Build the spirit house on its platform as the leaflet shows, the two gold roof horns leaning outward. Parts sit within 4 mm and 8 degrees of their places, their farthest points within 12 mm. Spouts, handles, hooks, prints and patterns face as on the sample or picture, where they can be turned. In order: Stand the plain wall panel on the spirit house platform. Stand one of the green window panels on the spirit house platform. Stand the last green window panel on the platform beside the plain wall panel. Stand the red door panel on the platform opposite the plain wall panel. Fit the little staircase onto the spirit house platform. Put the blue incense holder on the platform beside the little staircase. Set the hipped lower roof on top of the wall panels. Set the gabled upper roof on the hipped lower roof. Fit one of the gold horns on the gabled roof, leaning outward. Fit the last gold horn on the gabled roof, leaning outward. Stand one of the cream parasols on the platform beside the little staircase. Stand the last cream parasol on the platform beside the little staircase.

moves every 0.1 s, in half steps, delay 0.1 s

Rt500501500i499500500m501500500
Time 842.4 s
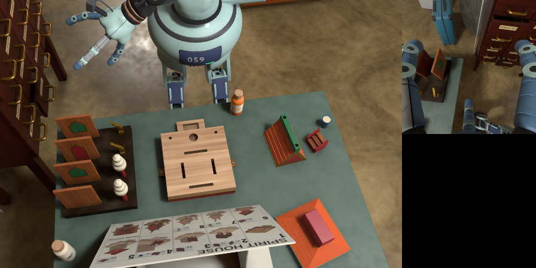C561 R427696422422559481505536593142t500418647i571541647m429541647e500597490

R499500494497504498500t500512500i490494500m510494500
R501502486491508496500
R500504476483514493500t500511500i491495500m509495500
R499506467477518491500t500507499i491495499m509495499
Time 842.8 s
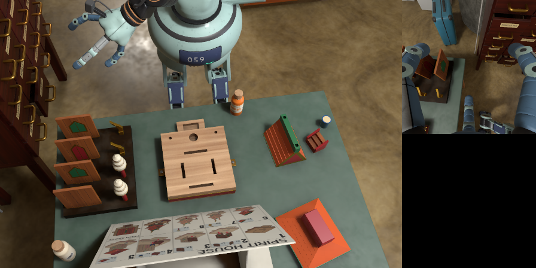C561 R427696419422560482510540591126t500429647i562535647m438535647e499597489

R498508462474522488500t500506500i491495500m509495500
R501508461474522488500t500505500i491495500m509495500
R502508460474522488500t500506500i490494500m510494500
R499506460474524488500t500507500i490494500m510494500
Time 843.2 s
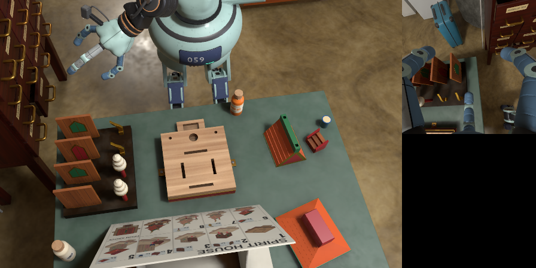C561 R427697411424563483528555579107t500436647i552530647m448530647e497598482

R499506460472524487500t500508500i490494500m510494500
R499506460475524487500t500508500i490494500m510494500
R498508462477524488500t500508500i490494500m510494500
R498508462475524490500t500508500i490494500m510494500
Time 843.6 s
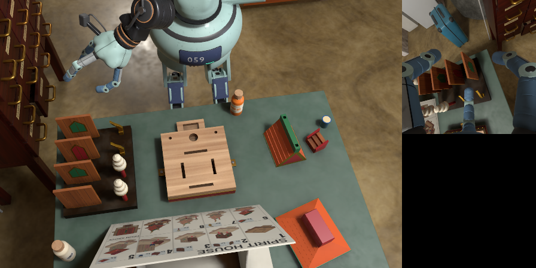C561 R427699403427566484546565560082t500446647i540523647m460523647e495599475

R501506461474524488500t500508500i489494500m511494500
R501506461474524488500t500511500i489494500m511494500
R499506460475524490500t500512500i490494500m510494500
R499508460477526488500t500512500i495497500m505497500
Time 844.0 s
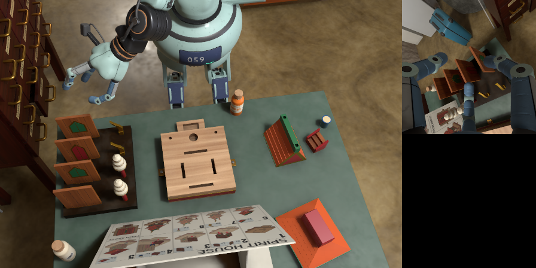C561 R427701394430569485561570537056t500457647i528516647m472516647e493601468

R501508461477526488500t500512500i496498500m504498500
R500506463477526491500t500502499i497498499m503498499
R499506460477526491500t500509497i486492494m514492494
R499506460477526488500t500505500i499500500m501500500
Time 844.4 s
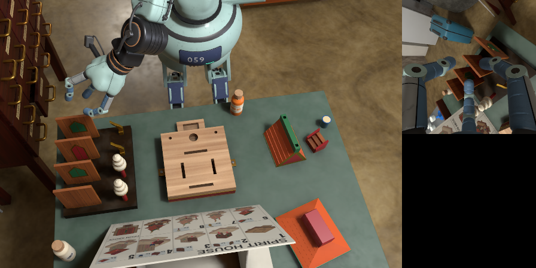C561 R427702386432572486571569511041t500467646i523513647m477513647e491604461

R499508460477526488500t500511498i490494496m510494496
R500508463478528489500t500517494i483490491m517490491
R501506461477528491500t500499501i505503502m495503502
R499506460477528491500
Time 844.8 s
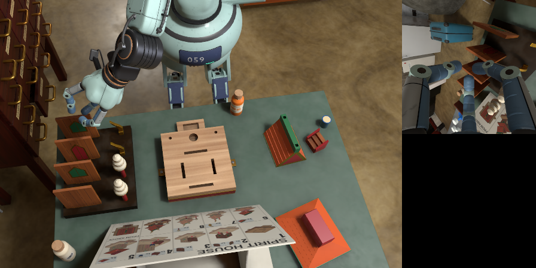C561 R427704377436575487576562484009t500482642i509505641m491505641e489607455

R498508462478528489500
R498508462478528489500
R498508462480528490500
R501506461480528490500
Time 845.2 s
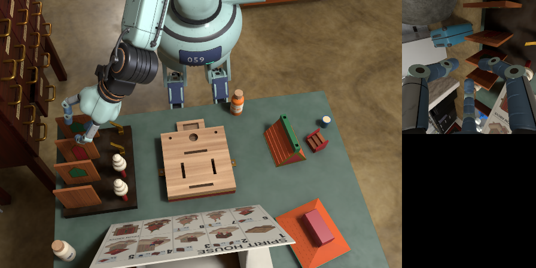C561 R427706369439578488574552458036t500473647i522513647m478513647e487611448

R499506460480528490500
R499506460480528490500
R498508462480530490500
R499508460480530490500
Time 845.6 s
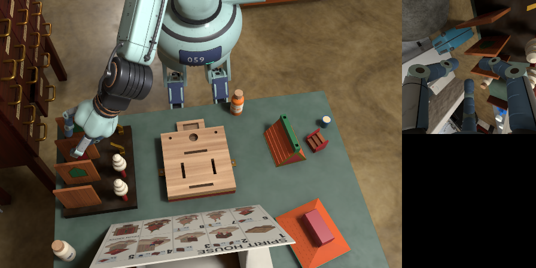C561 R427707360442581490566539435037t500473647i523513647m477513647e486616442

R501508461480530490500
R500508463480530490500
R498508462481530491500
R498506462481530491500
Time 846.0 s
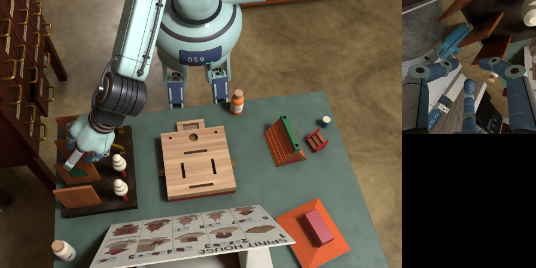C561 R427709352445583491550524417037t500473647i523513647m477513647e484621435

R500508463481530491500
R499510464481530491500
R497516470481532491500
R495520476483530493500
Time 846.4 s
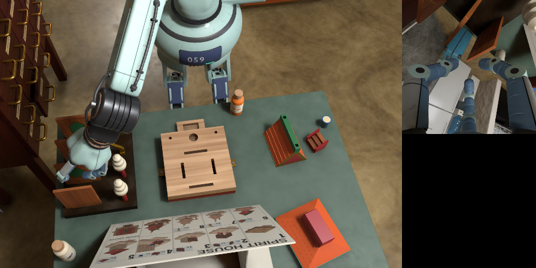C561 R427711345448585492533511406037t500473647i523513647m477513647e482628429

R493522485487524493500
R494524495492514497500
R496518499496506499500
R497508500
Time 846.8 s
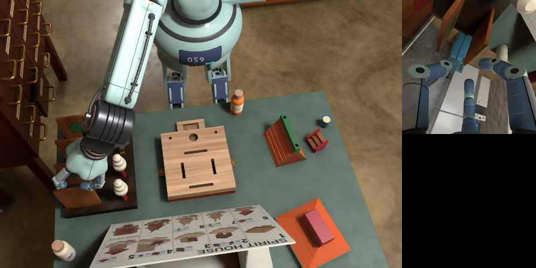C561 R426716341450586493515500401037t500473647i523513647m477513647e480633425

hold
hold
R501502498t500501500i499499500m501499500
R501510496t500505500i495497500m505497500
R499520492501500498500
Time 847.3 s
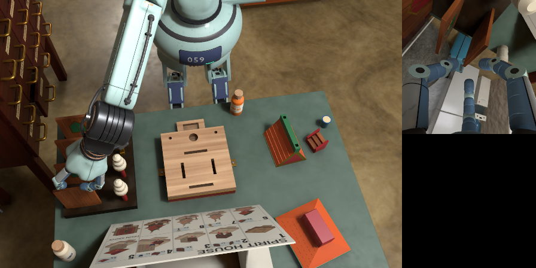C561 R425717341450586492515500401037t500473647i522513647m477513647e480633425

R497530490t500505500i495497500m505497500
R493538493t500505500i495497500m505497500
R492538494t500505500i495497500m505497500
R491538499t500505500i495497500m505497500
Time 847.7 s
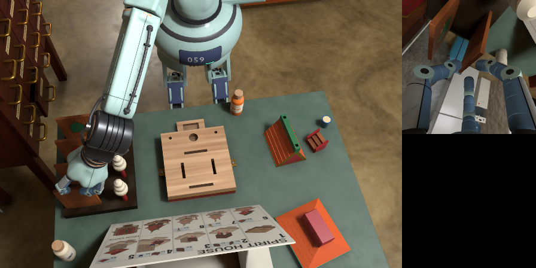C561 R425723339451587493515500401025t500479647i517510647m483510647e479637422

R493532500t500505500i495497500m505497500
R494524498t500505500i495497500m505497500
R496512499t500505500i495497500m505497500
Rt500501500i495497500m505497500
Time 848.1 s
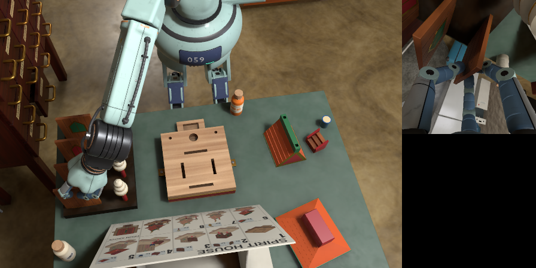C561 R423730339451587493515500401012t500485647i511507647m488507647e477640420

Rt500500499i494496499m501499499
Rt500502499m503498498
Rt500511495i489493493m511493493
Rt500519491i481488485m521488486
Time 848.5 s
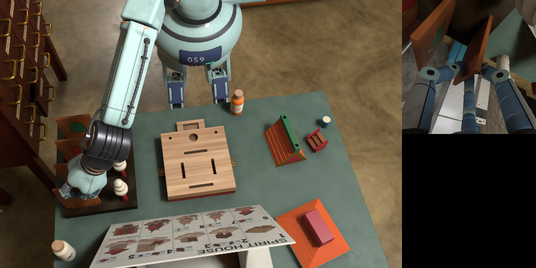C561 R423730339451587493515500401008t500485647i508505648m491506647e477641420

Rt500524487i474484478m526484480
Ri476484479
Rt500522487
Rm523484481
R500498500
R500490500
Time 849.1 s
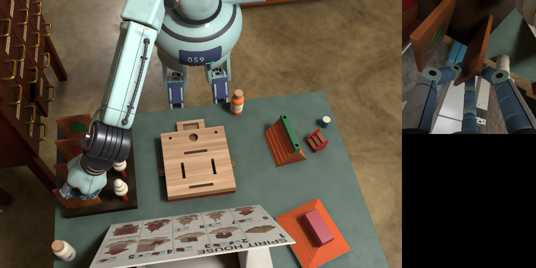C561 R423730339451587493515500401002t500488646i505505646m494505646e477641420

R502478501
R502468501
R504466498
R513466489
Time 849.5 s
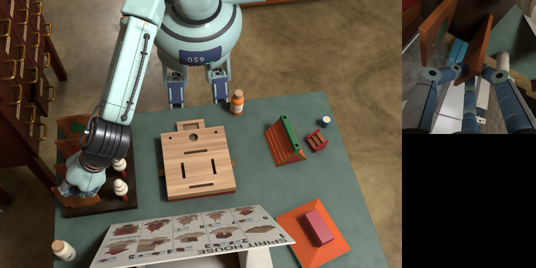C561 R423726339451587493515500401002t500488646i505505646m494505646e478639421

R527468480
R549476466
R571486460502500501500
R588490470
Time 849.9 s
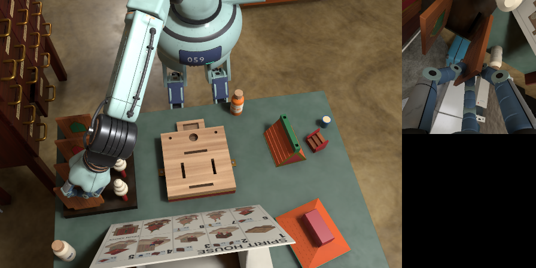C561 R429719335451587493515500401002t500488646i505505646m494505646e480639420

R597490489
R599488507
R599488520500502500500
R598490529
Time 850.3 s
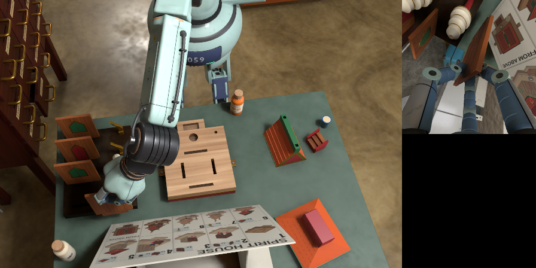C561 R449717332450586493515501401002t500488646i505505646m494505646e490638419

R595490532
R596490538
R595490539
R595490539
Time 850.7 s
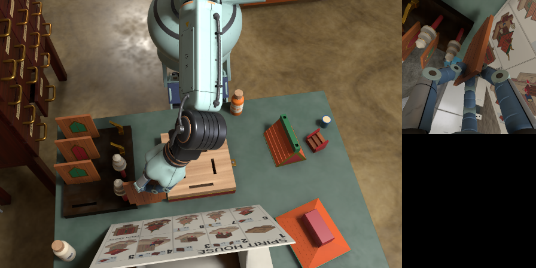C561 R470715338450586493515500401002t500488646i505505646m494505646e499631425

R593490538
R586494535
R576496531
R560506523503502500500
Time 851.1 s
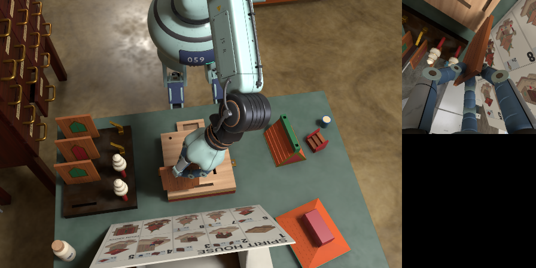C561 R490713347450586493515500401002t500488646i505505646m494505646e508625430

R538514515
R520522507
R505522504
R500514500
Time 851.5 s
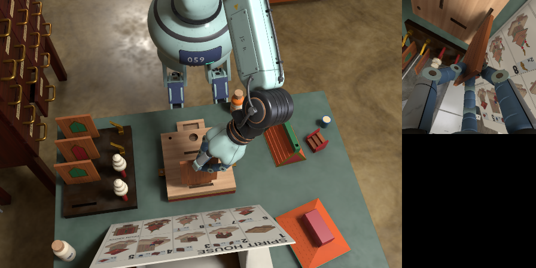C561 R500715350450586494514501401002t500488646i505505646m494505646e512625431

hold
R498500499
hold
hold
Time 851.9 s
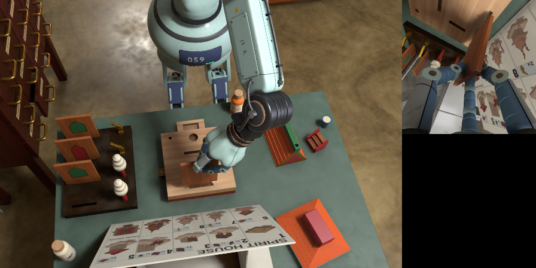C561 R500717350450586494514501401002t500488646i505505646m494505646e512626430

hold
R502502501
R503504500
R504506501
R504508501
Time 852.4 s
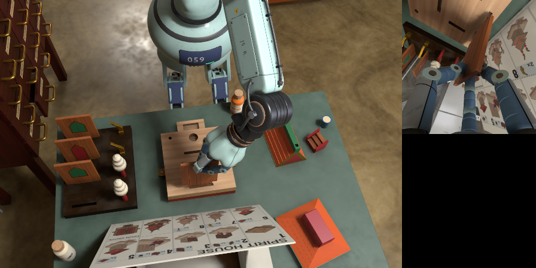C561 R500718350450586494514501401002t500488646i505505646m494505646e512626430

R504508501
R504506501
R502506501
R502506501
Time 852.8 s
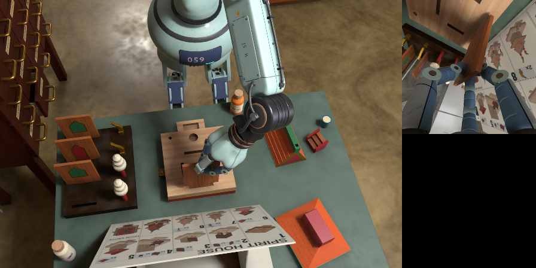C561 R501719351450586494514501401002t500488646i505505646m494505646e512627430

R500506500
R500506500
R500506500
R500508500
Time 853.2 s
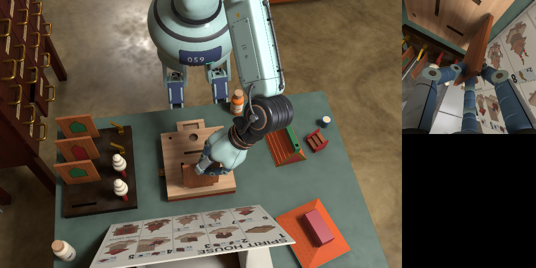C561 R501721351450586494514501401002t500488646i505505646m494505646e513627430

R500510500
R500512500
R500512500
R500512500
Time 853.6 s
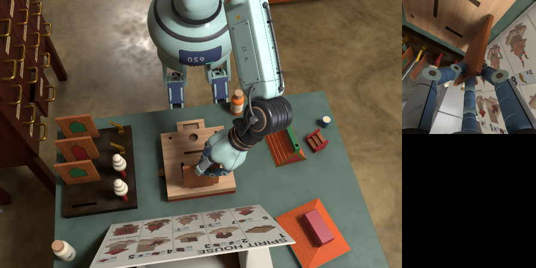C561 R501723351450586494514501401002t500488646i505505646m494505646e513628429

R500512500
R500512500
R500514500
R499514502
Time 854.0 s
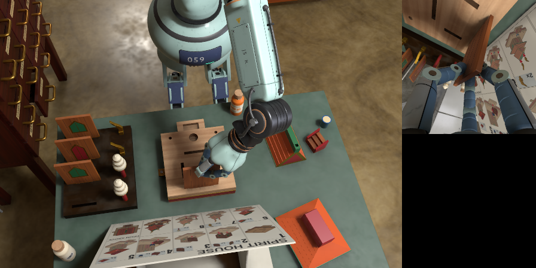C561 R501724351450586494514501401002t500488646i505505646m494505646e513629428

R499512502
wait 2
Rt500511495i488492492m513492492
R500510500t500500501i499500500m501500500
Rt500498500i502501500m498501500
R501506498t500496500i504501500m497501500
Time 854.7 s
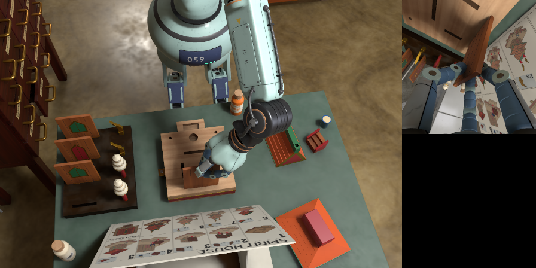C561 R501725351450586494514501401005t500487647i505506646m493506646e513629428

R503490500t500490499i512505500m490505500
R507470500t500483499i516507500m486507500
R512454504t500488499m486506500
R511450505t500496500m491504500
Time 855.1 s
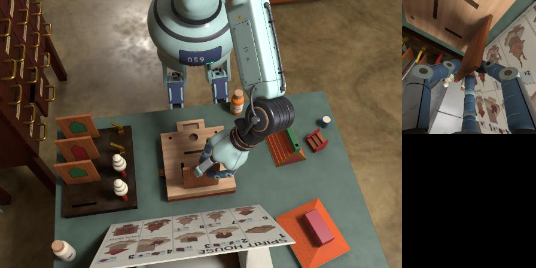C561 R502722351450586494514501401022t500477646i514510646m486510646e513628429

R495456514
R476470527500500497500
R451482544i501500500
R433492555500498497500
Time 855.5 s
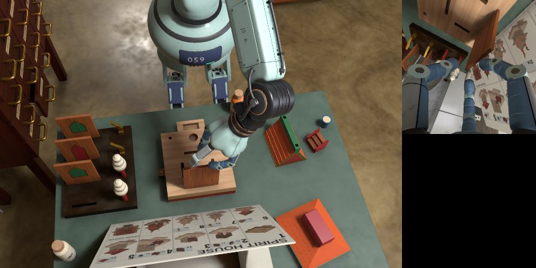C561 R499713355451587494514501401037t500473646i522514646m477514646e511622434

R422500560
R420502563502500497500
R415504562
R413504558500500497500
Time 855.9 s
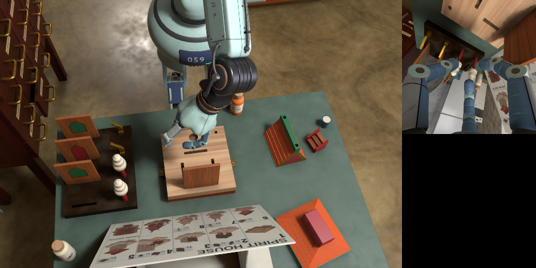C561 R485713367453588493515501401038t500473646i523514646m477514646e504613445

R410504553500500497500
R409504547
R407504539502500497500
R404504534
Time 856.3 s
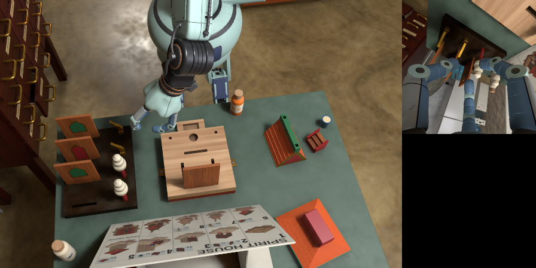C561 R463714380455589493515500401038t500473646i523514646m477514646e497607454

R400504529500500497500
R398504525
R399502520501500498500
R399504516501500498500
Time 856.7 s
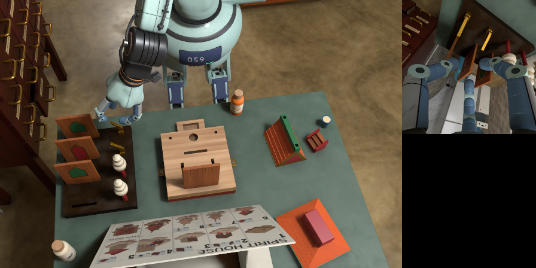C561 R441715386458590494515500401038t500473646i523514646m477514646e490606456

R402506513
R412508513501500498500
R433514511
R454520506498500499500
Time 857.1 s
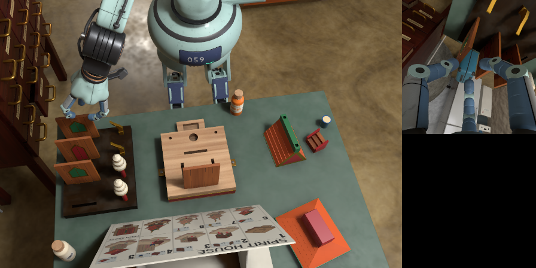C561 R423716389459591494516501401038t500473646i523514646m477514646e483608454

R476522502
R490524500
R498516499
hold
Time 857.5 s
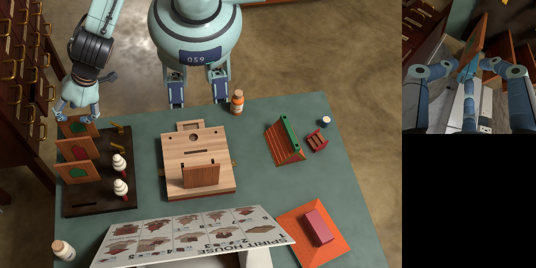C561 R417722390460592494516500401038t500473646i523514646m477514646e479610452

hold
R499510504t500505500i496497500m504498500
R496520505503502500500
R495530504
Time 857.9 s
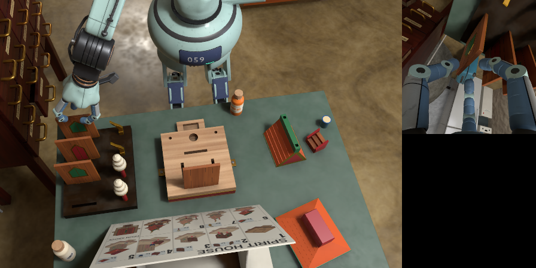C561 R417723390460591494515500401034t500475646i522513646m478513646e478611451

R494534501t500505500i496498500m504498500
R494532501i496498500m504498500
R496522499t500504500i496498500m504497500
R497512500t500505500i496498500m504497500
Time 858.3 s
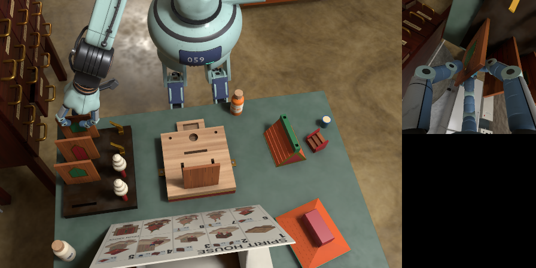C561 R415729390460592495515501401025t500480646i518510647m482511646e476613448

Ri496498500m504497500
Rt500505500i496498500m504498500
Rt500505500i496497500m504498500
Rt500505500i496497500m504498500
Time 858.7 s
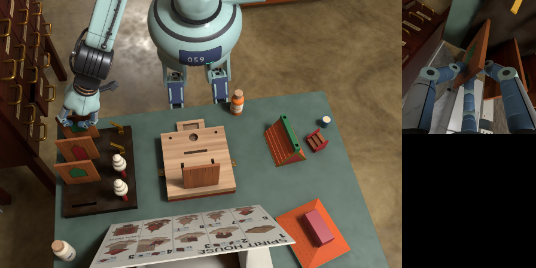C561 R415731390460592495515501401014t500486647i513508647m487508647e475614447

Rt500499500i495497500m500499500
Rt500505498i494496497m505496497
Rt500513493i485491490m515491490
Rt500521488i477486482m523486483
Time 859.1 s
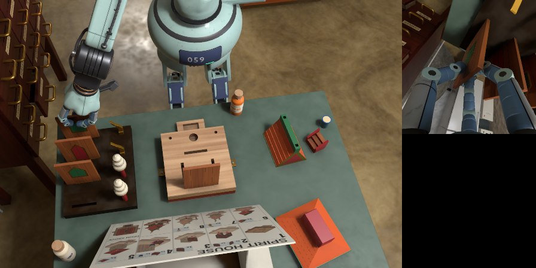C561 R415731390460592495515501401010t500487647i510506647m489507646e475614447

Rt500522487i477485482m523485483
Ri481485484m519485485
Rm518485486
R500498500t500521487i482485485
R500490500m517485486
R500478500
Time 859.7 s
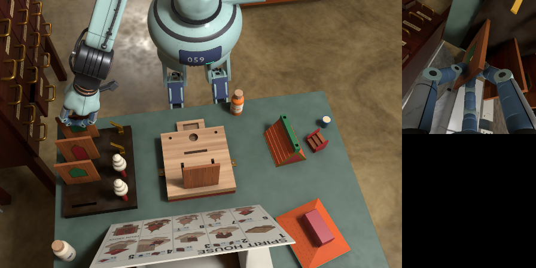C561 R415731390460592495515501401003t500489646i506506644m494506644e475614447

R500470500
R500464500500498500500
R501454498501490498500i483484485m517484486
R506446499502482497500
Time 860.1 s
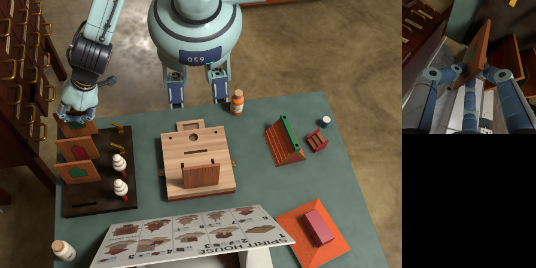C561 R415724390460592495515501401003t500489646i506506644m494506644e477612450

R518440499504474495500
R535438496505468494500
R553444492505464494500i484483485m516484486
R568456488505462494500
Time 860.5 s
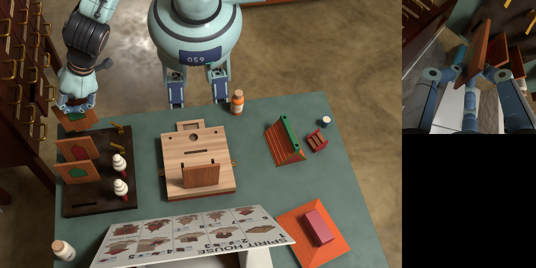C561 R419712390465593490533503406003t500488646i506506644m494506644e481607458

R579470486505462494500
R583484484502464494500
R587494482502464494500i484483486m515483487
R589500480501464496500
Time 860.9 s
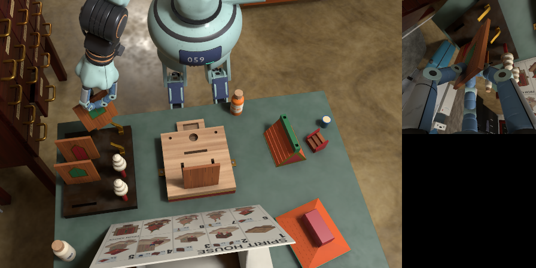C561 R436705386473595484558503419003t500488646i506506644m494506644e488603464

R589504480501462496500
R589506480498462496500t500522486i485483486m514483487
R588510477498464496500
R588512477497464498500
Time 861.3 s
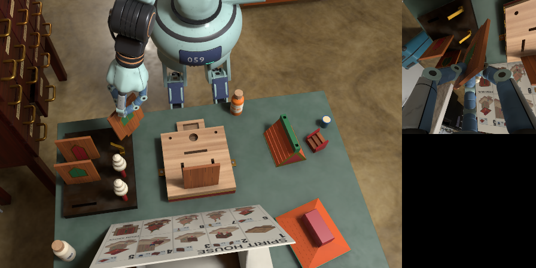C561 R455705382480595477579501438003t500488646i506505645m494505644e492602467

R590512479497462498500
R590512479496462499500
R587512479496464499500
R588512477496464499500
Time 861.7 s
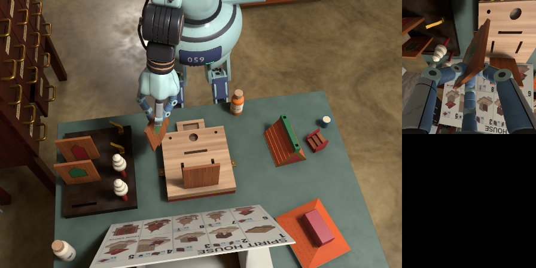C561 R475708377488595471593500462003t500488646i506505645m494505644e495601467

R590512479493464500500t500523486i486483487m513483488
R587512479492464501500
R583514481492464501500
R577516479492466501500
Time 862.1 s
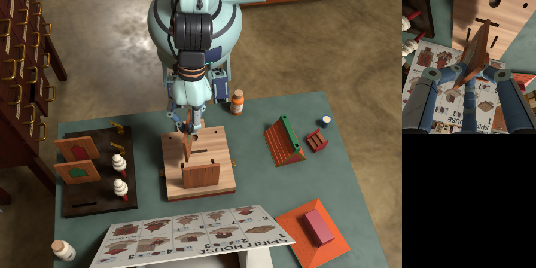C561 R494711372496593465599500488003t500488646i506505645m494505644e498602465

R559520484494472501500
R539522487494478501500
R518524489494486501500t501524485i487483488m512483489
R506524492497494500500
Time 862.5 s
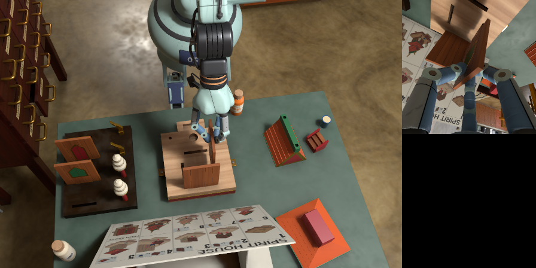C561 R508715368503592460599501510003t500488646i506505645m494505644e500604461

R501516496
hold
hold
hold
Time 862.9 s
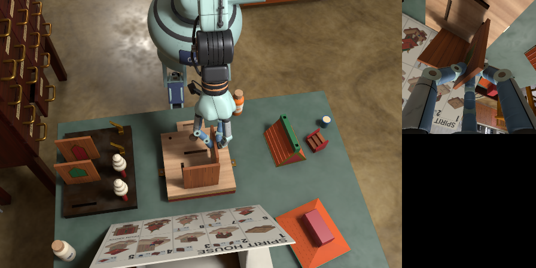C561 R508718367504591459599502513003t500488646i506505645m494505645e500605459

R500502500i488482488m511482489
R500506500500498500500
R500510500
R503510500
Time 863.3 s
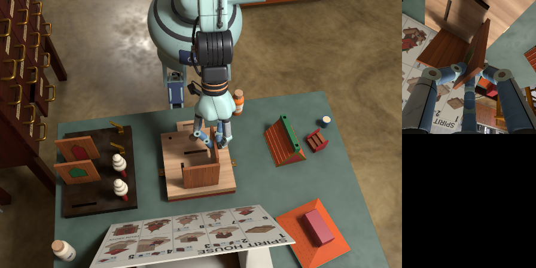C561 R508719367504591459599502514003t500488646i506505645m494505645e500605458

R503508500
R500508500
R500506500t501524484i489482489m510482489
R500506500
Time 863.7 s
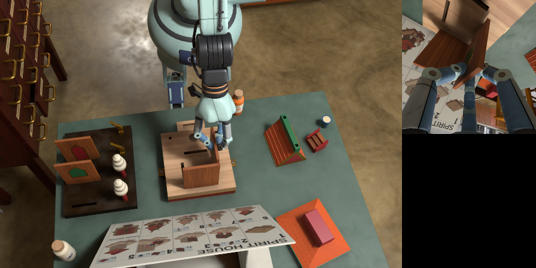C561 R509721367504591459599502514003t500488646i506505645m494505645e500606457

R500506500
R500508500
R500510500t500521488i480487483m520487484
R500512500
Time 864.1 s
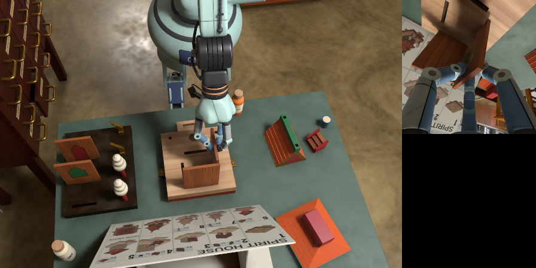C561 R509722367504591459599502514003t500488646i506505645m493505645e501606456

R500514500
R500514500
R499516502
R499516502
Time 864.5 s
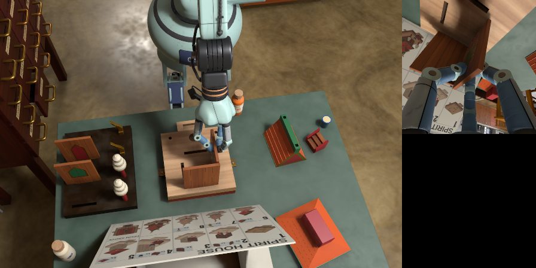C561 R509724367504591459599502514003t500488646i505505644m494505644e501607455

R500516500
R500518500
R502516501
hold
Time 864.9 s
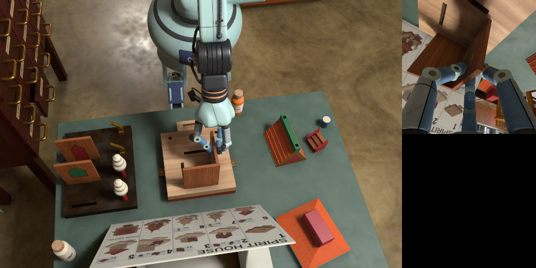C561 R509726367504591458599502514003t500488646i505506644m494506644e501607454

Rt500521488i482486485m519486484
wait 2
R499514502t500529480i474480474m528481473
R499518502t500531478i472479470m530480469
R500522503i471479470m530479469
R500524503i470480469m530480469
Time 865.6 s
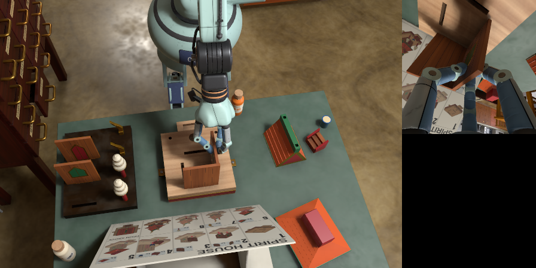C561 R509726367504591458599502514002t500489646i505506644m494506644e501607454

R499528502
R499532502
R499534502
Ri471479470
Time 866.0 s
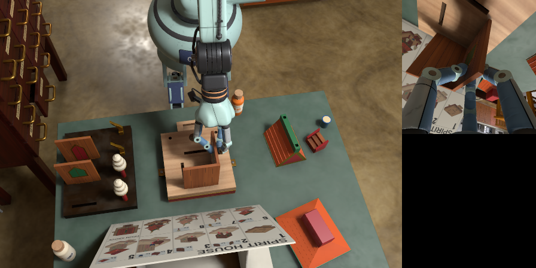C561 R509726367504590457599502514002t500490645i504506643m494506643e501607453

Rm530479470
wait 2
Rt500516491i484488487m517488487
R500530503t500500499i499500500m501500500
Rt500498500i502501500m499501500
R502522501t500496500i504502500m498502500
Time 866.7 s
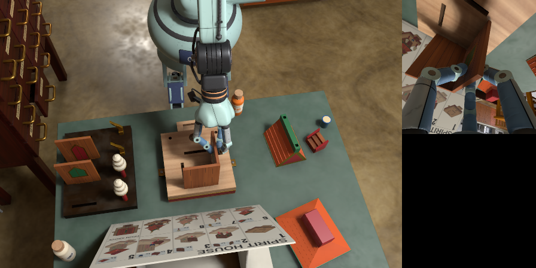C561 R509728367504591458599502514005t500488645i504508644m492507644e501608453

R500494503t500489501i511505501m491504501
R498472506t500484501i514505502m487505502
R499456509t500488501i514504502m488504502
R499446509t500495501i510502502m492503501
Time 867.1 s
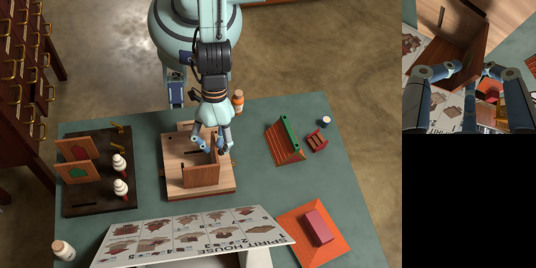C561 R508725368504591459599502514027t500476646i515512645m484512645e501607454

R496446509504510498500m495501501
R490450507507522497500
R475460504508530496500
R461468499508532496500
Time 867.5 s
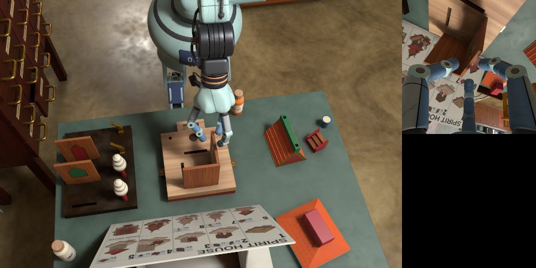C561 R507714370501592461600500503036t500474647i522513646m477513647e500603462

R449480495510534497500
R440490491508536499500
R431500489507536500500i501500500
R425506488507536500500
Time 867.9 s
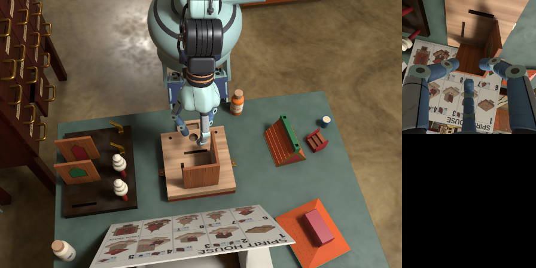C561 R495710369494594468597498477037t500474647i522513646m477513647e498603462

R423508486506536499500
R422510485504536501500
R422510485503536502500
R421512487503538502500
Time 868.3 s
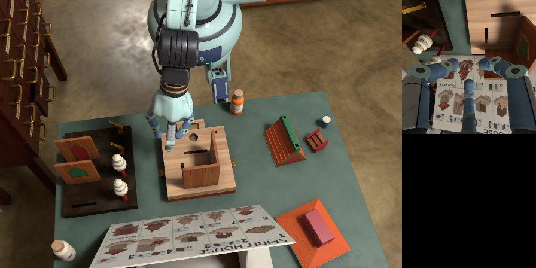C561 R478712366486596475587500452037t500474647i523513646m477513647e495606457

R419512486502538504500
R420510484500536503500
R422510485499536504500
R423510486501536506500
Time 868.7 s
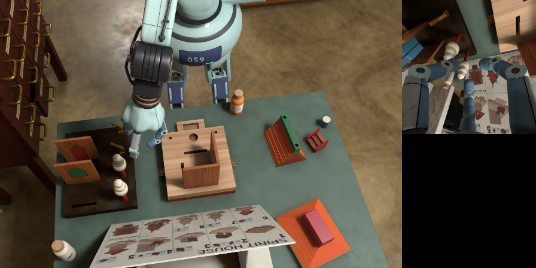C561 R460714363478596481571502429037t500474647i523513646m477513647e491610449

R422510485501536506500
R420510484498536506500
R422512485497536508500
R421512487497536508500
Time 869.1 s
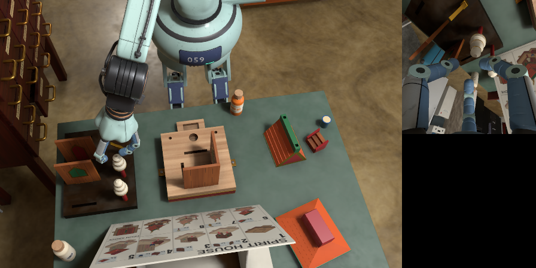C561 R443716360470595488549504413037t500474647i523513646m477513647e485615442

R423512486495536506500
R431514487494534508500
R444518489496528509500
R462522495498522506500
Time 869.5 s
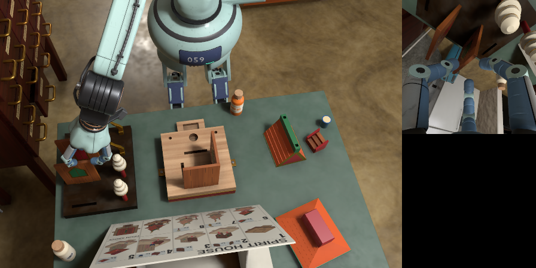C561 R427719357463593494524503403037t500474647i523513646m477513647e479622435

R478526496498514503500
R490524497498506503500
R497516500499502502500
hold
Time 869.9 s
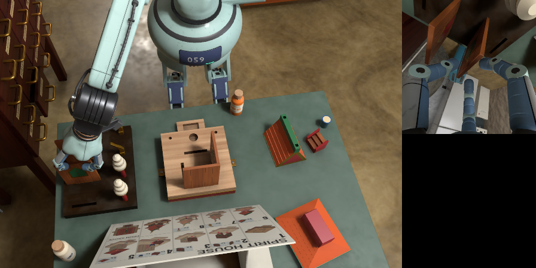C561 R422724357460592496515502401037t500474647i523513646m477513647e476627431

hold
hold
R497506498499500502500t500505500i496498500m505498500
R492514497497500500500
R491524496t500505500i496498500m505497500
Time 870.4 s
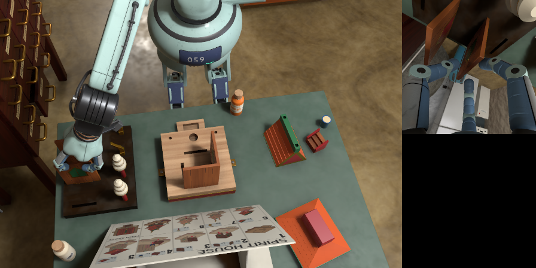C561 R422725357459591495515502401034t500476647i522512646m479512647e476627431

R491528499t500505500i496498500m505497500
R494524498t500505500i496498500m505497500
R497516498t500505500i496498500m505497500
R500508500t500505500i496498500m505497500
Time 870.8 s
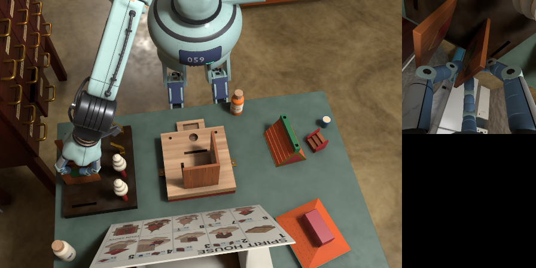C561 R420730356460591495515501401022t500482647i517510647m485509647e475629429

Rt500505500i496498500m505497500
R500500500t500505500i496498500m505497500
Rt500503500i496497500m503498500
Rt500499500i496497500m500499499
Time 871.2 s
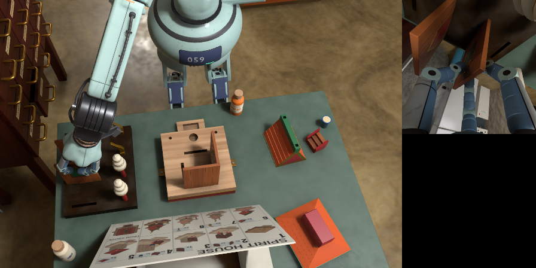C561 R420731356460591495515501401012t500487647i513508647m489507648e475630429

Ri495497500
Ri495497499
Rt500501499i494496499
Ri494496499
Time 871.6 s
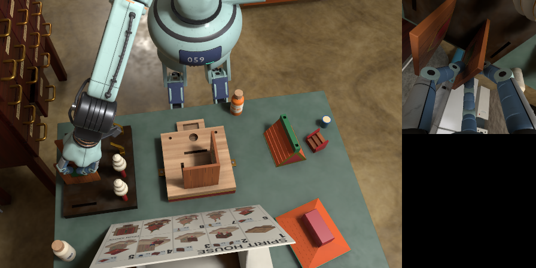C561 R420731356460591495515501401011t500485647i510506647m488507647e475630429

hold
Rt500505497i494496496m505497497
Rt500513494i485491489m515492491
Rt500521489i477486481m523487484
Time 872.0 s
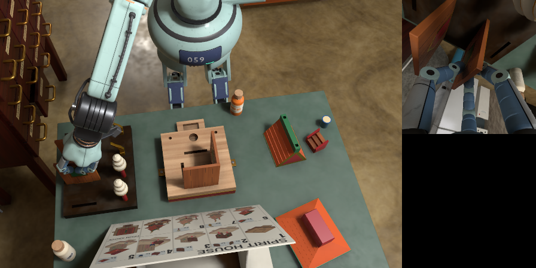C561 R420731356460591495515501401007t500485647i506505647m490506646e475630429

Rt500522488i477484480m522487483
Rm520487484
Rm520487485
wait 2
R500488500
R500478500
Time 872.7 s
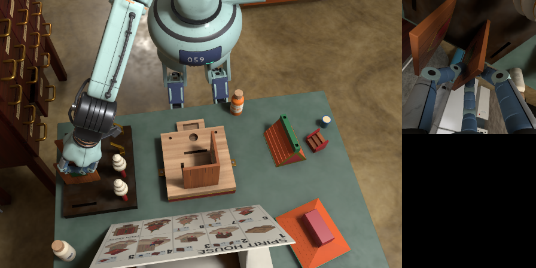C561 R420731356460591495515501401002t500487646i505505646m493505644e475630429

R500468500
R502464501500498500500
R508456506501490498500
R513452512502480497500
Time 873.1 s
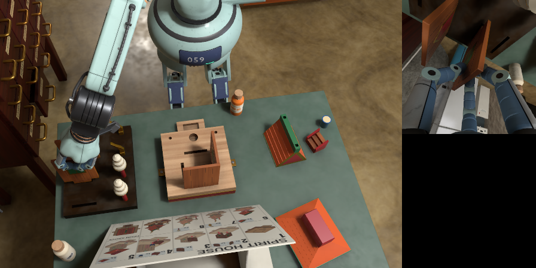C561 R420725356460591495516501401002t500487646i504505646m493505644e475627431

R524442518502472494500
R536436526505468494500i479483481m519486485
R540432529505464494500
R543434529505464494500
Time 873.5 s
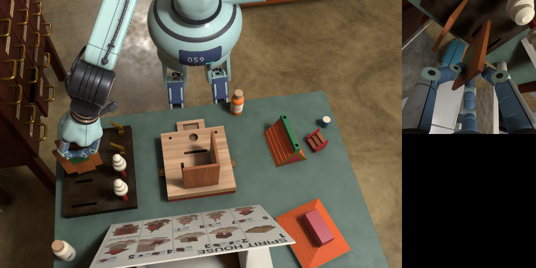C561 R425713360465593489534502406002t500487646i505505646m493505644e479618439

R543436529503464492500
R544442527502464494500
R547450524502464497500
R549460521502464497500
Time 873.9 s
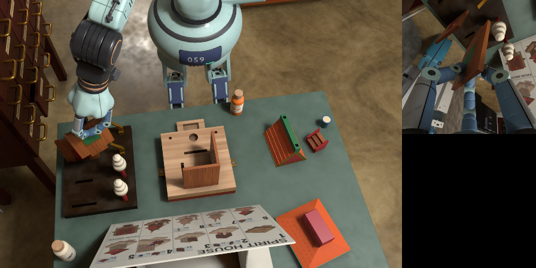C561 R435699366473595482559502419002t500487646i505505646m493505644e484609452

R553474516501464496500
R555482513500464497500
R557494510498464499500
R561504505497464498500t501521487i480482481m518486485
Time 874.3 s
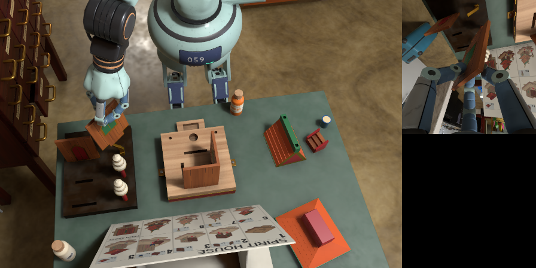C561 R447693369481595476578501438002t500487646i505505646m493505644e489604461

R563516501497462498500
R563524499496464499500
R568534495496464499500
R570540492494464501500
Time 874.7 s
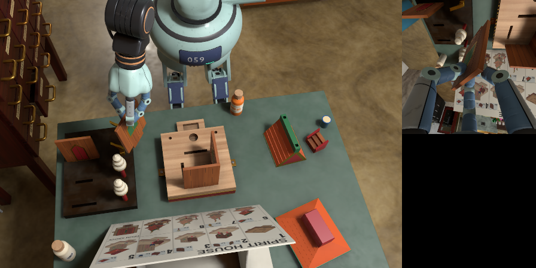C561 R461696370489595470592499462002t500487646i505505645m493505644e492602465

R569544491494464501500
R569544491493464503500
R567546489492464501500
R563546491490466503500
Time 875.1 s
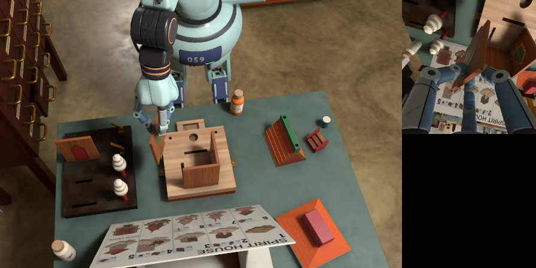C561 R476705367497593464599499488002t500487646i505505645m493505644e494603464

R549544491492470504500
R534538490493476503500
R517534490496484499500t501521487i481482482m517486486
R505528494
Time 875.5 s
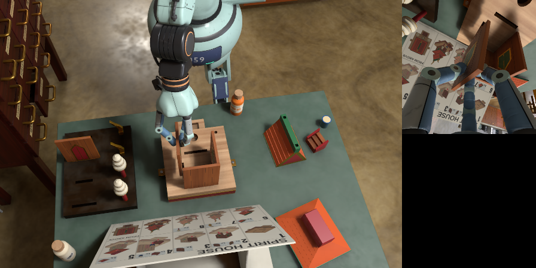C561 R487714365503591458599501511002t500487646i505505645m493505644e495604460

R501514496500498500500
hold
R500500500
hold
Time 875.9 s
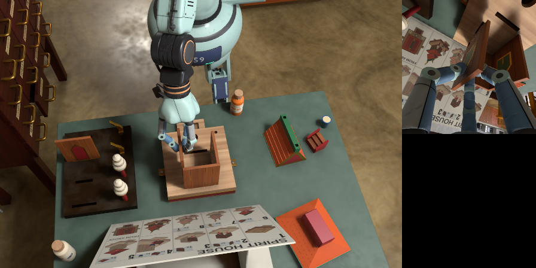C561 R488718364505591458599501514002t500487646i505505645m493505644e494606457

hold
R501502498
R501506498502498501500
R502508497503496502500
R502508497503498502500
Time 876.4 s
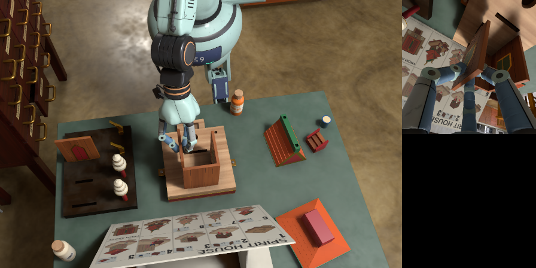C561 R488719364505591459599501515002t500487646i505505645m493505644e494606456

R501510498503498502500t501522486i481481482m516486487
R501508498
R501506498503498500500
R500506500
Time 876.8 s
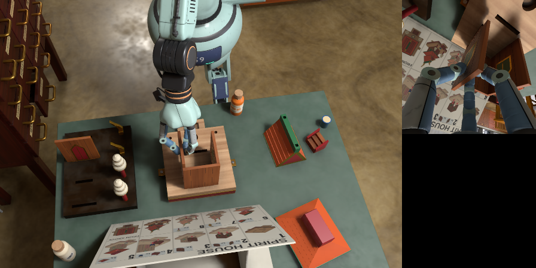C561 R488721363504592461599502517002t500487646i505505645m493505644e494607454

R500506500500500500500
R500506500
R500508500
R499510502
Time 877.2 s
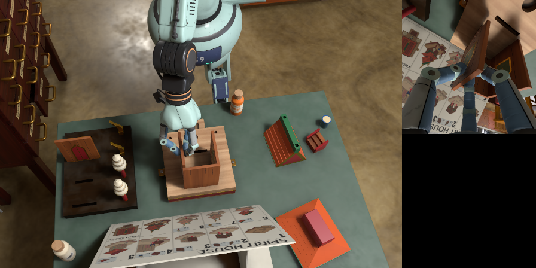C561 R489722363505592461599502517002t500487646i505505645m493505644e494608453

R499510502
R500512500
R500514500
R500516500
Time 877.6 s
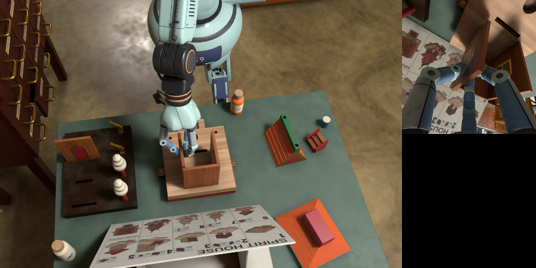C561 R488723363505592461599502517002t500487646i504505645m493504644e494608452

R500518500t501522486i482481483m515486488
R500520500
R502520501
R502520501
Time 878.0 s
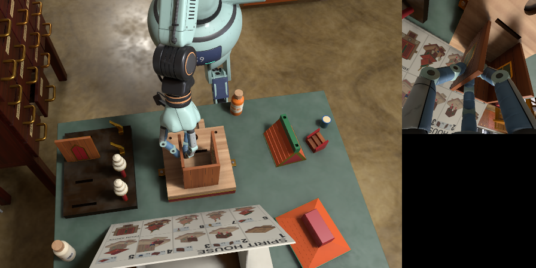C561 R488725363505592461599502517002t500487645i504504645m493504644e494608451

R500516500
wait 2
Rt501517490i487485488m512490491
R500508500t500506498i495495497m504496498
Rt500499500i501500500m499500500
R500504500t500497500i503502500m498502500
R500492503t500495500i505502500m496502500
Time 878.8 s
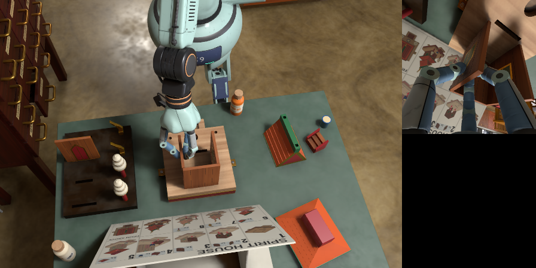C561 R488726364505592461598502517004t500486646i504505646m492505645e494609451

R500476507t500486500i519509500m487507501
R497456510t500486500i520509500
R496446512500502500500t500493501i514506501m490506502
R489454509503514500500i506502501m494503501
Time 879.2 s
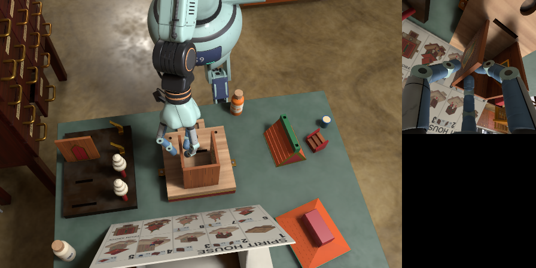C561 R488721365505592461599502517029t500474646i518511645m483510645e494607455

R477470508506524499500m497502501
R464480506508530499500t500501500
R453484508508534499500
R445490507507536500500
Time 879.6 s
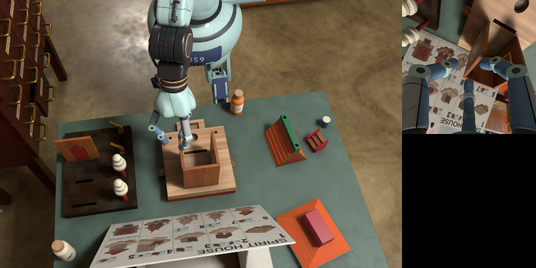C561 R483713367499593464600501502038t500473647i524514646m477513647e494604460

R444494506504536501500
R442496505504536501500
R441496506503536502500
R439496505503536502500
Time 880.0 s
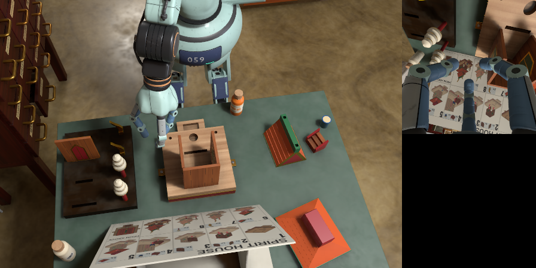C561 R471712369490595469597502475038t500473647i524513646m477513647e493605459

R438496507502536504500
R440496508502536504500
R441496506500536503500
R441496506499536504500
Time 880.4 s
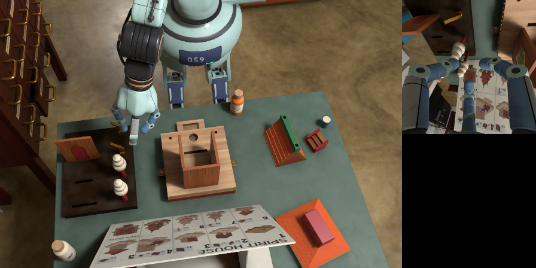C561 R457711370481595475586504450038t500473647i524513646m477513647e490606457

R439496505498536506500
R439498505498536506500
R441498506498536506500
R441498506495536506500
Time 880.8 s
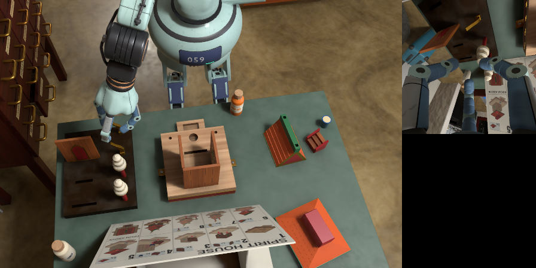C561 R444710372472594480569506428038t500473647i524513646m477513647e487607455

R442498505494534508500
R444502506494534508500
R449508505494536508500
R456518503493534507500
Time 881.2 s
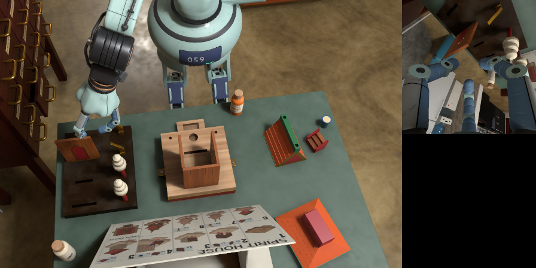C561 R431710373462591486548506412038t500473647i524513646m477513647e484609452

R462526502491534509500
R473538500491532509500
R484546498491528509500
R491540499495518506500
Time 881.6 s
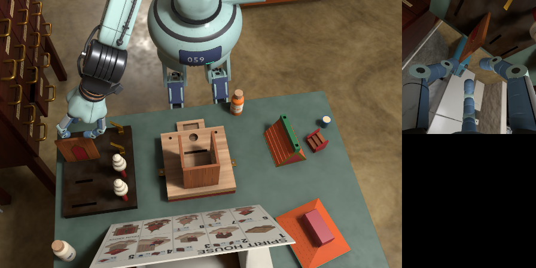C561 R422715374454588491524503403038t500473647i524513646m477513647e481613446

R493528500498510503500
R497514500
hold
R500500500
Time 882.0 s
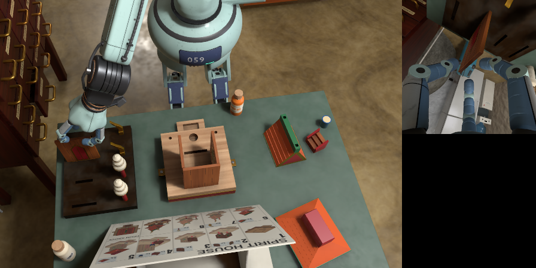C561 R420722374451587494514501401038t500473647i524513646m477513647e480616442

hold
R500502500t500505500i496498500m504497500
R497510498500498500500
R494522498t500505500i496498500m505497500
R490532497t500505500i496498500m505498500
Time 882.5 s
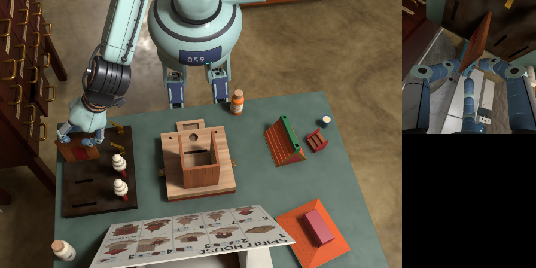C561 R420722374451587493515501401032t500477647i521512647m479512647e480616442

R488538499t500505500i496498500m505498500
R491534499t500505500i496498500m505498500
R493524500t500505500i496497500m505497500
R497512500t500505500i496497500m505497500
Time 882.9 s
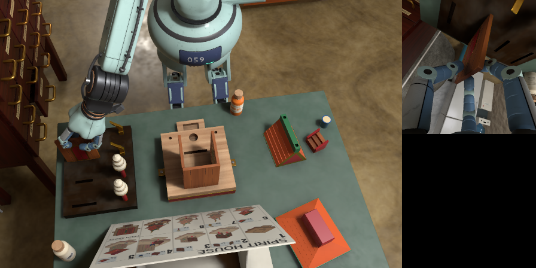C561 R418729373451587493515501401022t500482647i518510647m484510647e478620438

Rt500505500i496497500m505497500
R500500500t500505500i496498500m505497500
Rt500500499i495497500m501499500
Ri495497499m500499499
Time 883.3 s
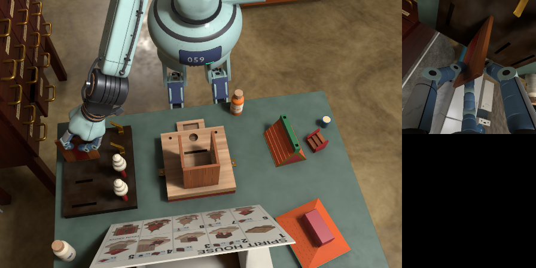C561 R418731373451587493515501401013t500487647i514508647m489507648e477620438

Ri494496499
Ri494496499
hold
Rt500501500i494496499
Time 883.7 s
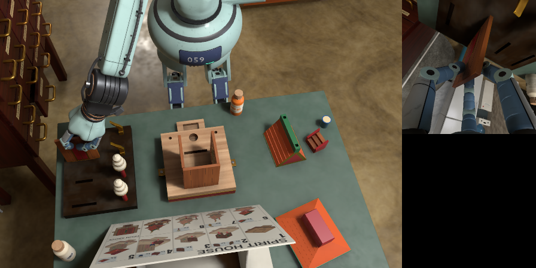C561 R418731373451587493515501401011t500485647i510506647m489507647e477620438

Rt500505498i493496496m506496497
Rt500513493i484490488m516491490
Rt500521488i476486480m524486482
Rt500521488i477485480m523487483
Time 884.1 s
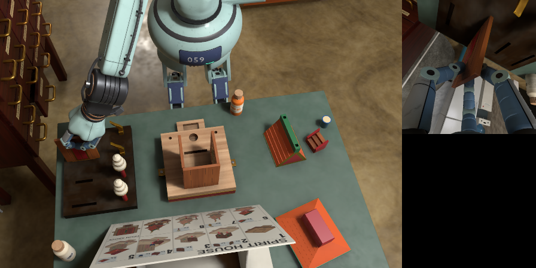C561 R418731373451587493515501401005t500485647i505505646m492505645e477620438

Rm521487484
Rm521487484
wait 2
R500488500
R500478500
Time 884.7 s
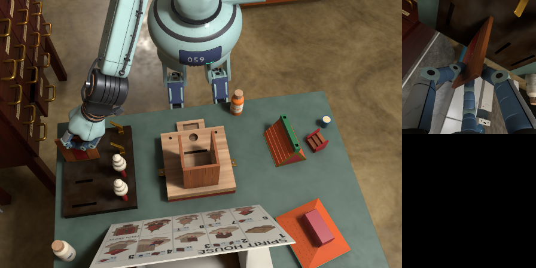C561 R418731373451587493515501401002t500487646i504504645m493504644e477620438

R500468500
R500464500
R500462500495510496500
R500460500490522490500i479485482
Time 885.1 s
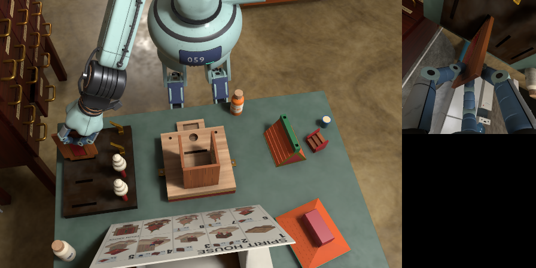C561 R418725373451587493515501401002t500487646i504504645m493504644e478618440

R500458500488530486500
R500458500486532485500
R503460502486532485500
R504464505486532485500
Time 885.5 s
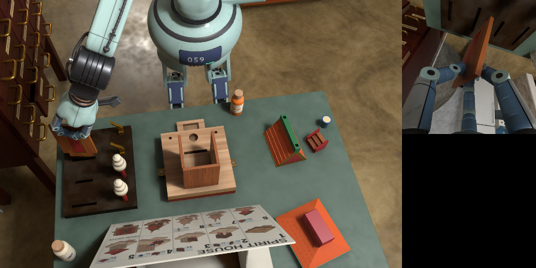C561 R418715373458591494492490401002t500487646i504504645m493504644e478615444

R509468509488532486500
R510472510489532487500
R513478512489532487500
R517482515491532486500
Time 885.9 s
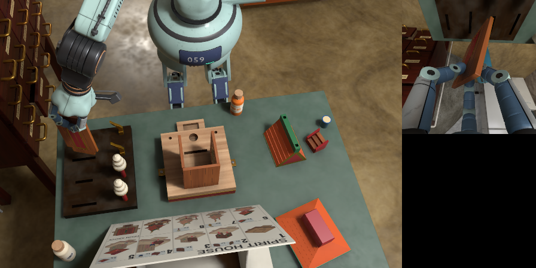C561 R420709375466594495467483407002t500487646i504504645m493504644e479613447

R521486518491534486500
R523490519492534487500
R526494522493534485500
R530498524493534485500
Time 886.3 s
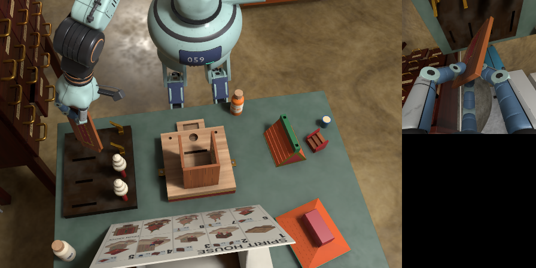C561 R425706379474597496443482420002t500487646i504504645m494504644e480610451

R530502527495534486500
R532504528495534486500
R532504528497534488500
R533504526497534488500
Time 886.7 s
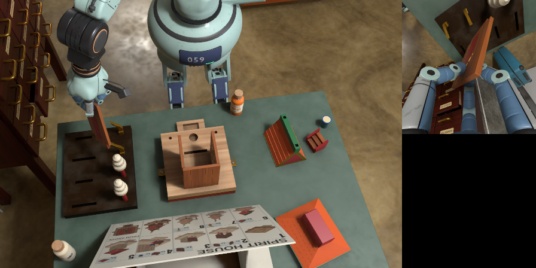C561 R432707385483599497423485439002t500487646i504504645m494504644e481608455

R533506526497534488500
R532506528498534486500
R532504528498534486500t500521488i480484483
R533504526499534487500
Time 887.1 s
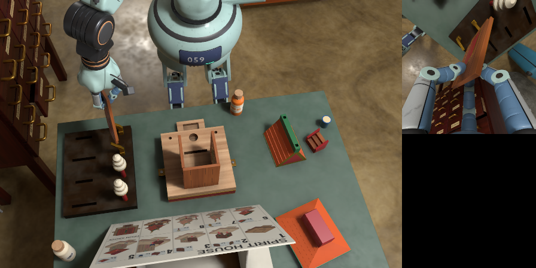C561 R440708391492600498408492461002t500487646i504504645m494504644e484606459

R534504525501536488500
R534504522502536487500
R533504519502534487500
R533504516502534487500
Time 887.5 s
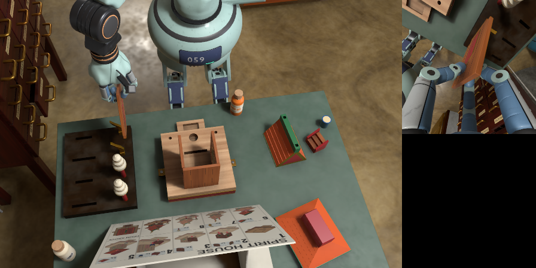C561 R447709396501600500401501487002t500487646i505504646m494504644e485604462

R535504513504534488500
R536504509504536488500
R534504505504534488500
R533504502504534488500
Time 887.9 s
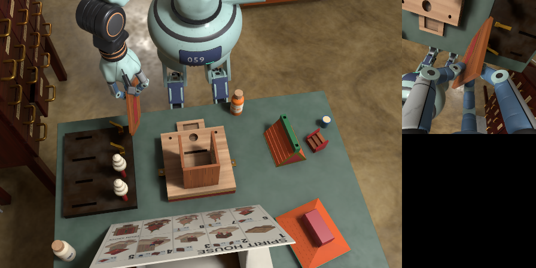C561 R455709399509600501401509514002t500487646i505504646m494504644e487603464

R536504499507534487500
R535504496507534487500
R536504491508534489500
R535504489508534489500
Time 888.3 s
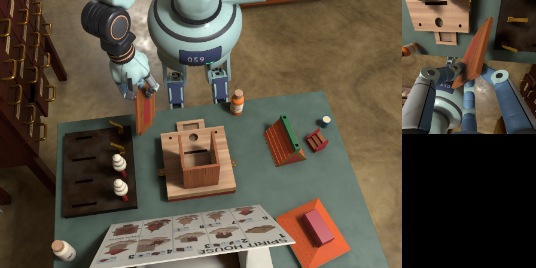C561 R463710398518598502409516539002t500487646i505504646m494504644e487604463

R535504486509534487500
R536502484509534487500
R537502480510534490500
R536504477511534488500
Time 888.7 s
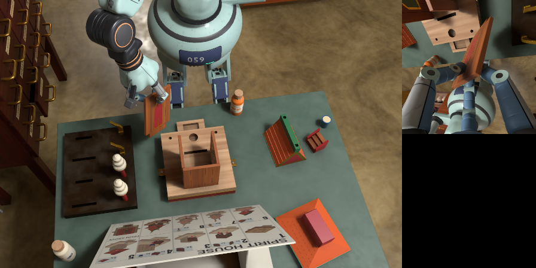C561 R471711395527596503424519562002t500487646i505504646m494504644e487605460

R536504477511532488500
R536502477513532489500
R536502477515534489500
R538504475514532488500
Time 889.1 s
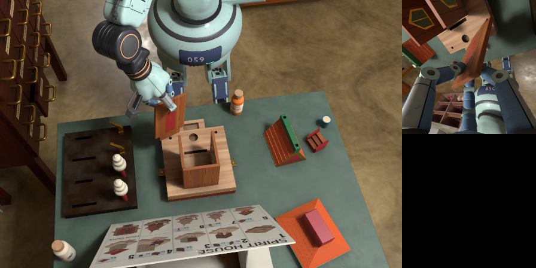C561 R480712390535594505443517581002t500487646i505504646m494504644e486607456

R536504477513532489500
R536504477514532491500
R536504477517532490500
R535508476517532490500
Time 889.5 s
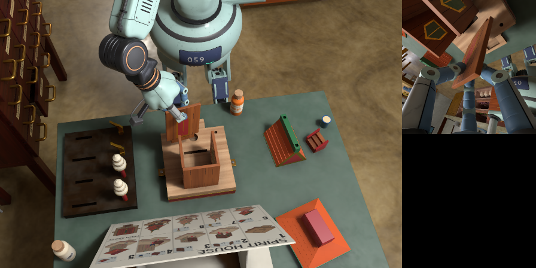C561 R488712385543590505466511593002t500487646i505504646m494504644e486609451

R532514476514526491500
R528520478511522491500t500521487i481484483
R515524483506512495500
R505524489
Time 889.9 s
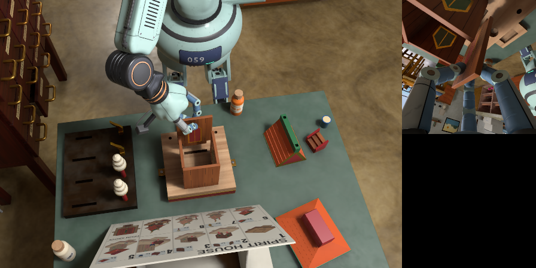C561 R494716380550587506484502599002t500487646i505504645m494504644e486613446

R501516496
hold
hold
hold
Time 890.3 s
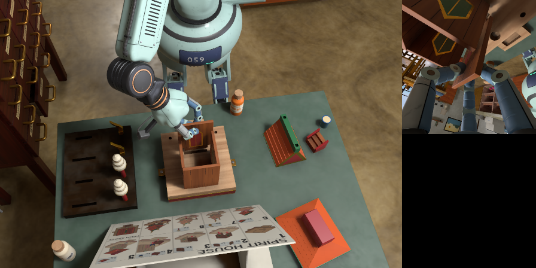C561 R495719379550586506484502599002t500487646i505504646m494504644e485614443

R500502500500502500500i481484484m522487483
R501504498
R501506498
R502508497500502500500
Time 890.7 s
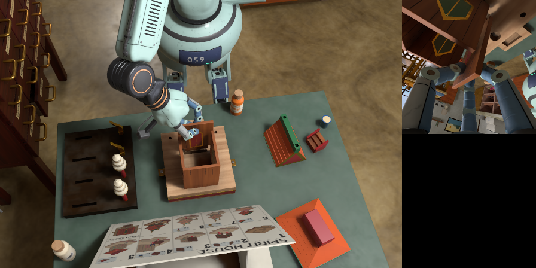C561 R495719379550586506485502599002t500487646i505504646m494504644e485614443

R502508497
R501506498500502500500
R500506500
R500506500
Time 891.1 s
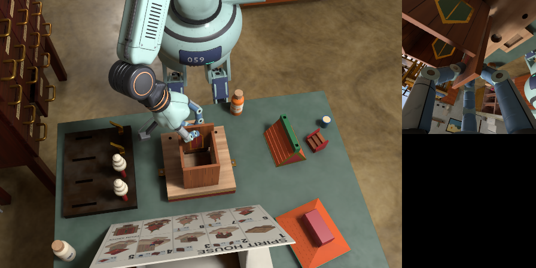C561 R495721378550586505487502599002t500487646i505504646m494504644e485615442

R500506500
R500506500
R500506500i482484484m522486482
R500508500t500520489i477485481m521487484
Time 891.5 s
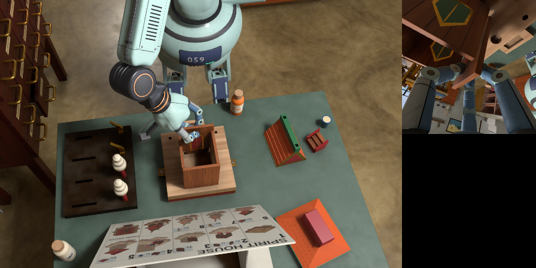C561 R495722378550586505487502599002t500487646i505504646m494504644e485615442

R500512500
R500514500
R502518501
R504520501
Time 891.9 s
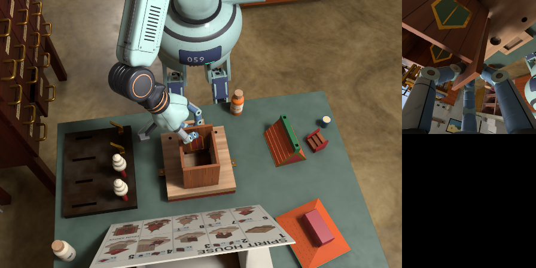C561 R495723378550586505487502599002t500487645i504504645m494505644e485616441

R503498500
R506498499i478485481
hold
hold
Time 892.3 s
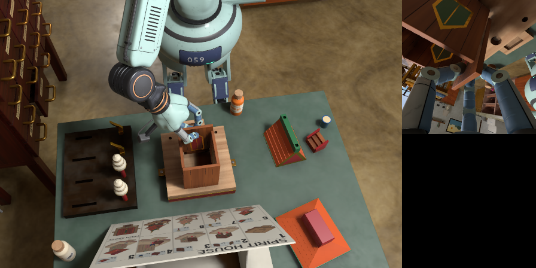C561 R495722378550586505487502599002t500487646i504504645m494505644e485616441

hold
hold
R502494501
R502488501
hold
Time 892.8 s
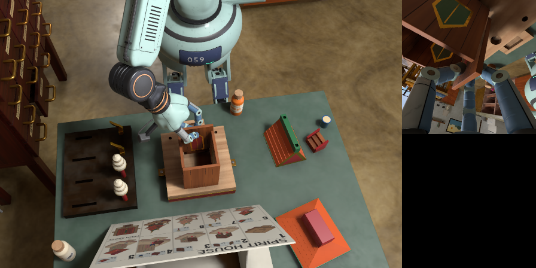C561 R495722378550586505487502599002t500487646i505504646m494505644e485616442

R500494500
R500498500
hold
hold
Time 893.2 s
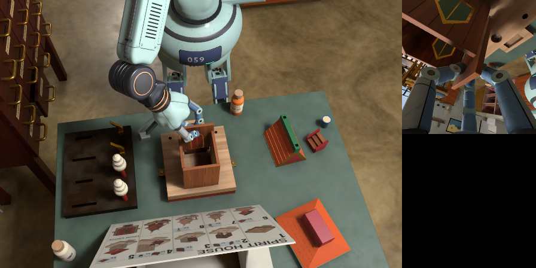C561 R495721378550586505487502599002t500487646i504504645m494504644e485615442

R503504500500500503500
R504506498500498507500
R503506500
R500506500
R500506500
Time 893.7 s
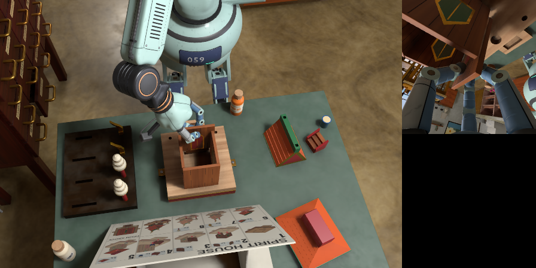C561 R496722378547588505486501599002t500487646i504504645m494504644e486615442

R500508500
R500512500
R500514500
R500518500
R500500500
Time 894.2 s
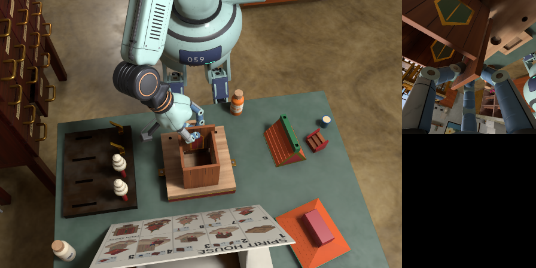C561 R496722378547588505486502599002t500487646i504504645m494504644e486615442

hold
Rm521487483
hold
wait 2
R500496500
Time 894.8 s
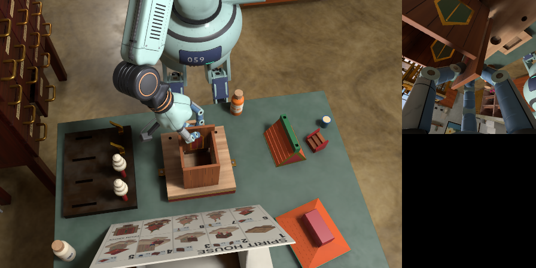C561 R496722378547588505486502599002t500487646i504505645m494504644e486615442

R500492500
R500492500
hold
hold
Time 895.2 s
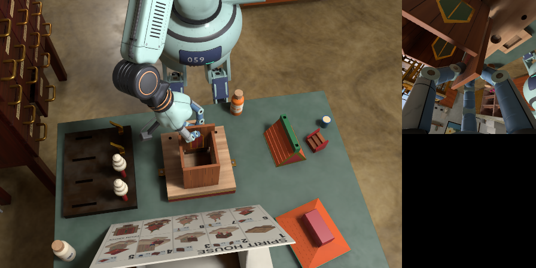C561 R496721378547588505486502599002t500487646i504505645m494504644e486615443

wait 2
R500502497
hold
R498504499
R500506500
R500506500
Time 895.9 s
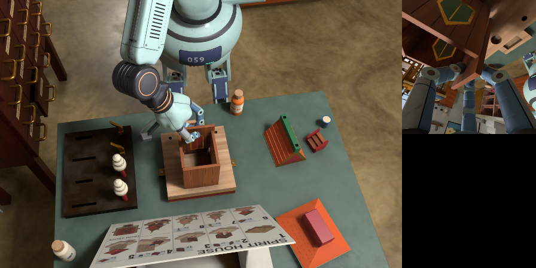C561 R496721378547588505486502599002t500487646i504505645m494504644e486615442

R500506500
R500510500
R500512500
R500516500
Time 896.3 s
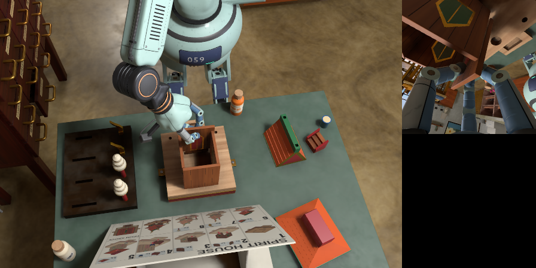C561 R496722378547588505486502599002t500487646i504505645m494504644e486615442

R500520500
R500500500
hold
hold
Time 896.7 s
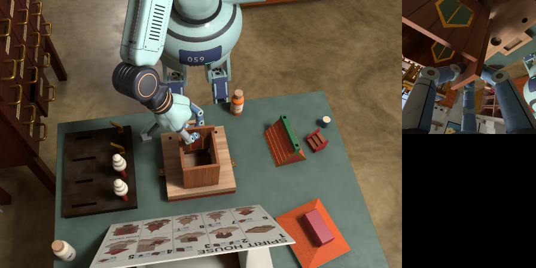C561 R495722378547588505486502599002t500487646i504505645m494504644e486615442

hold
hold
hold
R500496500
R502490501
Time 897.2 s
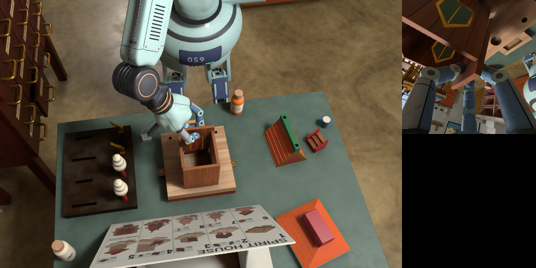C561 R495722378547588505486502599002t500487646i504505645m494504644e486615442

hold
hold
hold
R498500499
R498500499500498500500
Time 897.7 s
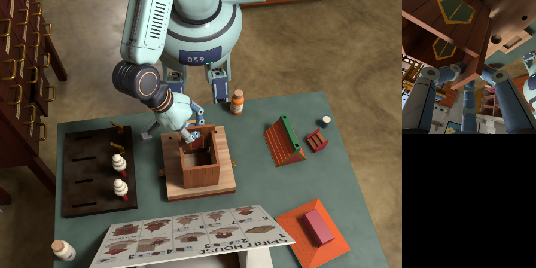C561 R496721378547588505486502599002t500487646i504505645m494504644e486615442

R498502499500496500500
hold
R500504500
R500506500
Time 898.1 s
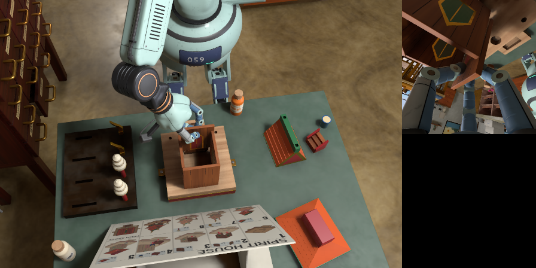C561 R495721378547588506484501599002t500487646i504505645m494504644e486615442

R500506500
R500508500
R500510500
R499514502
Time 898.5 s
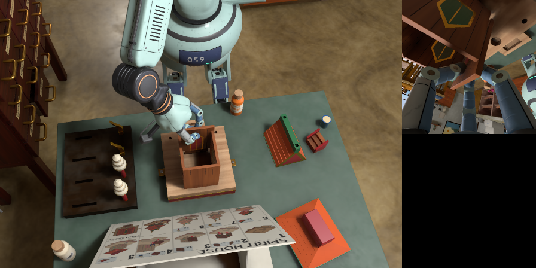C561 R495722378547588506484502599002t500487646i504505645m493504644e486616441

R500516500
R500500497500500500500
R500500500
hold
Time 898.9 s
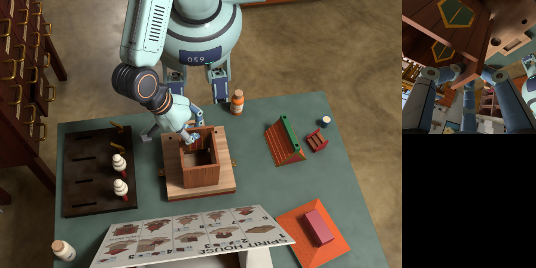C561 R495722377547588506484502599002t500487646i504505645m494505644e486616441

hold
hold
hold
R500494500
R500488500
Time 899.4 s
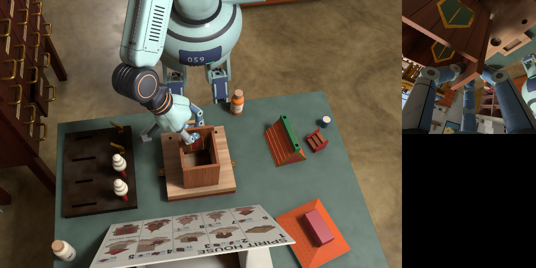C561 R495722378547588506484502599002t500487646i504505645m494504644e486616441

R500490500
hold
hold
R497502500499498502500
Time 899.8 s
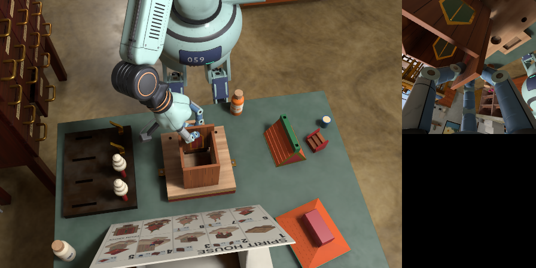C561 R495721378547588506484502599002t500487646i504505645m494504644e486615442

R496504502498498503500
hold
hold
hold
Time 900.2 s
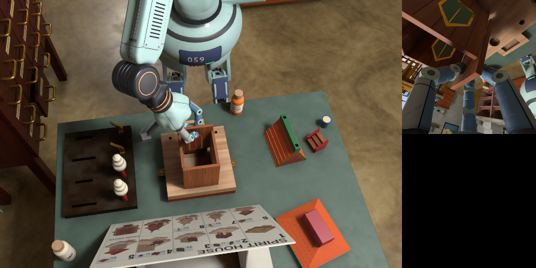C561 R495721378546589505483503599002t500487646i504505645m494504644e486615442

R500502500
R500504500
R500506500
R500506500
R500506500
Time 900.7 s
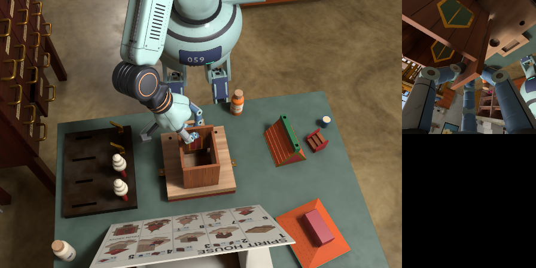C561 R495722378546589505483503599002t500487646i504505645m494504644e486615442

R500508500
R500510500
R500514500
R500514500
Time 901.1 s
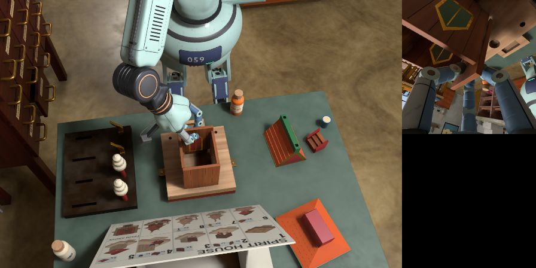C561 R495723378546589505483503599002t500487646i504505645m494504644e486616441

R500514500
R500516500
R500518500
R501518498
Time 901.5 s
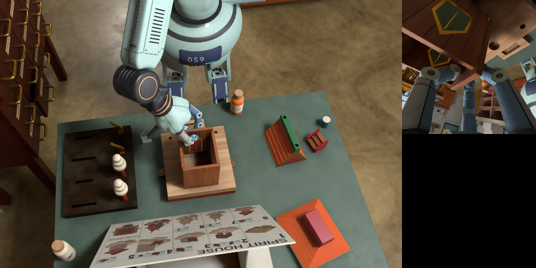C561 R495725378546589505483503599002t500487646i504505645m493504644e486616441

R501518498
R500516500
R500500500500500500500
hold
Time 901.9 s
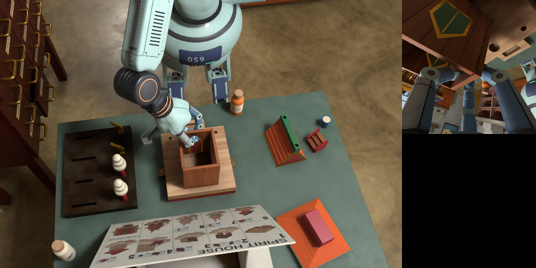C561 R495726378546588505483503598002t500487646i504505645m493504644e485617440

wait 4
Rt500519489i479486482m520488484
Rt500509496i489493493m510494494
R500500500t500499500i500500501m500500501
Rt500498500i502501500m498501500
R497496500t500496500i503502500m496502500
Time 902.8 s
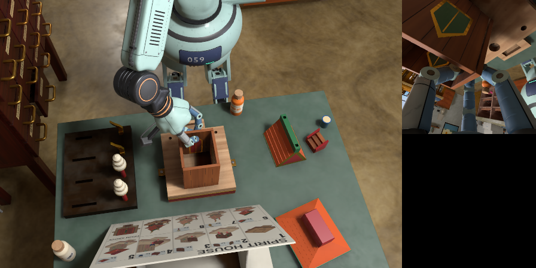C561 R495726378546588505483503599005t500485646i505506646m493505645e485617440

R496484499t500489500i514507500m489506500
R491470499t500474499i525513500m479512501
R488456499t500474500i529515501m474514502
R487450498499498502500t500483500i522511500
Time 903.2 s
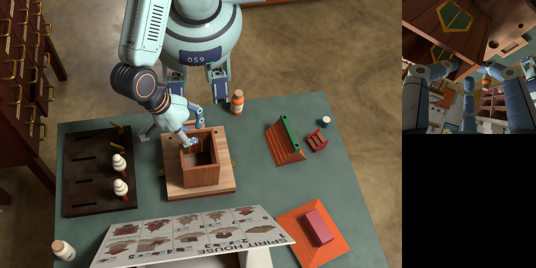C561 R493721377546589505483503599038t500468646i520513646m479513646e485616442

R492454497496490499500i512506500
R501464498493480500500i505502500m495503500
R513474499491474499500
R524478500490472497500
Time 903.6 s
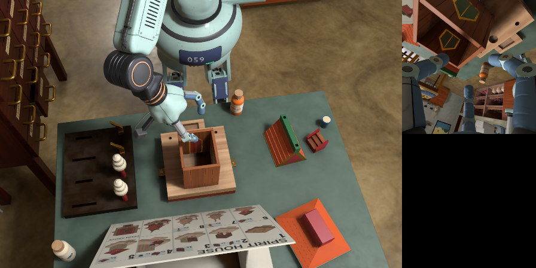C561 R492713377546589506476506597069t500457646i536522646m464521647e486613445

R534480500487472498500
R537482500487472498500
R537484500490472497500
R533484499491476499500
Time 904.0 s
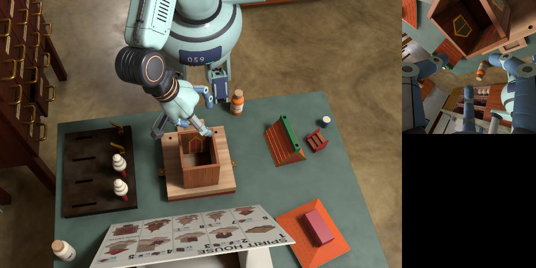C561 R500708377546589508454516587070t500457646i537522647m463521647e489611447

R524488500494482498500
R516492502497488498500
R507498500498494499500
hold
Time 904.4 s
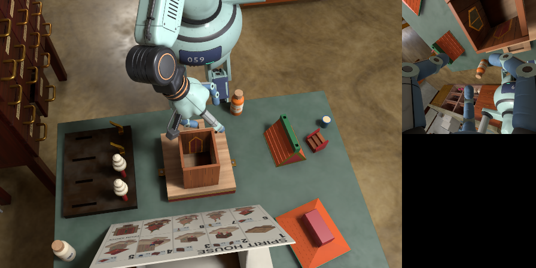C561 R505706377546588510444520580070t500457646i537522647m463521647e491611447

hold
R500500500
hold
B496505501
B489513501
B481521502
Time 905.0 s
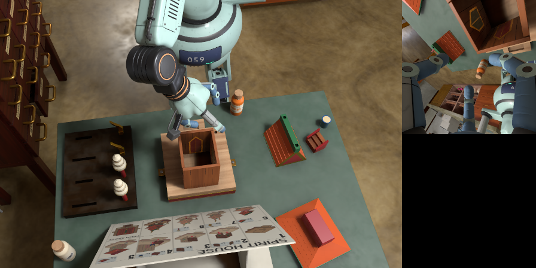C561 R505706377546588510444520580070t500457646i537522647m463521647e491611448

B476527503
B475528503
B478526502
B482521502
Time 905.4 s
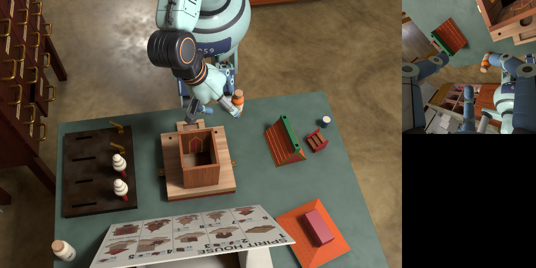C561 R515706389545589510443520580070t500457646i537522647m463521647e501611459

B489513501
hold
hold
hold
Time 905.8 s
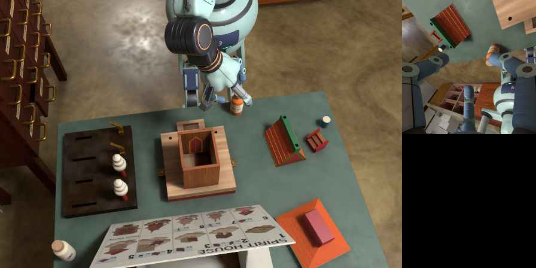C561 R521706395545589510443520579070t500457646i537522647m463521647e507611465

hold
hold
hold
hold
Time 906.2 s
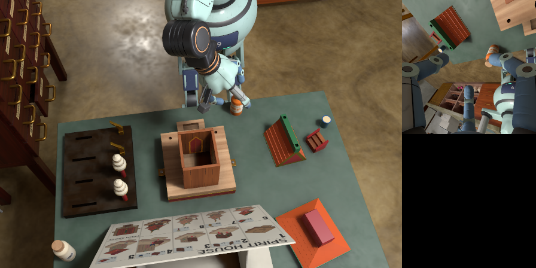C561 R521706394545589510443520579070t500457646i537522647m463521647e506611464

R511504498498494499500
R527510497496488499500
R544516495491480499500
R556520494488472496500
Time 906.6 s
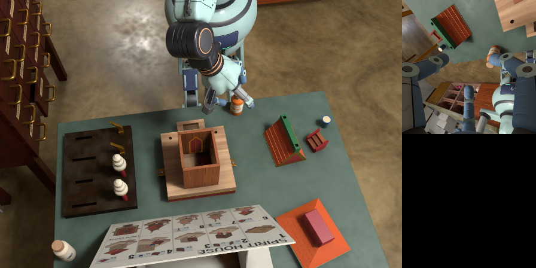C561 R523707394545588511439522577070t500457646i537522647m463521647e507611464

R565524493486468495500
R570524492486466495500
R570526492486466495500
R570526492485466494500
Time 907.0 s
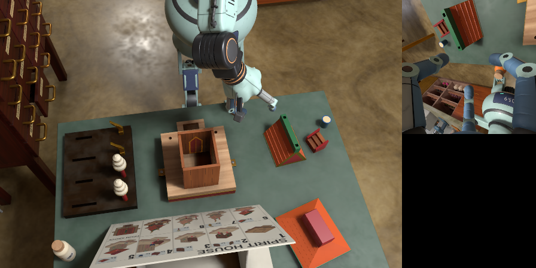C561 R537712393545588513424530558070t500457646i537522647m463521647e511614460

R569526493485466494500
R570524492485466494500
R570524492486468495500
R570526492486466492500
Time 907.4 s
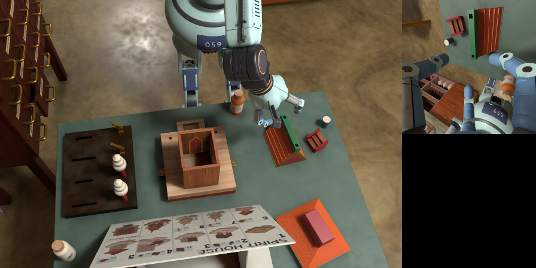C561 R552717391545588515414539533070t500457646i537522647m463521647e517617456

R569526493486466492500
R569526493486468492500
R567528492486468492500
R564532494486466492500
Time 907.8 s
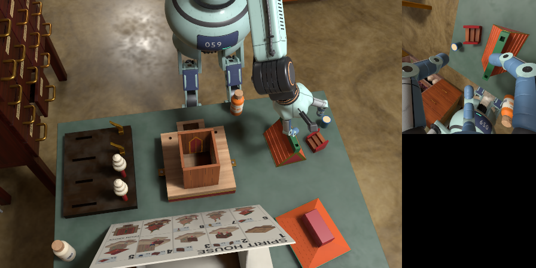C561 R567723389545587518411545506070t500457646i537522647m463521647e524622451

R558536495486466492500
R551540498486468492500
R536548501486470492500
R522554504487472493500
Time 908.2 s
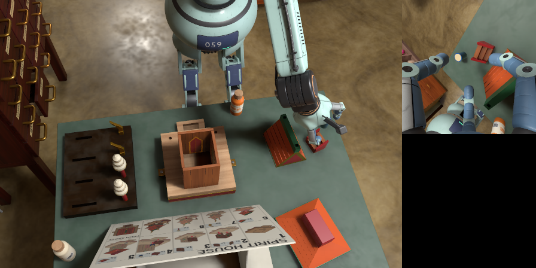C561 R580731388545587521415549479070t500457646i537522647m463521647e530629445

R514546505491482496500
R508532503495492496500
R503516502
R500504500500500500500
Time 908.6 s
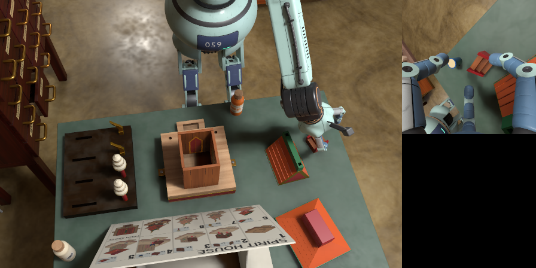C561 R584740389545586521422550463070t500457646i537522647m463521647e533634442

hold
hold
R504512501
R509524501
R510536503
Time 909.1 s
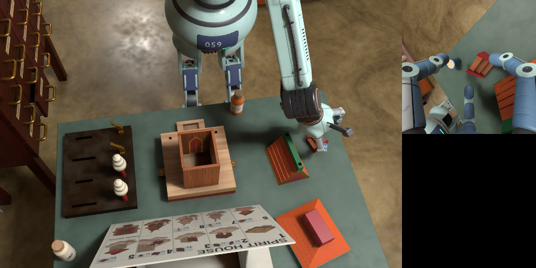C561 R584741389545586521422550463070t500457646i537522647m463521647e533635442

R511538505499500502500
R509534504
R508526503
R503514502
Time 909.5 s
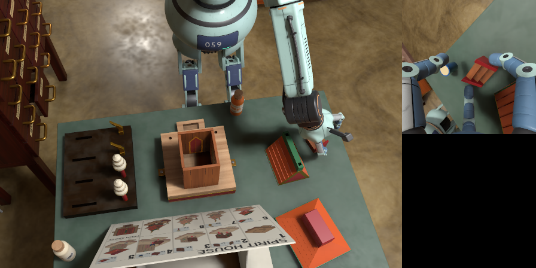C561 R586750390545587521421550463070t500457646i537522647m463521647e536639439

hold
hold
hold
Ri491494500m509495500
Ri489493500m511494500
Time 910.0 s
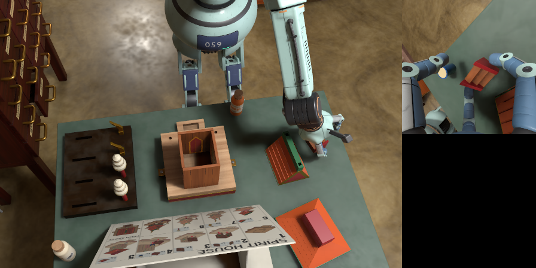C561 R587751390545587521421550463070t500457646i537522647m463521647e536640439

Ri490494500
Ri493496499m507496499
Ri489496498m511495498
Ri485495497m515494497
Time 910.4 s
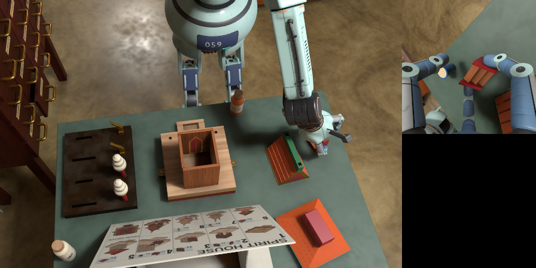C561 R587751390545587521421549463060t500457646i531516647m469516647e536640439

Ri481495495m519494495
Ri479497494m521496494
Ri476498493m524498492
Ri475500492m525501492
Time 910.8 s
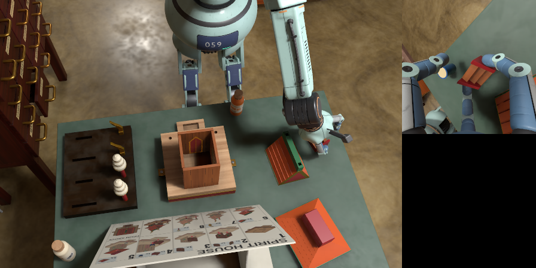C561 R587751390545587521421549463057t500457646i530514647m470513648e536640439

hold
hold
R500490500
R500480500502502501500
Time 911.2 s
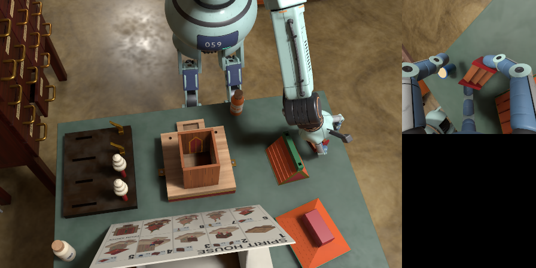C561 R587751390545587521421549463058t500457646i530516648m470516648e536640439

R498468499502508504500
R494458501501516506500
R485444504500524510500
R472434504501530513500
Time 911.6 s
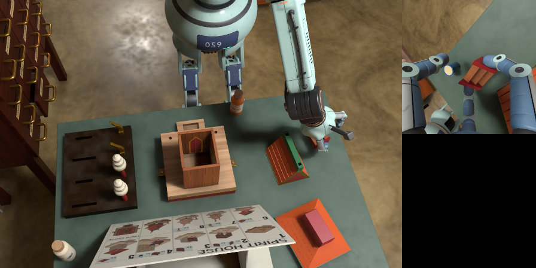C561 R586745390544588519418548468058t500457646i530516648m470516648e535635442

R464430506503534512500
R455436507502534511500
R448446507501534513500
R443460508502536511500
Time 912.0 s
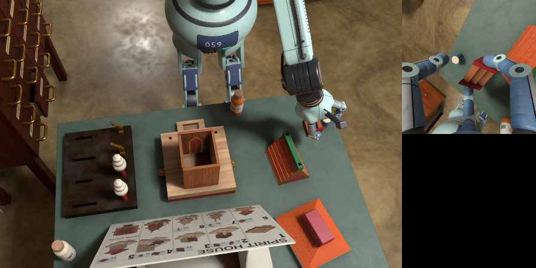C561 R579731391539591510409540490058t500457646i530516648m470516648e530623452

R435472507500536510500
R431484509499536509500
R429494510499536509500
R426500510499536509500
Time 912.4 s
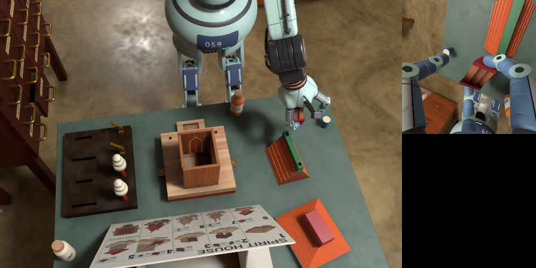C561 R565724393534594499407533516058t500457646i530516648m470516648e524614461

R423504508498536506500
R420508508496536505500
R419512510496538505500
R420514511495538504500
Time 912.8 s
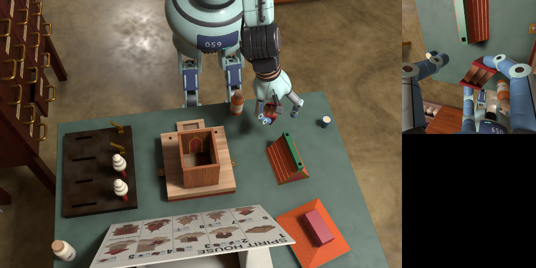C561 R548725395528595489413530540058t500457646i530516648m470516648e519609467

R419514510495536504500
R419514510496536502500
R417514509494538501500
R419514510493536500500
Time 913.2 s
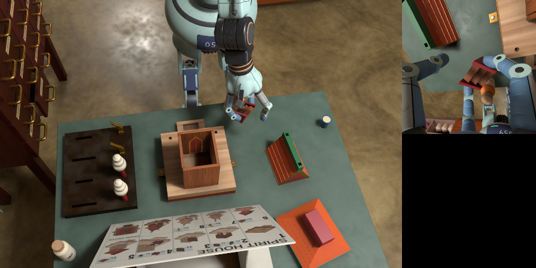C561 R530728396522595478428531562058t500457646i530516648m470516648e514607472

R420514511493536500500
R419514510493536500500
R420516508492536497500
R421518510491536496500
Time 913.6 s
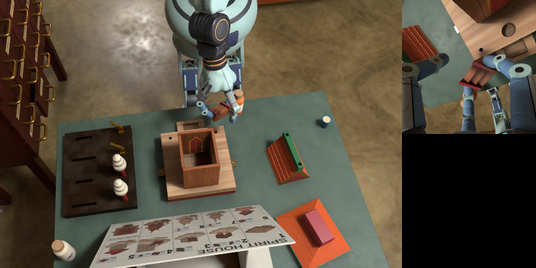C561 R512731398516593468447535577058t500457646i530516648m470516648e510606474

R424520509491536496500
R434526506491536496500
R456536500492532494500
R475542494492526494500
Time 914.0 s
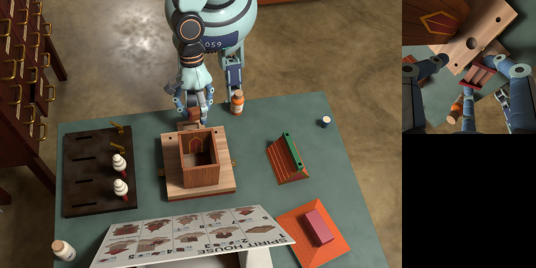C561 R496735400510590458471543586058t500457646i530516648m470516648e505607472

R489536492494518498500
R499528492
R502516494
R500504497498502499500
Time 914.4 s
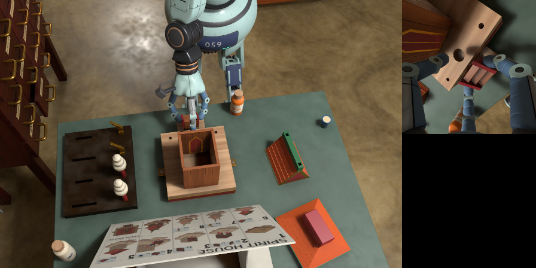C561 R493743398506588453484547587058t500457646i530516648m470516648e503611465

hold
R500498500500500500500
hold
hold
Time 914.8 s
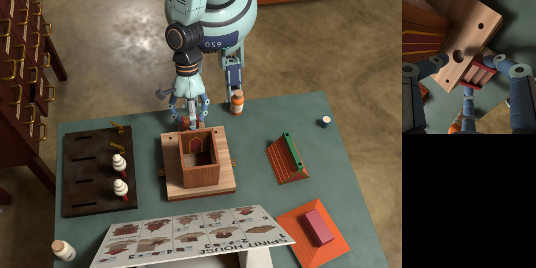C561 R492744398506588453485547587058t500457646i530516648m470516648e503611465

hold
R501502498
R502506497500502497500
R502508494
R502506494
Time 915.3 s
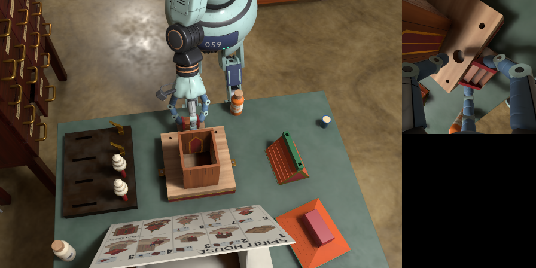C561 R493744397506588453485547587058t500457646i530516648m470516648e503612464

R504506495501500498500
R502506497
R501506498500502497500
R501506498
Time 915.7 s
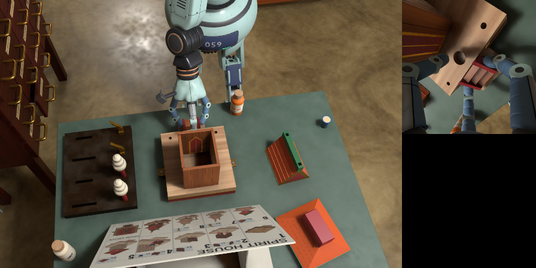C561 R493746396507588453486547587058t500457646i530516648m470516648e502613462

R500506500500500500500
R500506500
R500508500
R500510500
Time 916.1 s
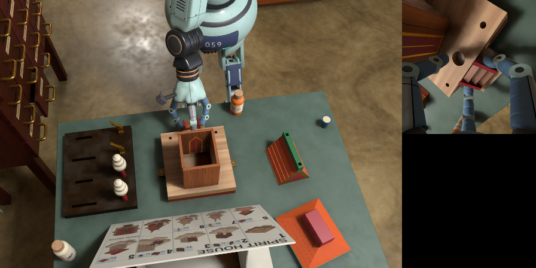C561 R493747396507588453487548587058t500457646i530516648m470516648e502614461

R500510500
R500512500i495499499m505499499
R500514500i492498498m508499498
R500516500i489499497m510500497
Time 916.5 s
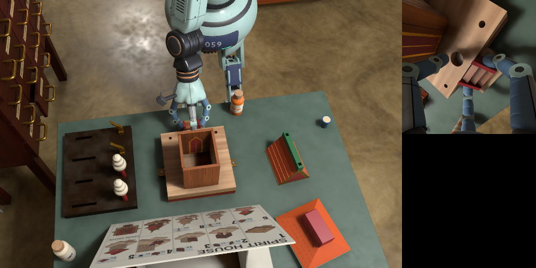C561 R493748396507588453487548587057t500457646i530515647m470514647e502614460

Ri484502497m514503497
Ri480505496m517506497
Ri478505496m519508498
hold
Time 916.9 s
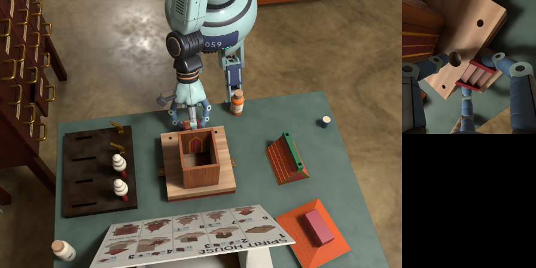C561 R493749396507588453487548587056t500457646i530513646m471512646e501615459

hold
R502510501496500502500
R503510502492500504500
R500514503
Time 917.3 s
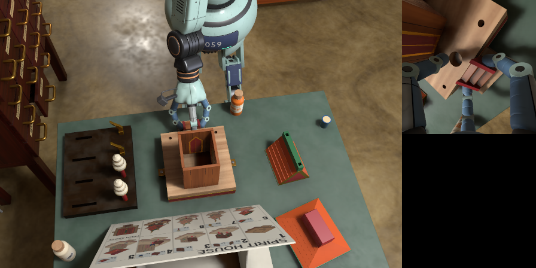C561 R494749396506587451487549586057t500457646i531514647m471513647e502615459

R499518502
R500520500
R500524500i493504500m505504500
R500526500i489507500m508507500
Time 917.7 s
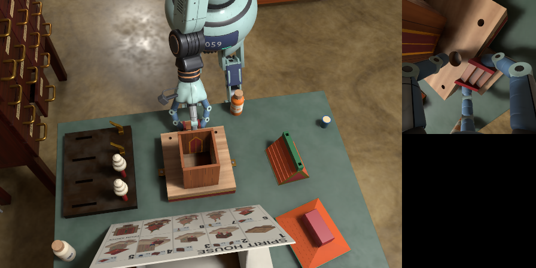C561 R494750396505586449486551585056t500457646i530512646m471512647e502615459

R500524500i485510499m511510499
R500514500i483509498m514511498
Ri480507497m516509497
Ri477505495m518508497
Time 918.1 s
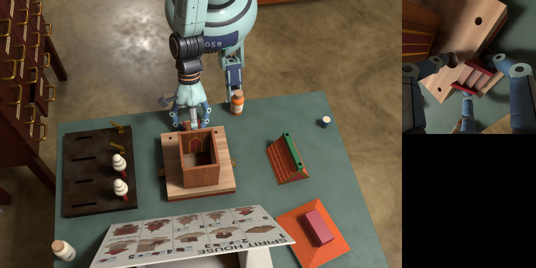C561 R493752396505586449486551585058t500457646i530515647m470514647e501617457

hold
R500510503500500500500
R502510504496500499500
R502510504492500501500
R501510506489500502500i495500499m505500500
R501512506490500500500i492500497m508501499
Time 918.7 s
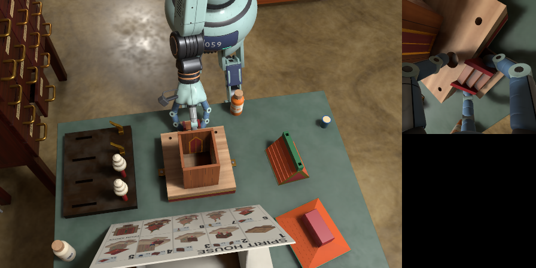C561 R493752396505584446486554583058t500457646i530515648m470515647e501617456

R501516506494500501500i488499496m511502499
R500516503i483502495m513506499
R500518500i478505494m516510499
R500522500i476504494m515510500
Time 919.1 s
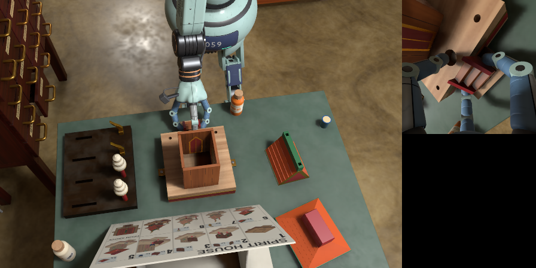C561 R494753397505581442486558580056t500457646i532512646m471510646e500618455

R500526500i475504494m514511501
R500528497i476504495m513512502
R500528497i477505496m510513503
R500502497500500500500i478506497m509514504
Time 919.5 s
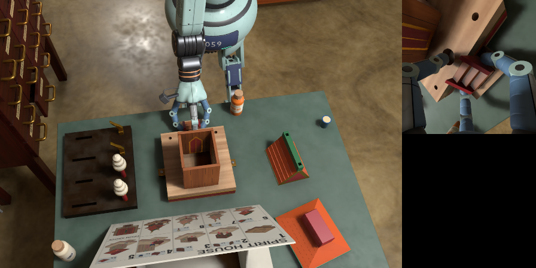C561 R494754398505581442485558580054t500457646i531509645m472506645e500619454

Ri478506498m507515504
Ri478506497m506516503
Ri476505495m507515501
Ri475504493m507515499
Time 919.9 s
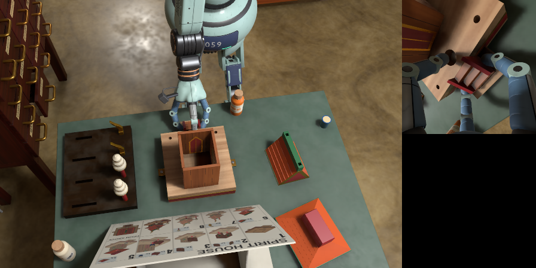C561 R493753397506581442485558580055t500457646i530512648m470510648e500618455

Ri478500493m505510499
R503512500i491499498m503505500
R504510501i501500500m501499501
Rt500497500i503502501m499501502
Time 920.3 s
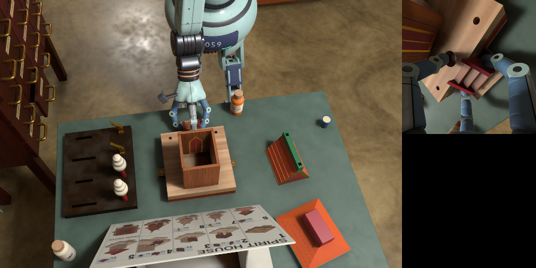C561 R493753397506581442485559580056t500457646i529512647m469510646e500618455

Rt500495500i504504501m497503502
Ri509510500m489511501
Rt500501500i509510499m487512500
Rt500505500i509511499m488516500
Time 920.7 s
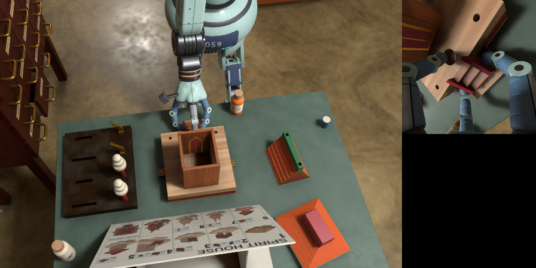C561 R494753397505581442485558580060t500453646i533511647m470508646e500618455

Ri507511499m489517500
R500500503503500500500i506511500m490517501
R498492506i505511501m490518502
R498486513508500499500t500501500i502510501m491516502
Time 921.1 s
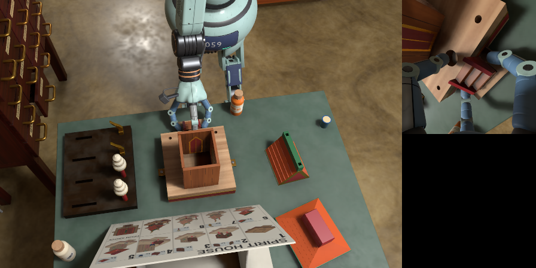C561 R494752397506581442485558580067t500457646i539518645m464515644e500618456

R496484522514500498500i499504500m494514501
R495484521514500498500i495497500m497510501
R495486516511500498500i495494500m505496500
R496492509m507491500
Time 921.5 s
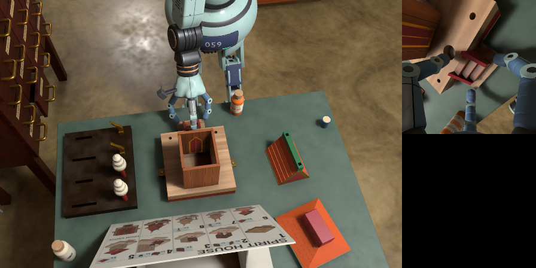C561 R493749401507585448486552584080t500458646i540526646m456532646e501614461

R498498503503500500500m507490500
R500500500m504494500
hold
Rt500504500i496497500m503497500
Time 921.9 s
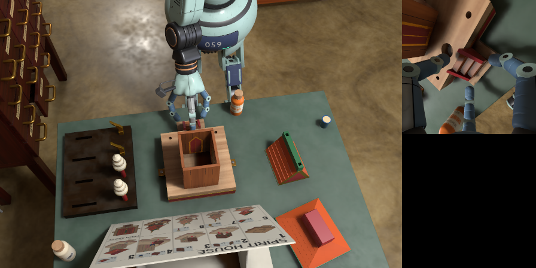C561 R492748402507587451487549586070t500458646i536522646m462523646e501613462

Rt500516502i491494503m510494502
Rt500512504i492495503m508495503
Rt500513503i491495503m508495503
Rt500518499i489494501m510494501
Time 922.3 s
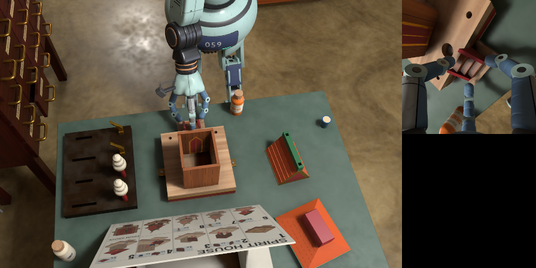C561 R493748402507587451487549586052t500469648i530518648m469518648e501613463

Rt500521496i490494501m511493500
Rt500518496i489494501m512494500
Rt500516495i487493499m513493499
Rt500512496m514493498
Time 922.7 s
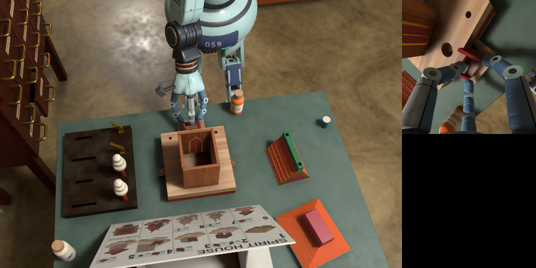C561 R492748403507587451487549586033t500489647i527516652m473515651e501612463

Rt500503499m512493497
Rt500497501i489494497m509493497
Rt500495502i490494498m507493498
hold
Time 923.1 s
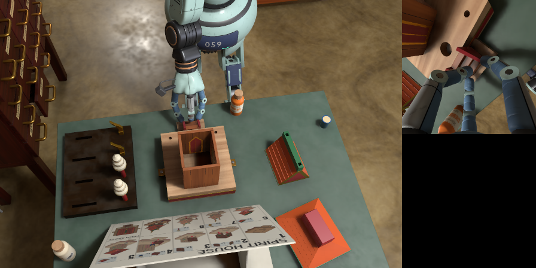C561 R492748403507587452487549586024t500498644i526515653m477514652e501612463

Rt500500502i484491494m513492495
R501500491t500504499i478488491m519488492
R501496491t500506498i476487489m521487490
R501492491t500505497i477487490m522487490
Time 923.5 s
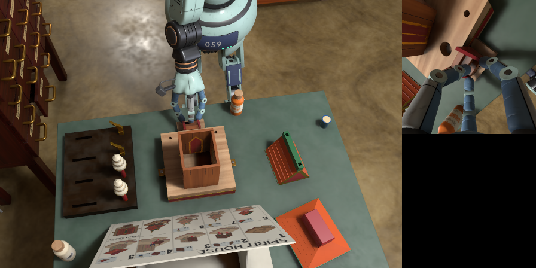C561 R492748403507587452487549586023t500496646i523513652m477514652e501612463

R501492491496500499500t500504498i477486489m523486489
R501492488494500498500t500503498i476485488m524486488
R501490486t500503498i475485487m524485487
R502490484t500502498i474484486m526484487
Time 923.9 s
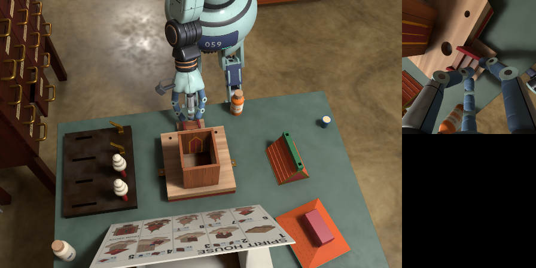C561 R492747403507587451487549586020t500502643i522514652m478514652e501612464

R503494485t500502499i473483486m527483486
Rt500502499i472482485m528482485
R502498487t500502499i471481484m529481484
Rt500503498i469481483m530481483
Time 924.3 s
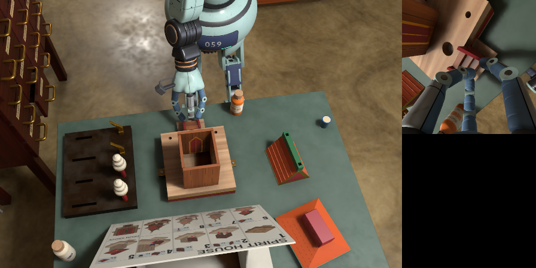C561 R492747403507587451487549586022t500504642i522514652m478515652e501612464

Ri468480482m531481482
Rt500503498i467480481m532480481
R502496484i466480479m533480480
Rt500502499i465480479
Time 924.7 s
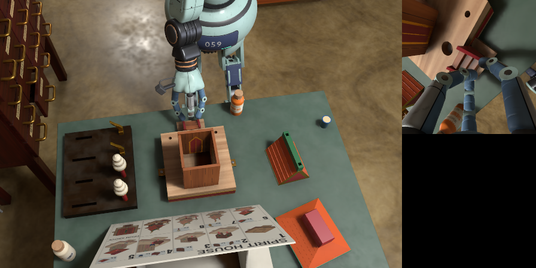C561 R492747404507587452487549586023t500507640i522513652m478513651e501612464

R501496488t500498501i469482482m530482483
R500496497t500489504i479487489m521487489
R499492502t500480507i488493494m511493494
R501492506t500480506i495497497m499501499
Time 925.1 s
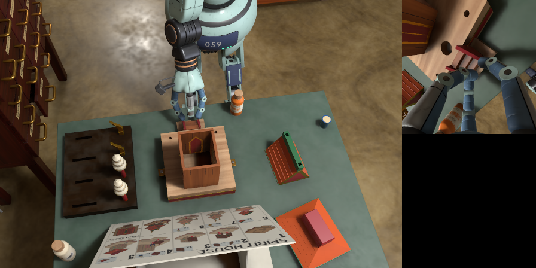C561 R492747404507587451487549586023t500508639i522512651m478512651e501611464

R504492505
R500490503t500491503
R500490500t500498500
R500492497t500499500i501500500
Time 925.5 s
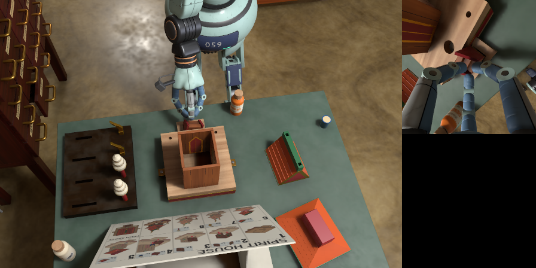C561 R492745405508586450487551585012t500486647i512507646m487507646e501610467

R501496496
R501498496
R501500496
R501500496
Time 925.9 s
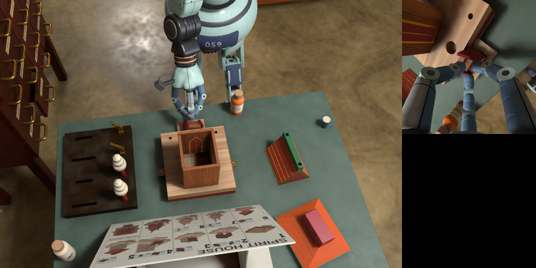C561 R492744404508586450487551585014t500485647i513507647m487508646e502610467

R501500496
hold
hold
Rt500503500i498499500m502499500
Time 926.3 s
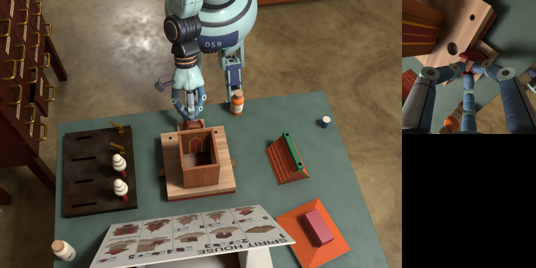C561 R492743403508586450487551585014t500485647i513507647m487508646e502610467

R499504502t500505500i496498500m504498500
R498508499t500505500
R498510499t500505500i496498500m504498500
R500510500t500505500i496497500m504497500
R500510500t500505500i496497500m504497500
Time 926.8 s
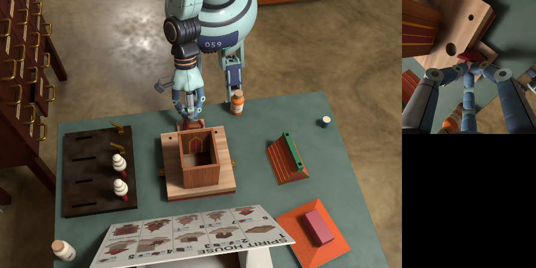C561 R492745403508586450487551585005t500491647i509505647m490506647e501611466

R500510500i495497500m504497500
R500510500t500503499i497498499m502498499
R500512500t500506497i494497497m506497497
R500512500i495497497
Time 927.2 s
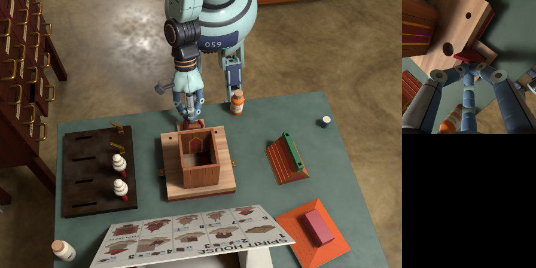C561 R492747403508586450487551585000t500493648i506504647m492504648e501612464

R498512499m506497497
R498512499
R498512499t500507497i493495496m508495496
R500516500t500508496i492495495m509495495
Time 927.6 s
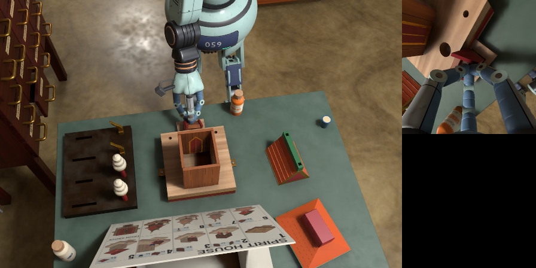C561 R492749403508586450487551585000t500493647i506504647m493504647e500613462

R501520498
R501524498
R503526500
R503526500t500509496
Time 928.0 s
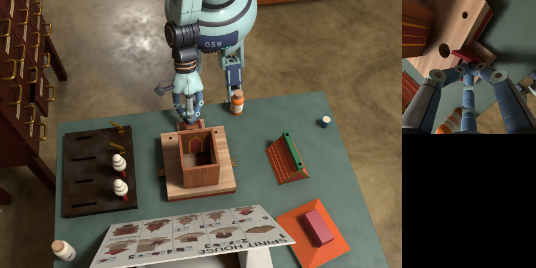C561 R492750403507585448487552584000t500492647i506503647m493503647e500614461

R503528502
R503532500
R504532498
R504530498
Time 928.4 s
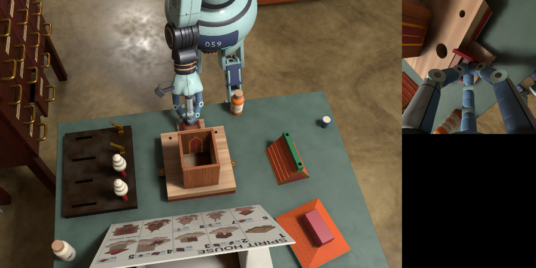C561 R492751403508585448487553584000t500492647i506503647m493503647e499615460

R501502496502500501500
R502500497504500501500
hold
hold
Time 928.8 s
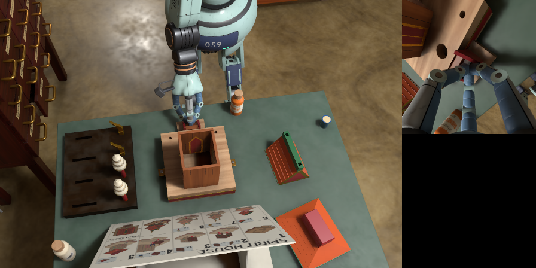C561 R492751403507585448487553584000t500494647i506504647m494504647e499615460

Ri492495495m507495495
Rt500507496
R502502501503500500500i493496495
R502496504t500499498i500500498m501499498
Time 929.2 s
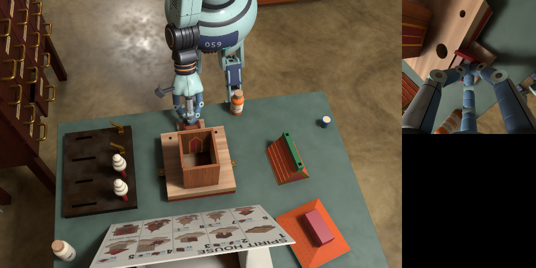C561 R492751403507585449487552585000t500493647i506504647m493504647e499615460

R501486508t500485500i513507500m488507500
R499476514t500480499i521512500m480512500
R498470516502498501500t500477501i520511501m480512501
R500460517504492505500t500486500
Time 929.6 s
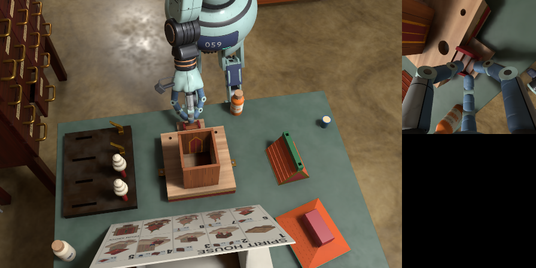C561 R492747405508586450487551585027t500478646i518511646m482511646e500612463

R501454518505484511500
R509448514506480512500
R517448507508478513500t500499500
R526450499507478515500
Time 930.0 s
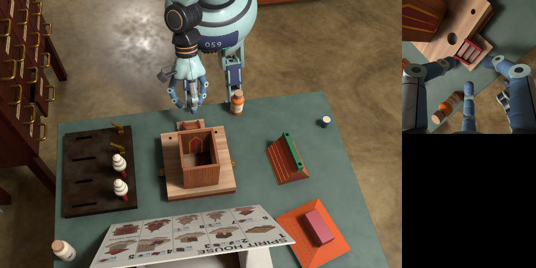C561 R493737409507588454474546585048t500468647i527516647m472516647e504606474

R534458490505480514500
R542462483506480512500
R550468482509478511500
R566476484511474513500
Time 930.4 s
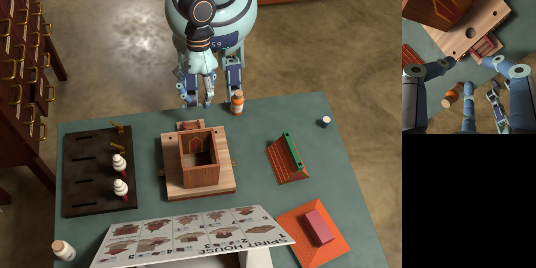C561 R501728407505591459456539581049t500468647i528516647m472516647e509602483

R578486485509470514500
R587496489511468515500
R590504496511468515500
R593510498509468514500
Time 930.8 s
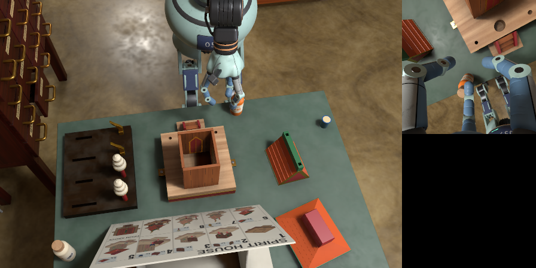C561 R518726404502594467435526572049t500468647i528516647m472516647e513602484

R594516499511468513500
R594518499512468511500
R595520502512466511500
R594522504513466509500
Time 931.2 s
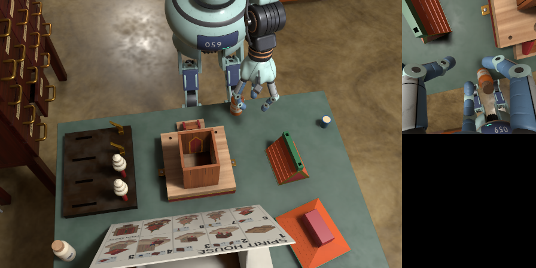C561 R538729404499597475418513555049t500468647i528516647m472516647e519604478

R594522504513468509500
R595522502511468508500
R593520501513466507500
R595520502513466507500
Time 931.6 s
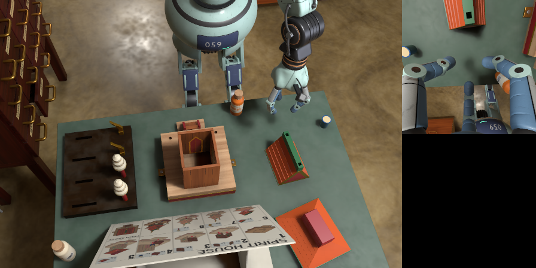C561 R558734405497599484406502534049t500468647i528516647m472516647e529610470

R595520502513466507500
R594522504513466507500
R592522503514468505500
R588522502512468504500
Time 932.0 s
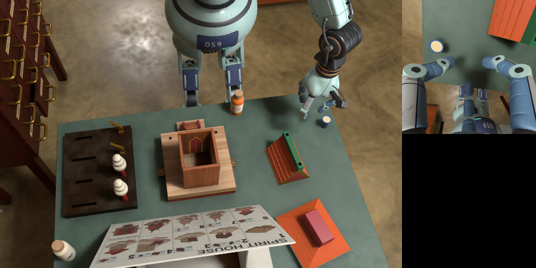C561 R576737405494599491401495512049t500468647i528516647m472516647e540617463

R575524502512470501500
R553524502509476501500
R532526501507482500500
R514528501504490501500
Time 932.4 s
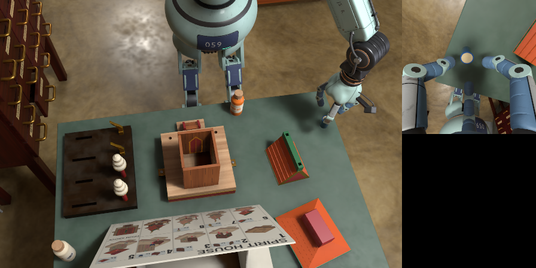C561 R593743406492600499401492488049t500468647i528516647m472516647e551626458

R503524500503496500500
R498512499
hold
hold
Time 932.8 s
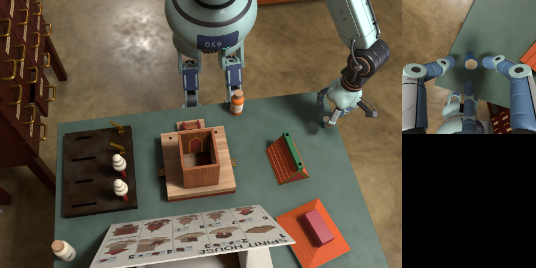C561 R593747406492600501401493485049t500468647i528516647m472516647e553630456

hold
R500512497497500500500t500505500i495497500m505497500
R496524495
R498530496497500500500t500505500m505497500
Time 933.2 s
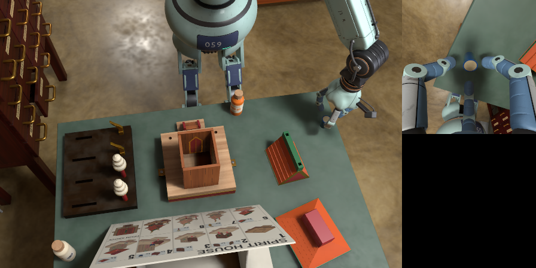C561 R593748406492600500401492485047t500468647i527516647m472516647e553630456

R498528499t500505500i495497500m505497500
R499516502t500505500i495497500m505497500
Rt500505500i495497500m505497500
R500500500t500505500i495497500m505497500
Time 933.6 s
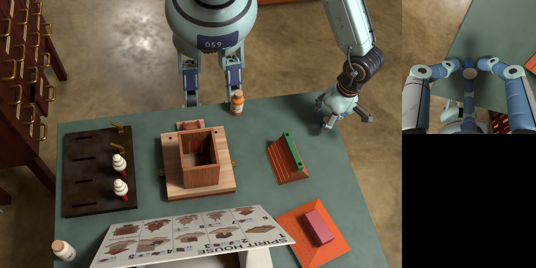C561 R593753405492600499401492485033t500475647i521512647m479512647e554633454

Rt500505500i495497500m505497500
Rt500505500i495497500m505497500
Rt500503500i499500499m501500499
Rt500506497i491495495m509495495
Rt500511494i484491491m516491491
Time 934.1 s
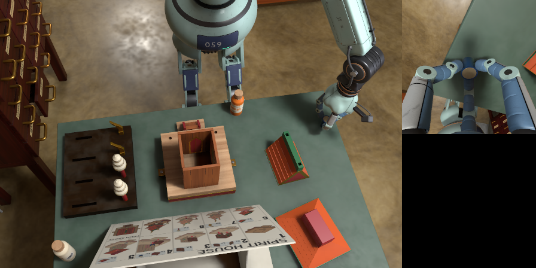C561 R593753405492600499401492485024t500480647i517510648m482510648e554633454

Rt500515492i479488488m521488488
hold
hold
R500490500
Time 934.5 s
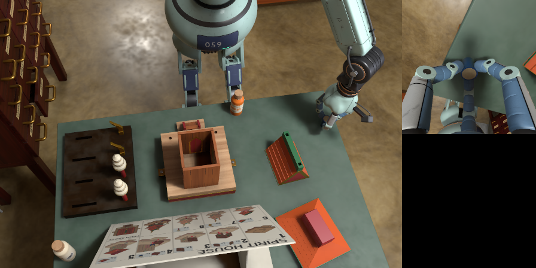C561 R593753405492600499401492485021t500482646i516509646m483509647e554633454

R500478500
R498468499500494500500
R497460500500486500500
R489448502501476498500
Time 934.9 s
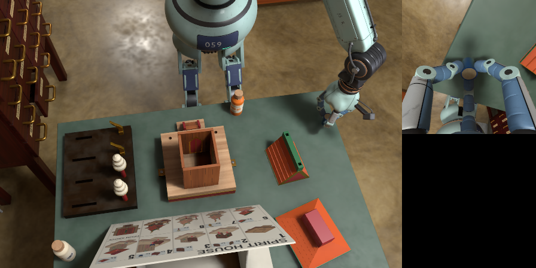C561 R593749405492600499402492483021t500482646i516509646m483509647e553630455

R478442504501470498500
R464444501501466498500
R450454504503464500500
R435468505502464501500
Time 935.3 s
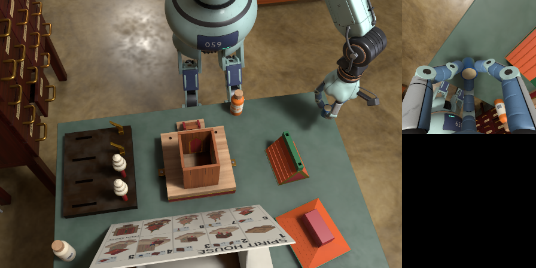C561 R588738406494600498407494463021t500482646i516509646m483509647e547623460

R425480505500466500500
R413490504501466498500
R406498506501464498500
R406500503500464500500
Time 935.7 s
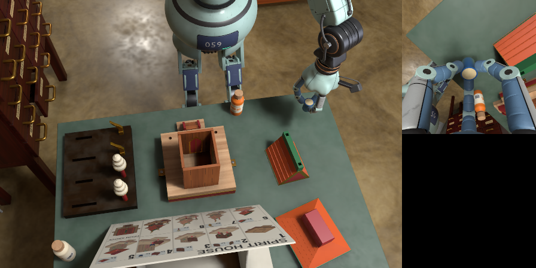C561 R575733407495600497419495442021t500482646i516509646m483509647e537615465

R406500501499464502500
R405500495500464500500
R407500492500464500500
R408500487500464503500
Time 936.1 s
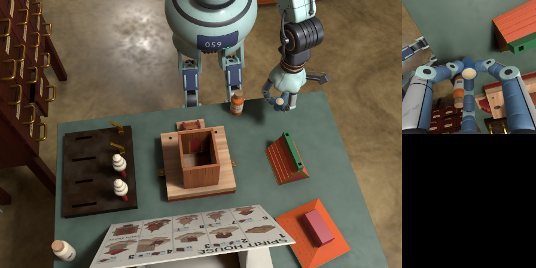C561 R552733407498600496440496420021t500482646i516509646m483509647e527611468

R409500483499464502500
R408500477499464502500
R407500475499464502500i481490489m521489488
R411500470499464502500
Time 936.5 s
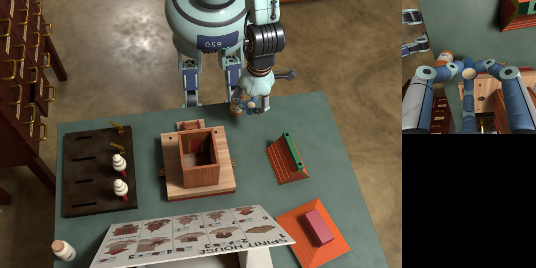C561 R534733404499600496460496409021t500482646i516509646m483509647e520609468

R411500465499464502500
R411500463499464502500
R414500462499464502500
R415502463499466502500
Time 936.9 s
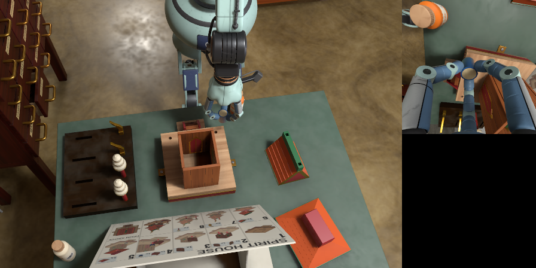C561 R512733397501600495489495401021t500482646i516509646m483509647e513611464

R425504468499470502500
R442512475499476502500
R463518483499484502500
R483522490499492502500
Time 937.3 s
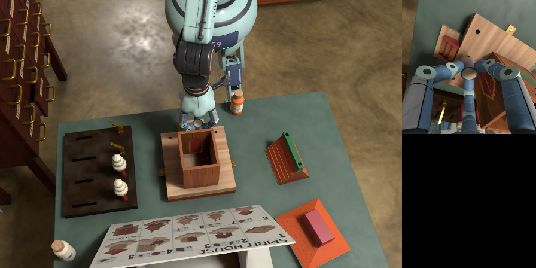C561 R496734390502600495511495401021t500482646i516509646m483509647e506615458

R495524496
R500516500
hold
hold
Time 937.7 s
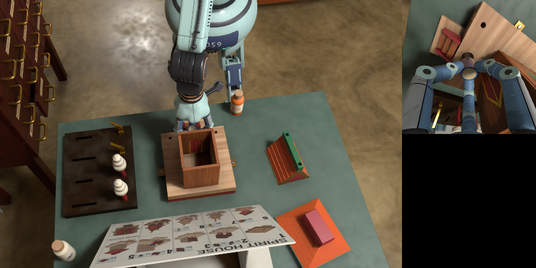C561 R494738388502600495515495401021t500482646i516509646m483509647e505618455

hold
hold
R500504500
R500506500
R502508501
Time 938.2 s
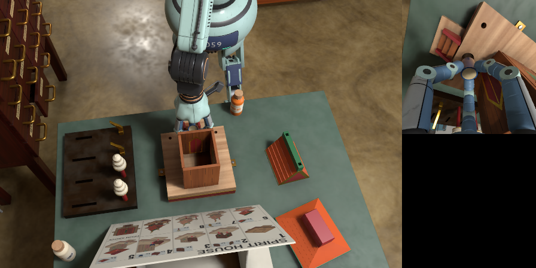C561 R494739388502600495515495401021t500482646i516509646m483509647e505618455

R502508501
R502510501
R500508500
R500506500
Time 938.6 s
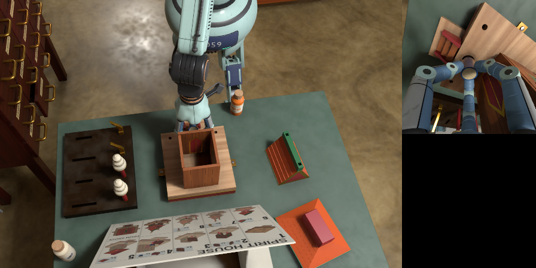C561 R494741389502600495515495401021t500482646i516509646m483509647e505618454

R500506500
R500506500
R500506500
R500506500
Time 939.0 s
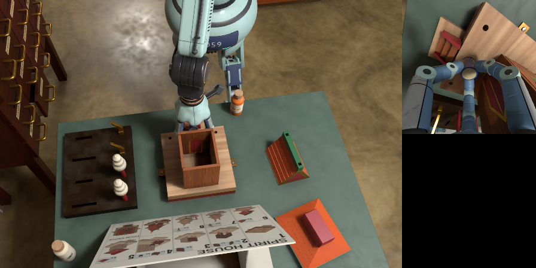C561 R494742389502600495515495401021t500482646i516509646m483509647e505619454

R500508500i480491489m521490488
R500510500
R500510500
R500510500
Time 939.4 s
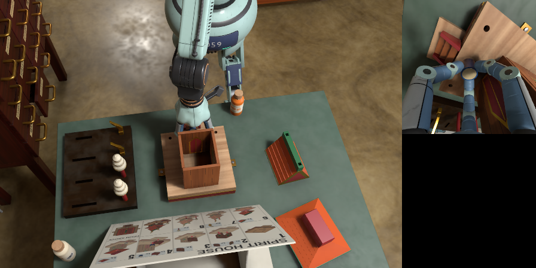C561 R494744389502600495515495401021t500482646i516509646m483510647e505620453

R500510500
R500510500
R500510500
R500510500
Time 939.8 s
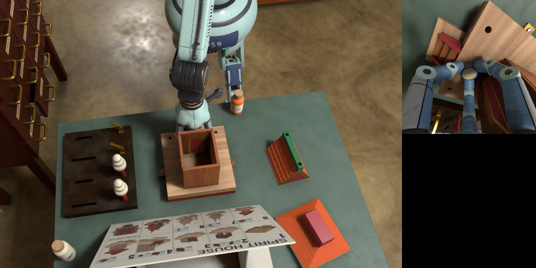C561 R494746389502600495515495401021t500482646i516509646m483510647e505621452

R500510500
hold
R500500500
hold
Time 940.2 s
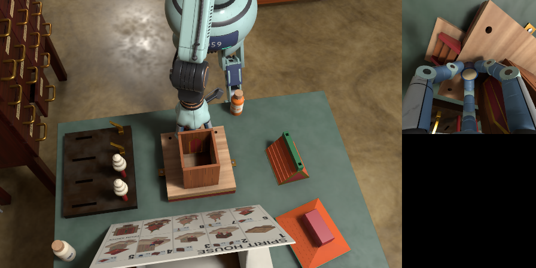C561 R494746389502600494515494401021t500482646i516509646m484510646e504621451

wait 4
R500500500t500508496i488494494m513494494
Rt500501499i498499499m502499499
R500498500t500498500i501501500m499501500
R500496500t500496500i503502500m497502500
R500492500t500492500i507504500m494504500
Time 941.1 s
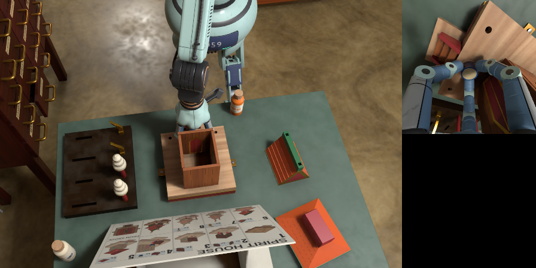C561 R494746389502600495515495401025t500480646i517510647m482511647e505621451

R500484500t500483500i516509499m485509499
R499476502t500486501i513507500m488507500
R503470502
R517468507497506498500m497501500
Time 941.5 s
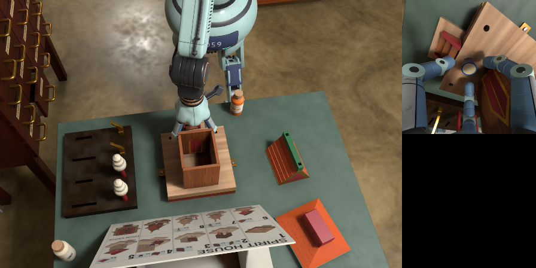C561 R494742389502600495515494401054t500465646i530517646m470518646e505619453

R538466513494510495500i501500500
R566472521492514494500
R588480525493518493500
R601484514491520491500
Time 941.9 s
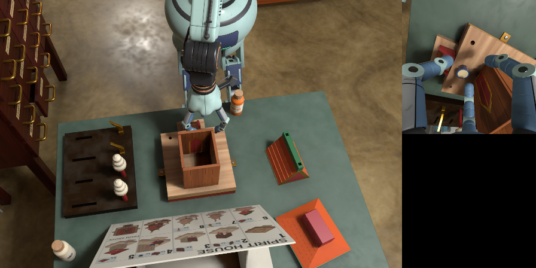C561 R502736391504599490508490401057t500464647i532518646m468518646e508614460

R604486496490522490500
R600488468488522489500
R589490446489522487500
R579490429491520489500
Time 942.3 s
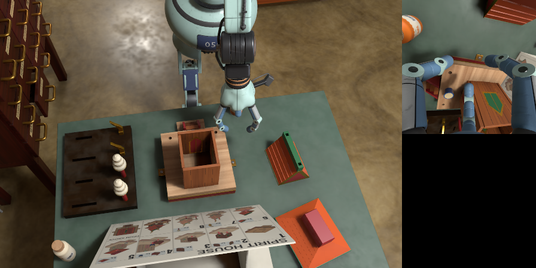C561 R526733389508598481489482402057t500464647i532518646m468518646e516611464

R570490417491520489500
R563492413491520489500
R559492409491518489500
R557492408489518487500
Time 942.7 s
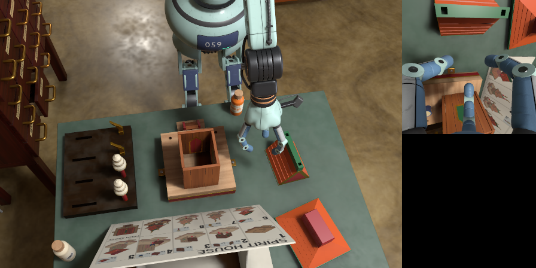C561 R542731370512596473473477407057t500464647i532518646m468518646e521617457

R556492410489518487500
R557492408491516489500
R555494407491516489500
R557494405491518486500
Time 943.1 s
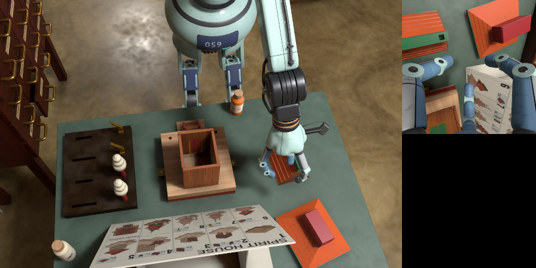C561 R553729353515593467460475412057t500464647i532518646m468518646e526627447

R556494410491516486500
R552496414492516487500
R547498418491516489500
R536506437493512490500
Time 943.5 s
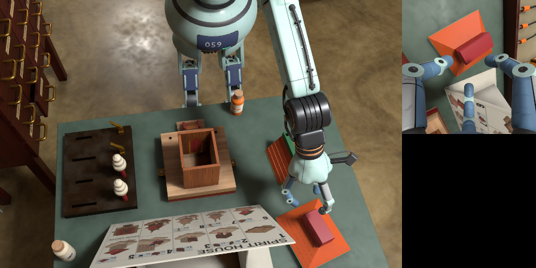C561 R565728333519590460447475419057t500464647i532518646m468518646e531641437

R523514458494508491500
R512522474496506495500
R504524488
R501516496
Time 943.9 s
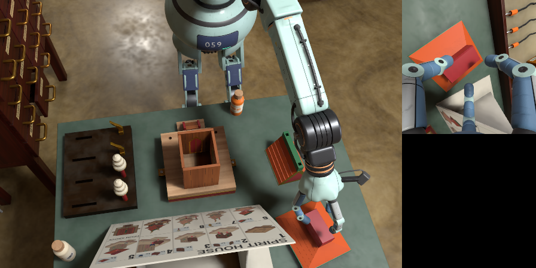C561 R571731322521587455439475424057t500464647i532518646m468518646e534653431

R500506497498500499500
hold
hold
R501510498
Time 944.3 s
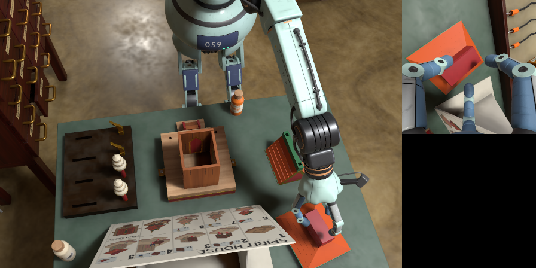C561 R571733322521587455439475425057t500464647i532518646m468518646e535654431

R504520495500500503500
R504532491
R505536489
R504532491
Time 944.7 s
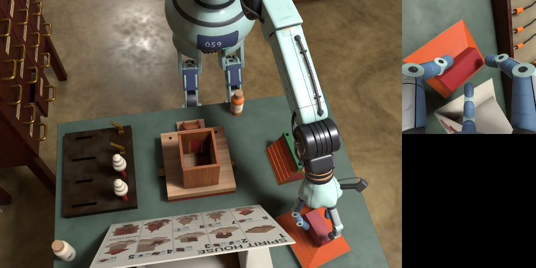C561 R572738321520587455439475424057t500464647i532518646m468518646e535658429

R504522495
R501512498
hold
hold
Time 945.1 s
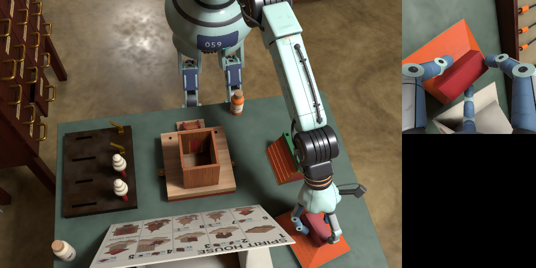C561 R572742320520587455439475425057t500464647i532518646m468518646e536662428

hold
Rt500512500m510494500
hold
Rt500510500
Rt500505499m505497500
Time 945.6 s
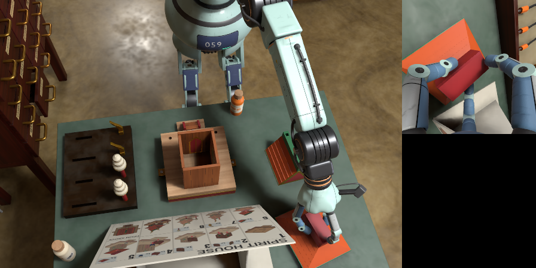C561 R572742320520587455439475425047t500472647i532518646m475515647e536662428

Rt500507498m508495499
Rt500510497m511492497
Rt500512496m514490496
Rt500513495m515487493
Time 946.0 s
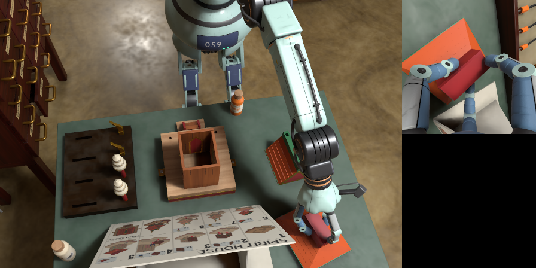C561 R572742320520587455439475425045t500473647i532518646m476516648e536662428

Rt500513494m516484491
Rt500514493m514482491
hold
R500498500
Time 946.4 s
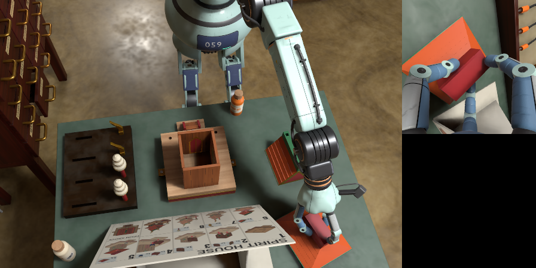C561 R572742320520587455439475425043t500474646i532518646m478516648e536662428

hold
hold
R500496500
hold
hold
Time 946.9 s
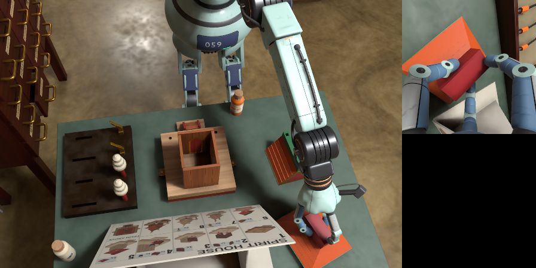C561 R572742319520587455439475425044t500474646i532518646m478516648e536663428

R499496502
hold
hold
R500488500
R499476502
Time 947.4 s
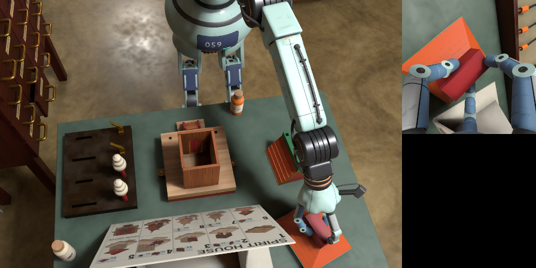C561 R572742319520587455439475425044t500474646i532518646m478516648e536662428

R496464509500502500500
R490452517500504500500
R483438530500506500500
R475428544502506501500
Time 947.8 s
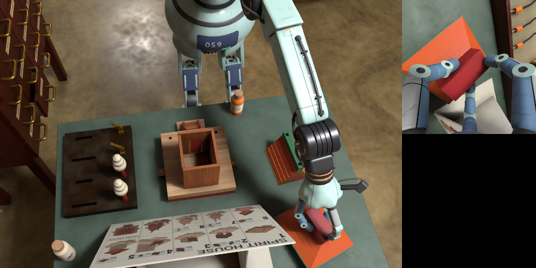C561 R571735321520587454438475425044t500474646i532518646m478516648e535656430

R470422555502508501500
R464420560503510500500
R461418563503510500500
R458420561502508501500
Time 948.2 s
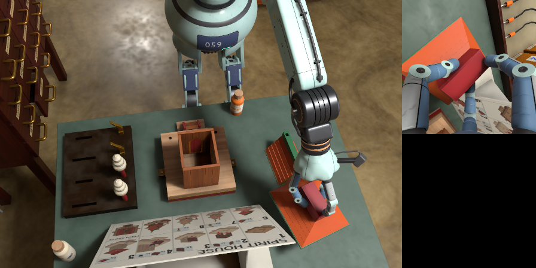C561 R566721330517587453435475429044t500474646i532518646m478516648e531636440

R450426558502508501500
R440432555500510500500
R430440553500510500500
R419448550502510501500
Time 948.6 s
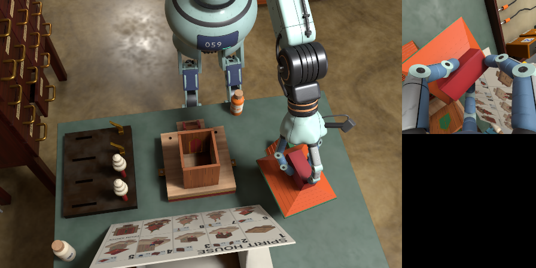C561 R555704344514587452429475434044t500474646i532518646m478515648e525620454

R412460543502510501500
R406468538502510501500
R403476531502510501500
R398482528500510500500
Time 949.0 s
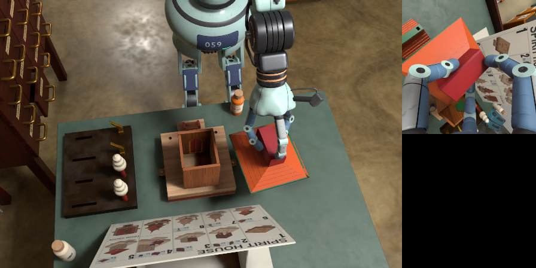C561 R536695354510587451425475439044t500474646i532518646m478515648e518610466

R398488525500510500500
R396490524500510503500
R400492522500510503500
R411496520500508500500
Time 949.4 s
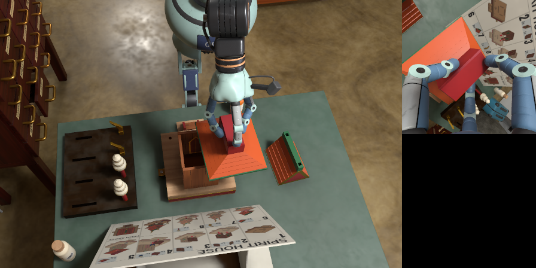C561 R514692360507587450421475445044t500474646i532518646m478515648e512607472

R434502516500506500500
R455512511499506502500
R478518506
R495522504
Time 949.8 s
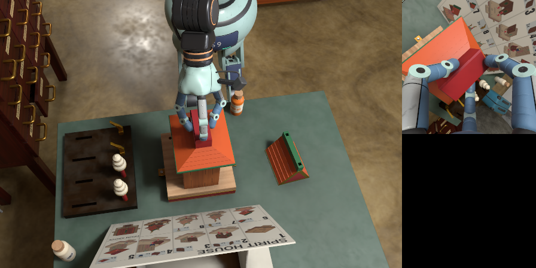C561 R499693363505586450418475449044t500474646i532518646m478515648e509606474

R500514500
hold
R502496501500502500500
hold
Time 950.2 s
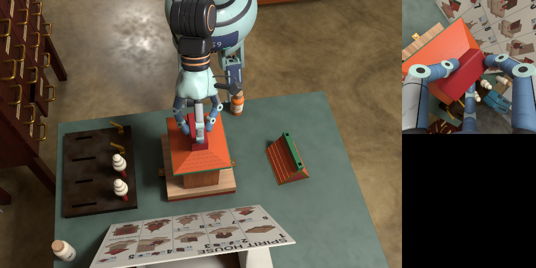C561 R498697363504586450418474450044t500474646i532518646m478515648e508606473

hold
R499498502
hold
R500500500
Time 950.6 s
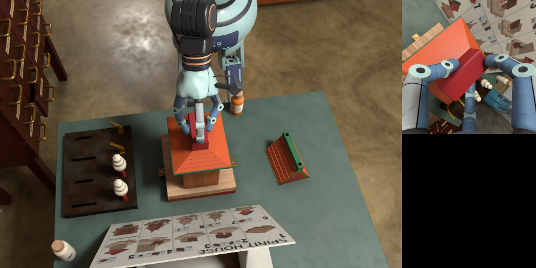C561 R498696363503586450417474450044t500474646i532518646m478515648e508606473

R502502501
R502506501499498502500
R500508500497498500500
R500508500
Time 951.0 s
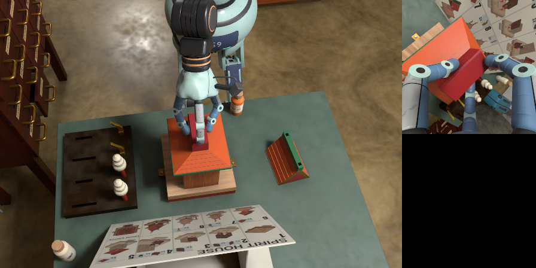C561 R498697363503586449418473450044t500474646i532518646m478515648e508606473

R502506501497500500500
R502504501
R500504503
R499504502
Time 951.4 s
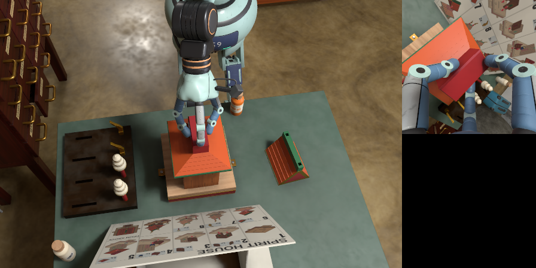C561 R498699363503585448418472450044t500474646i532518646m478515648e508606473

R500504500
R500504500
R500506503
R500508503
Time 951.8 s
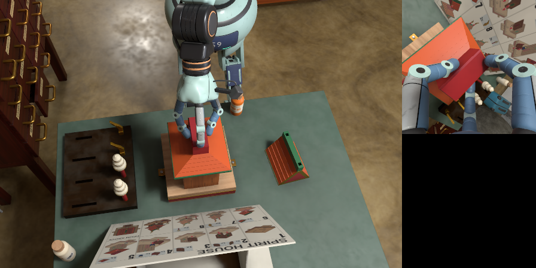C561 R498701363503585448418472450044t500474646i532518646m478515648e508607472

R499508502
R500506500
R500506500
R500506503
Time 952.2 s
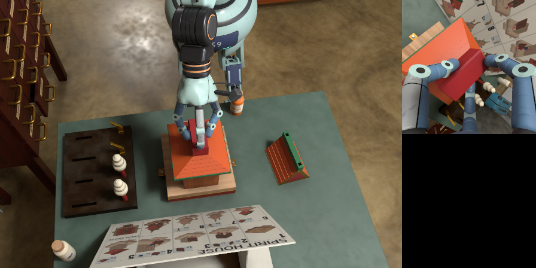C561 R498703363503585448418472450044t500474646i532518646m478515648e508607471

Rt500501501m501496499
R500504500t500502501m500492497
Rt500502502m501488496
R500504500t500504501m502484494
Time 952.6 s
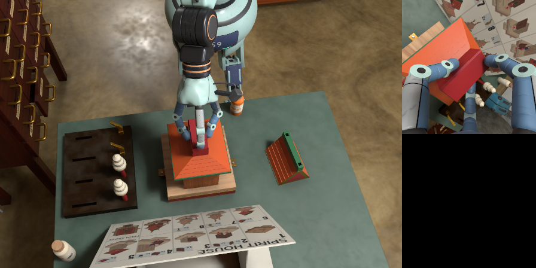C561 R498703363503585447418472450045t500474647i532518646m477517647e508607471

R500506500t500502500m503495498
Rt500501499m501502501
R500504500t500499498i502501500m499503501
Rt500496499i504502500m496503501
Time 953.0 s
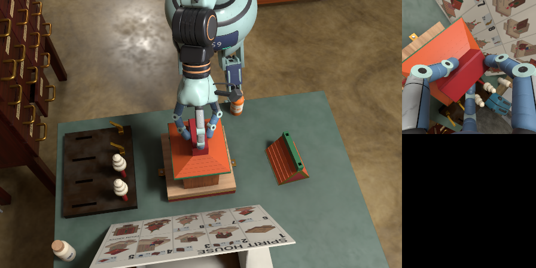C561 R498704363503585448418472450046t500473648i532518646m477517647e508607471

Rt500491499i505503500m492503500
Rt500491499i501501500m493501500
Rt500495499i497499500m496500499
Rt500499500i495497500m499498499
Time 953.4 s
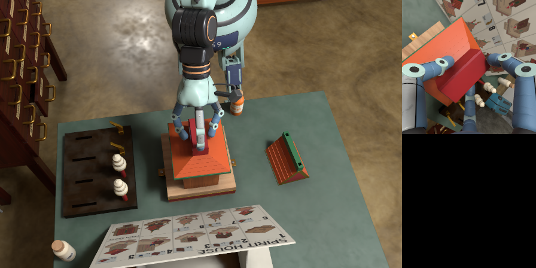C561 R498704363503585448418472450059t500464647i535520646m470519647e508607471

R500494503t500501500
R499482504m500499500
R499470509t500501500
R499460512i499500500
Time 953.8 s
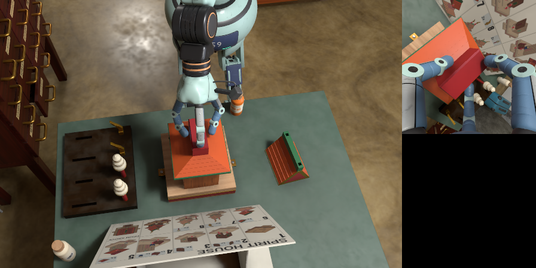C561 R498701364503585448418472450055t500464646i531517646m470518646e508607472

R503456512501500498500
R512454514505504496500
R537468514507508493500
R567492514507508493500
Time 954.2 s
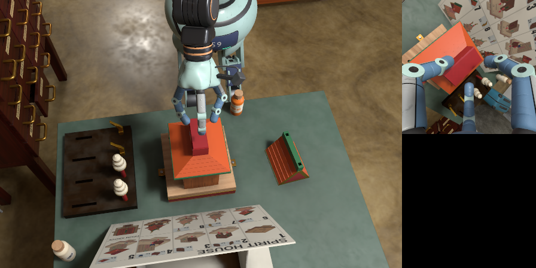C561 R500692367504586449416475451054t500465646i530517646m470518647e509604477

R585516512509510491500
R592536513509510491500
R594548514509510491500
R592552513509510491500
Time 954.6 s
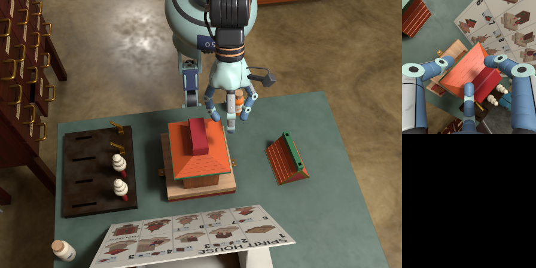C561 R518697370505589454412482457054t500465646i530517646m470518647e513604478

R589556513509510491500
R588558515509510491500
R588560515509512491500
R588562515509512491500
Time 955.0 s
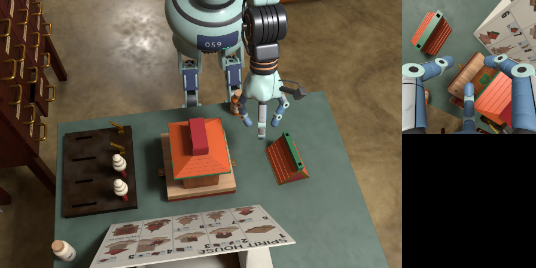C561 R538709373506591460408490463054t500465646i530517646m470518647e518607472

R582560513509510491500
R578560512509510491500
R564560507507510493500
R542556501506508495500
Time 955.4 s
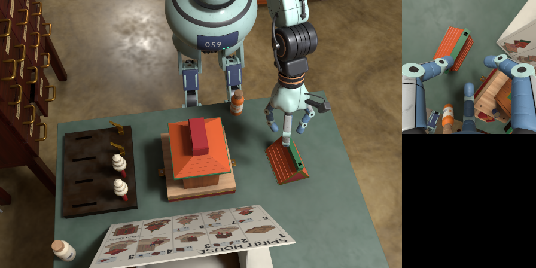C561 R555722376508593465404497471054t500465646i530517646m470518647e526612465

R521546498505504496500
R508536496502502497500
R502522497
hold
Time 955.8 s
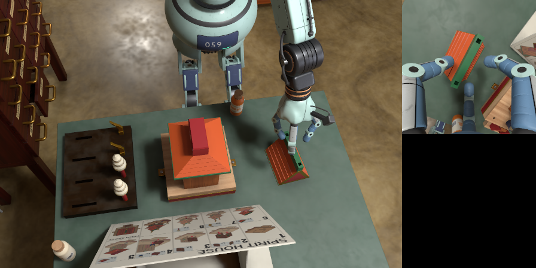C561 R560732375509594467403500474054t500465646i530517646m470518647e530617459

R500502500
hold
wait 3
R500502500
hold
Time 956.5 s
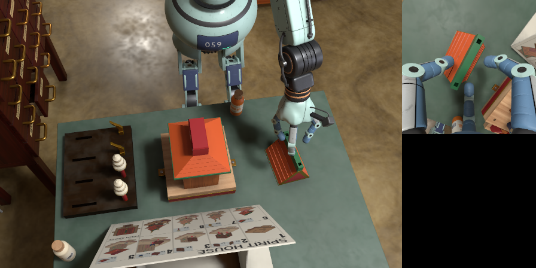C561 R560732375509594467403500474054t500465646i530517646m470518647e530618458

hold
hold
R498508496t500512500i490494500m510494500
R497518493500500503500
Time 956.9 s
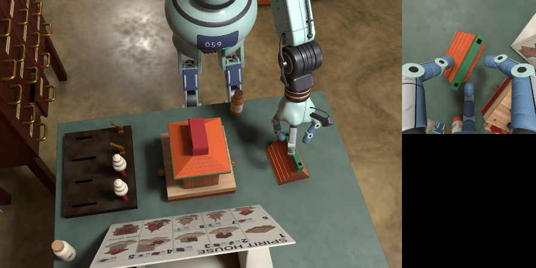C561 R560733375509594467403500474054t500465646i530517646m470518647e530618458

R499528494t500512500i490494500m511494500
R500532493t500512500i489494500m511493500
R501530496t500503499i496498498m504497498
R501520496t500514494i483490491m517490491
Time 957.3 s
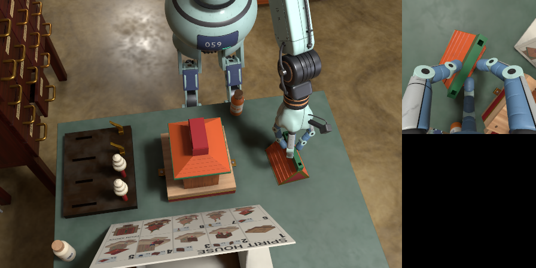C561 R560739373508594468403499474024t500481647i518510647m483510647e531621454

Rt500523486i472484479m528484479
R500504500t500530480i466480471m534480471
Rt500529481i474480477m526480477
Rt500530480i479479480m522480479
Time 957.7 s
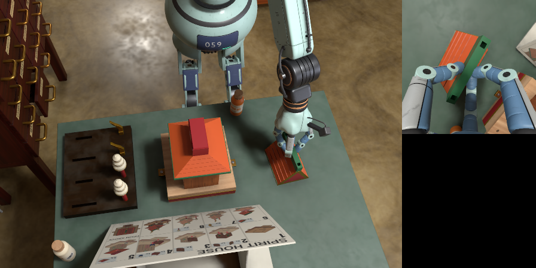C561 R560741373508594468403499474008t500484644i505509641m494508641e531622453

Ri480479481m521479480
hold
R500502500
Ri481478480m520478479
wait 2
R500492500t500529481i482477481m519477480
R500480500
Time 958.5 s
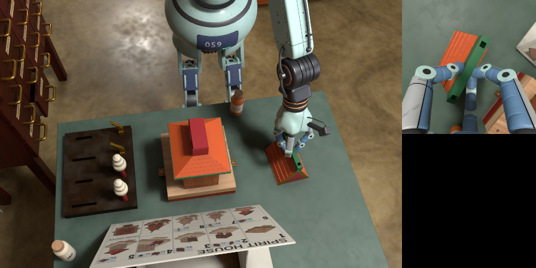C561 R560741373508594467403499474008t500484644i505508641m494508642e531622453

R497464498
R490452497498502499500t500530480i484477481m518477480
R476436495
R464422491500502500500
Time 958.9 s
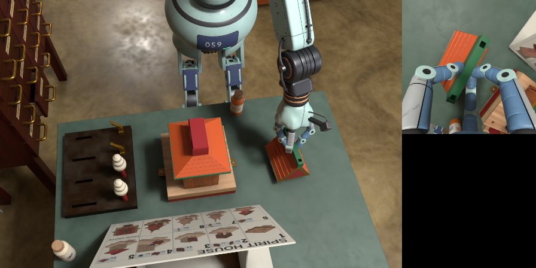C561 R558733373508594467403499475008t500483645i505508642m494508642e530619456

R454412489500504500500i485476482m517477481
R448410487500504500500
R445412487500504500500
R443410486t500531479i486476483m516476482
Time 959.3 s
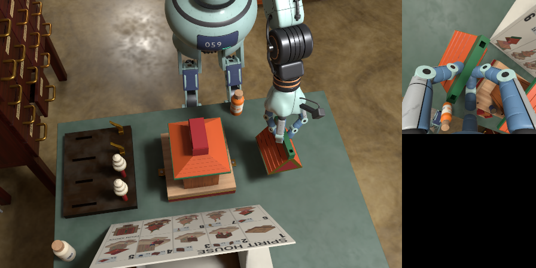C561 R548714370507594467403500477008t500483645i505508642m494507642e524613463

R442412485500502500500
R439412485500504500500
R438416487500504500500i487475483m514476482
R435418487500504500500
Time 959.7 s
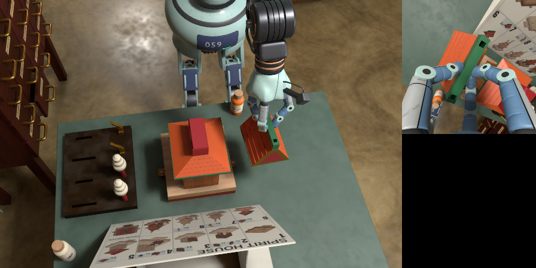C561 R535695367507594467402500479008t500483645i506507642m494507642e518608469

R431424489500504500500t500531478i488475484m514476483
R423428491
R414438492499504502500t500532478i489475485m513475484
R411452497499504502500
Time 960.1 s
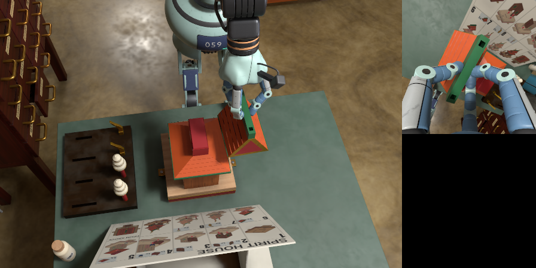C561 R521681365507594466402500481008t500483645i506507642m494507642e514607472

R411466500500504500500
R414478502i490475485m512475483
R434496502500502500500
R456508500
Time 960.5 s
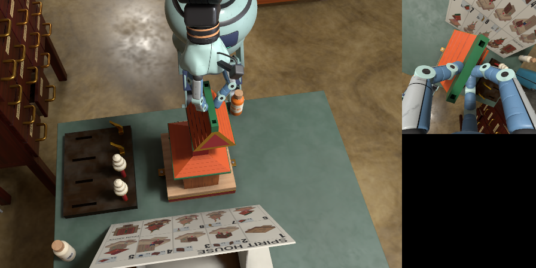C561 R500673365506594466401500484008t500483645i506507642m494507643e509607472

R480518500499502502500
R494520501
R502512501
hold
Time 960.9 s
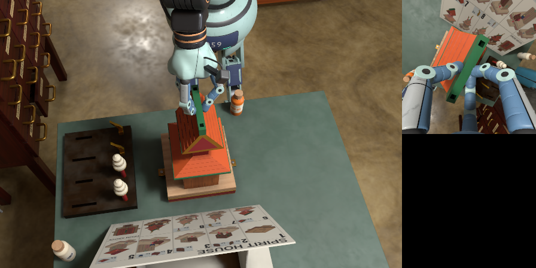C561 R496677365505594466401500485008t500482645i506507642m494507643e507607472

hold
R499498502t500533477m511475484
hold
R498502499500502500500
R500506497502502501500
R500508497502502501500
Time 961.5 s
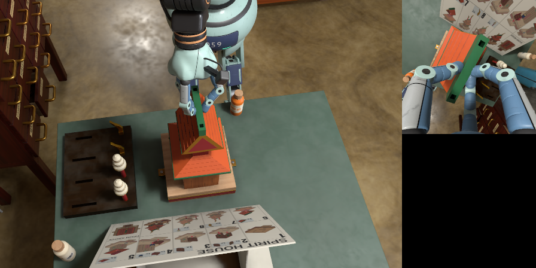C561 R496677365505594466401500486008t500482645i506507642m494507643e508607472

R498506499502502501500
R500504500
R500504500
R500504500
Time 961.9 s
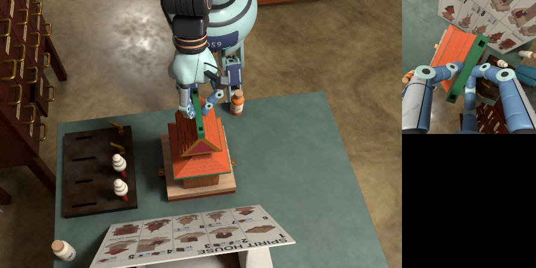C561 R496679364504594467401499487008t500482645i506507642m494507643e508608470

R500504500
R500506500t500533476i491475486
R500508500
R500508500
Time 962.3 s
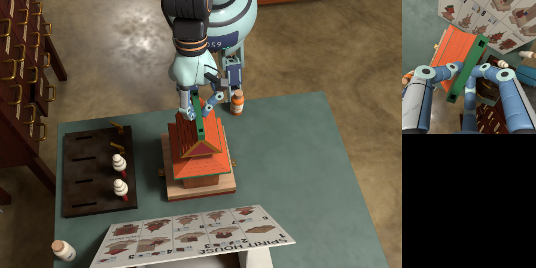C561 R496681364504594467401499487008t500482645i506507642m494507643e507608470

R502510501500498500500
R500512500
R500510500
R500512500
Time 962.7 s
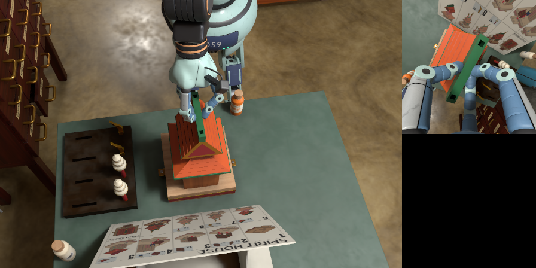C561 R496683364504594467401499486008t500482645i506506642m494506643e507608470

R500510500
R500512500
R500516500
R500520500503500500500t500534475m510476485
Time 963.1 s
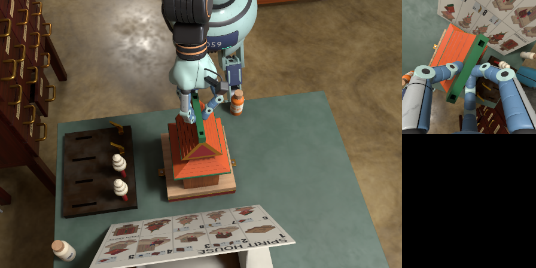C561 R496683364504594466401499486008t500482645i507506642m494506642e507608470

R501522498
R501522498t500530482i474483475m525483475
hold
R498522499
hold
Rt500523488i480485483m519485483
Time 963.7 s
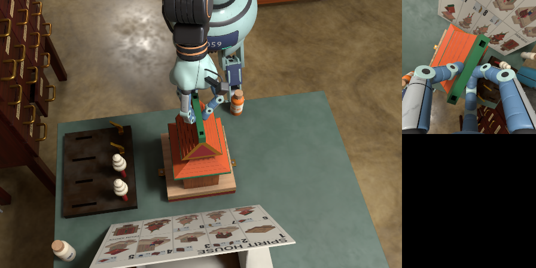C561 R496684364504594466401499486008t500483644i506508642m495508641e507608470

R498520499t500508496i493495495m507494495
R498518499t500499500i501500500m499500500
Rt500497500i502501500m498501500
R498514499t500495500i504502500m496502500
R499494502t500497500m497502500
R499478504t500498500i502501500
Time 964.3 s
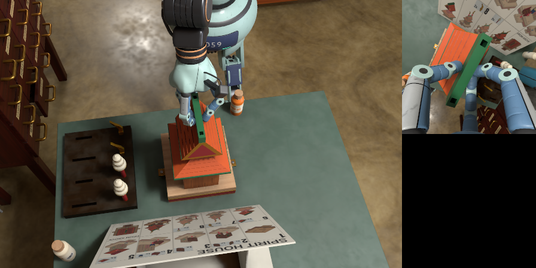C561 R496686364504594467401500486014t500479644i508509642m493509642e507608469

R500466507t500499501i506502502m493502502
R498458506500502500500i508502503m490502503
R497456508504510495500t500498502i509502504m490502504
R494462508505522489500i507502503m492502503
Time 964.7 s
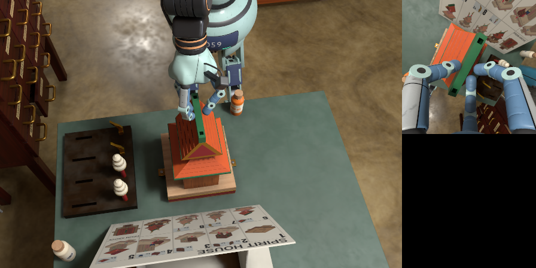C561 R496679365504594467401499486022t500477645i514511643m487511643e508607471

R488472506507528487500t500498501i505501502m495501502
R484484505508530486500
R478498506509532487500m498500501
R473508507509532487500
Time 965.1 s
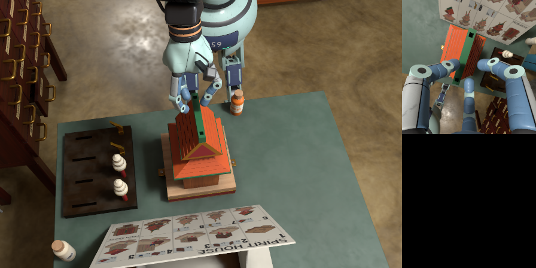C561 R494673367506595471401508506033t500475646i521512646m479513646e506607471

R470520508509532487500
R465528507509534487500i501500500
R463536507509532487500
R461540506510532490500
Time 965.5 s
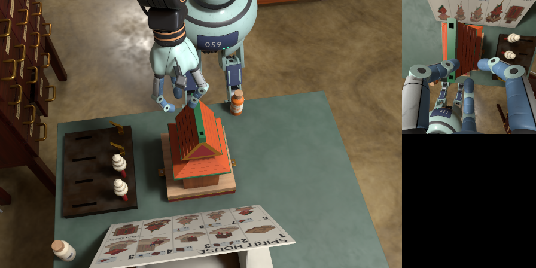C561 R487676369509597476406516531034t500475646i521512646m478513647e504609468

R461542506510532490500
R460542508510532490500
R458546507510534490500
R458544507510534490500
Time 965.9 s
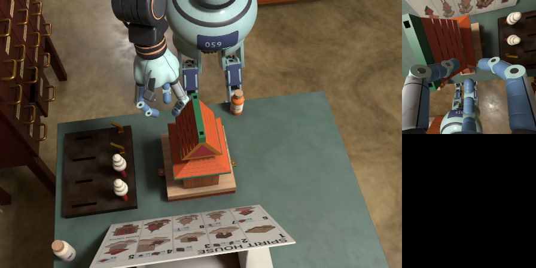C561 R480684370511597480417520551035t500475646i522512646m478513647e499612465

R458544507511532491500
R461544506511532491500
R461544506511534491500
R458544507511534491500
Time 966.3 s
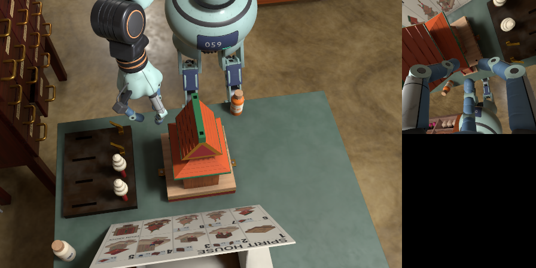C561 R470695372514598485436521574035t500475646i522512646m478513647e494616460

R458542507512532494500
R460544508512532494500
R461544506512532494500
R459544505512534494500
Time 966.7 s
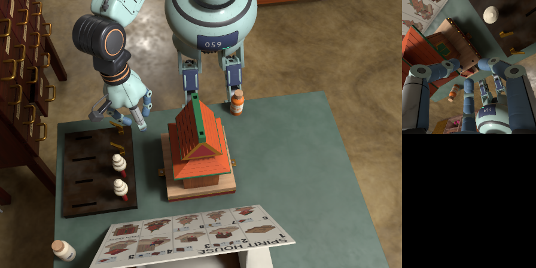C561 R461704374517598490458516589035t500475646i522512646m478513647e489621455

R460544508512534494500
R460544508514532495500
R461544506514532495500
R462544505514534495500
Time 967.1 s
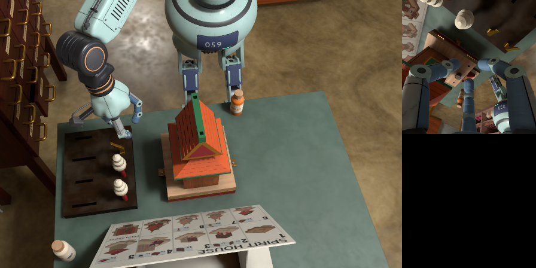C561 R452714376520598495483509598035t500475646i522512646m478513647e482627451

R465546507514534495500
R468548506514532495500
R474548506514532498500
R482550504514532498500
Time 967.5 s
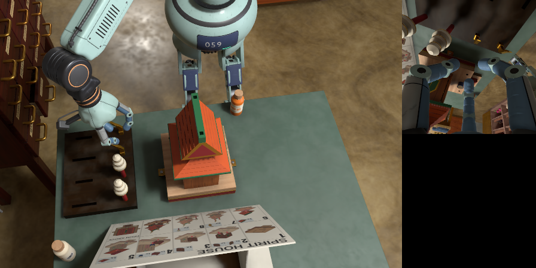C561 R445723377522597499505500600035t500475646i522512646m478513647e475636447

R493552503514532498500
R502552501511528498500
R504542501508518499500
R504530501504510501500
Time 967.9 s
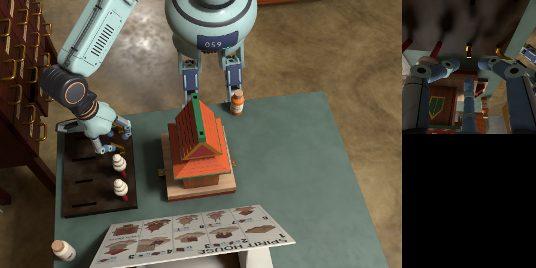C561 R443735378525597504531488594035t500475646i522512646m478513647e472643443

hold
R500504500500500500500
R500500500
hold
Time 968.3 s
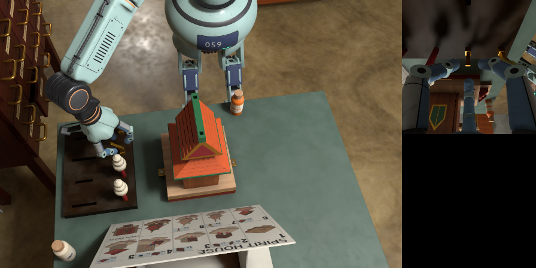C561 R443739378525597505535486593035t500475646i522512646m478513647e472645442

R500502500t500501500m501500500
R503510500500500497500t500506498i492496497m508495497
R506520499t500503500i498499500m502499500
R506528499t500508497i489494496m511494495
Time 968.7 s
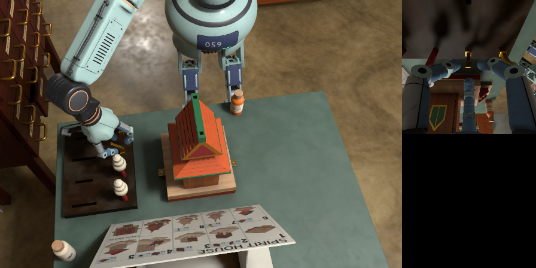C561 R443740378526596505535486593032t500476646i521512646m480512646e471645442

R506532499501498498500t500498501i502501501m499501501
R504530501t500498501i502501501m498501501
R503522500
R502512501
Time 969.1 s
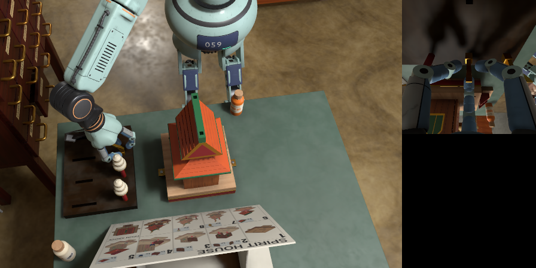C561 R445747378527596506534485593026t500478646i518510646m483510646e471649440

hold
hold
hold
Rt500509500i491495500m509495500
Rt500514500i491495501
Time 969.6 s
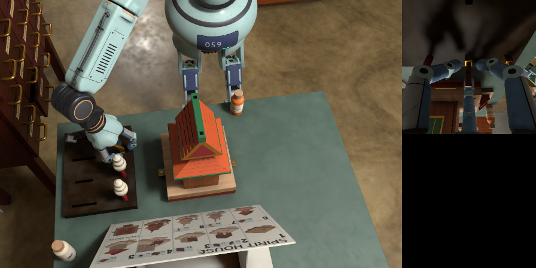C561 R445748378527596506534485593028t500478646i519511646m481511646e471649440

Rt500513500i491495501
Ri493496500
Rt500504500i493496499
Rt500505499i490493497
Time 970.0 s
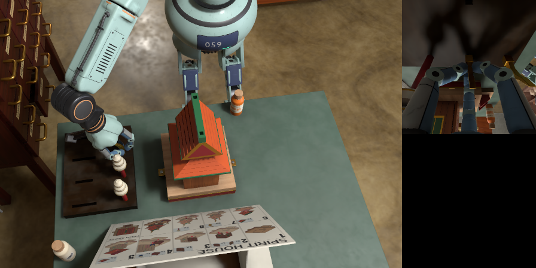C561 R445748378527596506534485593008t500490647i511507648m489506647e471649440

Rt500507498i487491495m501499500
Rt500509496i486489492m502499500
Rt500510495i484487490m503498500
Rt500511493i486487490m504498499
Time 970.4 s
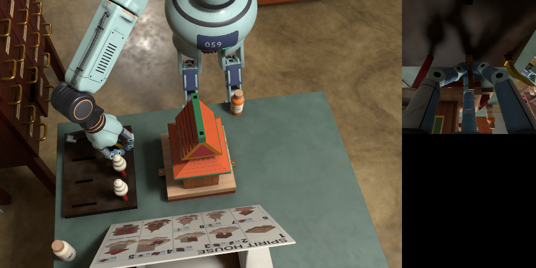C561 R445748378527596506534485593006t500490648i509506649m489506647e471649440

Rt500512491i487487490m505498498
hold
hold
R498498496
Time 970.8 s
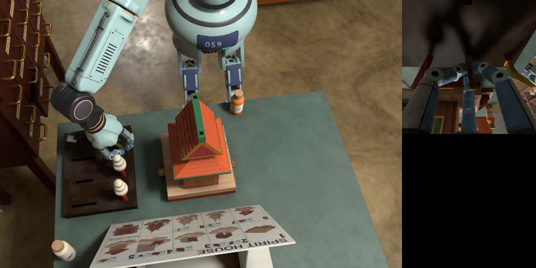C561 R445748378527596506534485593005t500490646i508506648m490506647e471649440

R496496495
R498488496
R498480499
R498470499
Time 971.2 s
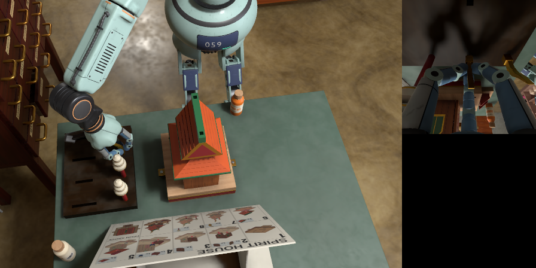C561 R444746378527596506534485593005t500490646i508507648m490506647e471649440

R498464499497498500500
R500466500494486501500
R502472501490474500500t500502501i498496497m500501499
R502472501488468499500t500503502i497494495m501501498
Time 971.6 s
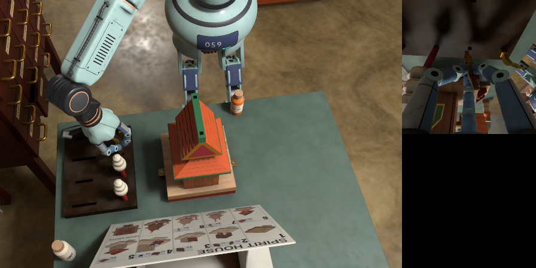C561 R444739378526596505527488595005t500491646i508506648m490506647e472646441

R500470500488466499500t500505502i497492495
R500470500487466501500t500507500i494490493m502500498
R500472500487466501500t500509497i491488493
R500472500489464502500t500511493i488487492m502499500
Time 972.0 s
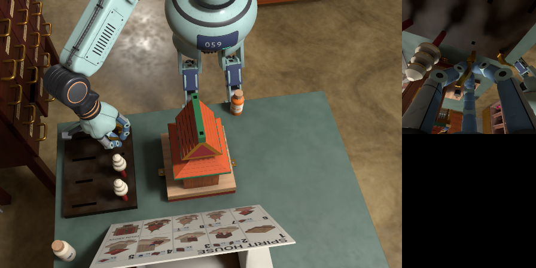C561 R444733378526597502502497600007t500490650i510506647m490507646e473641444

R500472500489464502500
R503472500487466501500t500502496i496498500m500499502
R504472498489466502500t500502494i493496499m499498502
R504474498489466502500t500503493i491495497m499497501
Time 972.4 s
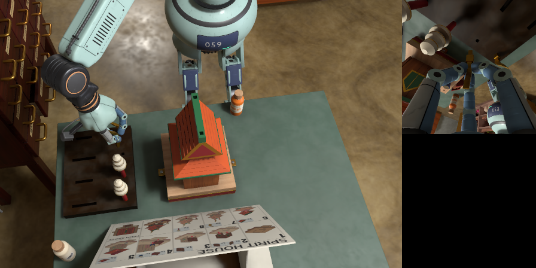C561 R445727378524597500476506597007t500490648i510506648m490507647e474638446

R507474497489466502500t500506493i488492495
R508474496489466502500t500509495i488490493m501498499
R509476494489466502500t500513497i489488491m503500498
R509476494489466502500
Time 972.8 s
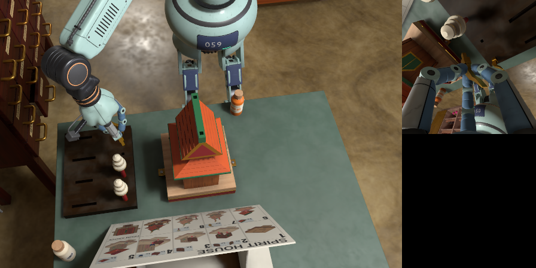C561 R446721377523597498451513586006t500489644i506507648m488504648e476634447

R511476495489464502500
R514478495489464502500i501494497m503501498
R515478493490466503500i502491496m504501498
R516478492490466503500i503488495m505501497
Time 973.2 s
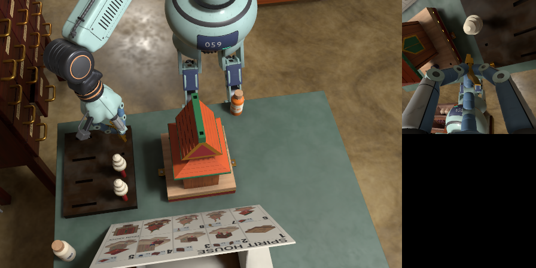C561 R449716375523597496430519569006t500492646i508509648m489507647e478631449

R516480492489466502500i499483493m504499497
R516480492489466502500i494480492m502496498
R517478490489466505500i491482493m500493500
R517478490489464505500
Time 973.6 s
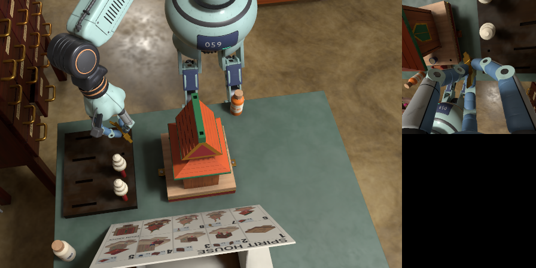C561 R452712374522597494415522547006t500494646i517502647m493506644e481629450

R519480491489464505500
R517480490489466505500
R517478490489466505500m498500501
R517478490489466505500
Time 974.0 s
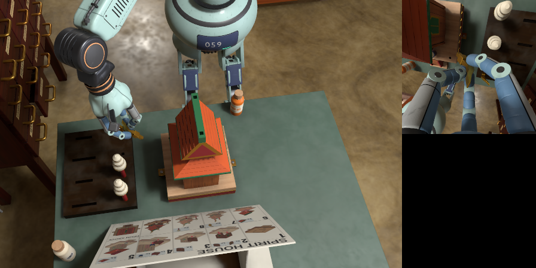C561 R456707371520598492405522521007t500496645i519493647m492505646e483627451

R515482493492472504500
hold
Rt500502499i487497495
R500500500500500500500t500499501i488499496
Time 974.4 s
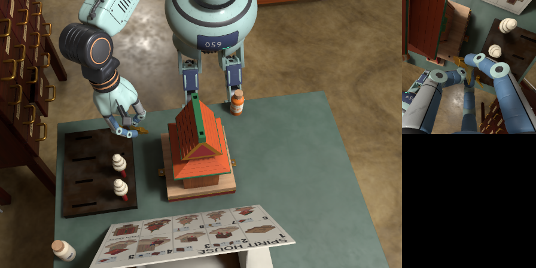C561 R458704370520598490402520504006t500500642i518490646m489507647e485625452

R500492500497494500500t500497502i490501497
R500482500494488501500t500496502i490502497
R502470501492480501500i490503498
R506462502487472501500
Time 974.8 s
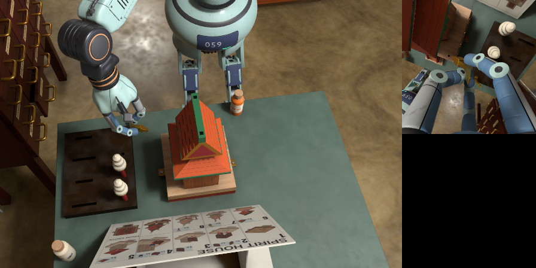C561 R458702370520597489402520498007t500500642i518490646m489507648e486624452

R510456503486468502500
R515456503486466502500
R522460504483466503500
R524462505483466503500
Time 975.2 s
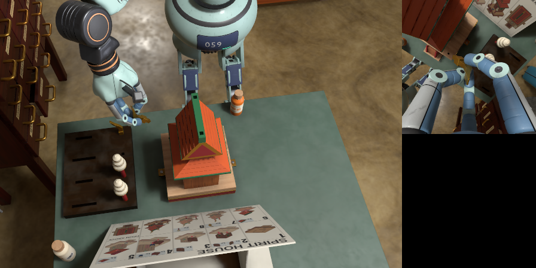C561 R461692370522596483405517472007t500499643i518490646m489507648e487620456

R528462506485466504500
R532466504485468504500
R535466503484468505500
R535466506484468505500
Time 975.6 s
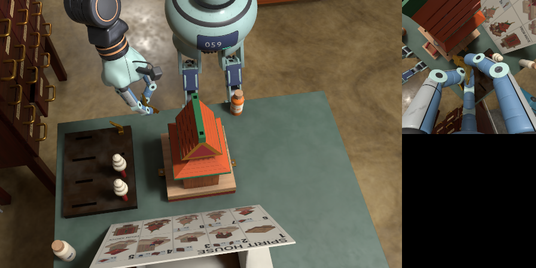C561 R467684371524594477415509448007t500499643i518490646m489507648e491615462

R535466506484468505500
R536468504484468505500
R536468504484468508500
R537466507484468508500
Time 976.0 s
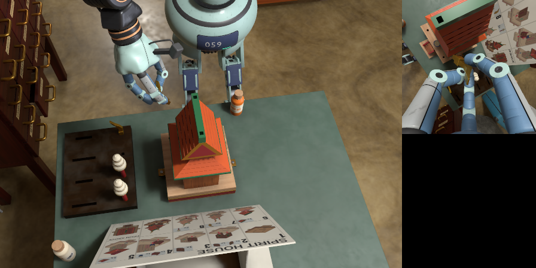C561 R475677372526592472431497428007t500499643i518490646m489507648e496611467

R537466507483468507500
R536466504483468507500
R536466504483468510500
R535468506483470510500
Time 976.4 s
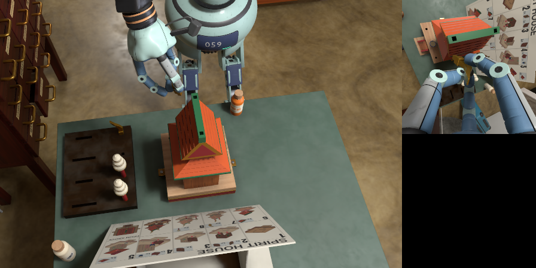C561 R483670373528590466451483415007t500499643i518490646m489507648e500607473

R535470506481470509500
R534472505481470509500
R528482503483470510500
R520498502485472511500
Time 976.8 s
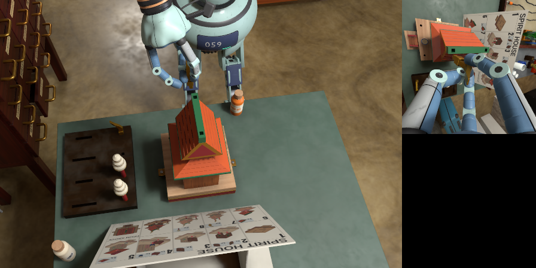C561 R491663374530587460473468409007t500499643i518490646m489507648e504604479

R512510501487480508500
R504520501492490504500
R500518500
R500508500500498500500
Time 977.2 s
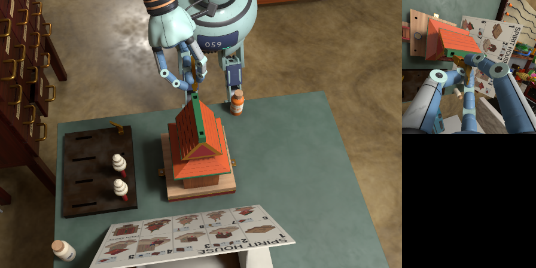C561 R493666374530585457486460410007t500499643i518490646m489507648e505603482

hold
hold
R501506498500500503500
R501512496
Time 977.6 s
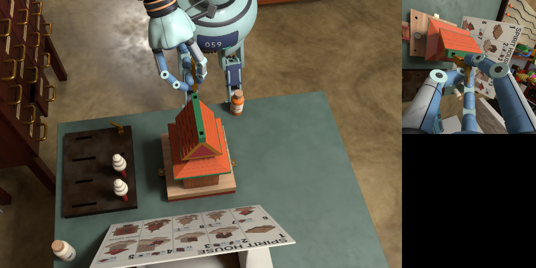C561 R493666374531585458487460409007t500499643i518490646m489507648e505603481

R502514494500500503500
R501514496500498503500
R501508498
hold
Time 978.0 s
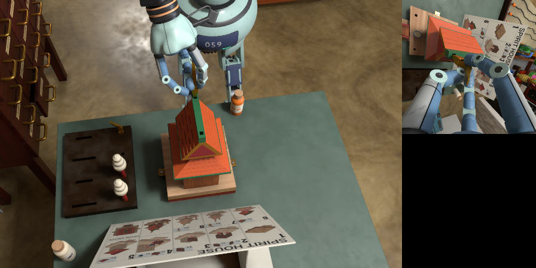C561 R493669373529586458489460409007t500499643i518490646m489507648e505603480

hold
R500500500500502500500
hold
R501502498500502500500
hold
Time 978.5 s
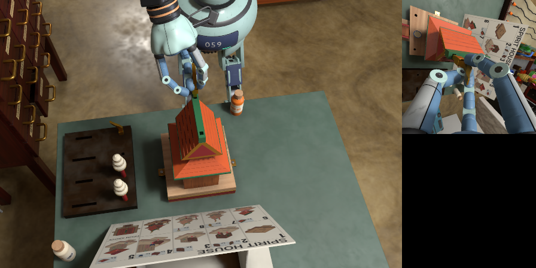C561 R493669373529586458488460409007t500499643i518490646m489507648e505603481

R500504500
hold
R500504500
R500506500
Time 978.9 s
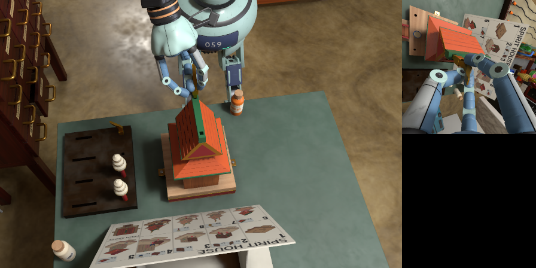C561 R494670373528586458487460409007t500499643i518490646m489507648e505603480

R500506500
R500506500
R500510500
R500510500
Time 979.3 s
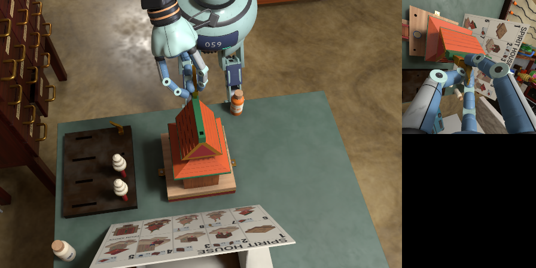C561 R494671373528586458487460409006t500500642i518490646m489507648e505603480

R500500500
hold
hold
hold
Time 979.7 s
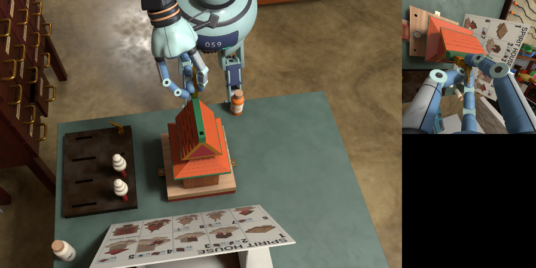C561 R494672373528586458487460409007t500499642i518491646m489507648e505603480

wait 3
R500500500
R500502500
R500504500
R500506500
R500508500
R500508500
R500508500
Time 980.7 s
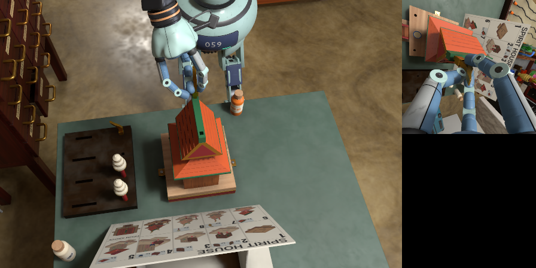C561 R494672373529586458487460409006t500500642i518491646m489507648e505603480

R500510500
R498510499500500500500
R500508497
R500508500
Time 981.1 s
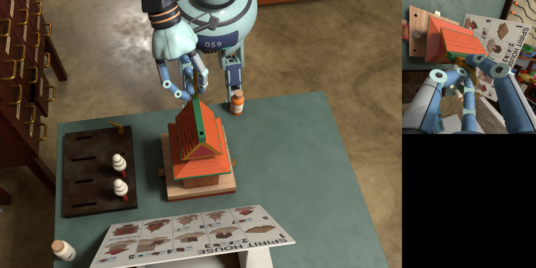C561 R494673373529586458487459409007t500499642i518492647m489507648e505603480

R500508500
R500510500
R501512498
hold
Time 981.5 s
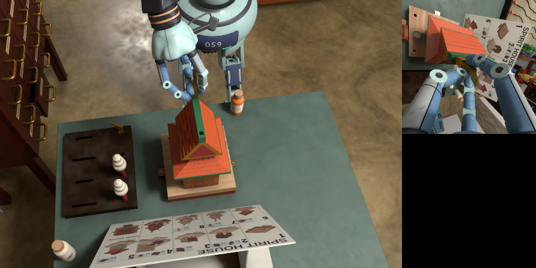C561 R494674373529586457487459409006t500499642i518493647m489507648e505603480

R500508500
R500510500
R498510499
hold
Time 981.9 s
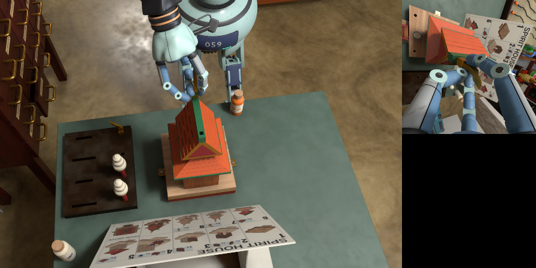C561 R494675373529586457487459410006t500500642i518493647m489507648e505603480

R501508498
R501508498
hold
hold
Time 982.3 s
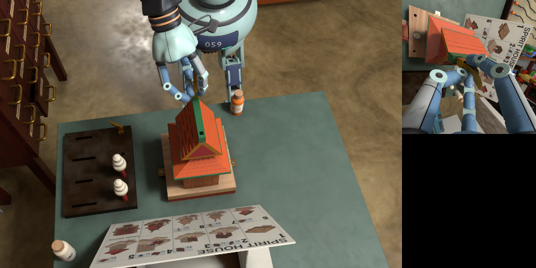C561 R494675373529586457487459410006t500500642i518493647m489507648e505603480

R500510500
hold
R500512500
R498512499
R498512499
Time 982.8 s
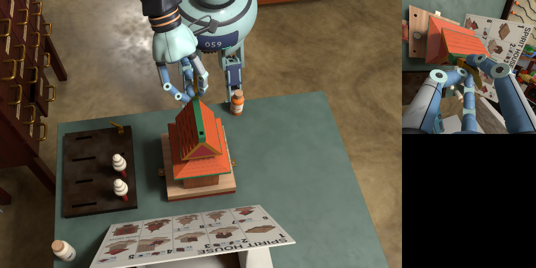C561 R494676373529586457487459410006t500500642i518493647m489507648e505603480

R500512500
R500514500
R501514498
R500514497
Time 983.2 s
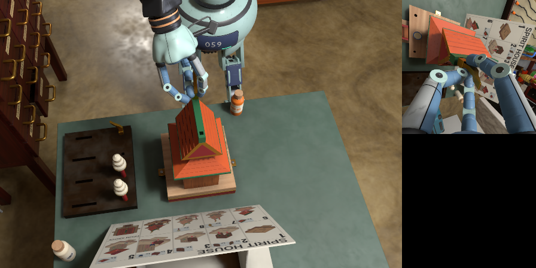C561 R494676374529586457487459410006t500500642i518493647m489507648e505603480

R500516497
Rm501499499
hold
hold
R500514500494500501500
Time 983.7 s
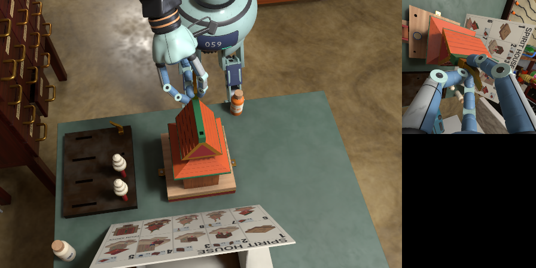C561 R494677374529585457487459410007t500501641i518494647m489507647e505603480

R502512501487500501500
R500506500
R500502500498500503500
R501502498
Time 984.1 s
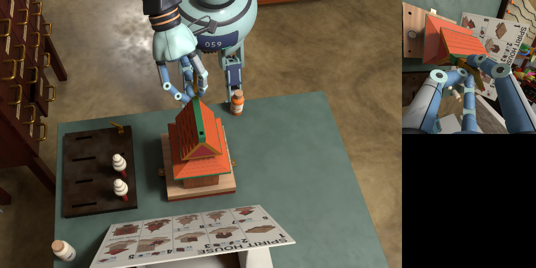C561 R494676374529583452487454412006t500501642i518494647m489507647e505602482

hold
R501502498500500500500
hold
Rt500501500i508505500
R500504500t500501500i509505499
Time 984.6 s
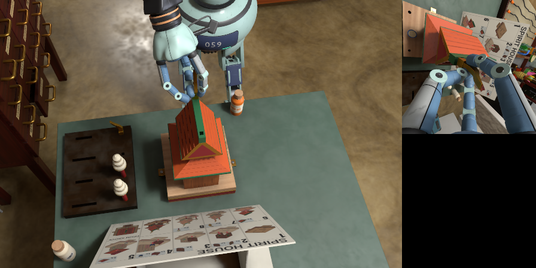C561 R494676374529583452487454412006t500500642i518493647m489507647e506602483

Ri509506499
Rt500499500i508508499
Ri507514500
Ri507516501
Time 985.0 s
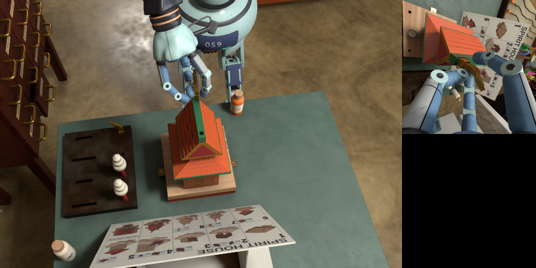C561 R494677374529583452488454412012t500501641i528501646m489507647e506602483

Ri505514501
Ri502509501
Ri501505500
Ri500503500
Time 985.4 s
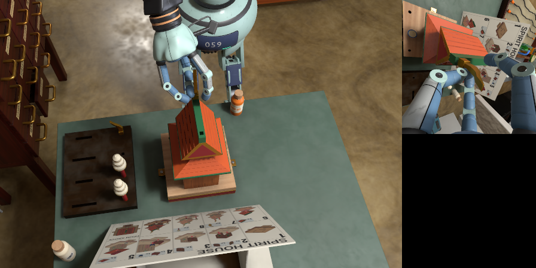C561 R494677374529583452488454412018t500501641i533517647m489507647e506602483

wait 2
R495498496
R489494495
R486490492
R486490492
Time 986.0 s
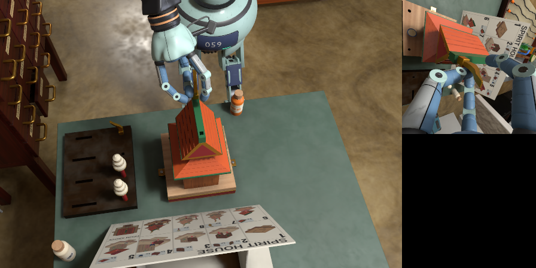C561 R493676373529583452488454412018t500500642i533519647m489507647e505603482

R491494496
hold
hold
R492496497t500486504i487493500m492505500
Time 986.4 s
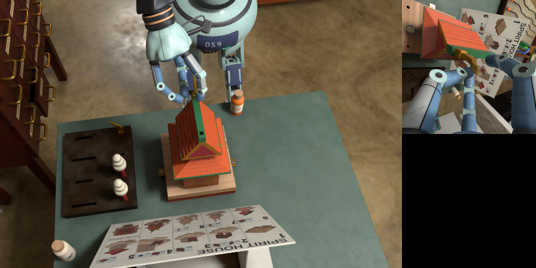C561 R491675372529583452488454412018t500500642i533519647m489507647e504603481

R486490492t500478505
R480488490
R477488491
R476496500501496508500
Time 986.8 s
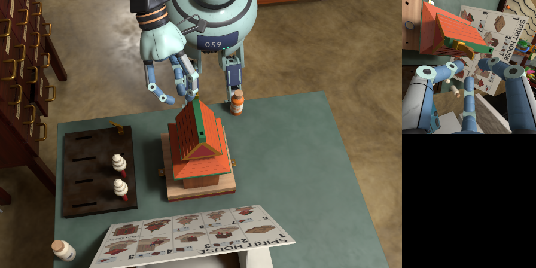C561 R487673371529583452487454412028t500480647i521512647m482511647e503604480

R477508508504490518500
R471528516508486523500
R464548523510484524500
R456566527511482525500
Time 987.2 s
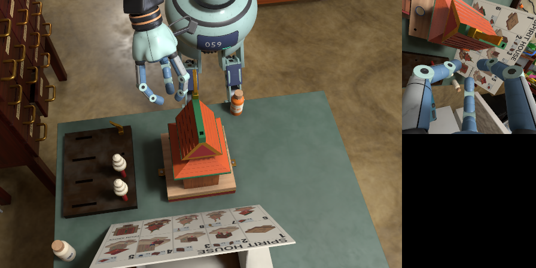C561 R482675373523587456498456410029t500478647i520512647m481512647e502604478

R453574528512482528500
R453574528513482527500
R454576529514482525500
R454576529514482525500
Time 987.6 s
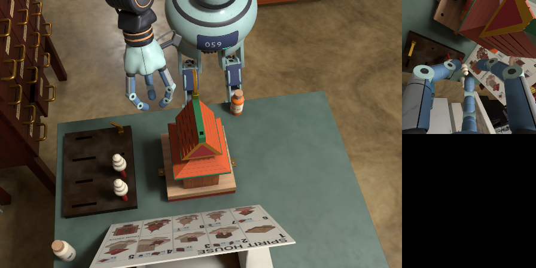C561 R470692380509594468521467408029t500478647i520512647m481512647e500606475

R453578528516480526500
R453578528516480526500
R453578528517482525500
R453576530517482525500
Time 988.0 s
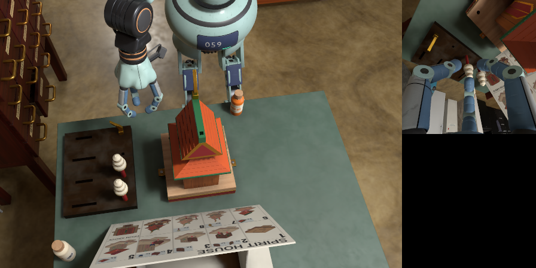C561 R461707385497597477538480409029t500478647i520512647m481512647e498609470

R453576530518480523500
R456576527518480520500
R458574524518482520500
R467564518514484518500
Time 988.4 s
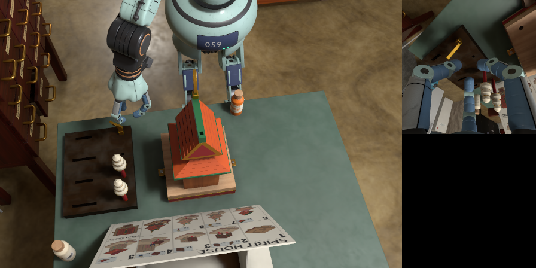C561 R450726393482598490554501416029t500478647i520512647m481512647e494613463

R479554512512488514500
R488540506509494509500
R494528501
R497514500
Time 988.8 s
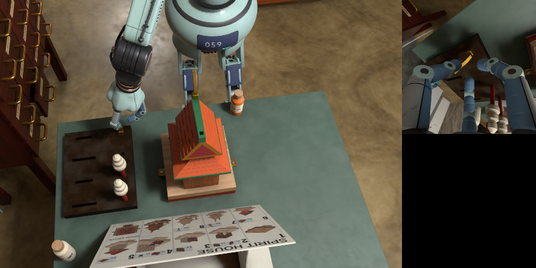C561 R445736395475597496560512421029t500478647i520512647m481512647e491619457

hold
hold
R500500500500498500500
hold
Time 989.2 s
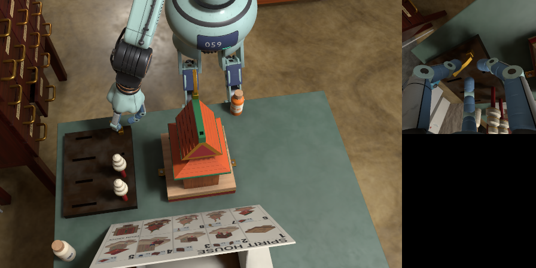C561 R445738395475597496560513421029t500478647i520512647m481512647e491620456

R500500500500500500500
R500502500
R500512500502502501500
R497524500
R494536501
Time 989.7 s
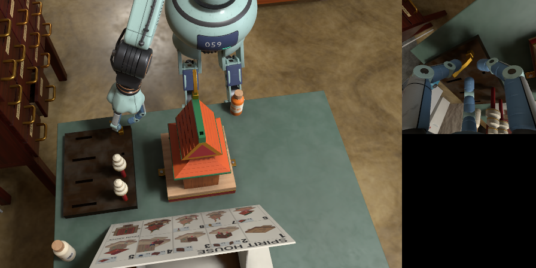C561 R445739395474597497560513421029t500478647i520512647m481512647e491620455

R494542501
R494538501
R496528499
R498514499
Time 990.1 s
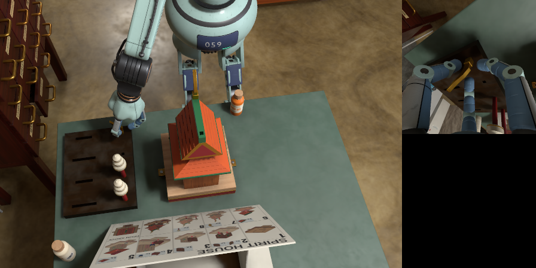C561 R444747396474597497559514421029t500478647i520512647m481512647e489624452

hold
hold
Rt500511500i492495500m507495500
Rt500512500i490494500m510494500
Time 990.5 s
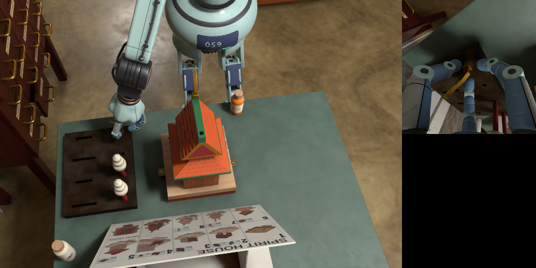C561 R443748395474597497559513421029t500478647i520512647m481512647e488625451

hold
Ri495497499m506496499
Rt500502500m504498499
Rt500503499m506496497
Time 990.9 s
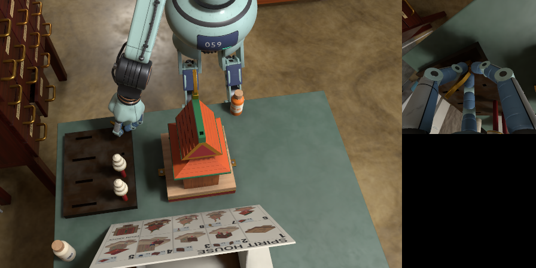C561 R443748395474597497559513421008t500489647i510506647m489507648e488625451

Rt500504499m508495497
Rt500505498m509493495
Rt500505497m510492494
Rt500506496m510491493
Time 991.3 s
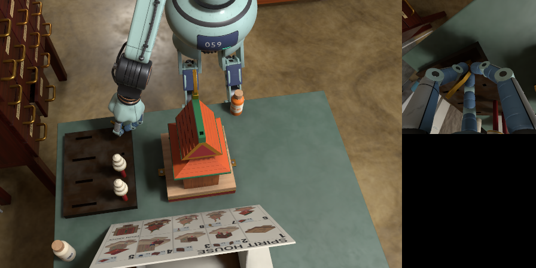C561 R443748395474597497559513421006t500490647i510506646m491506648e488625451

Rm510490493
hold
hold
R500490500
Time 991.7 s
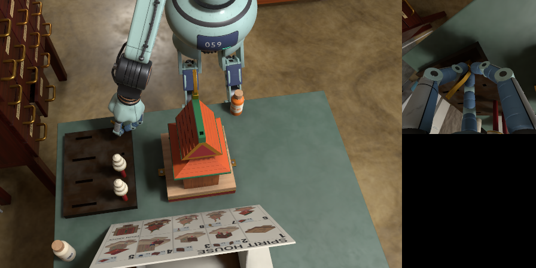C561 R443748395474597497559513421006t500489647i510506646m492506647e488625451

R500478500
R500468500
R500462500
R506458492501492498500
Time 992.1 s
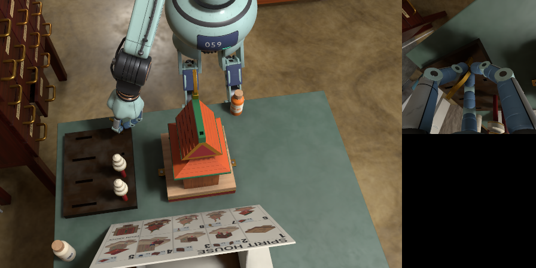C561 R443743395474597497559513421006t500489647i510506646m492506647e489623452

R513452482504480498500
R521442468505472496500
R528436458504466495500
R532432452504464495500
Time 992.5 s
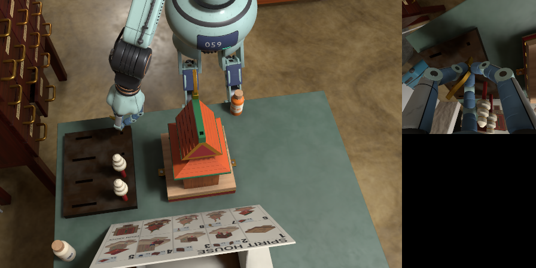C561 R447732390477597495572514432006t500489647i510506646m492506647e491620456

R534434450504464495500
R536434447504464495500
R535434449502464497500
R538434451502464497500
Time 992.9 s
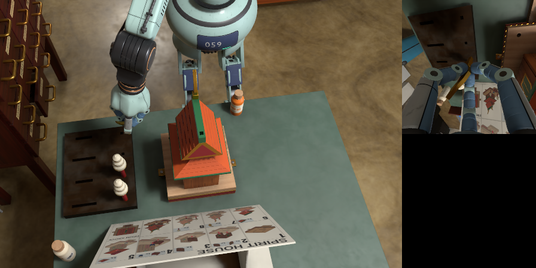C561 R454717379482598492588513454006t500489647i510506646m492506647e495618457

R539434454501464496500
R541434458501462496500
R544432460500462497500
R549434464500464497500
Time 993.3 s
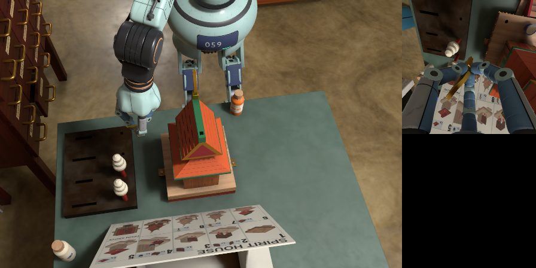C561 R463703369487599489597510480006t500489647i510506646m492506647e497618456

R551434468500464497500
R551434470498462499500
R553434474497464498500
R558432478497464498500
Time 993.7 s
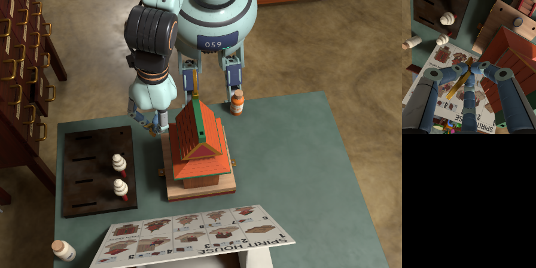C561 R474688362492599485599509508006t500489647i510506646m492506647e500618455

R560434482498462499500
R560436482498464499500
R560436482496464499500
R556440484496464499500
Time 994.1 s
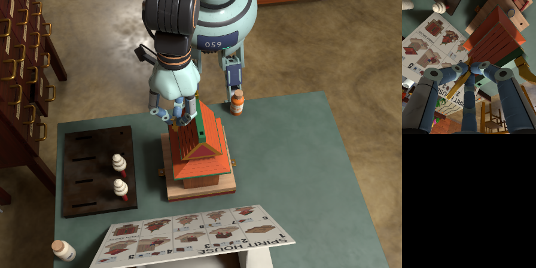C561 R488674358497598482594509534006t500489647i510506646m492506647e503618455

R552448486496466499500
R539468487496472499500
R527488490497478500500
R512508497498486499500
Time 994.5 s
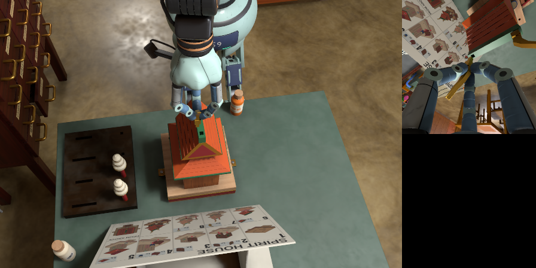C561 R498664355502598479583510555006t500489647i510506646m492506647e506620453

R504520501498492499500
R500516500
hold
hold
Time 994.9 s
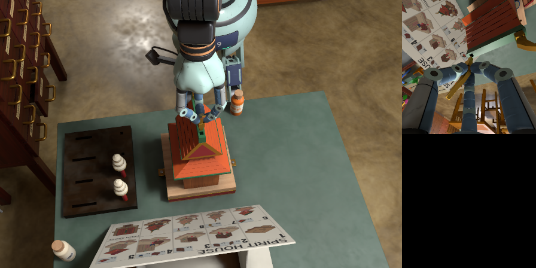C561 R499667354503598479580510559006t500489647i510506646m492506647e506619453

hold
hold
R499504502498504499500
R499506502497508498500
R499506502495508496500
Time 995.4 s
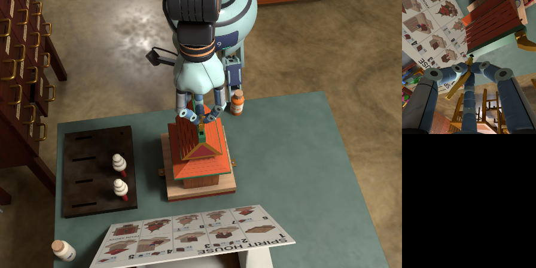C561 R499668354504597478581510558006t500489647i510506646m492506647e506619454

R499508502495506496500
R500508500498504499500
R500506500
hold
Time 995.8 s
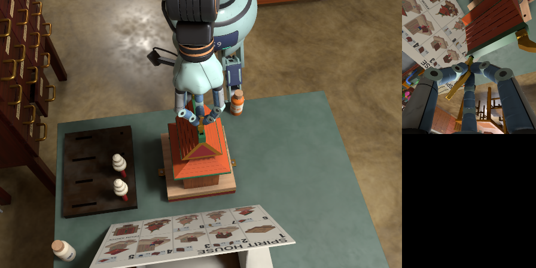C561 R499669354504597475584510554006t500489647i510506646m492506647e506617456

R500504500
R500504500
R500506500
R500506500
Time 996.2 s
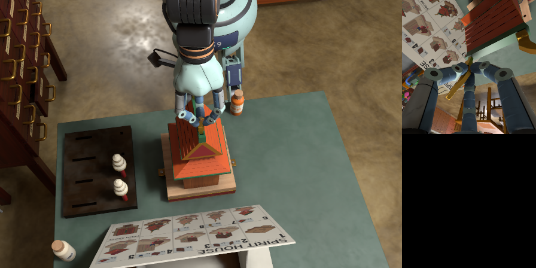C561 R499670355504597476584510554006t500489647i510506646m492506647e507617456

R500506500
R500506500
R500510500
R500512500
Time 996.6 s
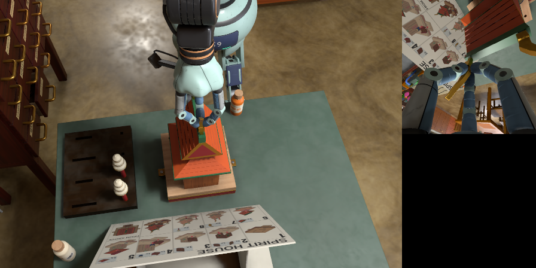C561 R499671355504597475584510554006t500489647i510506646m492505647e507617456

R500500500
Rt500502500m499499500
Rt500503500m498499500
Rt500505500m498498500
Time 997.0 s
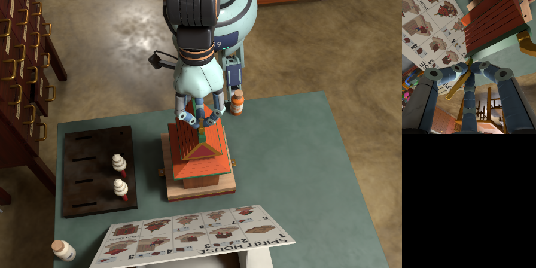C561 R499671355504597475584510554007t500489647i510506646m491506647e507617456

R500500500t500506499m499496499
Rt500507498m501494498
Rt500506496m503492497
R500502500
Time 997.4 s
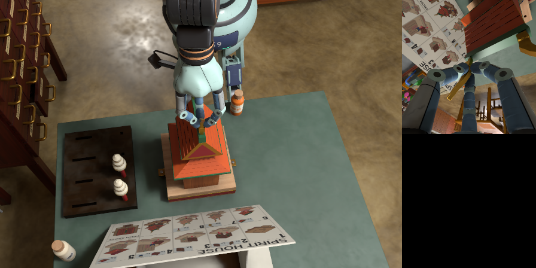C561 R499671355504597475584510554006t500491648i510506646m489507647e507617456

R500504500
R500506500t500499500m503497499
R500508500m504496499
R501510498t500499500m506495498
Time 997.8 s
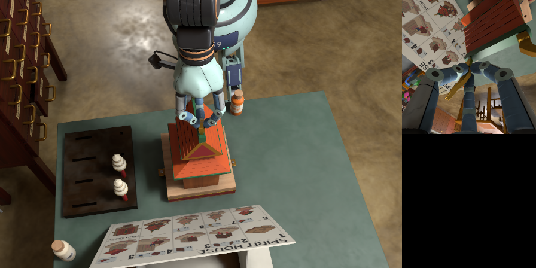C561 R499672355504597475583510554007t500490647i510506646m490506647e507617456

R500510497t500500499m508494497
R500510497t500502498m508493496
R498510499t500504498m509493495
R498512499
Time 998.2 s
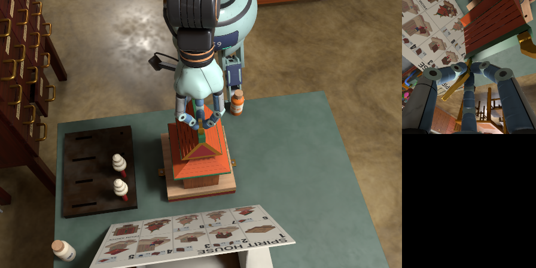C561 R499673355504597475583510554007t500488647i510506646m491505647e507617456

R498512499
R500514497
R500514497
R498516499
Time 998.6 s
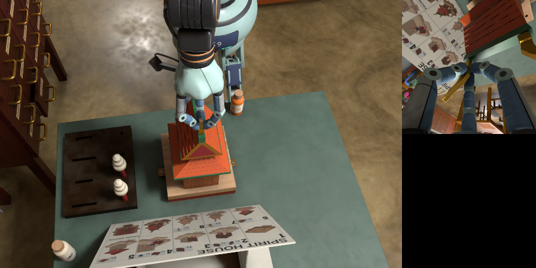C561 R499673355504597475583510554006t500488647i510506646m491505647e507616456

R498518499t500503500m500500499
R498518499t500505500m500499498
R500518497t500506500
R500516497t500506499m502497498
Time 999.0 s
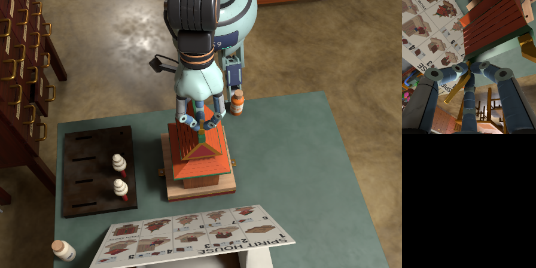C561 R499674355504597475583510554007t500490647i510506646m490507647e507616457

R500518497t500506499m503494498
R501520498t500504498m505492498
R501520498
R501518498
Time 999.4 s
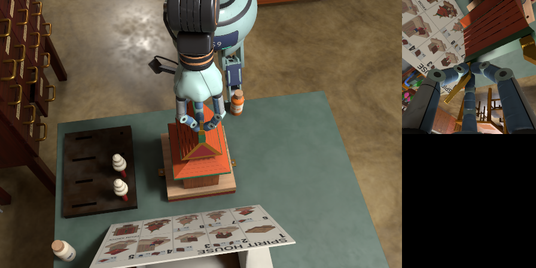C561 R499675355504597474583511554006t500491647i510506646m490507647e507616457

hold
hold
R501516498503494500500
R500516497501488498500
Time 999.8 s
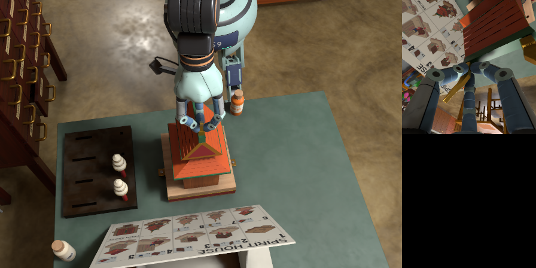C561 R499676355504597475583511555006t500490647i510506646m490507647e507616457

R498516499501486498500
R498516499503486500500
Rt500499499m503498499
Rm505497498
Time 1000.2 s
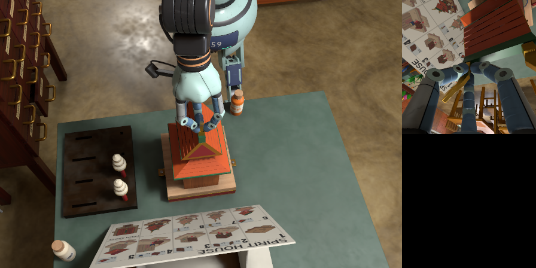C561 R499676355507597475578510562006t500490647i510506646m489506647e506617456

Rt500499498m507496497
Rt500501499m509495496
R500514497502498501500t500502499m510495496
R497512498502490501500t500504501m511496496
R497510498503480500500
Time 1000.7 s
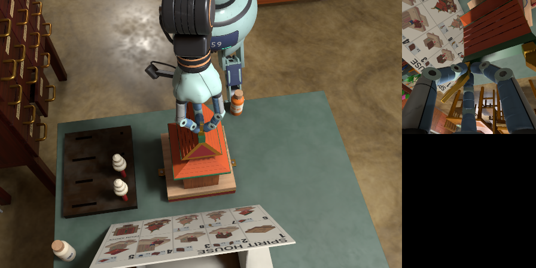C561 R499676355507597475577510563007t500488646i510506646m490505647e506617456

R497510498503476500500
R497510498502478501500
R500510497500486500500t500501499m504499498
Rt500501498m506498496
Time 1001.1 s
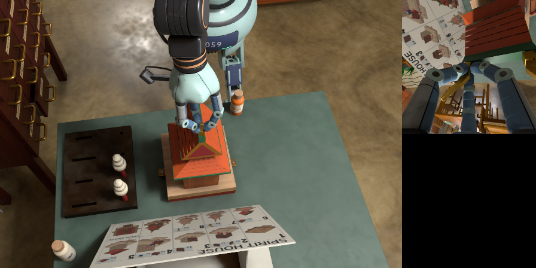C561 R498676354511597477567510574007t500490647i510506646m489506648e505618455

Rm508497495
Rt500501498m510496494
Rt500501499m509497495
Rt500501500m503499499
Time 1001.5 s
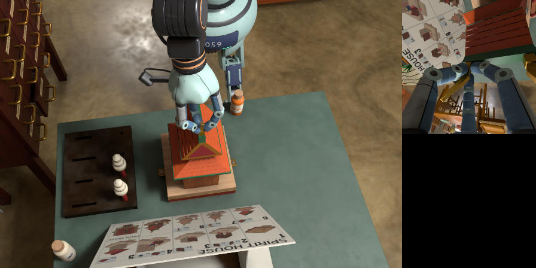C561 R498676354512597477565510575007t500490646i510506646m489506647e505618455

R498506499t500499501i501501500m498501501
Rt500497501i503502500m496502501
Rt500495500i505503500m495503500
Rt500489500i507504500m492505500
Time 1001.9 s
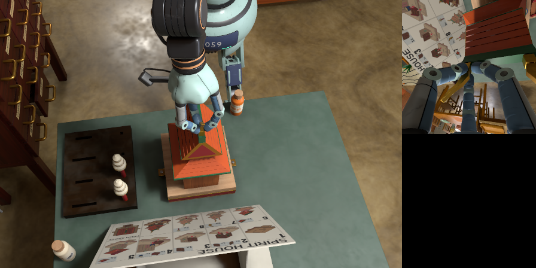C561 R498676354512597477565510575009t500489646i511506646m488506647e505618455

R501504498t500488501m492505500
Rm496503500
Rt500498500m500501500
Rt500502500
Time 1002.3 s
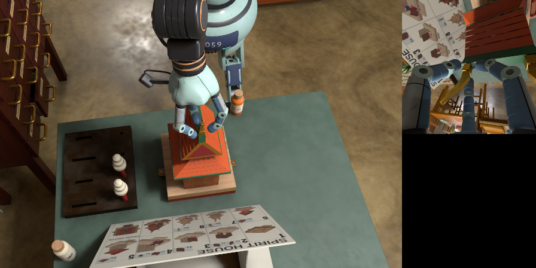C561 R498677354512597477565510575028t500477647i517510646m480511647e505618454

Rm502499500
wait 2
R498484503t500494500i506503500m495503500
R498466506t500487500i512507500m488507500
R498450506
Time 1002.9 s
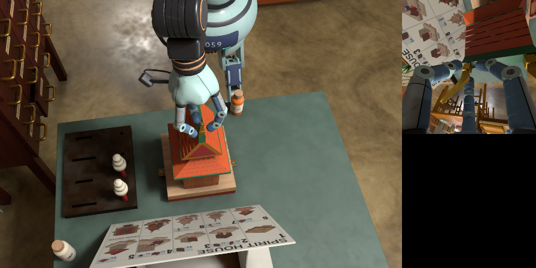C561 R498676354512597477565510575026t500479647i518510646m482511647e504618455

R495446506503502500500t500492500
R493450507504512498500
R491458506504522495500
R484470508505530494500
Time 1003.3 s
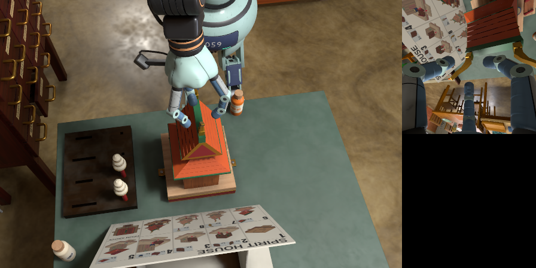C561 R497664356511597478568508573052t500466647i529517647m471517647e504618454

R474486508506534492500
R464502506507534490500
R456516505506534492500
R454528506507536493500
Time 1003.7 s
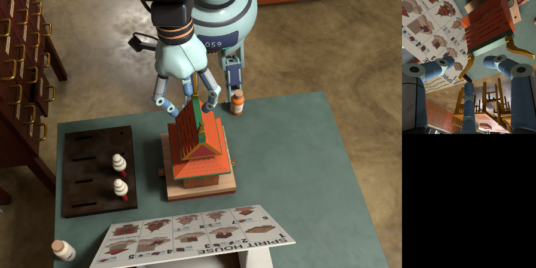C561 R492661358512597479584502555053t500466647i529517647m470517647e502619454

R450536508507536493500
R446544506506536492500
R444546506506536492500
R444546506506536495500
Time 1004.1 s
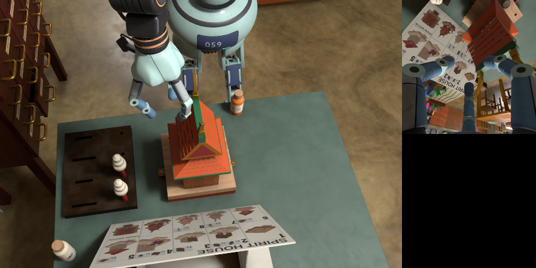C561 R481668359512597481595494530053t500466647i529517647m470517647e497620454

R445546507506534495500
R445546507506534495500
R444546506506536495500
R446546506506536495500
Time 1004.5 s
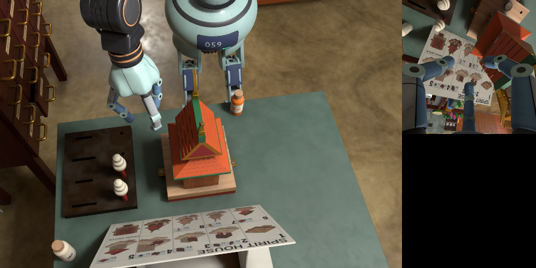C561 R469678361512598482599489504053t500466647i529517647m470517647e493622453

R445546507506536495500
R446546506505536494500
R446546506505536494500
R451550506506536495500
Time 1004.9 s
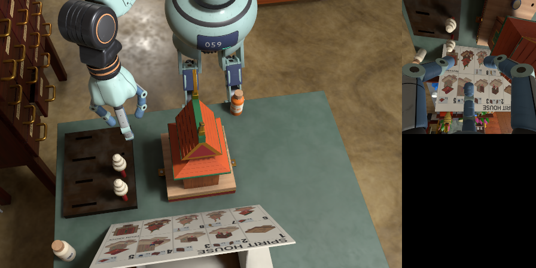C561 R457688362511598483596485476053t500466647i529517647m470517647e487625451

R458550504506534495500
R463554503506536495500
R470558500506536495500
R481564499505536496500
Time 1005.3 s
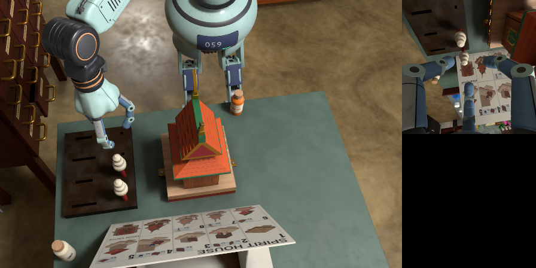C561 R448699363512598485585482450053t500466647i529517647m470517647e482630449

R492566497505536496500
R500562497505532496500
R502560497505530496500
R502546497502520497500
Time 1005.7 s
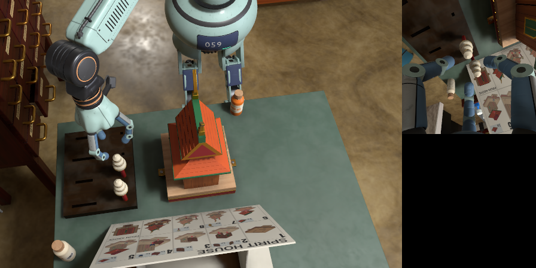C561 R445713363511598486569483429053t500466647i529517647m470517647e480634446

R502532497501510498500
R503516500
hold
hold
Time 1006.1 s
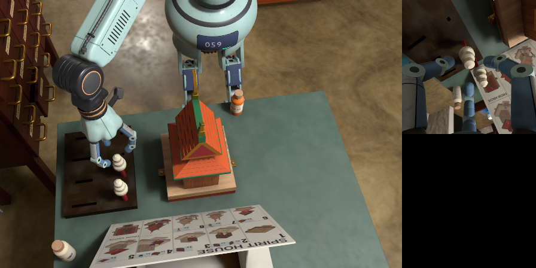C561 R446721362511599487561483422053t500466647i529517647m470517647e479636444

hold
R500514497t500505500i496497500m505497500
R501528496497500500500
R501538496t500505500
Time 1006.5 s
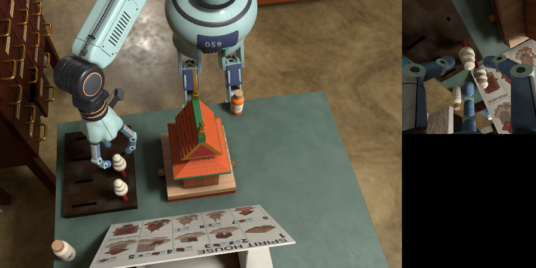C561 R446723362511599486561483423049t500468647i528516647m472516647e479637444

R501540498498500499500t500505500i496498500m505497500
R501536498t500505500i496498500m505497500
R501528498t500505500i496498500
R501516498t500505500i496498500m505497500
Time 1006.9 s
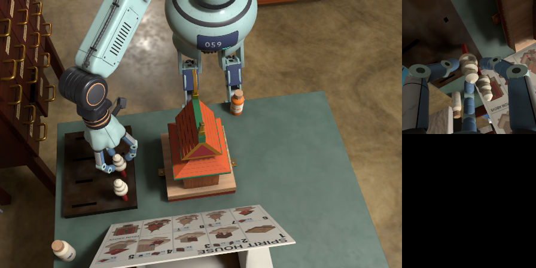C561 R446731361511598485561482423037t500474647i524513647m478513647e479639442

Rt500505500i496498500m505497500
Rt500505500i496498500m505497500
Rt500505500i496498500m505497500
R500500500t500505500i496498500m505497500
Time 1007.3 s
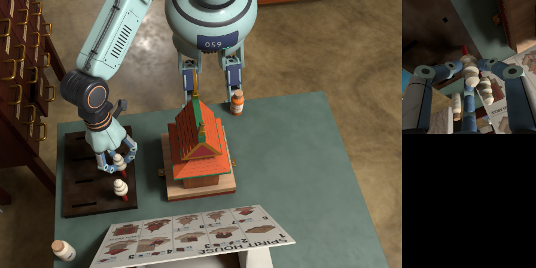C561 R446732361511598485561482423026t500480647i520511647m482510647e478640442

Rt500503498i496498498m505497497
Rt500508496i489493494m512493493
Rt500513493i482489490m518489489
Rt500515493i481489490m519489489
hold
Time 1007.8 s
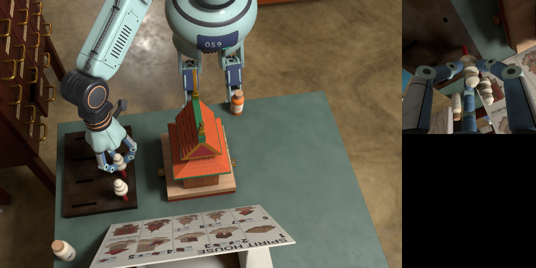C561 R446732361511598485561482423023t500481646i518510646m484509646e479640442

Ri482490490
hold
R500498500
R500490500
R500478500
R500468500
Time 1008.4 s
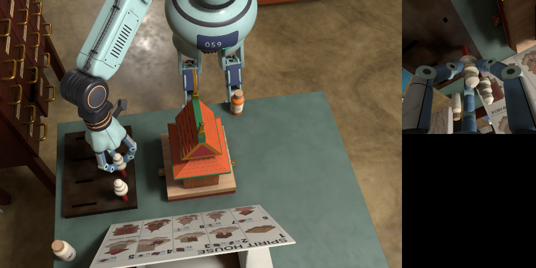C561 R446731361511598485561482423022t500482646i518510646m484509646e479640442

R502464501
R511466515500502500500
R522470531500506500500
R537474551500510500500
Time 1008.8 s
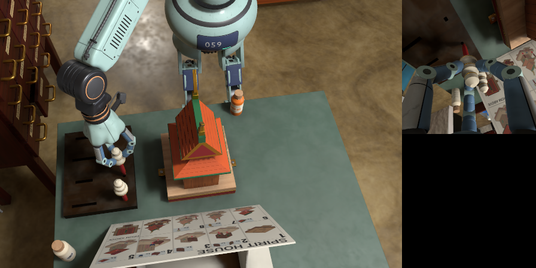C561 R447724363511598485561482423022t500482646i518510646m484509646e480635445

R547478569501510498500
R552482578503512500500
R558486580503512500500
R563486573503512500500
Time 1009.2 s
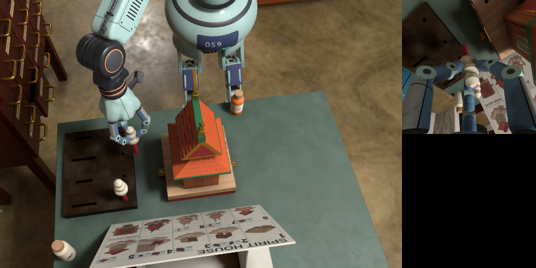C561 R456719376510598484554482418022t500482646i518510646m484509646e488621455

R566484563503512500500
R562480537501510498500
R558482512501508498500
R544494497503506500500
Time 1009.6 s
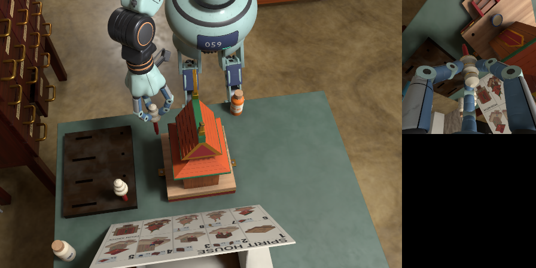C561 R470716389508598484547482413022t500482646i518510646m484509646e497610467

R529510491503506500500
R513520492501504498500
R504522498
R499514502
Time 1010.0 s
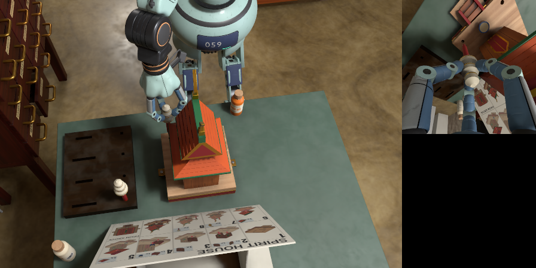C561 R477717388508599485543483411022t500482646i518510646m484509646e500610467

hold
hold
hold
R500502500
R500506500i482491490m518489489
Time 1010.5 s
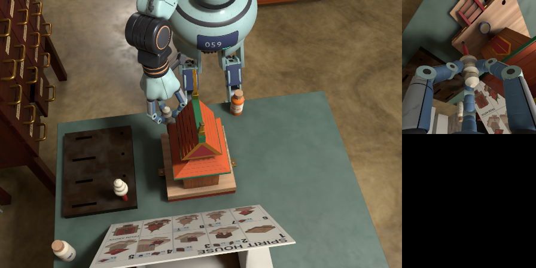C561 R477719388508599485543483411022t500482646i518510646m484509646e499611466

R500510500
R499512502
R499510502
R500506500
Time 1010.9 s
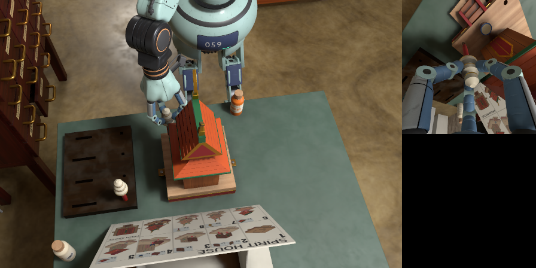C561 R477721388508599485543483411022t500482646i517510646m484509646e499611466

R500506500
R500506500
R500506500
R500508500
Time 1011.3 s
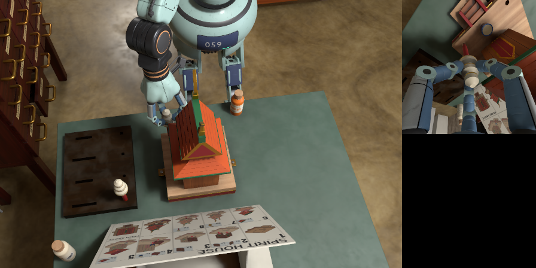C561 R477722388508599485543483411022t500482646i517510646m484509646e499612465

R500510500
R500510500
R500510500
R500510500
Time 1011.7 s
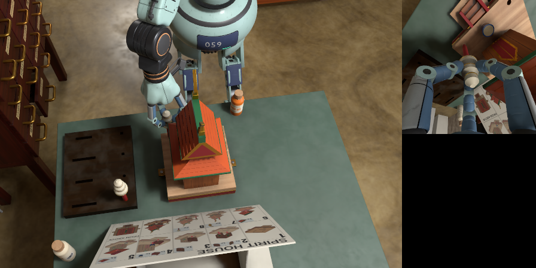C561 R477724388508598485543483411022t500482646i517510646m484509646e498612464

R500510500
R500510500
R500512500
R501512498
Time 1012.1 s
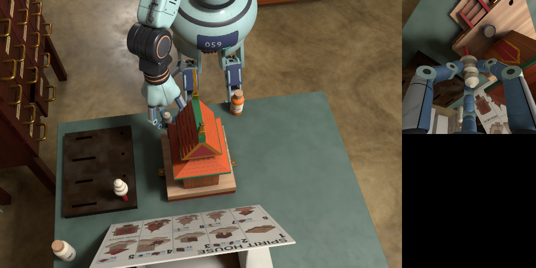C561 R477726389508598485543483411022t500482646i517510646m484509646e498613463

R501508498
R500508500
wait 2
R500506500t500507497i491495496m510494495
Rt500499500i499500500m500499500
R500504500t500498500i502501500m498501500
R500500500t500496500i503502500m497502500
R499488502t500489500i509505500m490505500
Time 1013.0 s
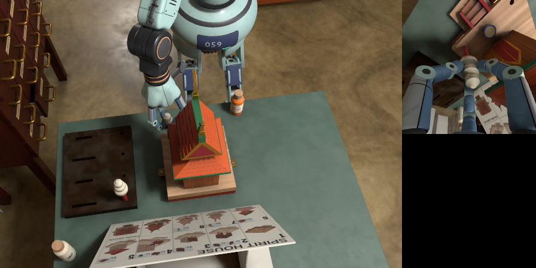C561 R477726388508598485543483411025t500481646i519512646m483510647e498613463

R499470502t500485500i514507500m486508499
R498454503t500488500i509504500m490506500
R493446503m495503500
R480454493500504500500t500499501i500500501
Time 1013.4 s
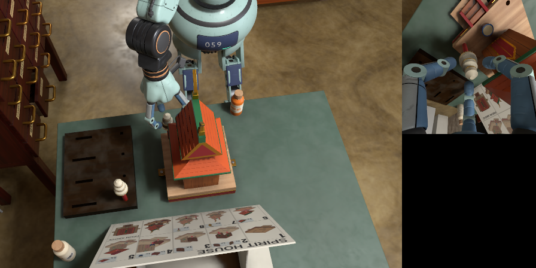C561 R477721389508598485543483411051t500467646i530517646m471517646e499611466

R464470481500510500500
R440486464500512500500
R422496448500514500500
R421504435500514500500
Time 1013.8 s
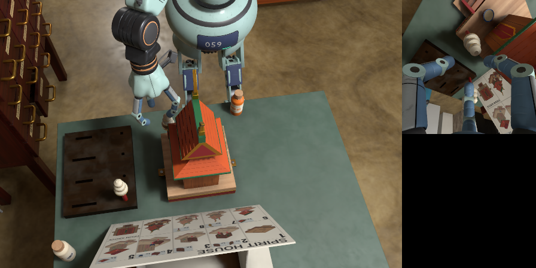C561 R469713385507598484538483409053t500466647i530517647m470517646e496612465

R426508424500516500500
R441508410499516502500
R458508401499516502500
R477508399499514502500
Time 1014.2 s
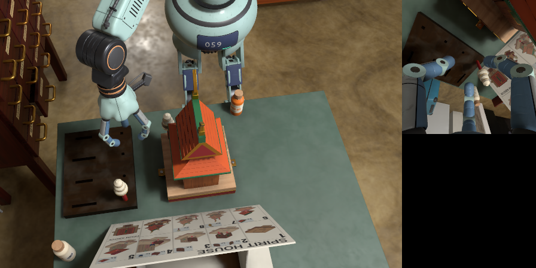C561 R453714368506599484527483405052t500466647i530517647m470517646e487625452

R489510406499514502500
R494516426497512500500
R498520449497508500500
R497524473
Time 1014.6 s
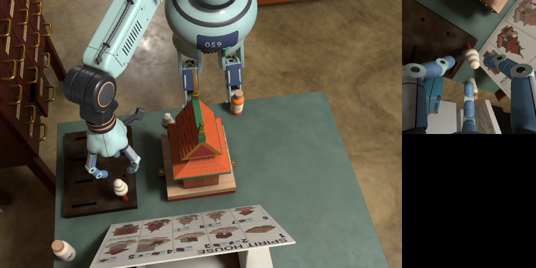C561 R449717349504599484517484403052t500466647i530517647m470517646e482644438

R498524489499502502500
R500514497
R500506500
hold
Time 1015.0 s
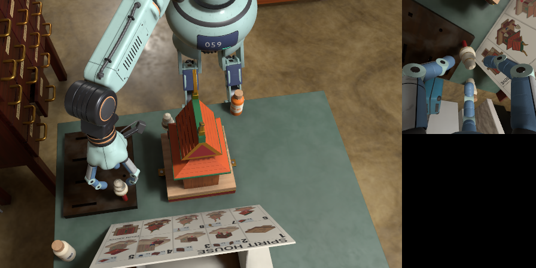C561 R449722345502599484515484402052t500466647i530517647m470517646e481649435

hold
R501512498t500506500i495497500m504498501
R502524497500500497500
R502536494t500506500i495497500m504497500
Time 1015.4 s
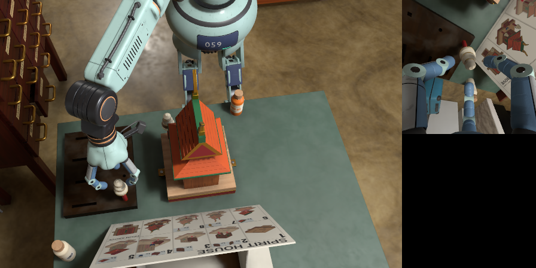C561 R449722345502599483515483403051t500467647i529517647m471517646e481649435

R501538496t500506500i495497500m505497500
R501534496t500506500i495497500m505497500
R501524498t500506500i495497500m505497500
R501514498t500506500i495497500m505497500
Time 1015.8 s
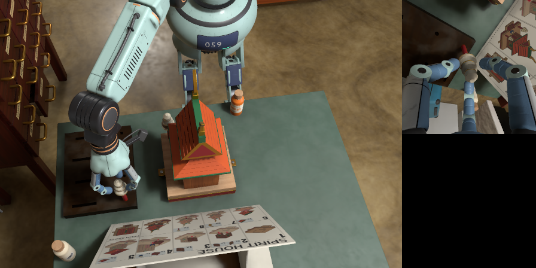C561 R449730345504599483515483403036t500475647i523513647m476514647e481653434

Rt500506500i495497500m505497500
Rt500506500i495497500m505497500
Rt500504500i495497500m505497500
Rt500504498i494497497m506497497
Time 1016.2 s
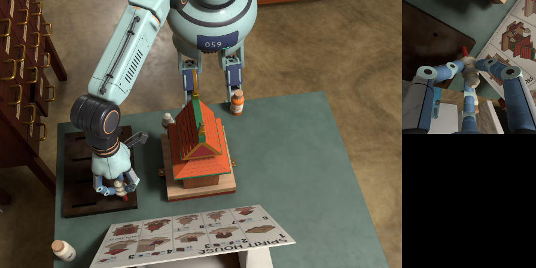C561 R449732344504599483515483403025t500482647i518511647m481511647e481653433

Rt500510495i487492493m513492493
Rt500515492i481489488m520489488
Rt500516492i480489488m520488488
Rt500515492
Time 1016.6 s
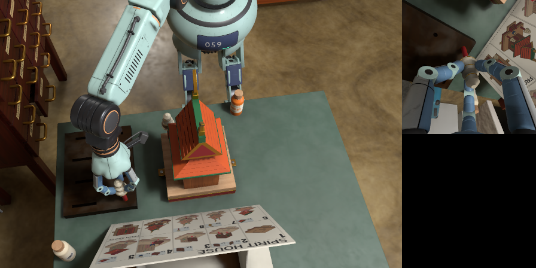C561 R449732344504599483515483403022t500483647i517509647m482510647e481653433

Ri481490489
hold
hold
R500490500
R500478500
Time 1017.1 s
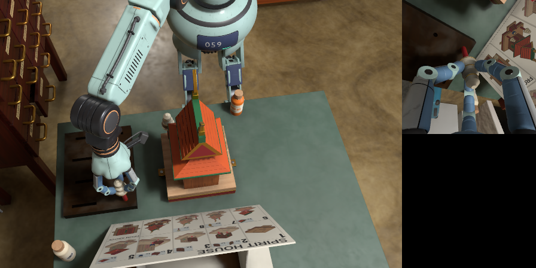C561 R449732344504599483515483403022t500483646i517509647m482510647e481653433

R500468500
R500464503500502500500
R504464518
R509464539500504500500
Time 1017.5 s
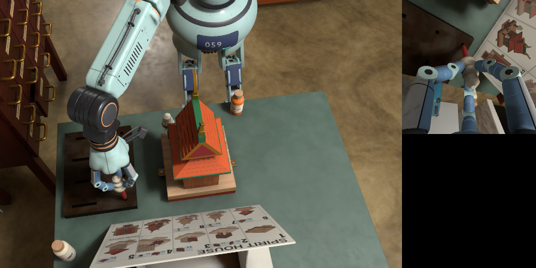C561 R449725345503599483514483402022t500483646i516509647m482510647e481651434

R517466565499506502500
R524472586499508502500
R527476599500508500500
R528480602502508501500
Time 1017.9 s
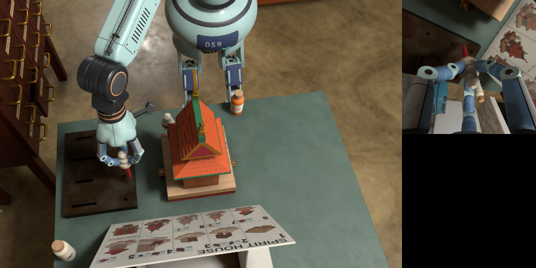C561 R453719357502598482510482402022t500483646i516509647m482510647e486632445

R528482602502508501500
R532482600503508500500
R539484595501508498500
R549486590500510500500
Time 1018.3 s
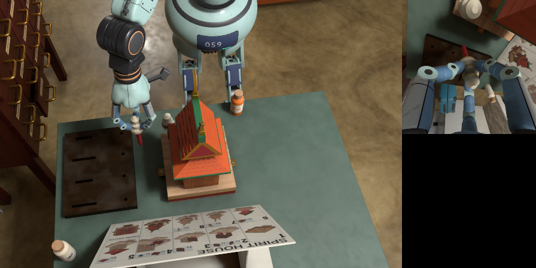C561 R460714382500598481504481402022t500483646i516509647m482510647e493615461

R566488580502510501500
R581490566502510501500
R592494540501510498500
R600500516501510498500
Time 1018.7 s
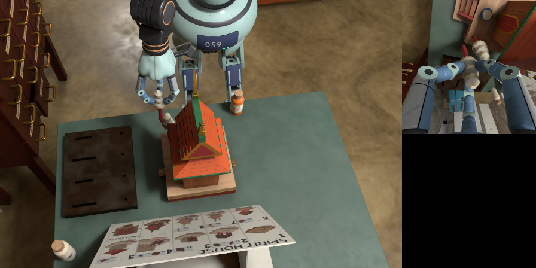C561 R475711398497598480496480402022t500483646i516509647m482510647e503605477

R605504495501508498500
R605506482500508500500
R597508479500508500500
R587510479498506499500
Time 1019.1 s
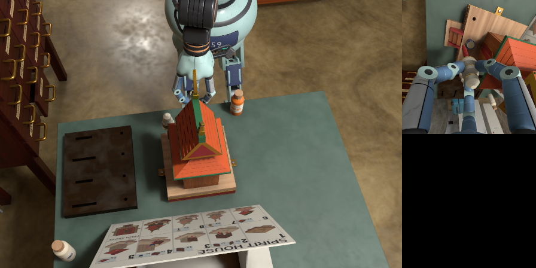C561 R497712396495598481490480402022t500483646i516509647m482510647e510603481

R568516485500504497500
R546520491500504497500
R524524495
R506526499
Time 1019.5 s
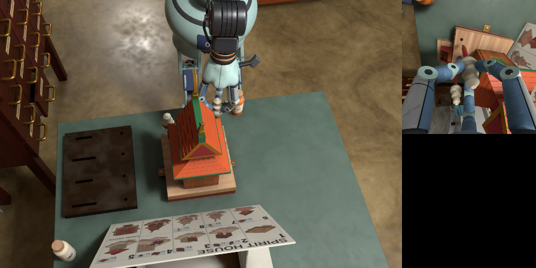C561 R510715393495598480487480403022t500483646i516509647m482510647e513604477

hold
R499504502
hold
hold
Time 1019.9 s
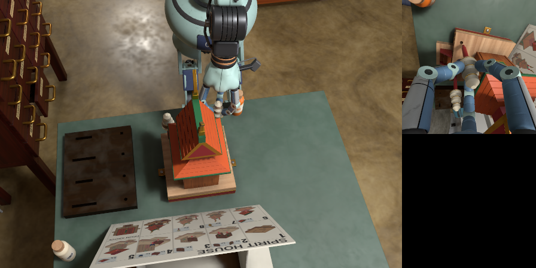C561 R511719393496598480486480403022t500483646i516509647m482510647e513605475

hold
R500504500
R502506501
R500508503
R500508503
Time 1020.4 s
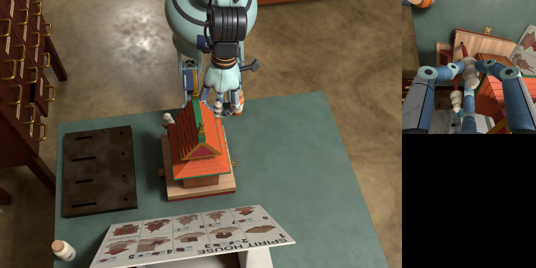C561 R511720394496598480486480403022t500483646i516509647m482510647e513605475

R500508503
R500508503
R502506501
R502506501
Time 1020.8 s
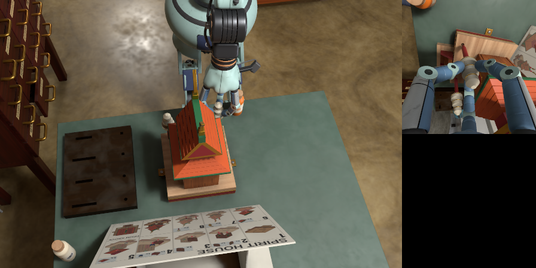C561 R511721394496598480486480403022t500483646i516509647m482510647e513605475

R500506500
R500506500
R500508500
R500510500
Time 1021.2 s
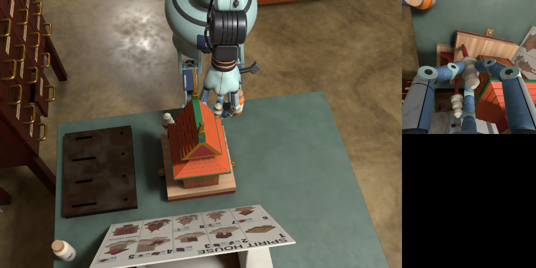C561 R511723394496598480486480403022t500483646i516509647m482510647e513606474

R500510500
R500510500
R500510500t500514493i480491489
R500510500
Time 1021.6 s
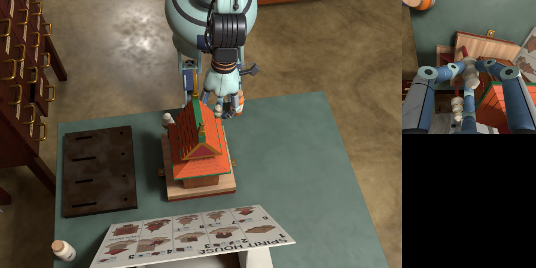C561 R511725394496598480486480403022t500483646i516510646m482510647e513606473

R500510500
R500510500
R500510500
R500510500
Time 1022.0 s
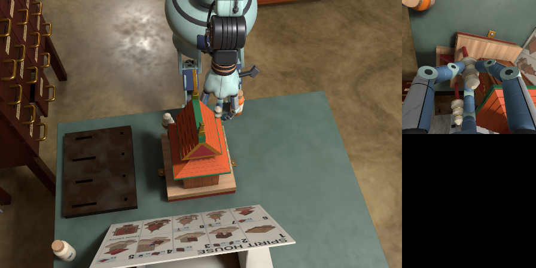C561 R511726394496598480486480403022t500484646i516510646m482510647e513607472

R500510500
R500500500
hold
hold
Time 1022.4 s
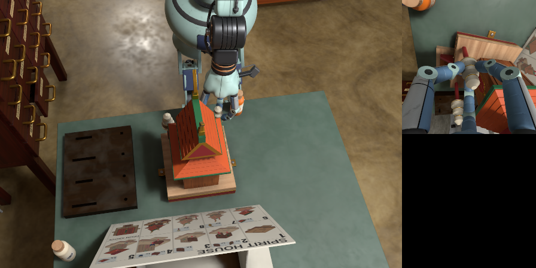C561 R511726394496598480486480403022t500484646i516510646m482510646e513607472

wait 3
Rt500512494i483490490m518489490
R500500500t500505498i492495496m508495496
R500498500t500499500i501500500m499500500
R500496500t500498500i502502500m498501500
R500484503t500496500i503502500m497502500
R500468503t500488500i509505500m491505500
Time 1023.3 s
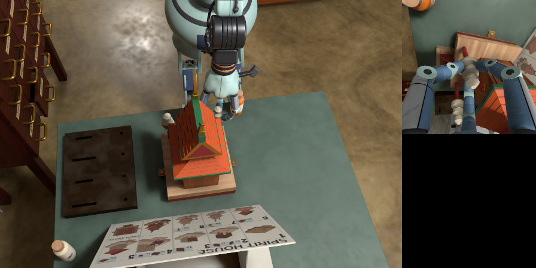C561 R511726394496598480486480403026t500482646i518511647m480511647e513607472

R501452506m492505500
R504444508m496503500
R511444513i503501500
R519446521
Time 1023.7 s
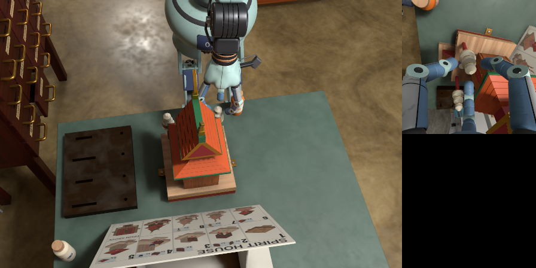C561 R511718395496598480486480403043t500471647i525515647m473515647e513604478

R535444537
R546444549
R549448548
R542456541
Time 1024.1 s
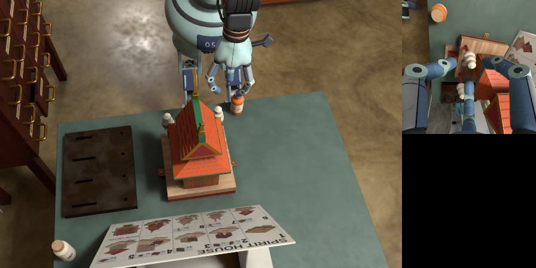C561 R518705403495598480486479403045t500470647i526515647m473516647e514600490

R529470528
R519480519
hold
R503498502
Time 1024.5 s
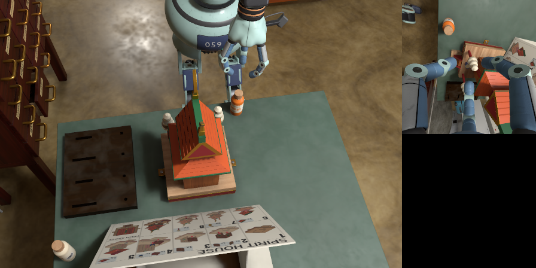C561 R525697409495598480486479403045t500470647i526515647m473516647e513598499

hold
hold
hold
hold
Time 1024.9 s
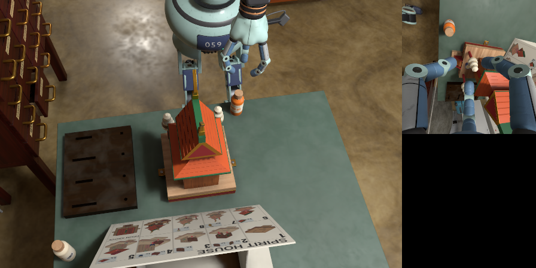C561 R525697410495598480486480403045t500470647i526515647m473516647e513598499

hold
hold
hold
hold
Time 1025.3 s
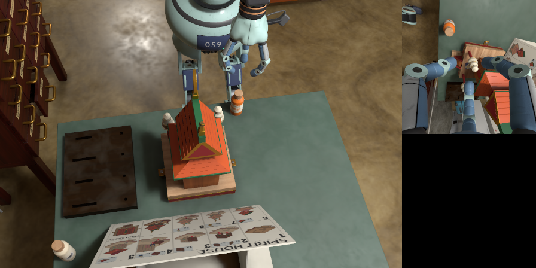C561 R525697410496598480486480403045t500470647i526515647m473516647e513598499

done
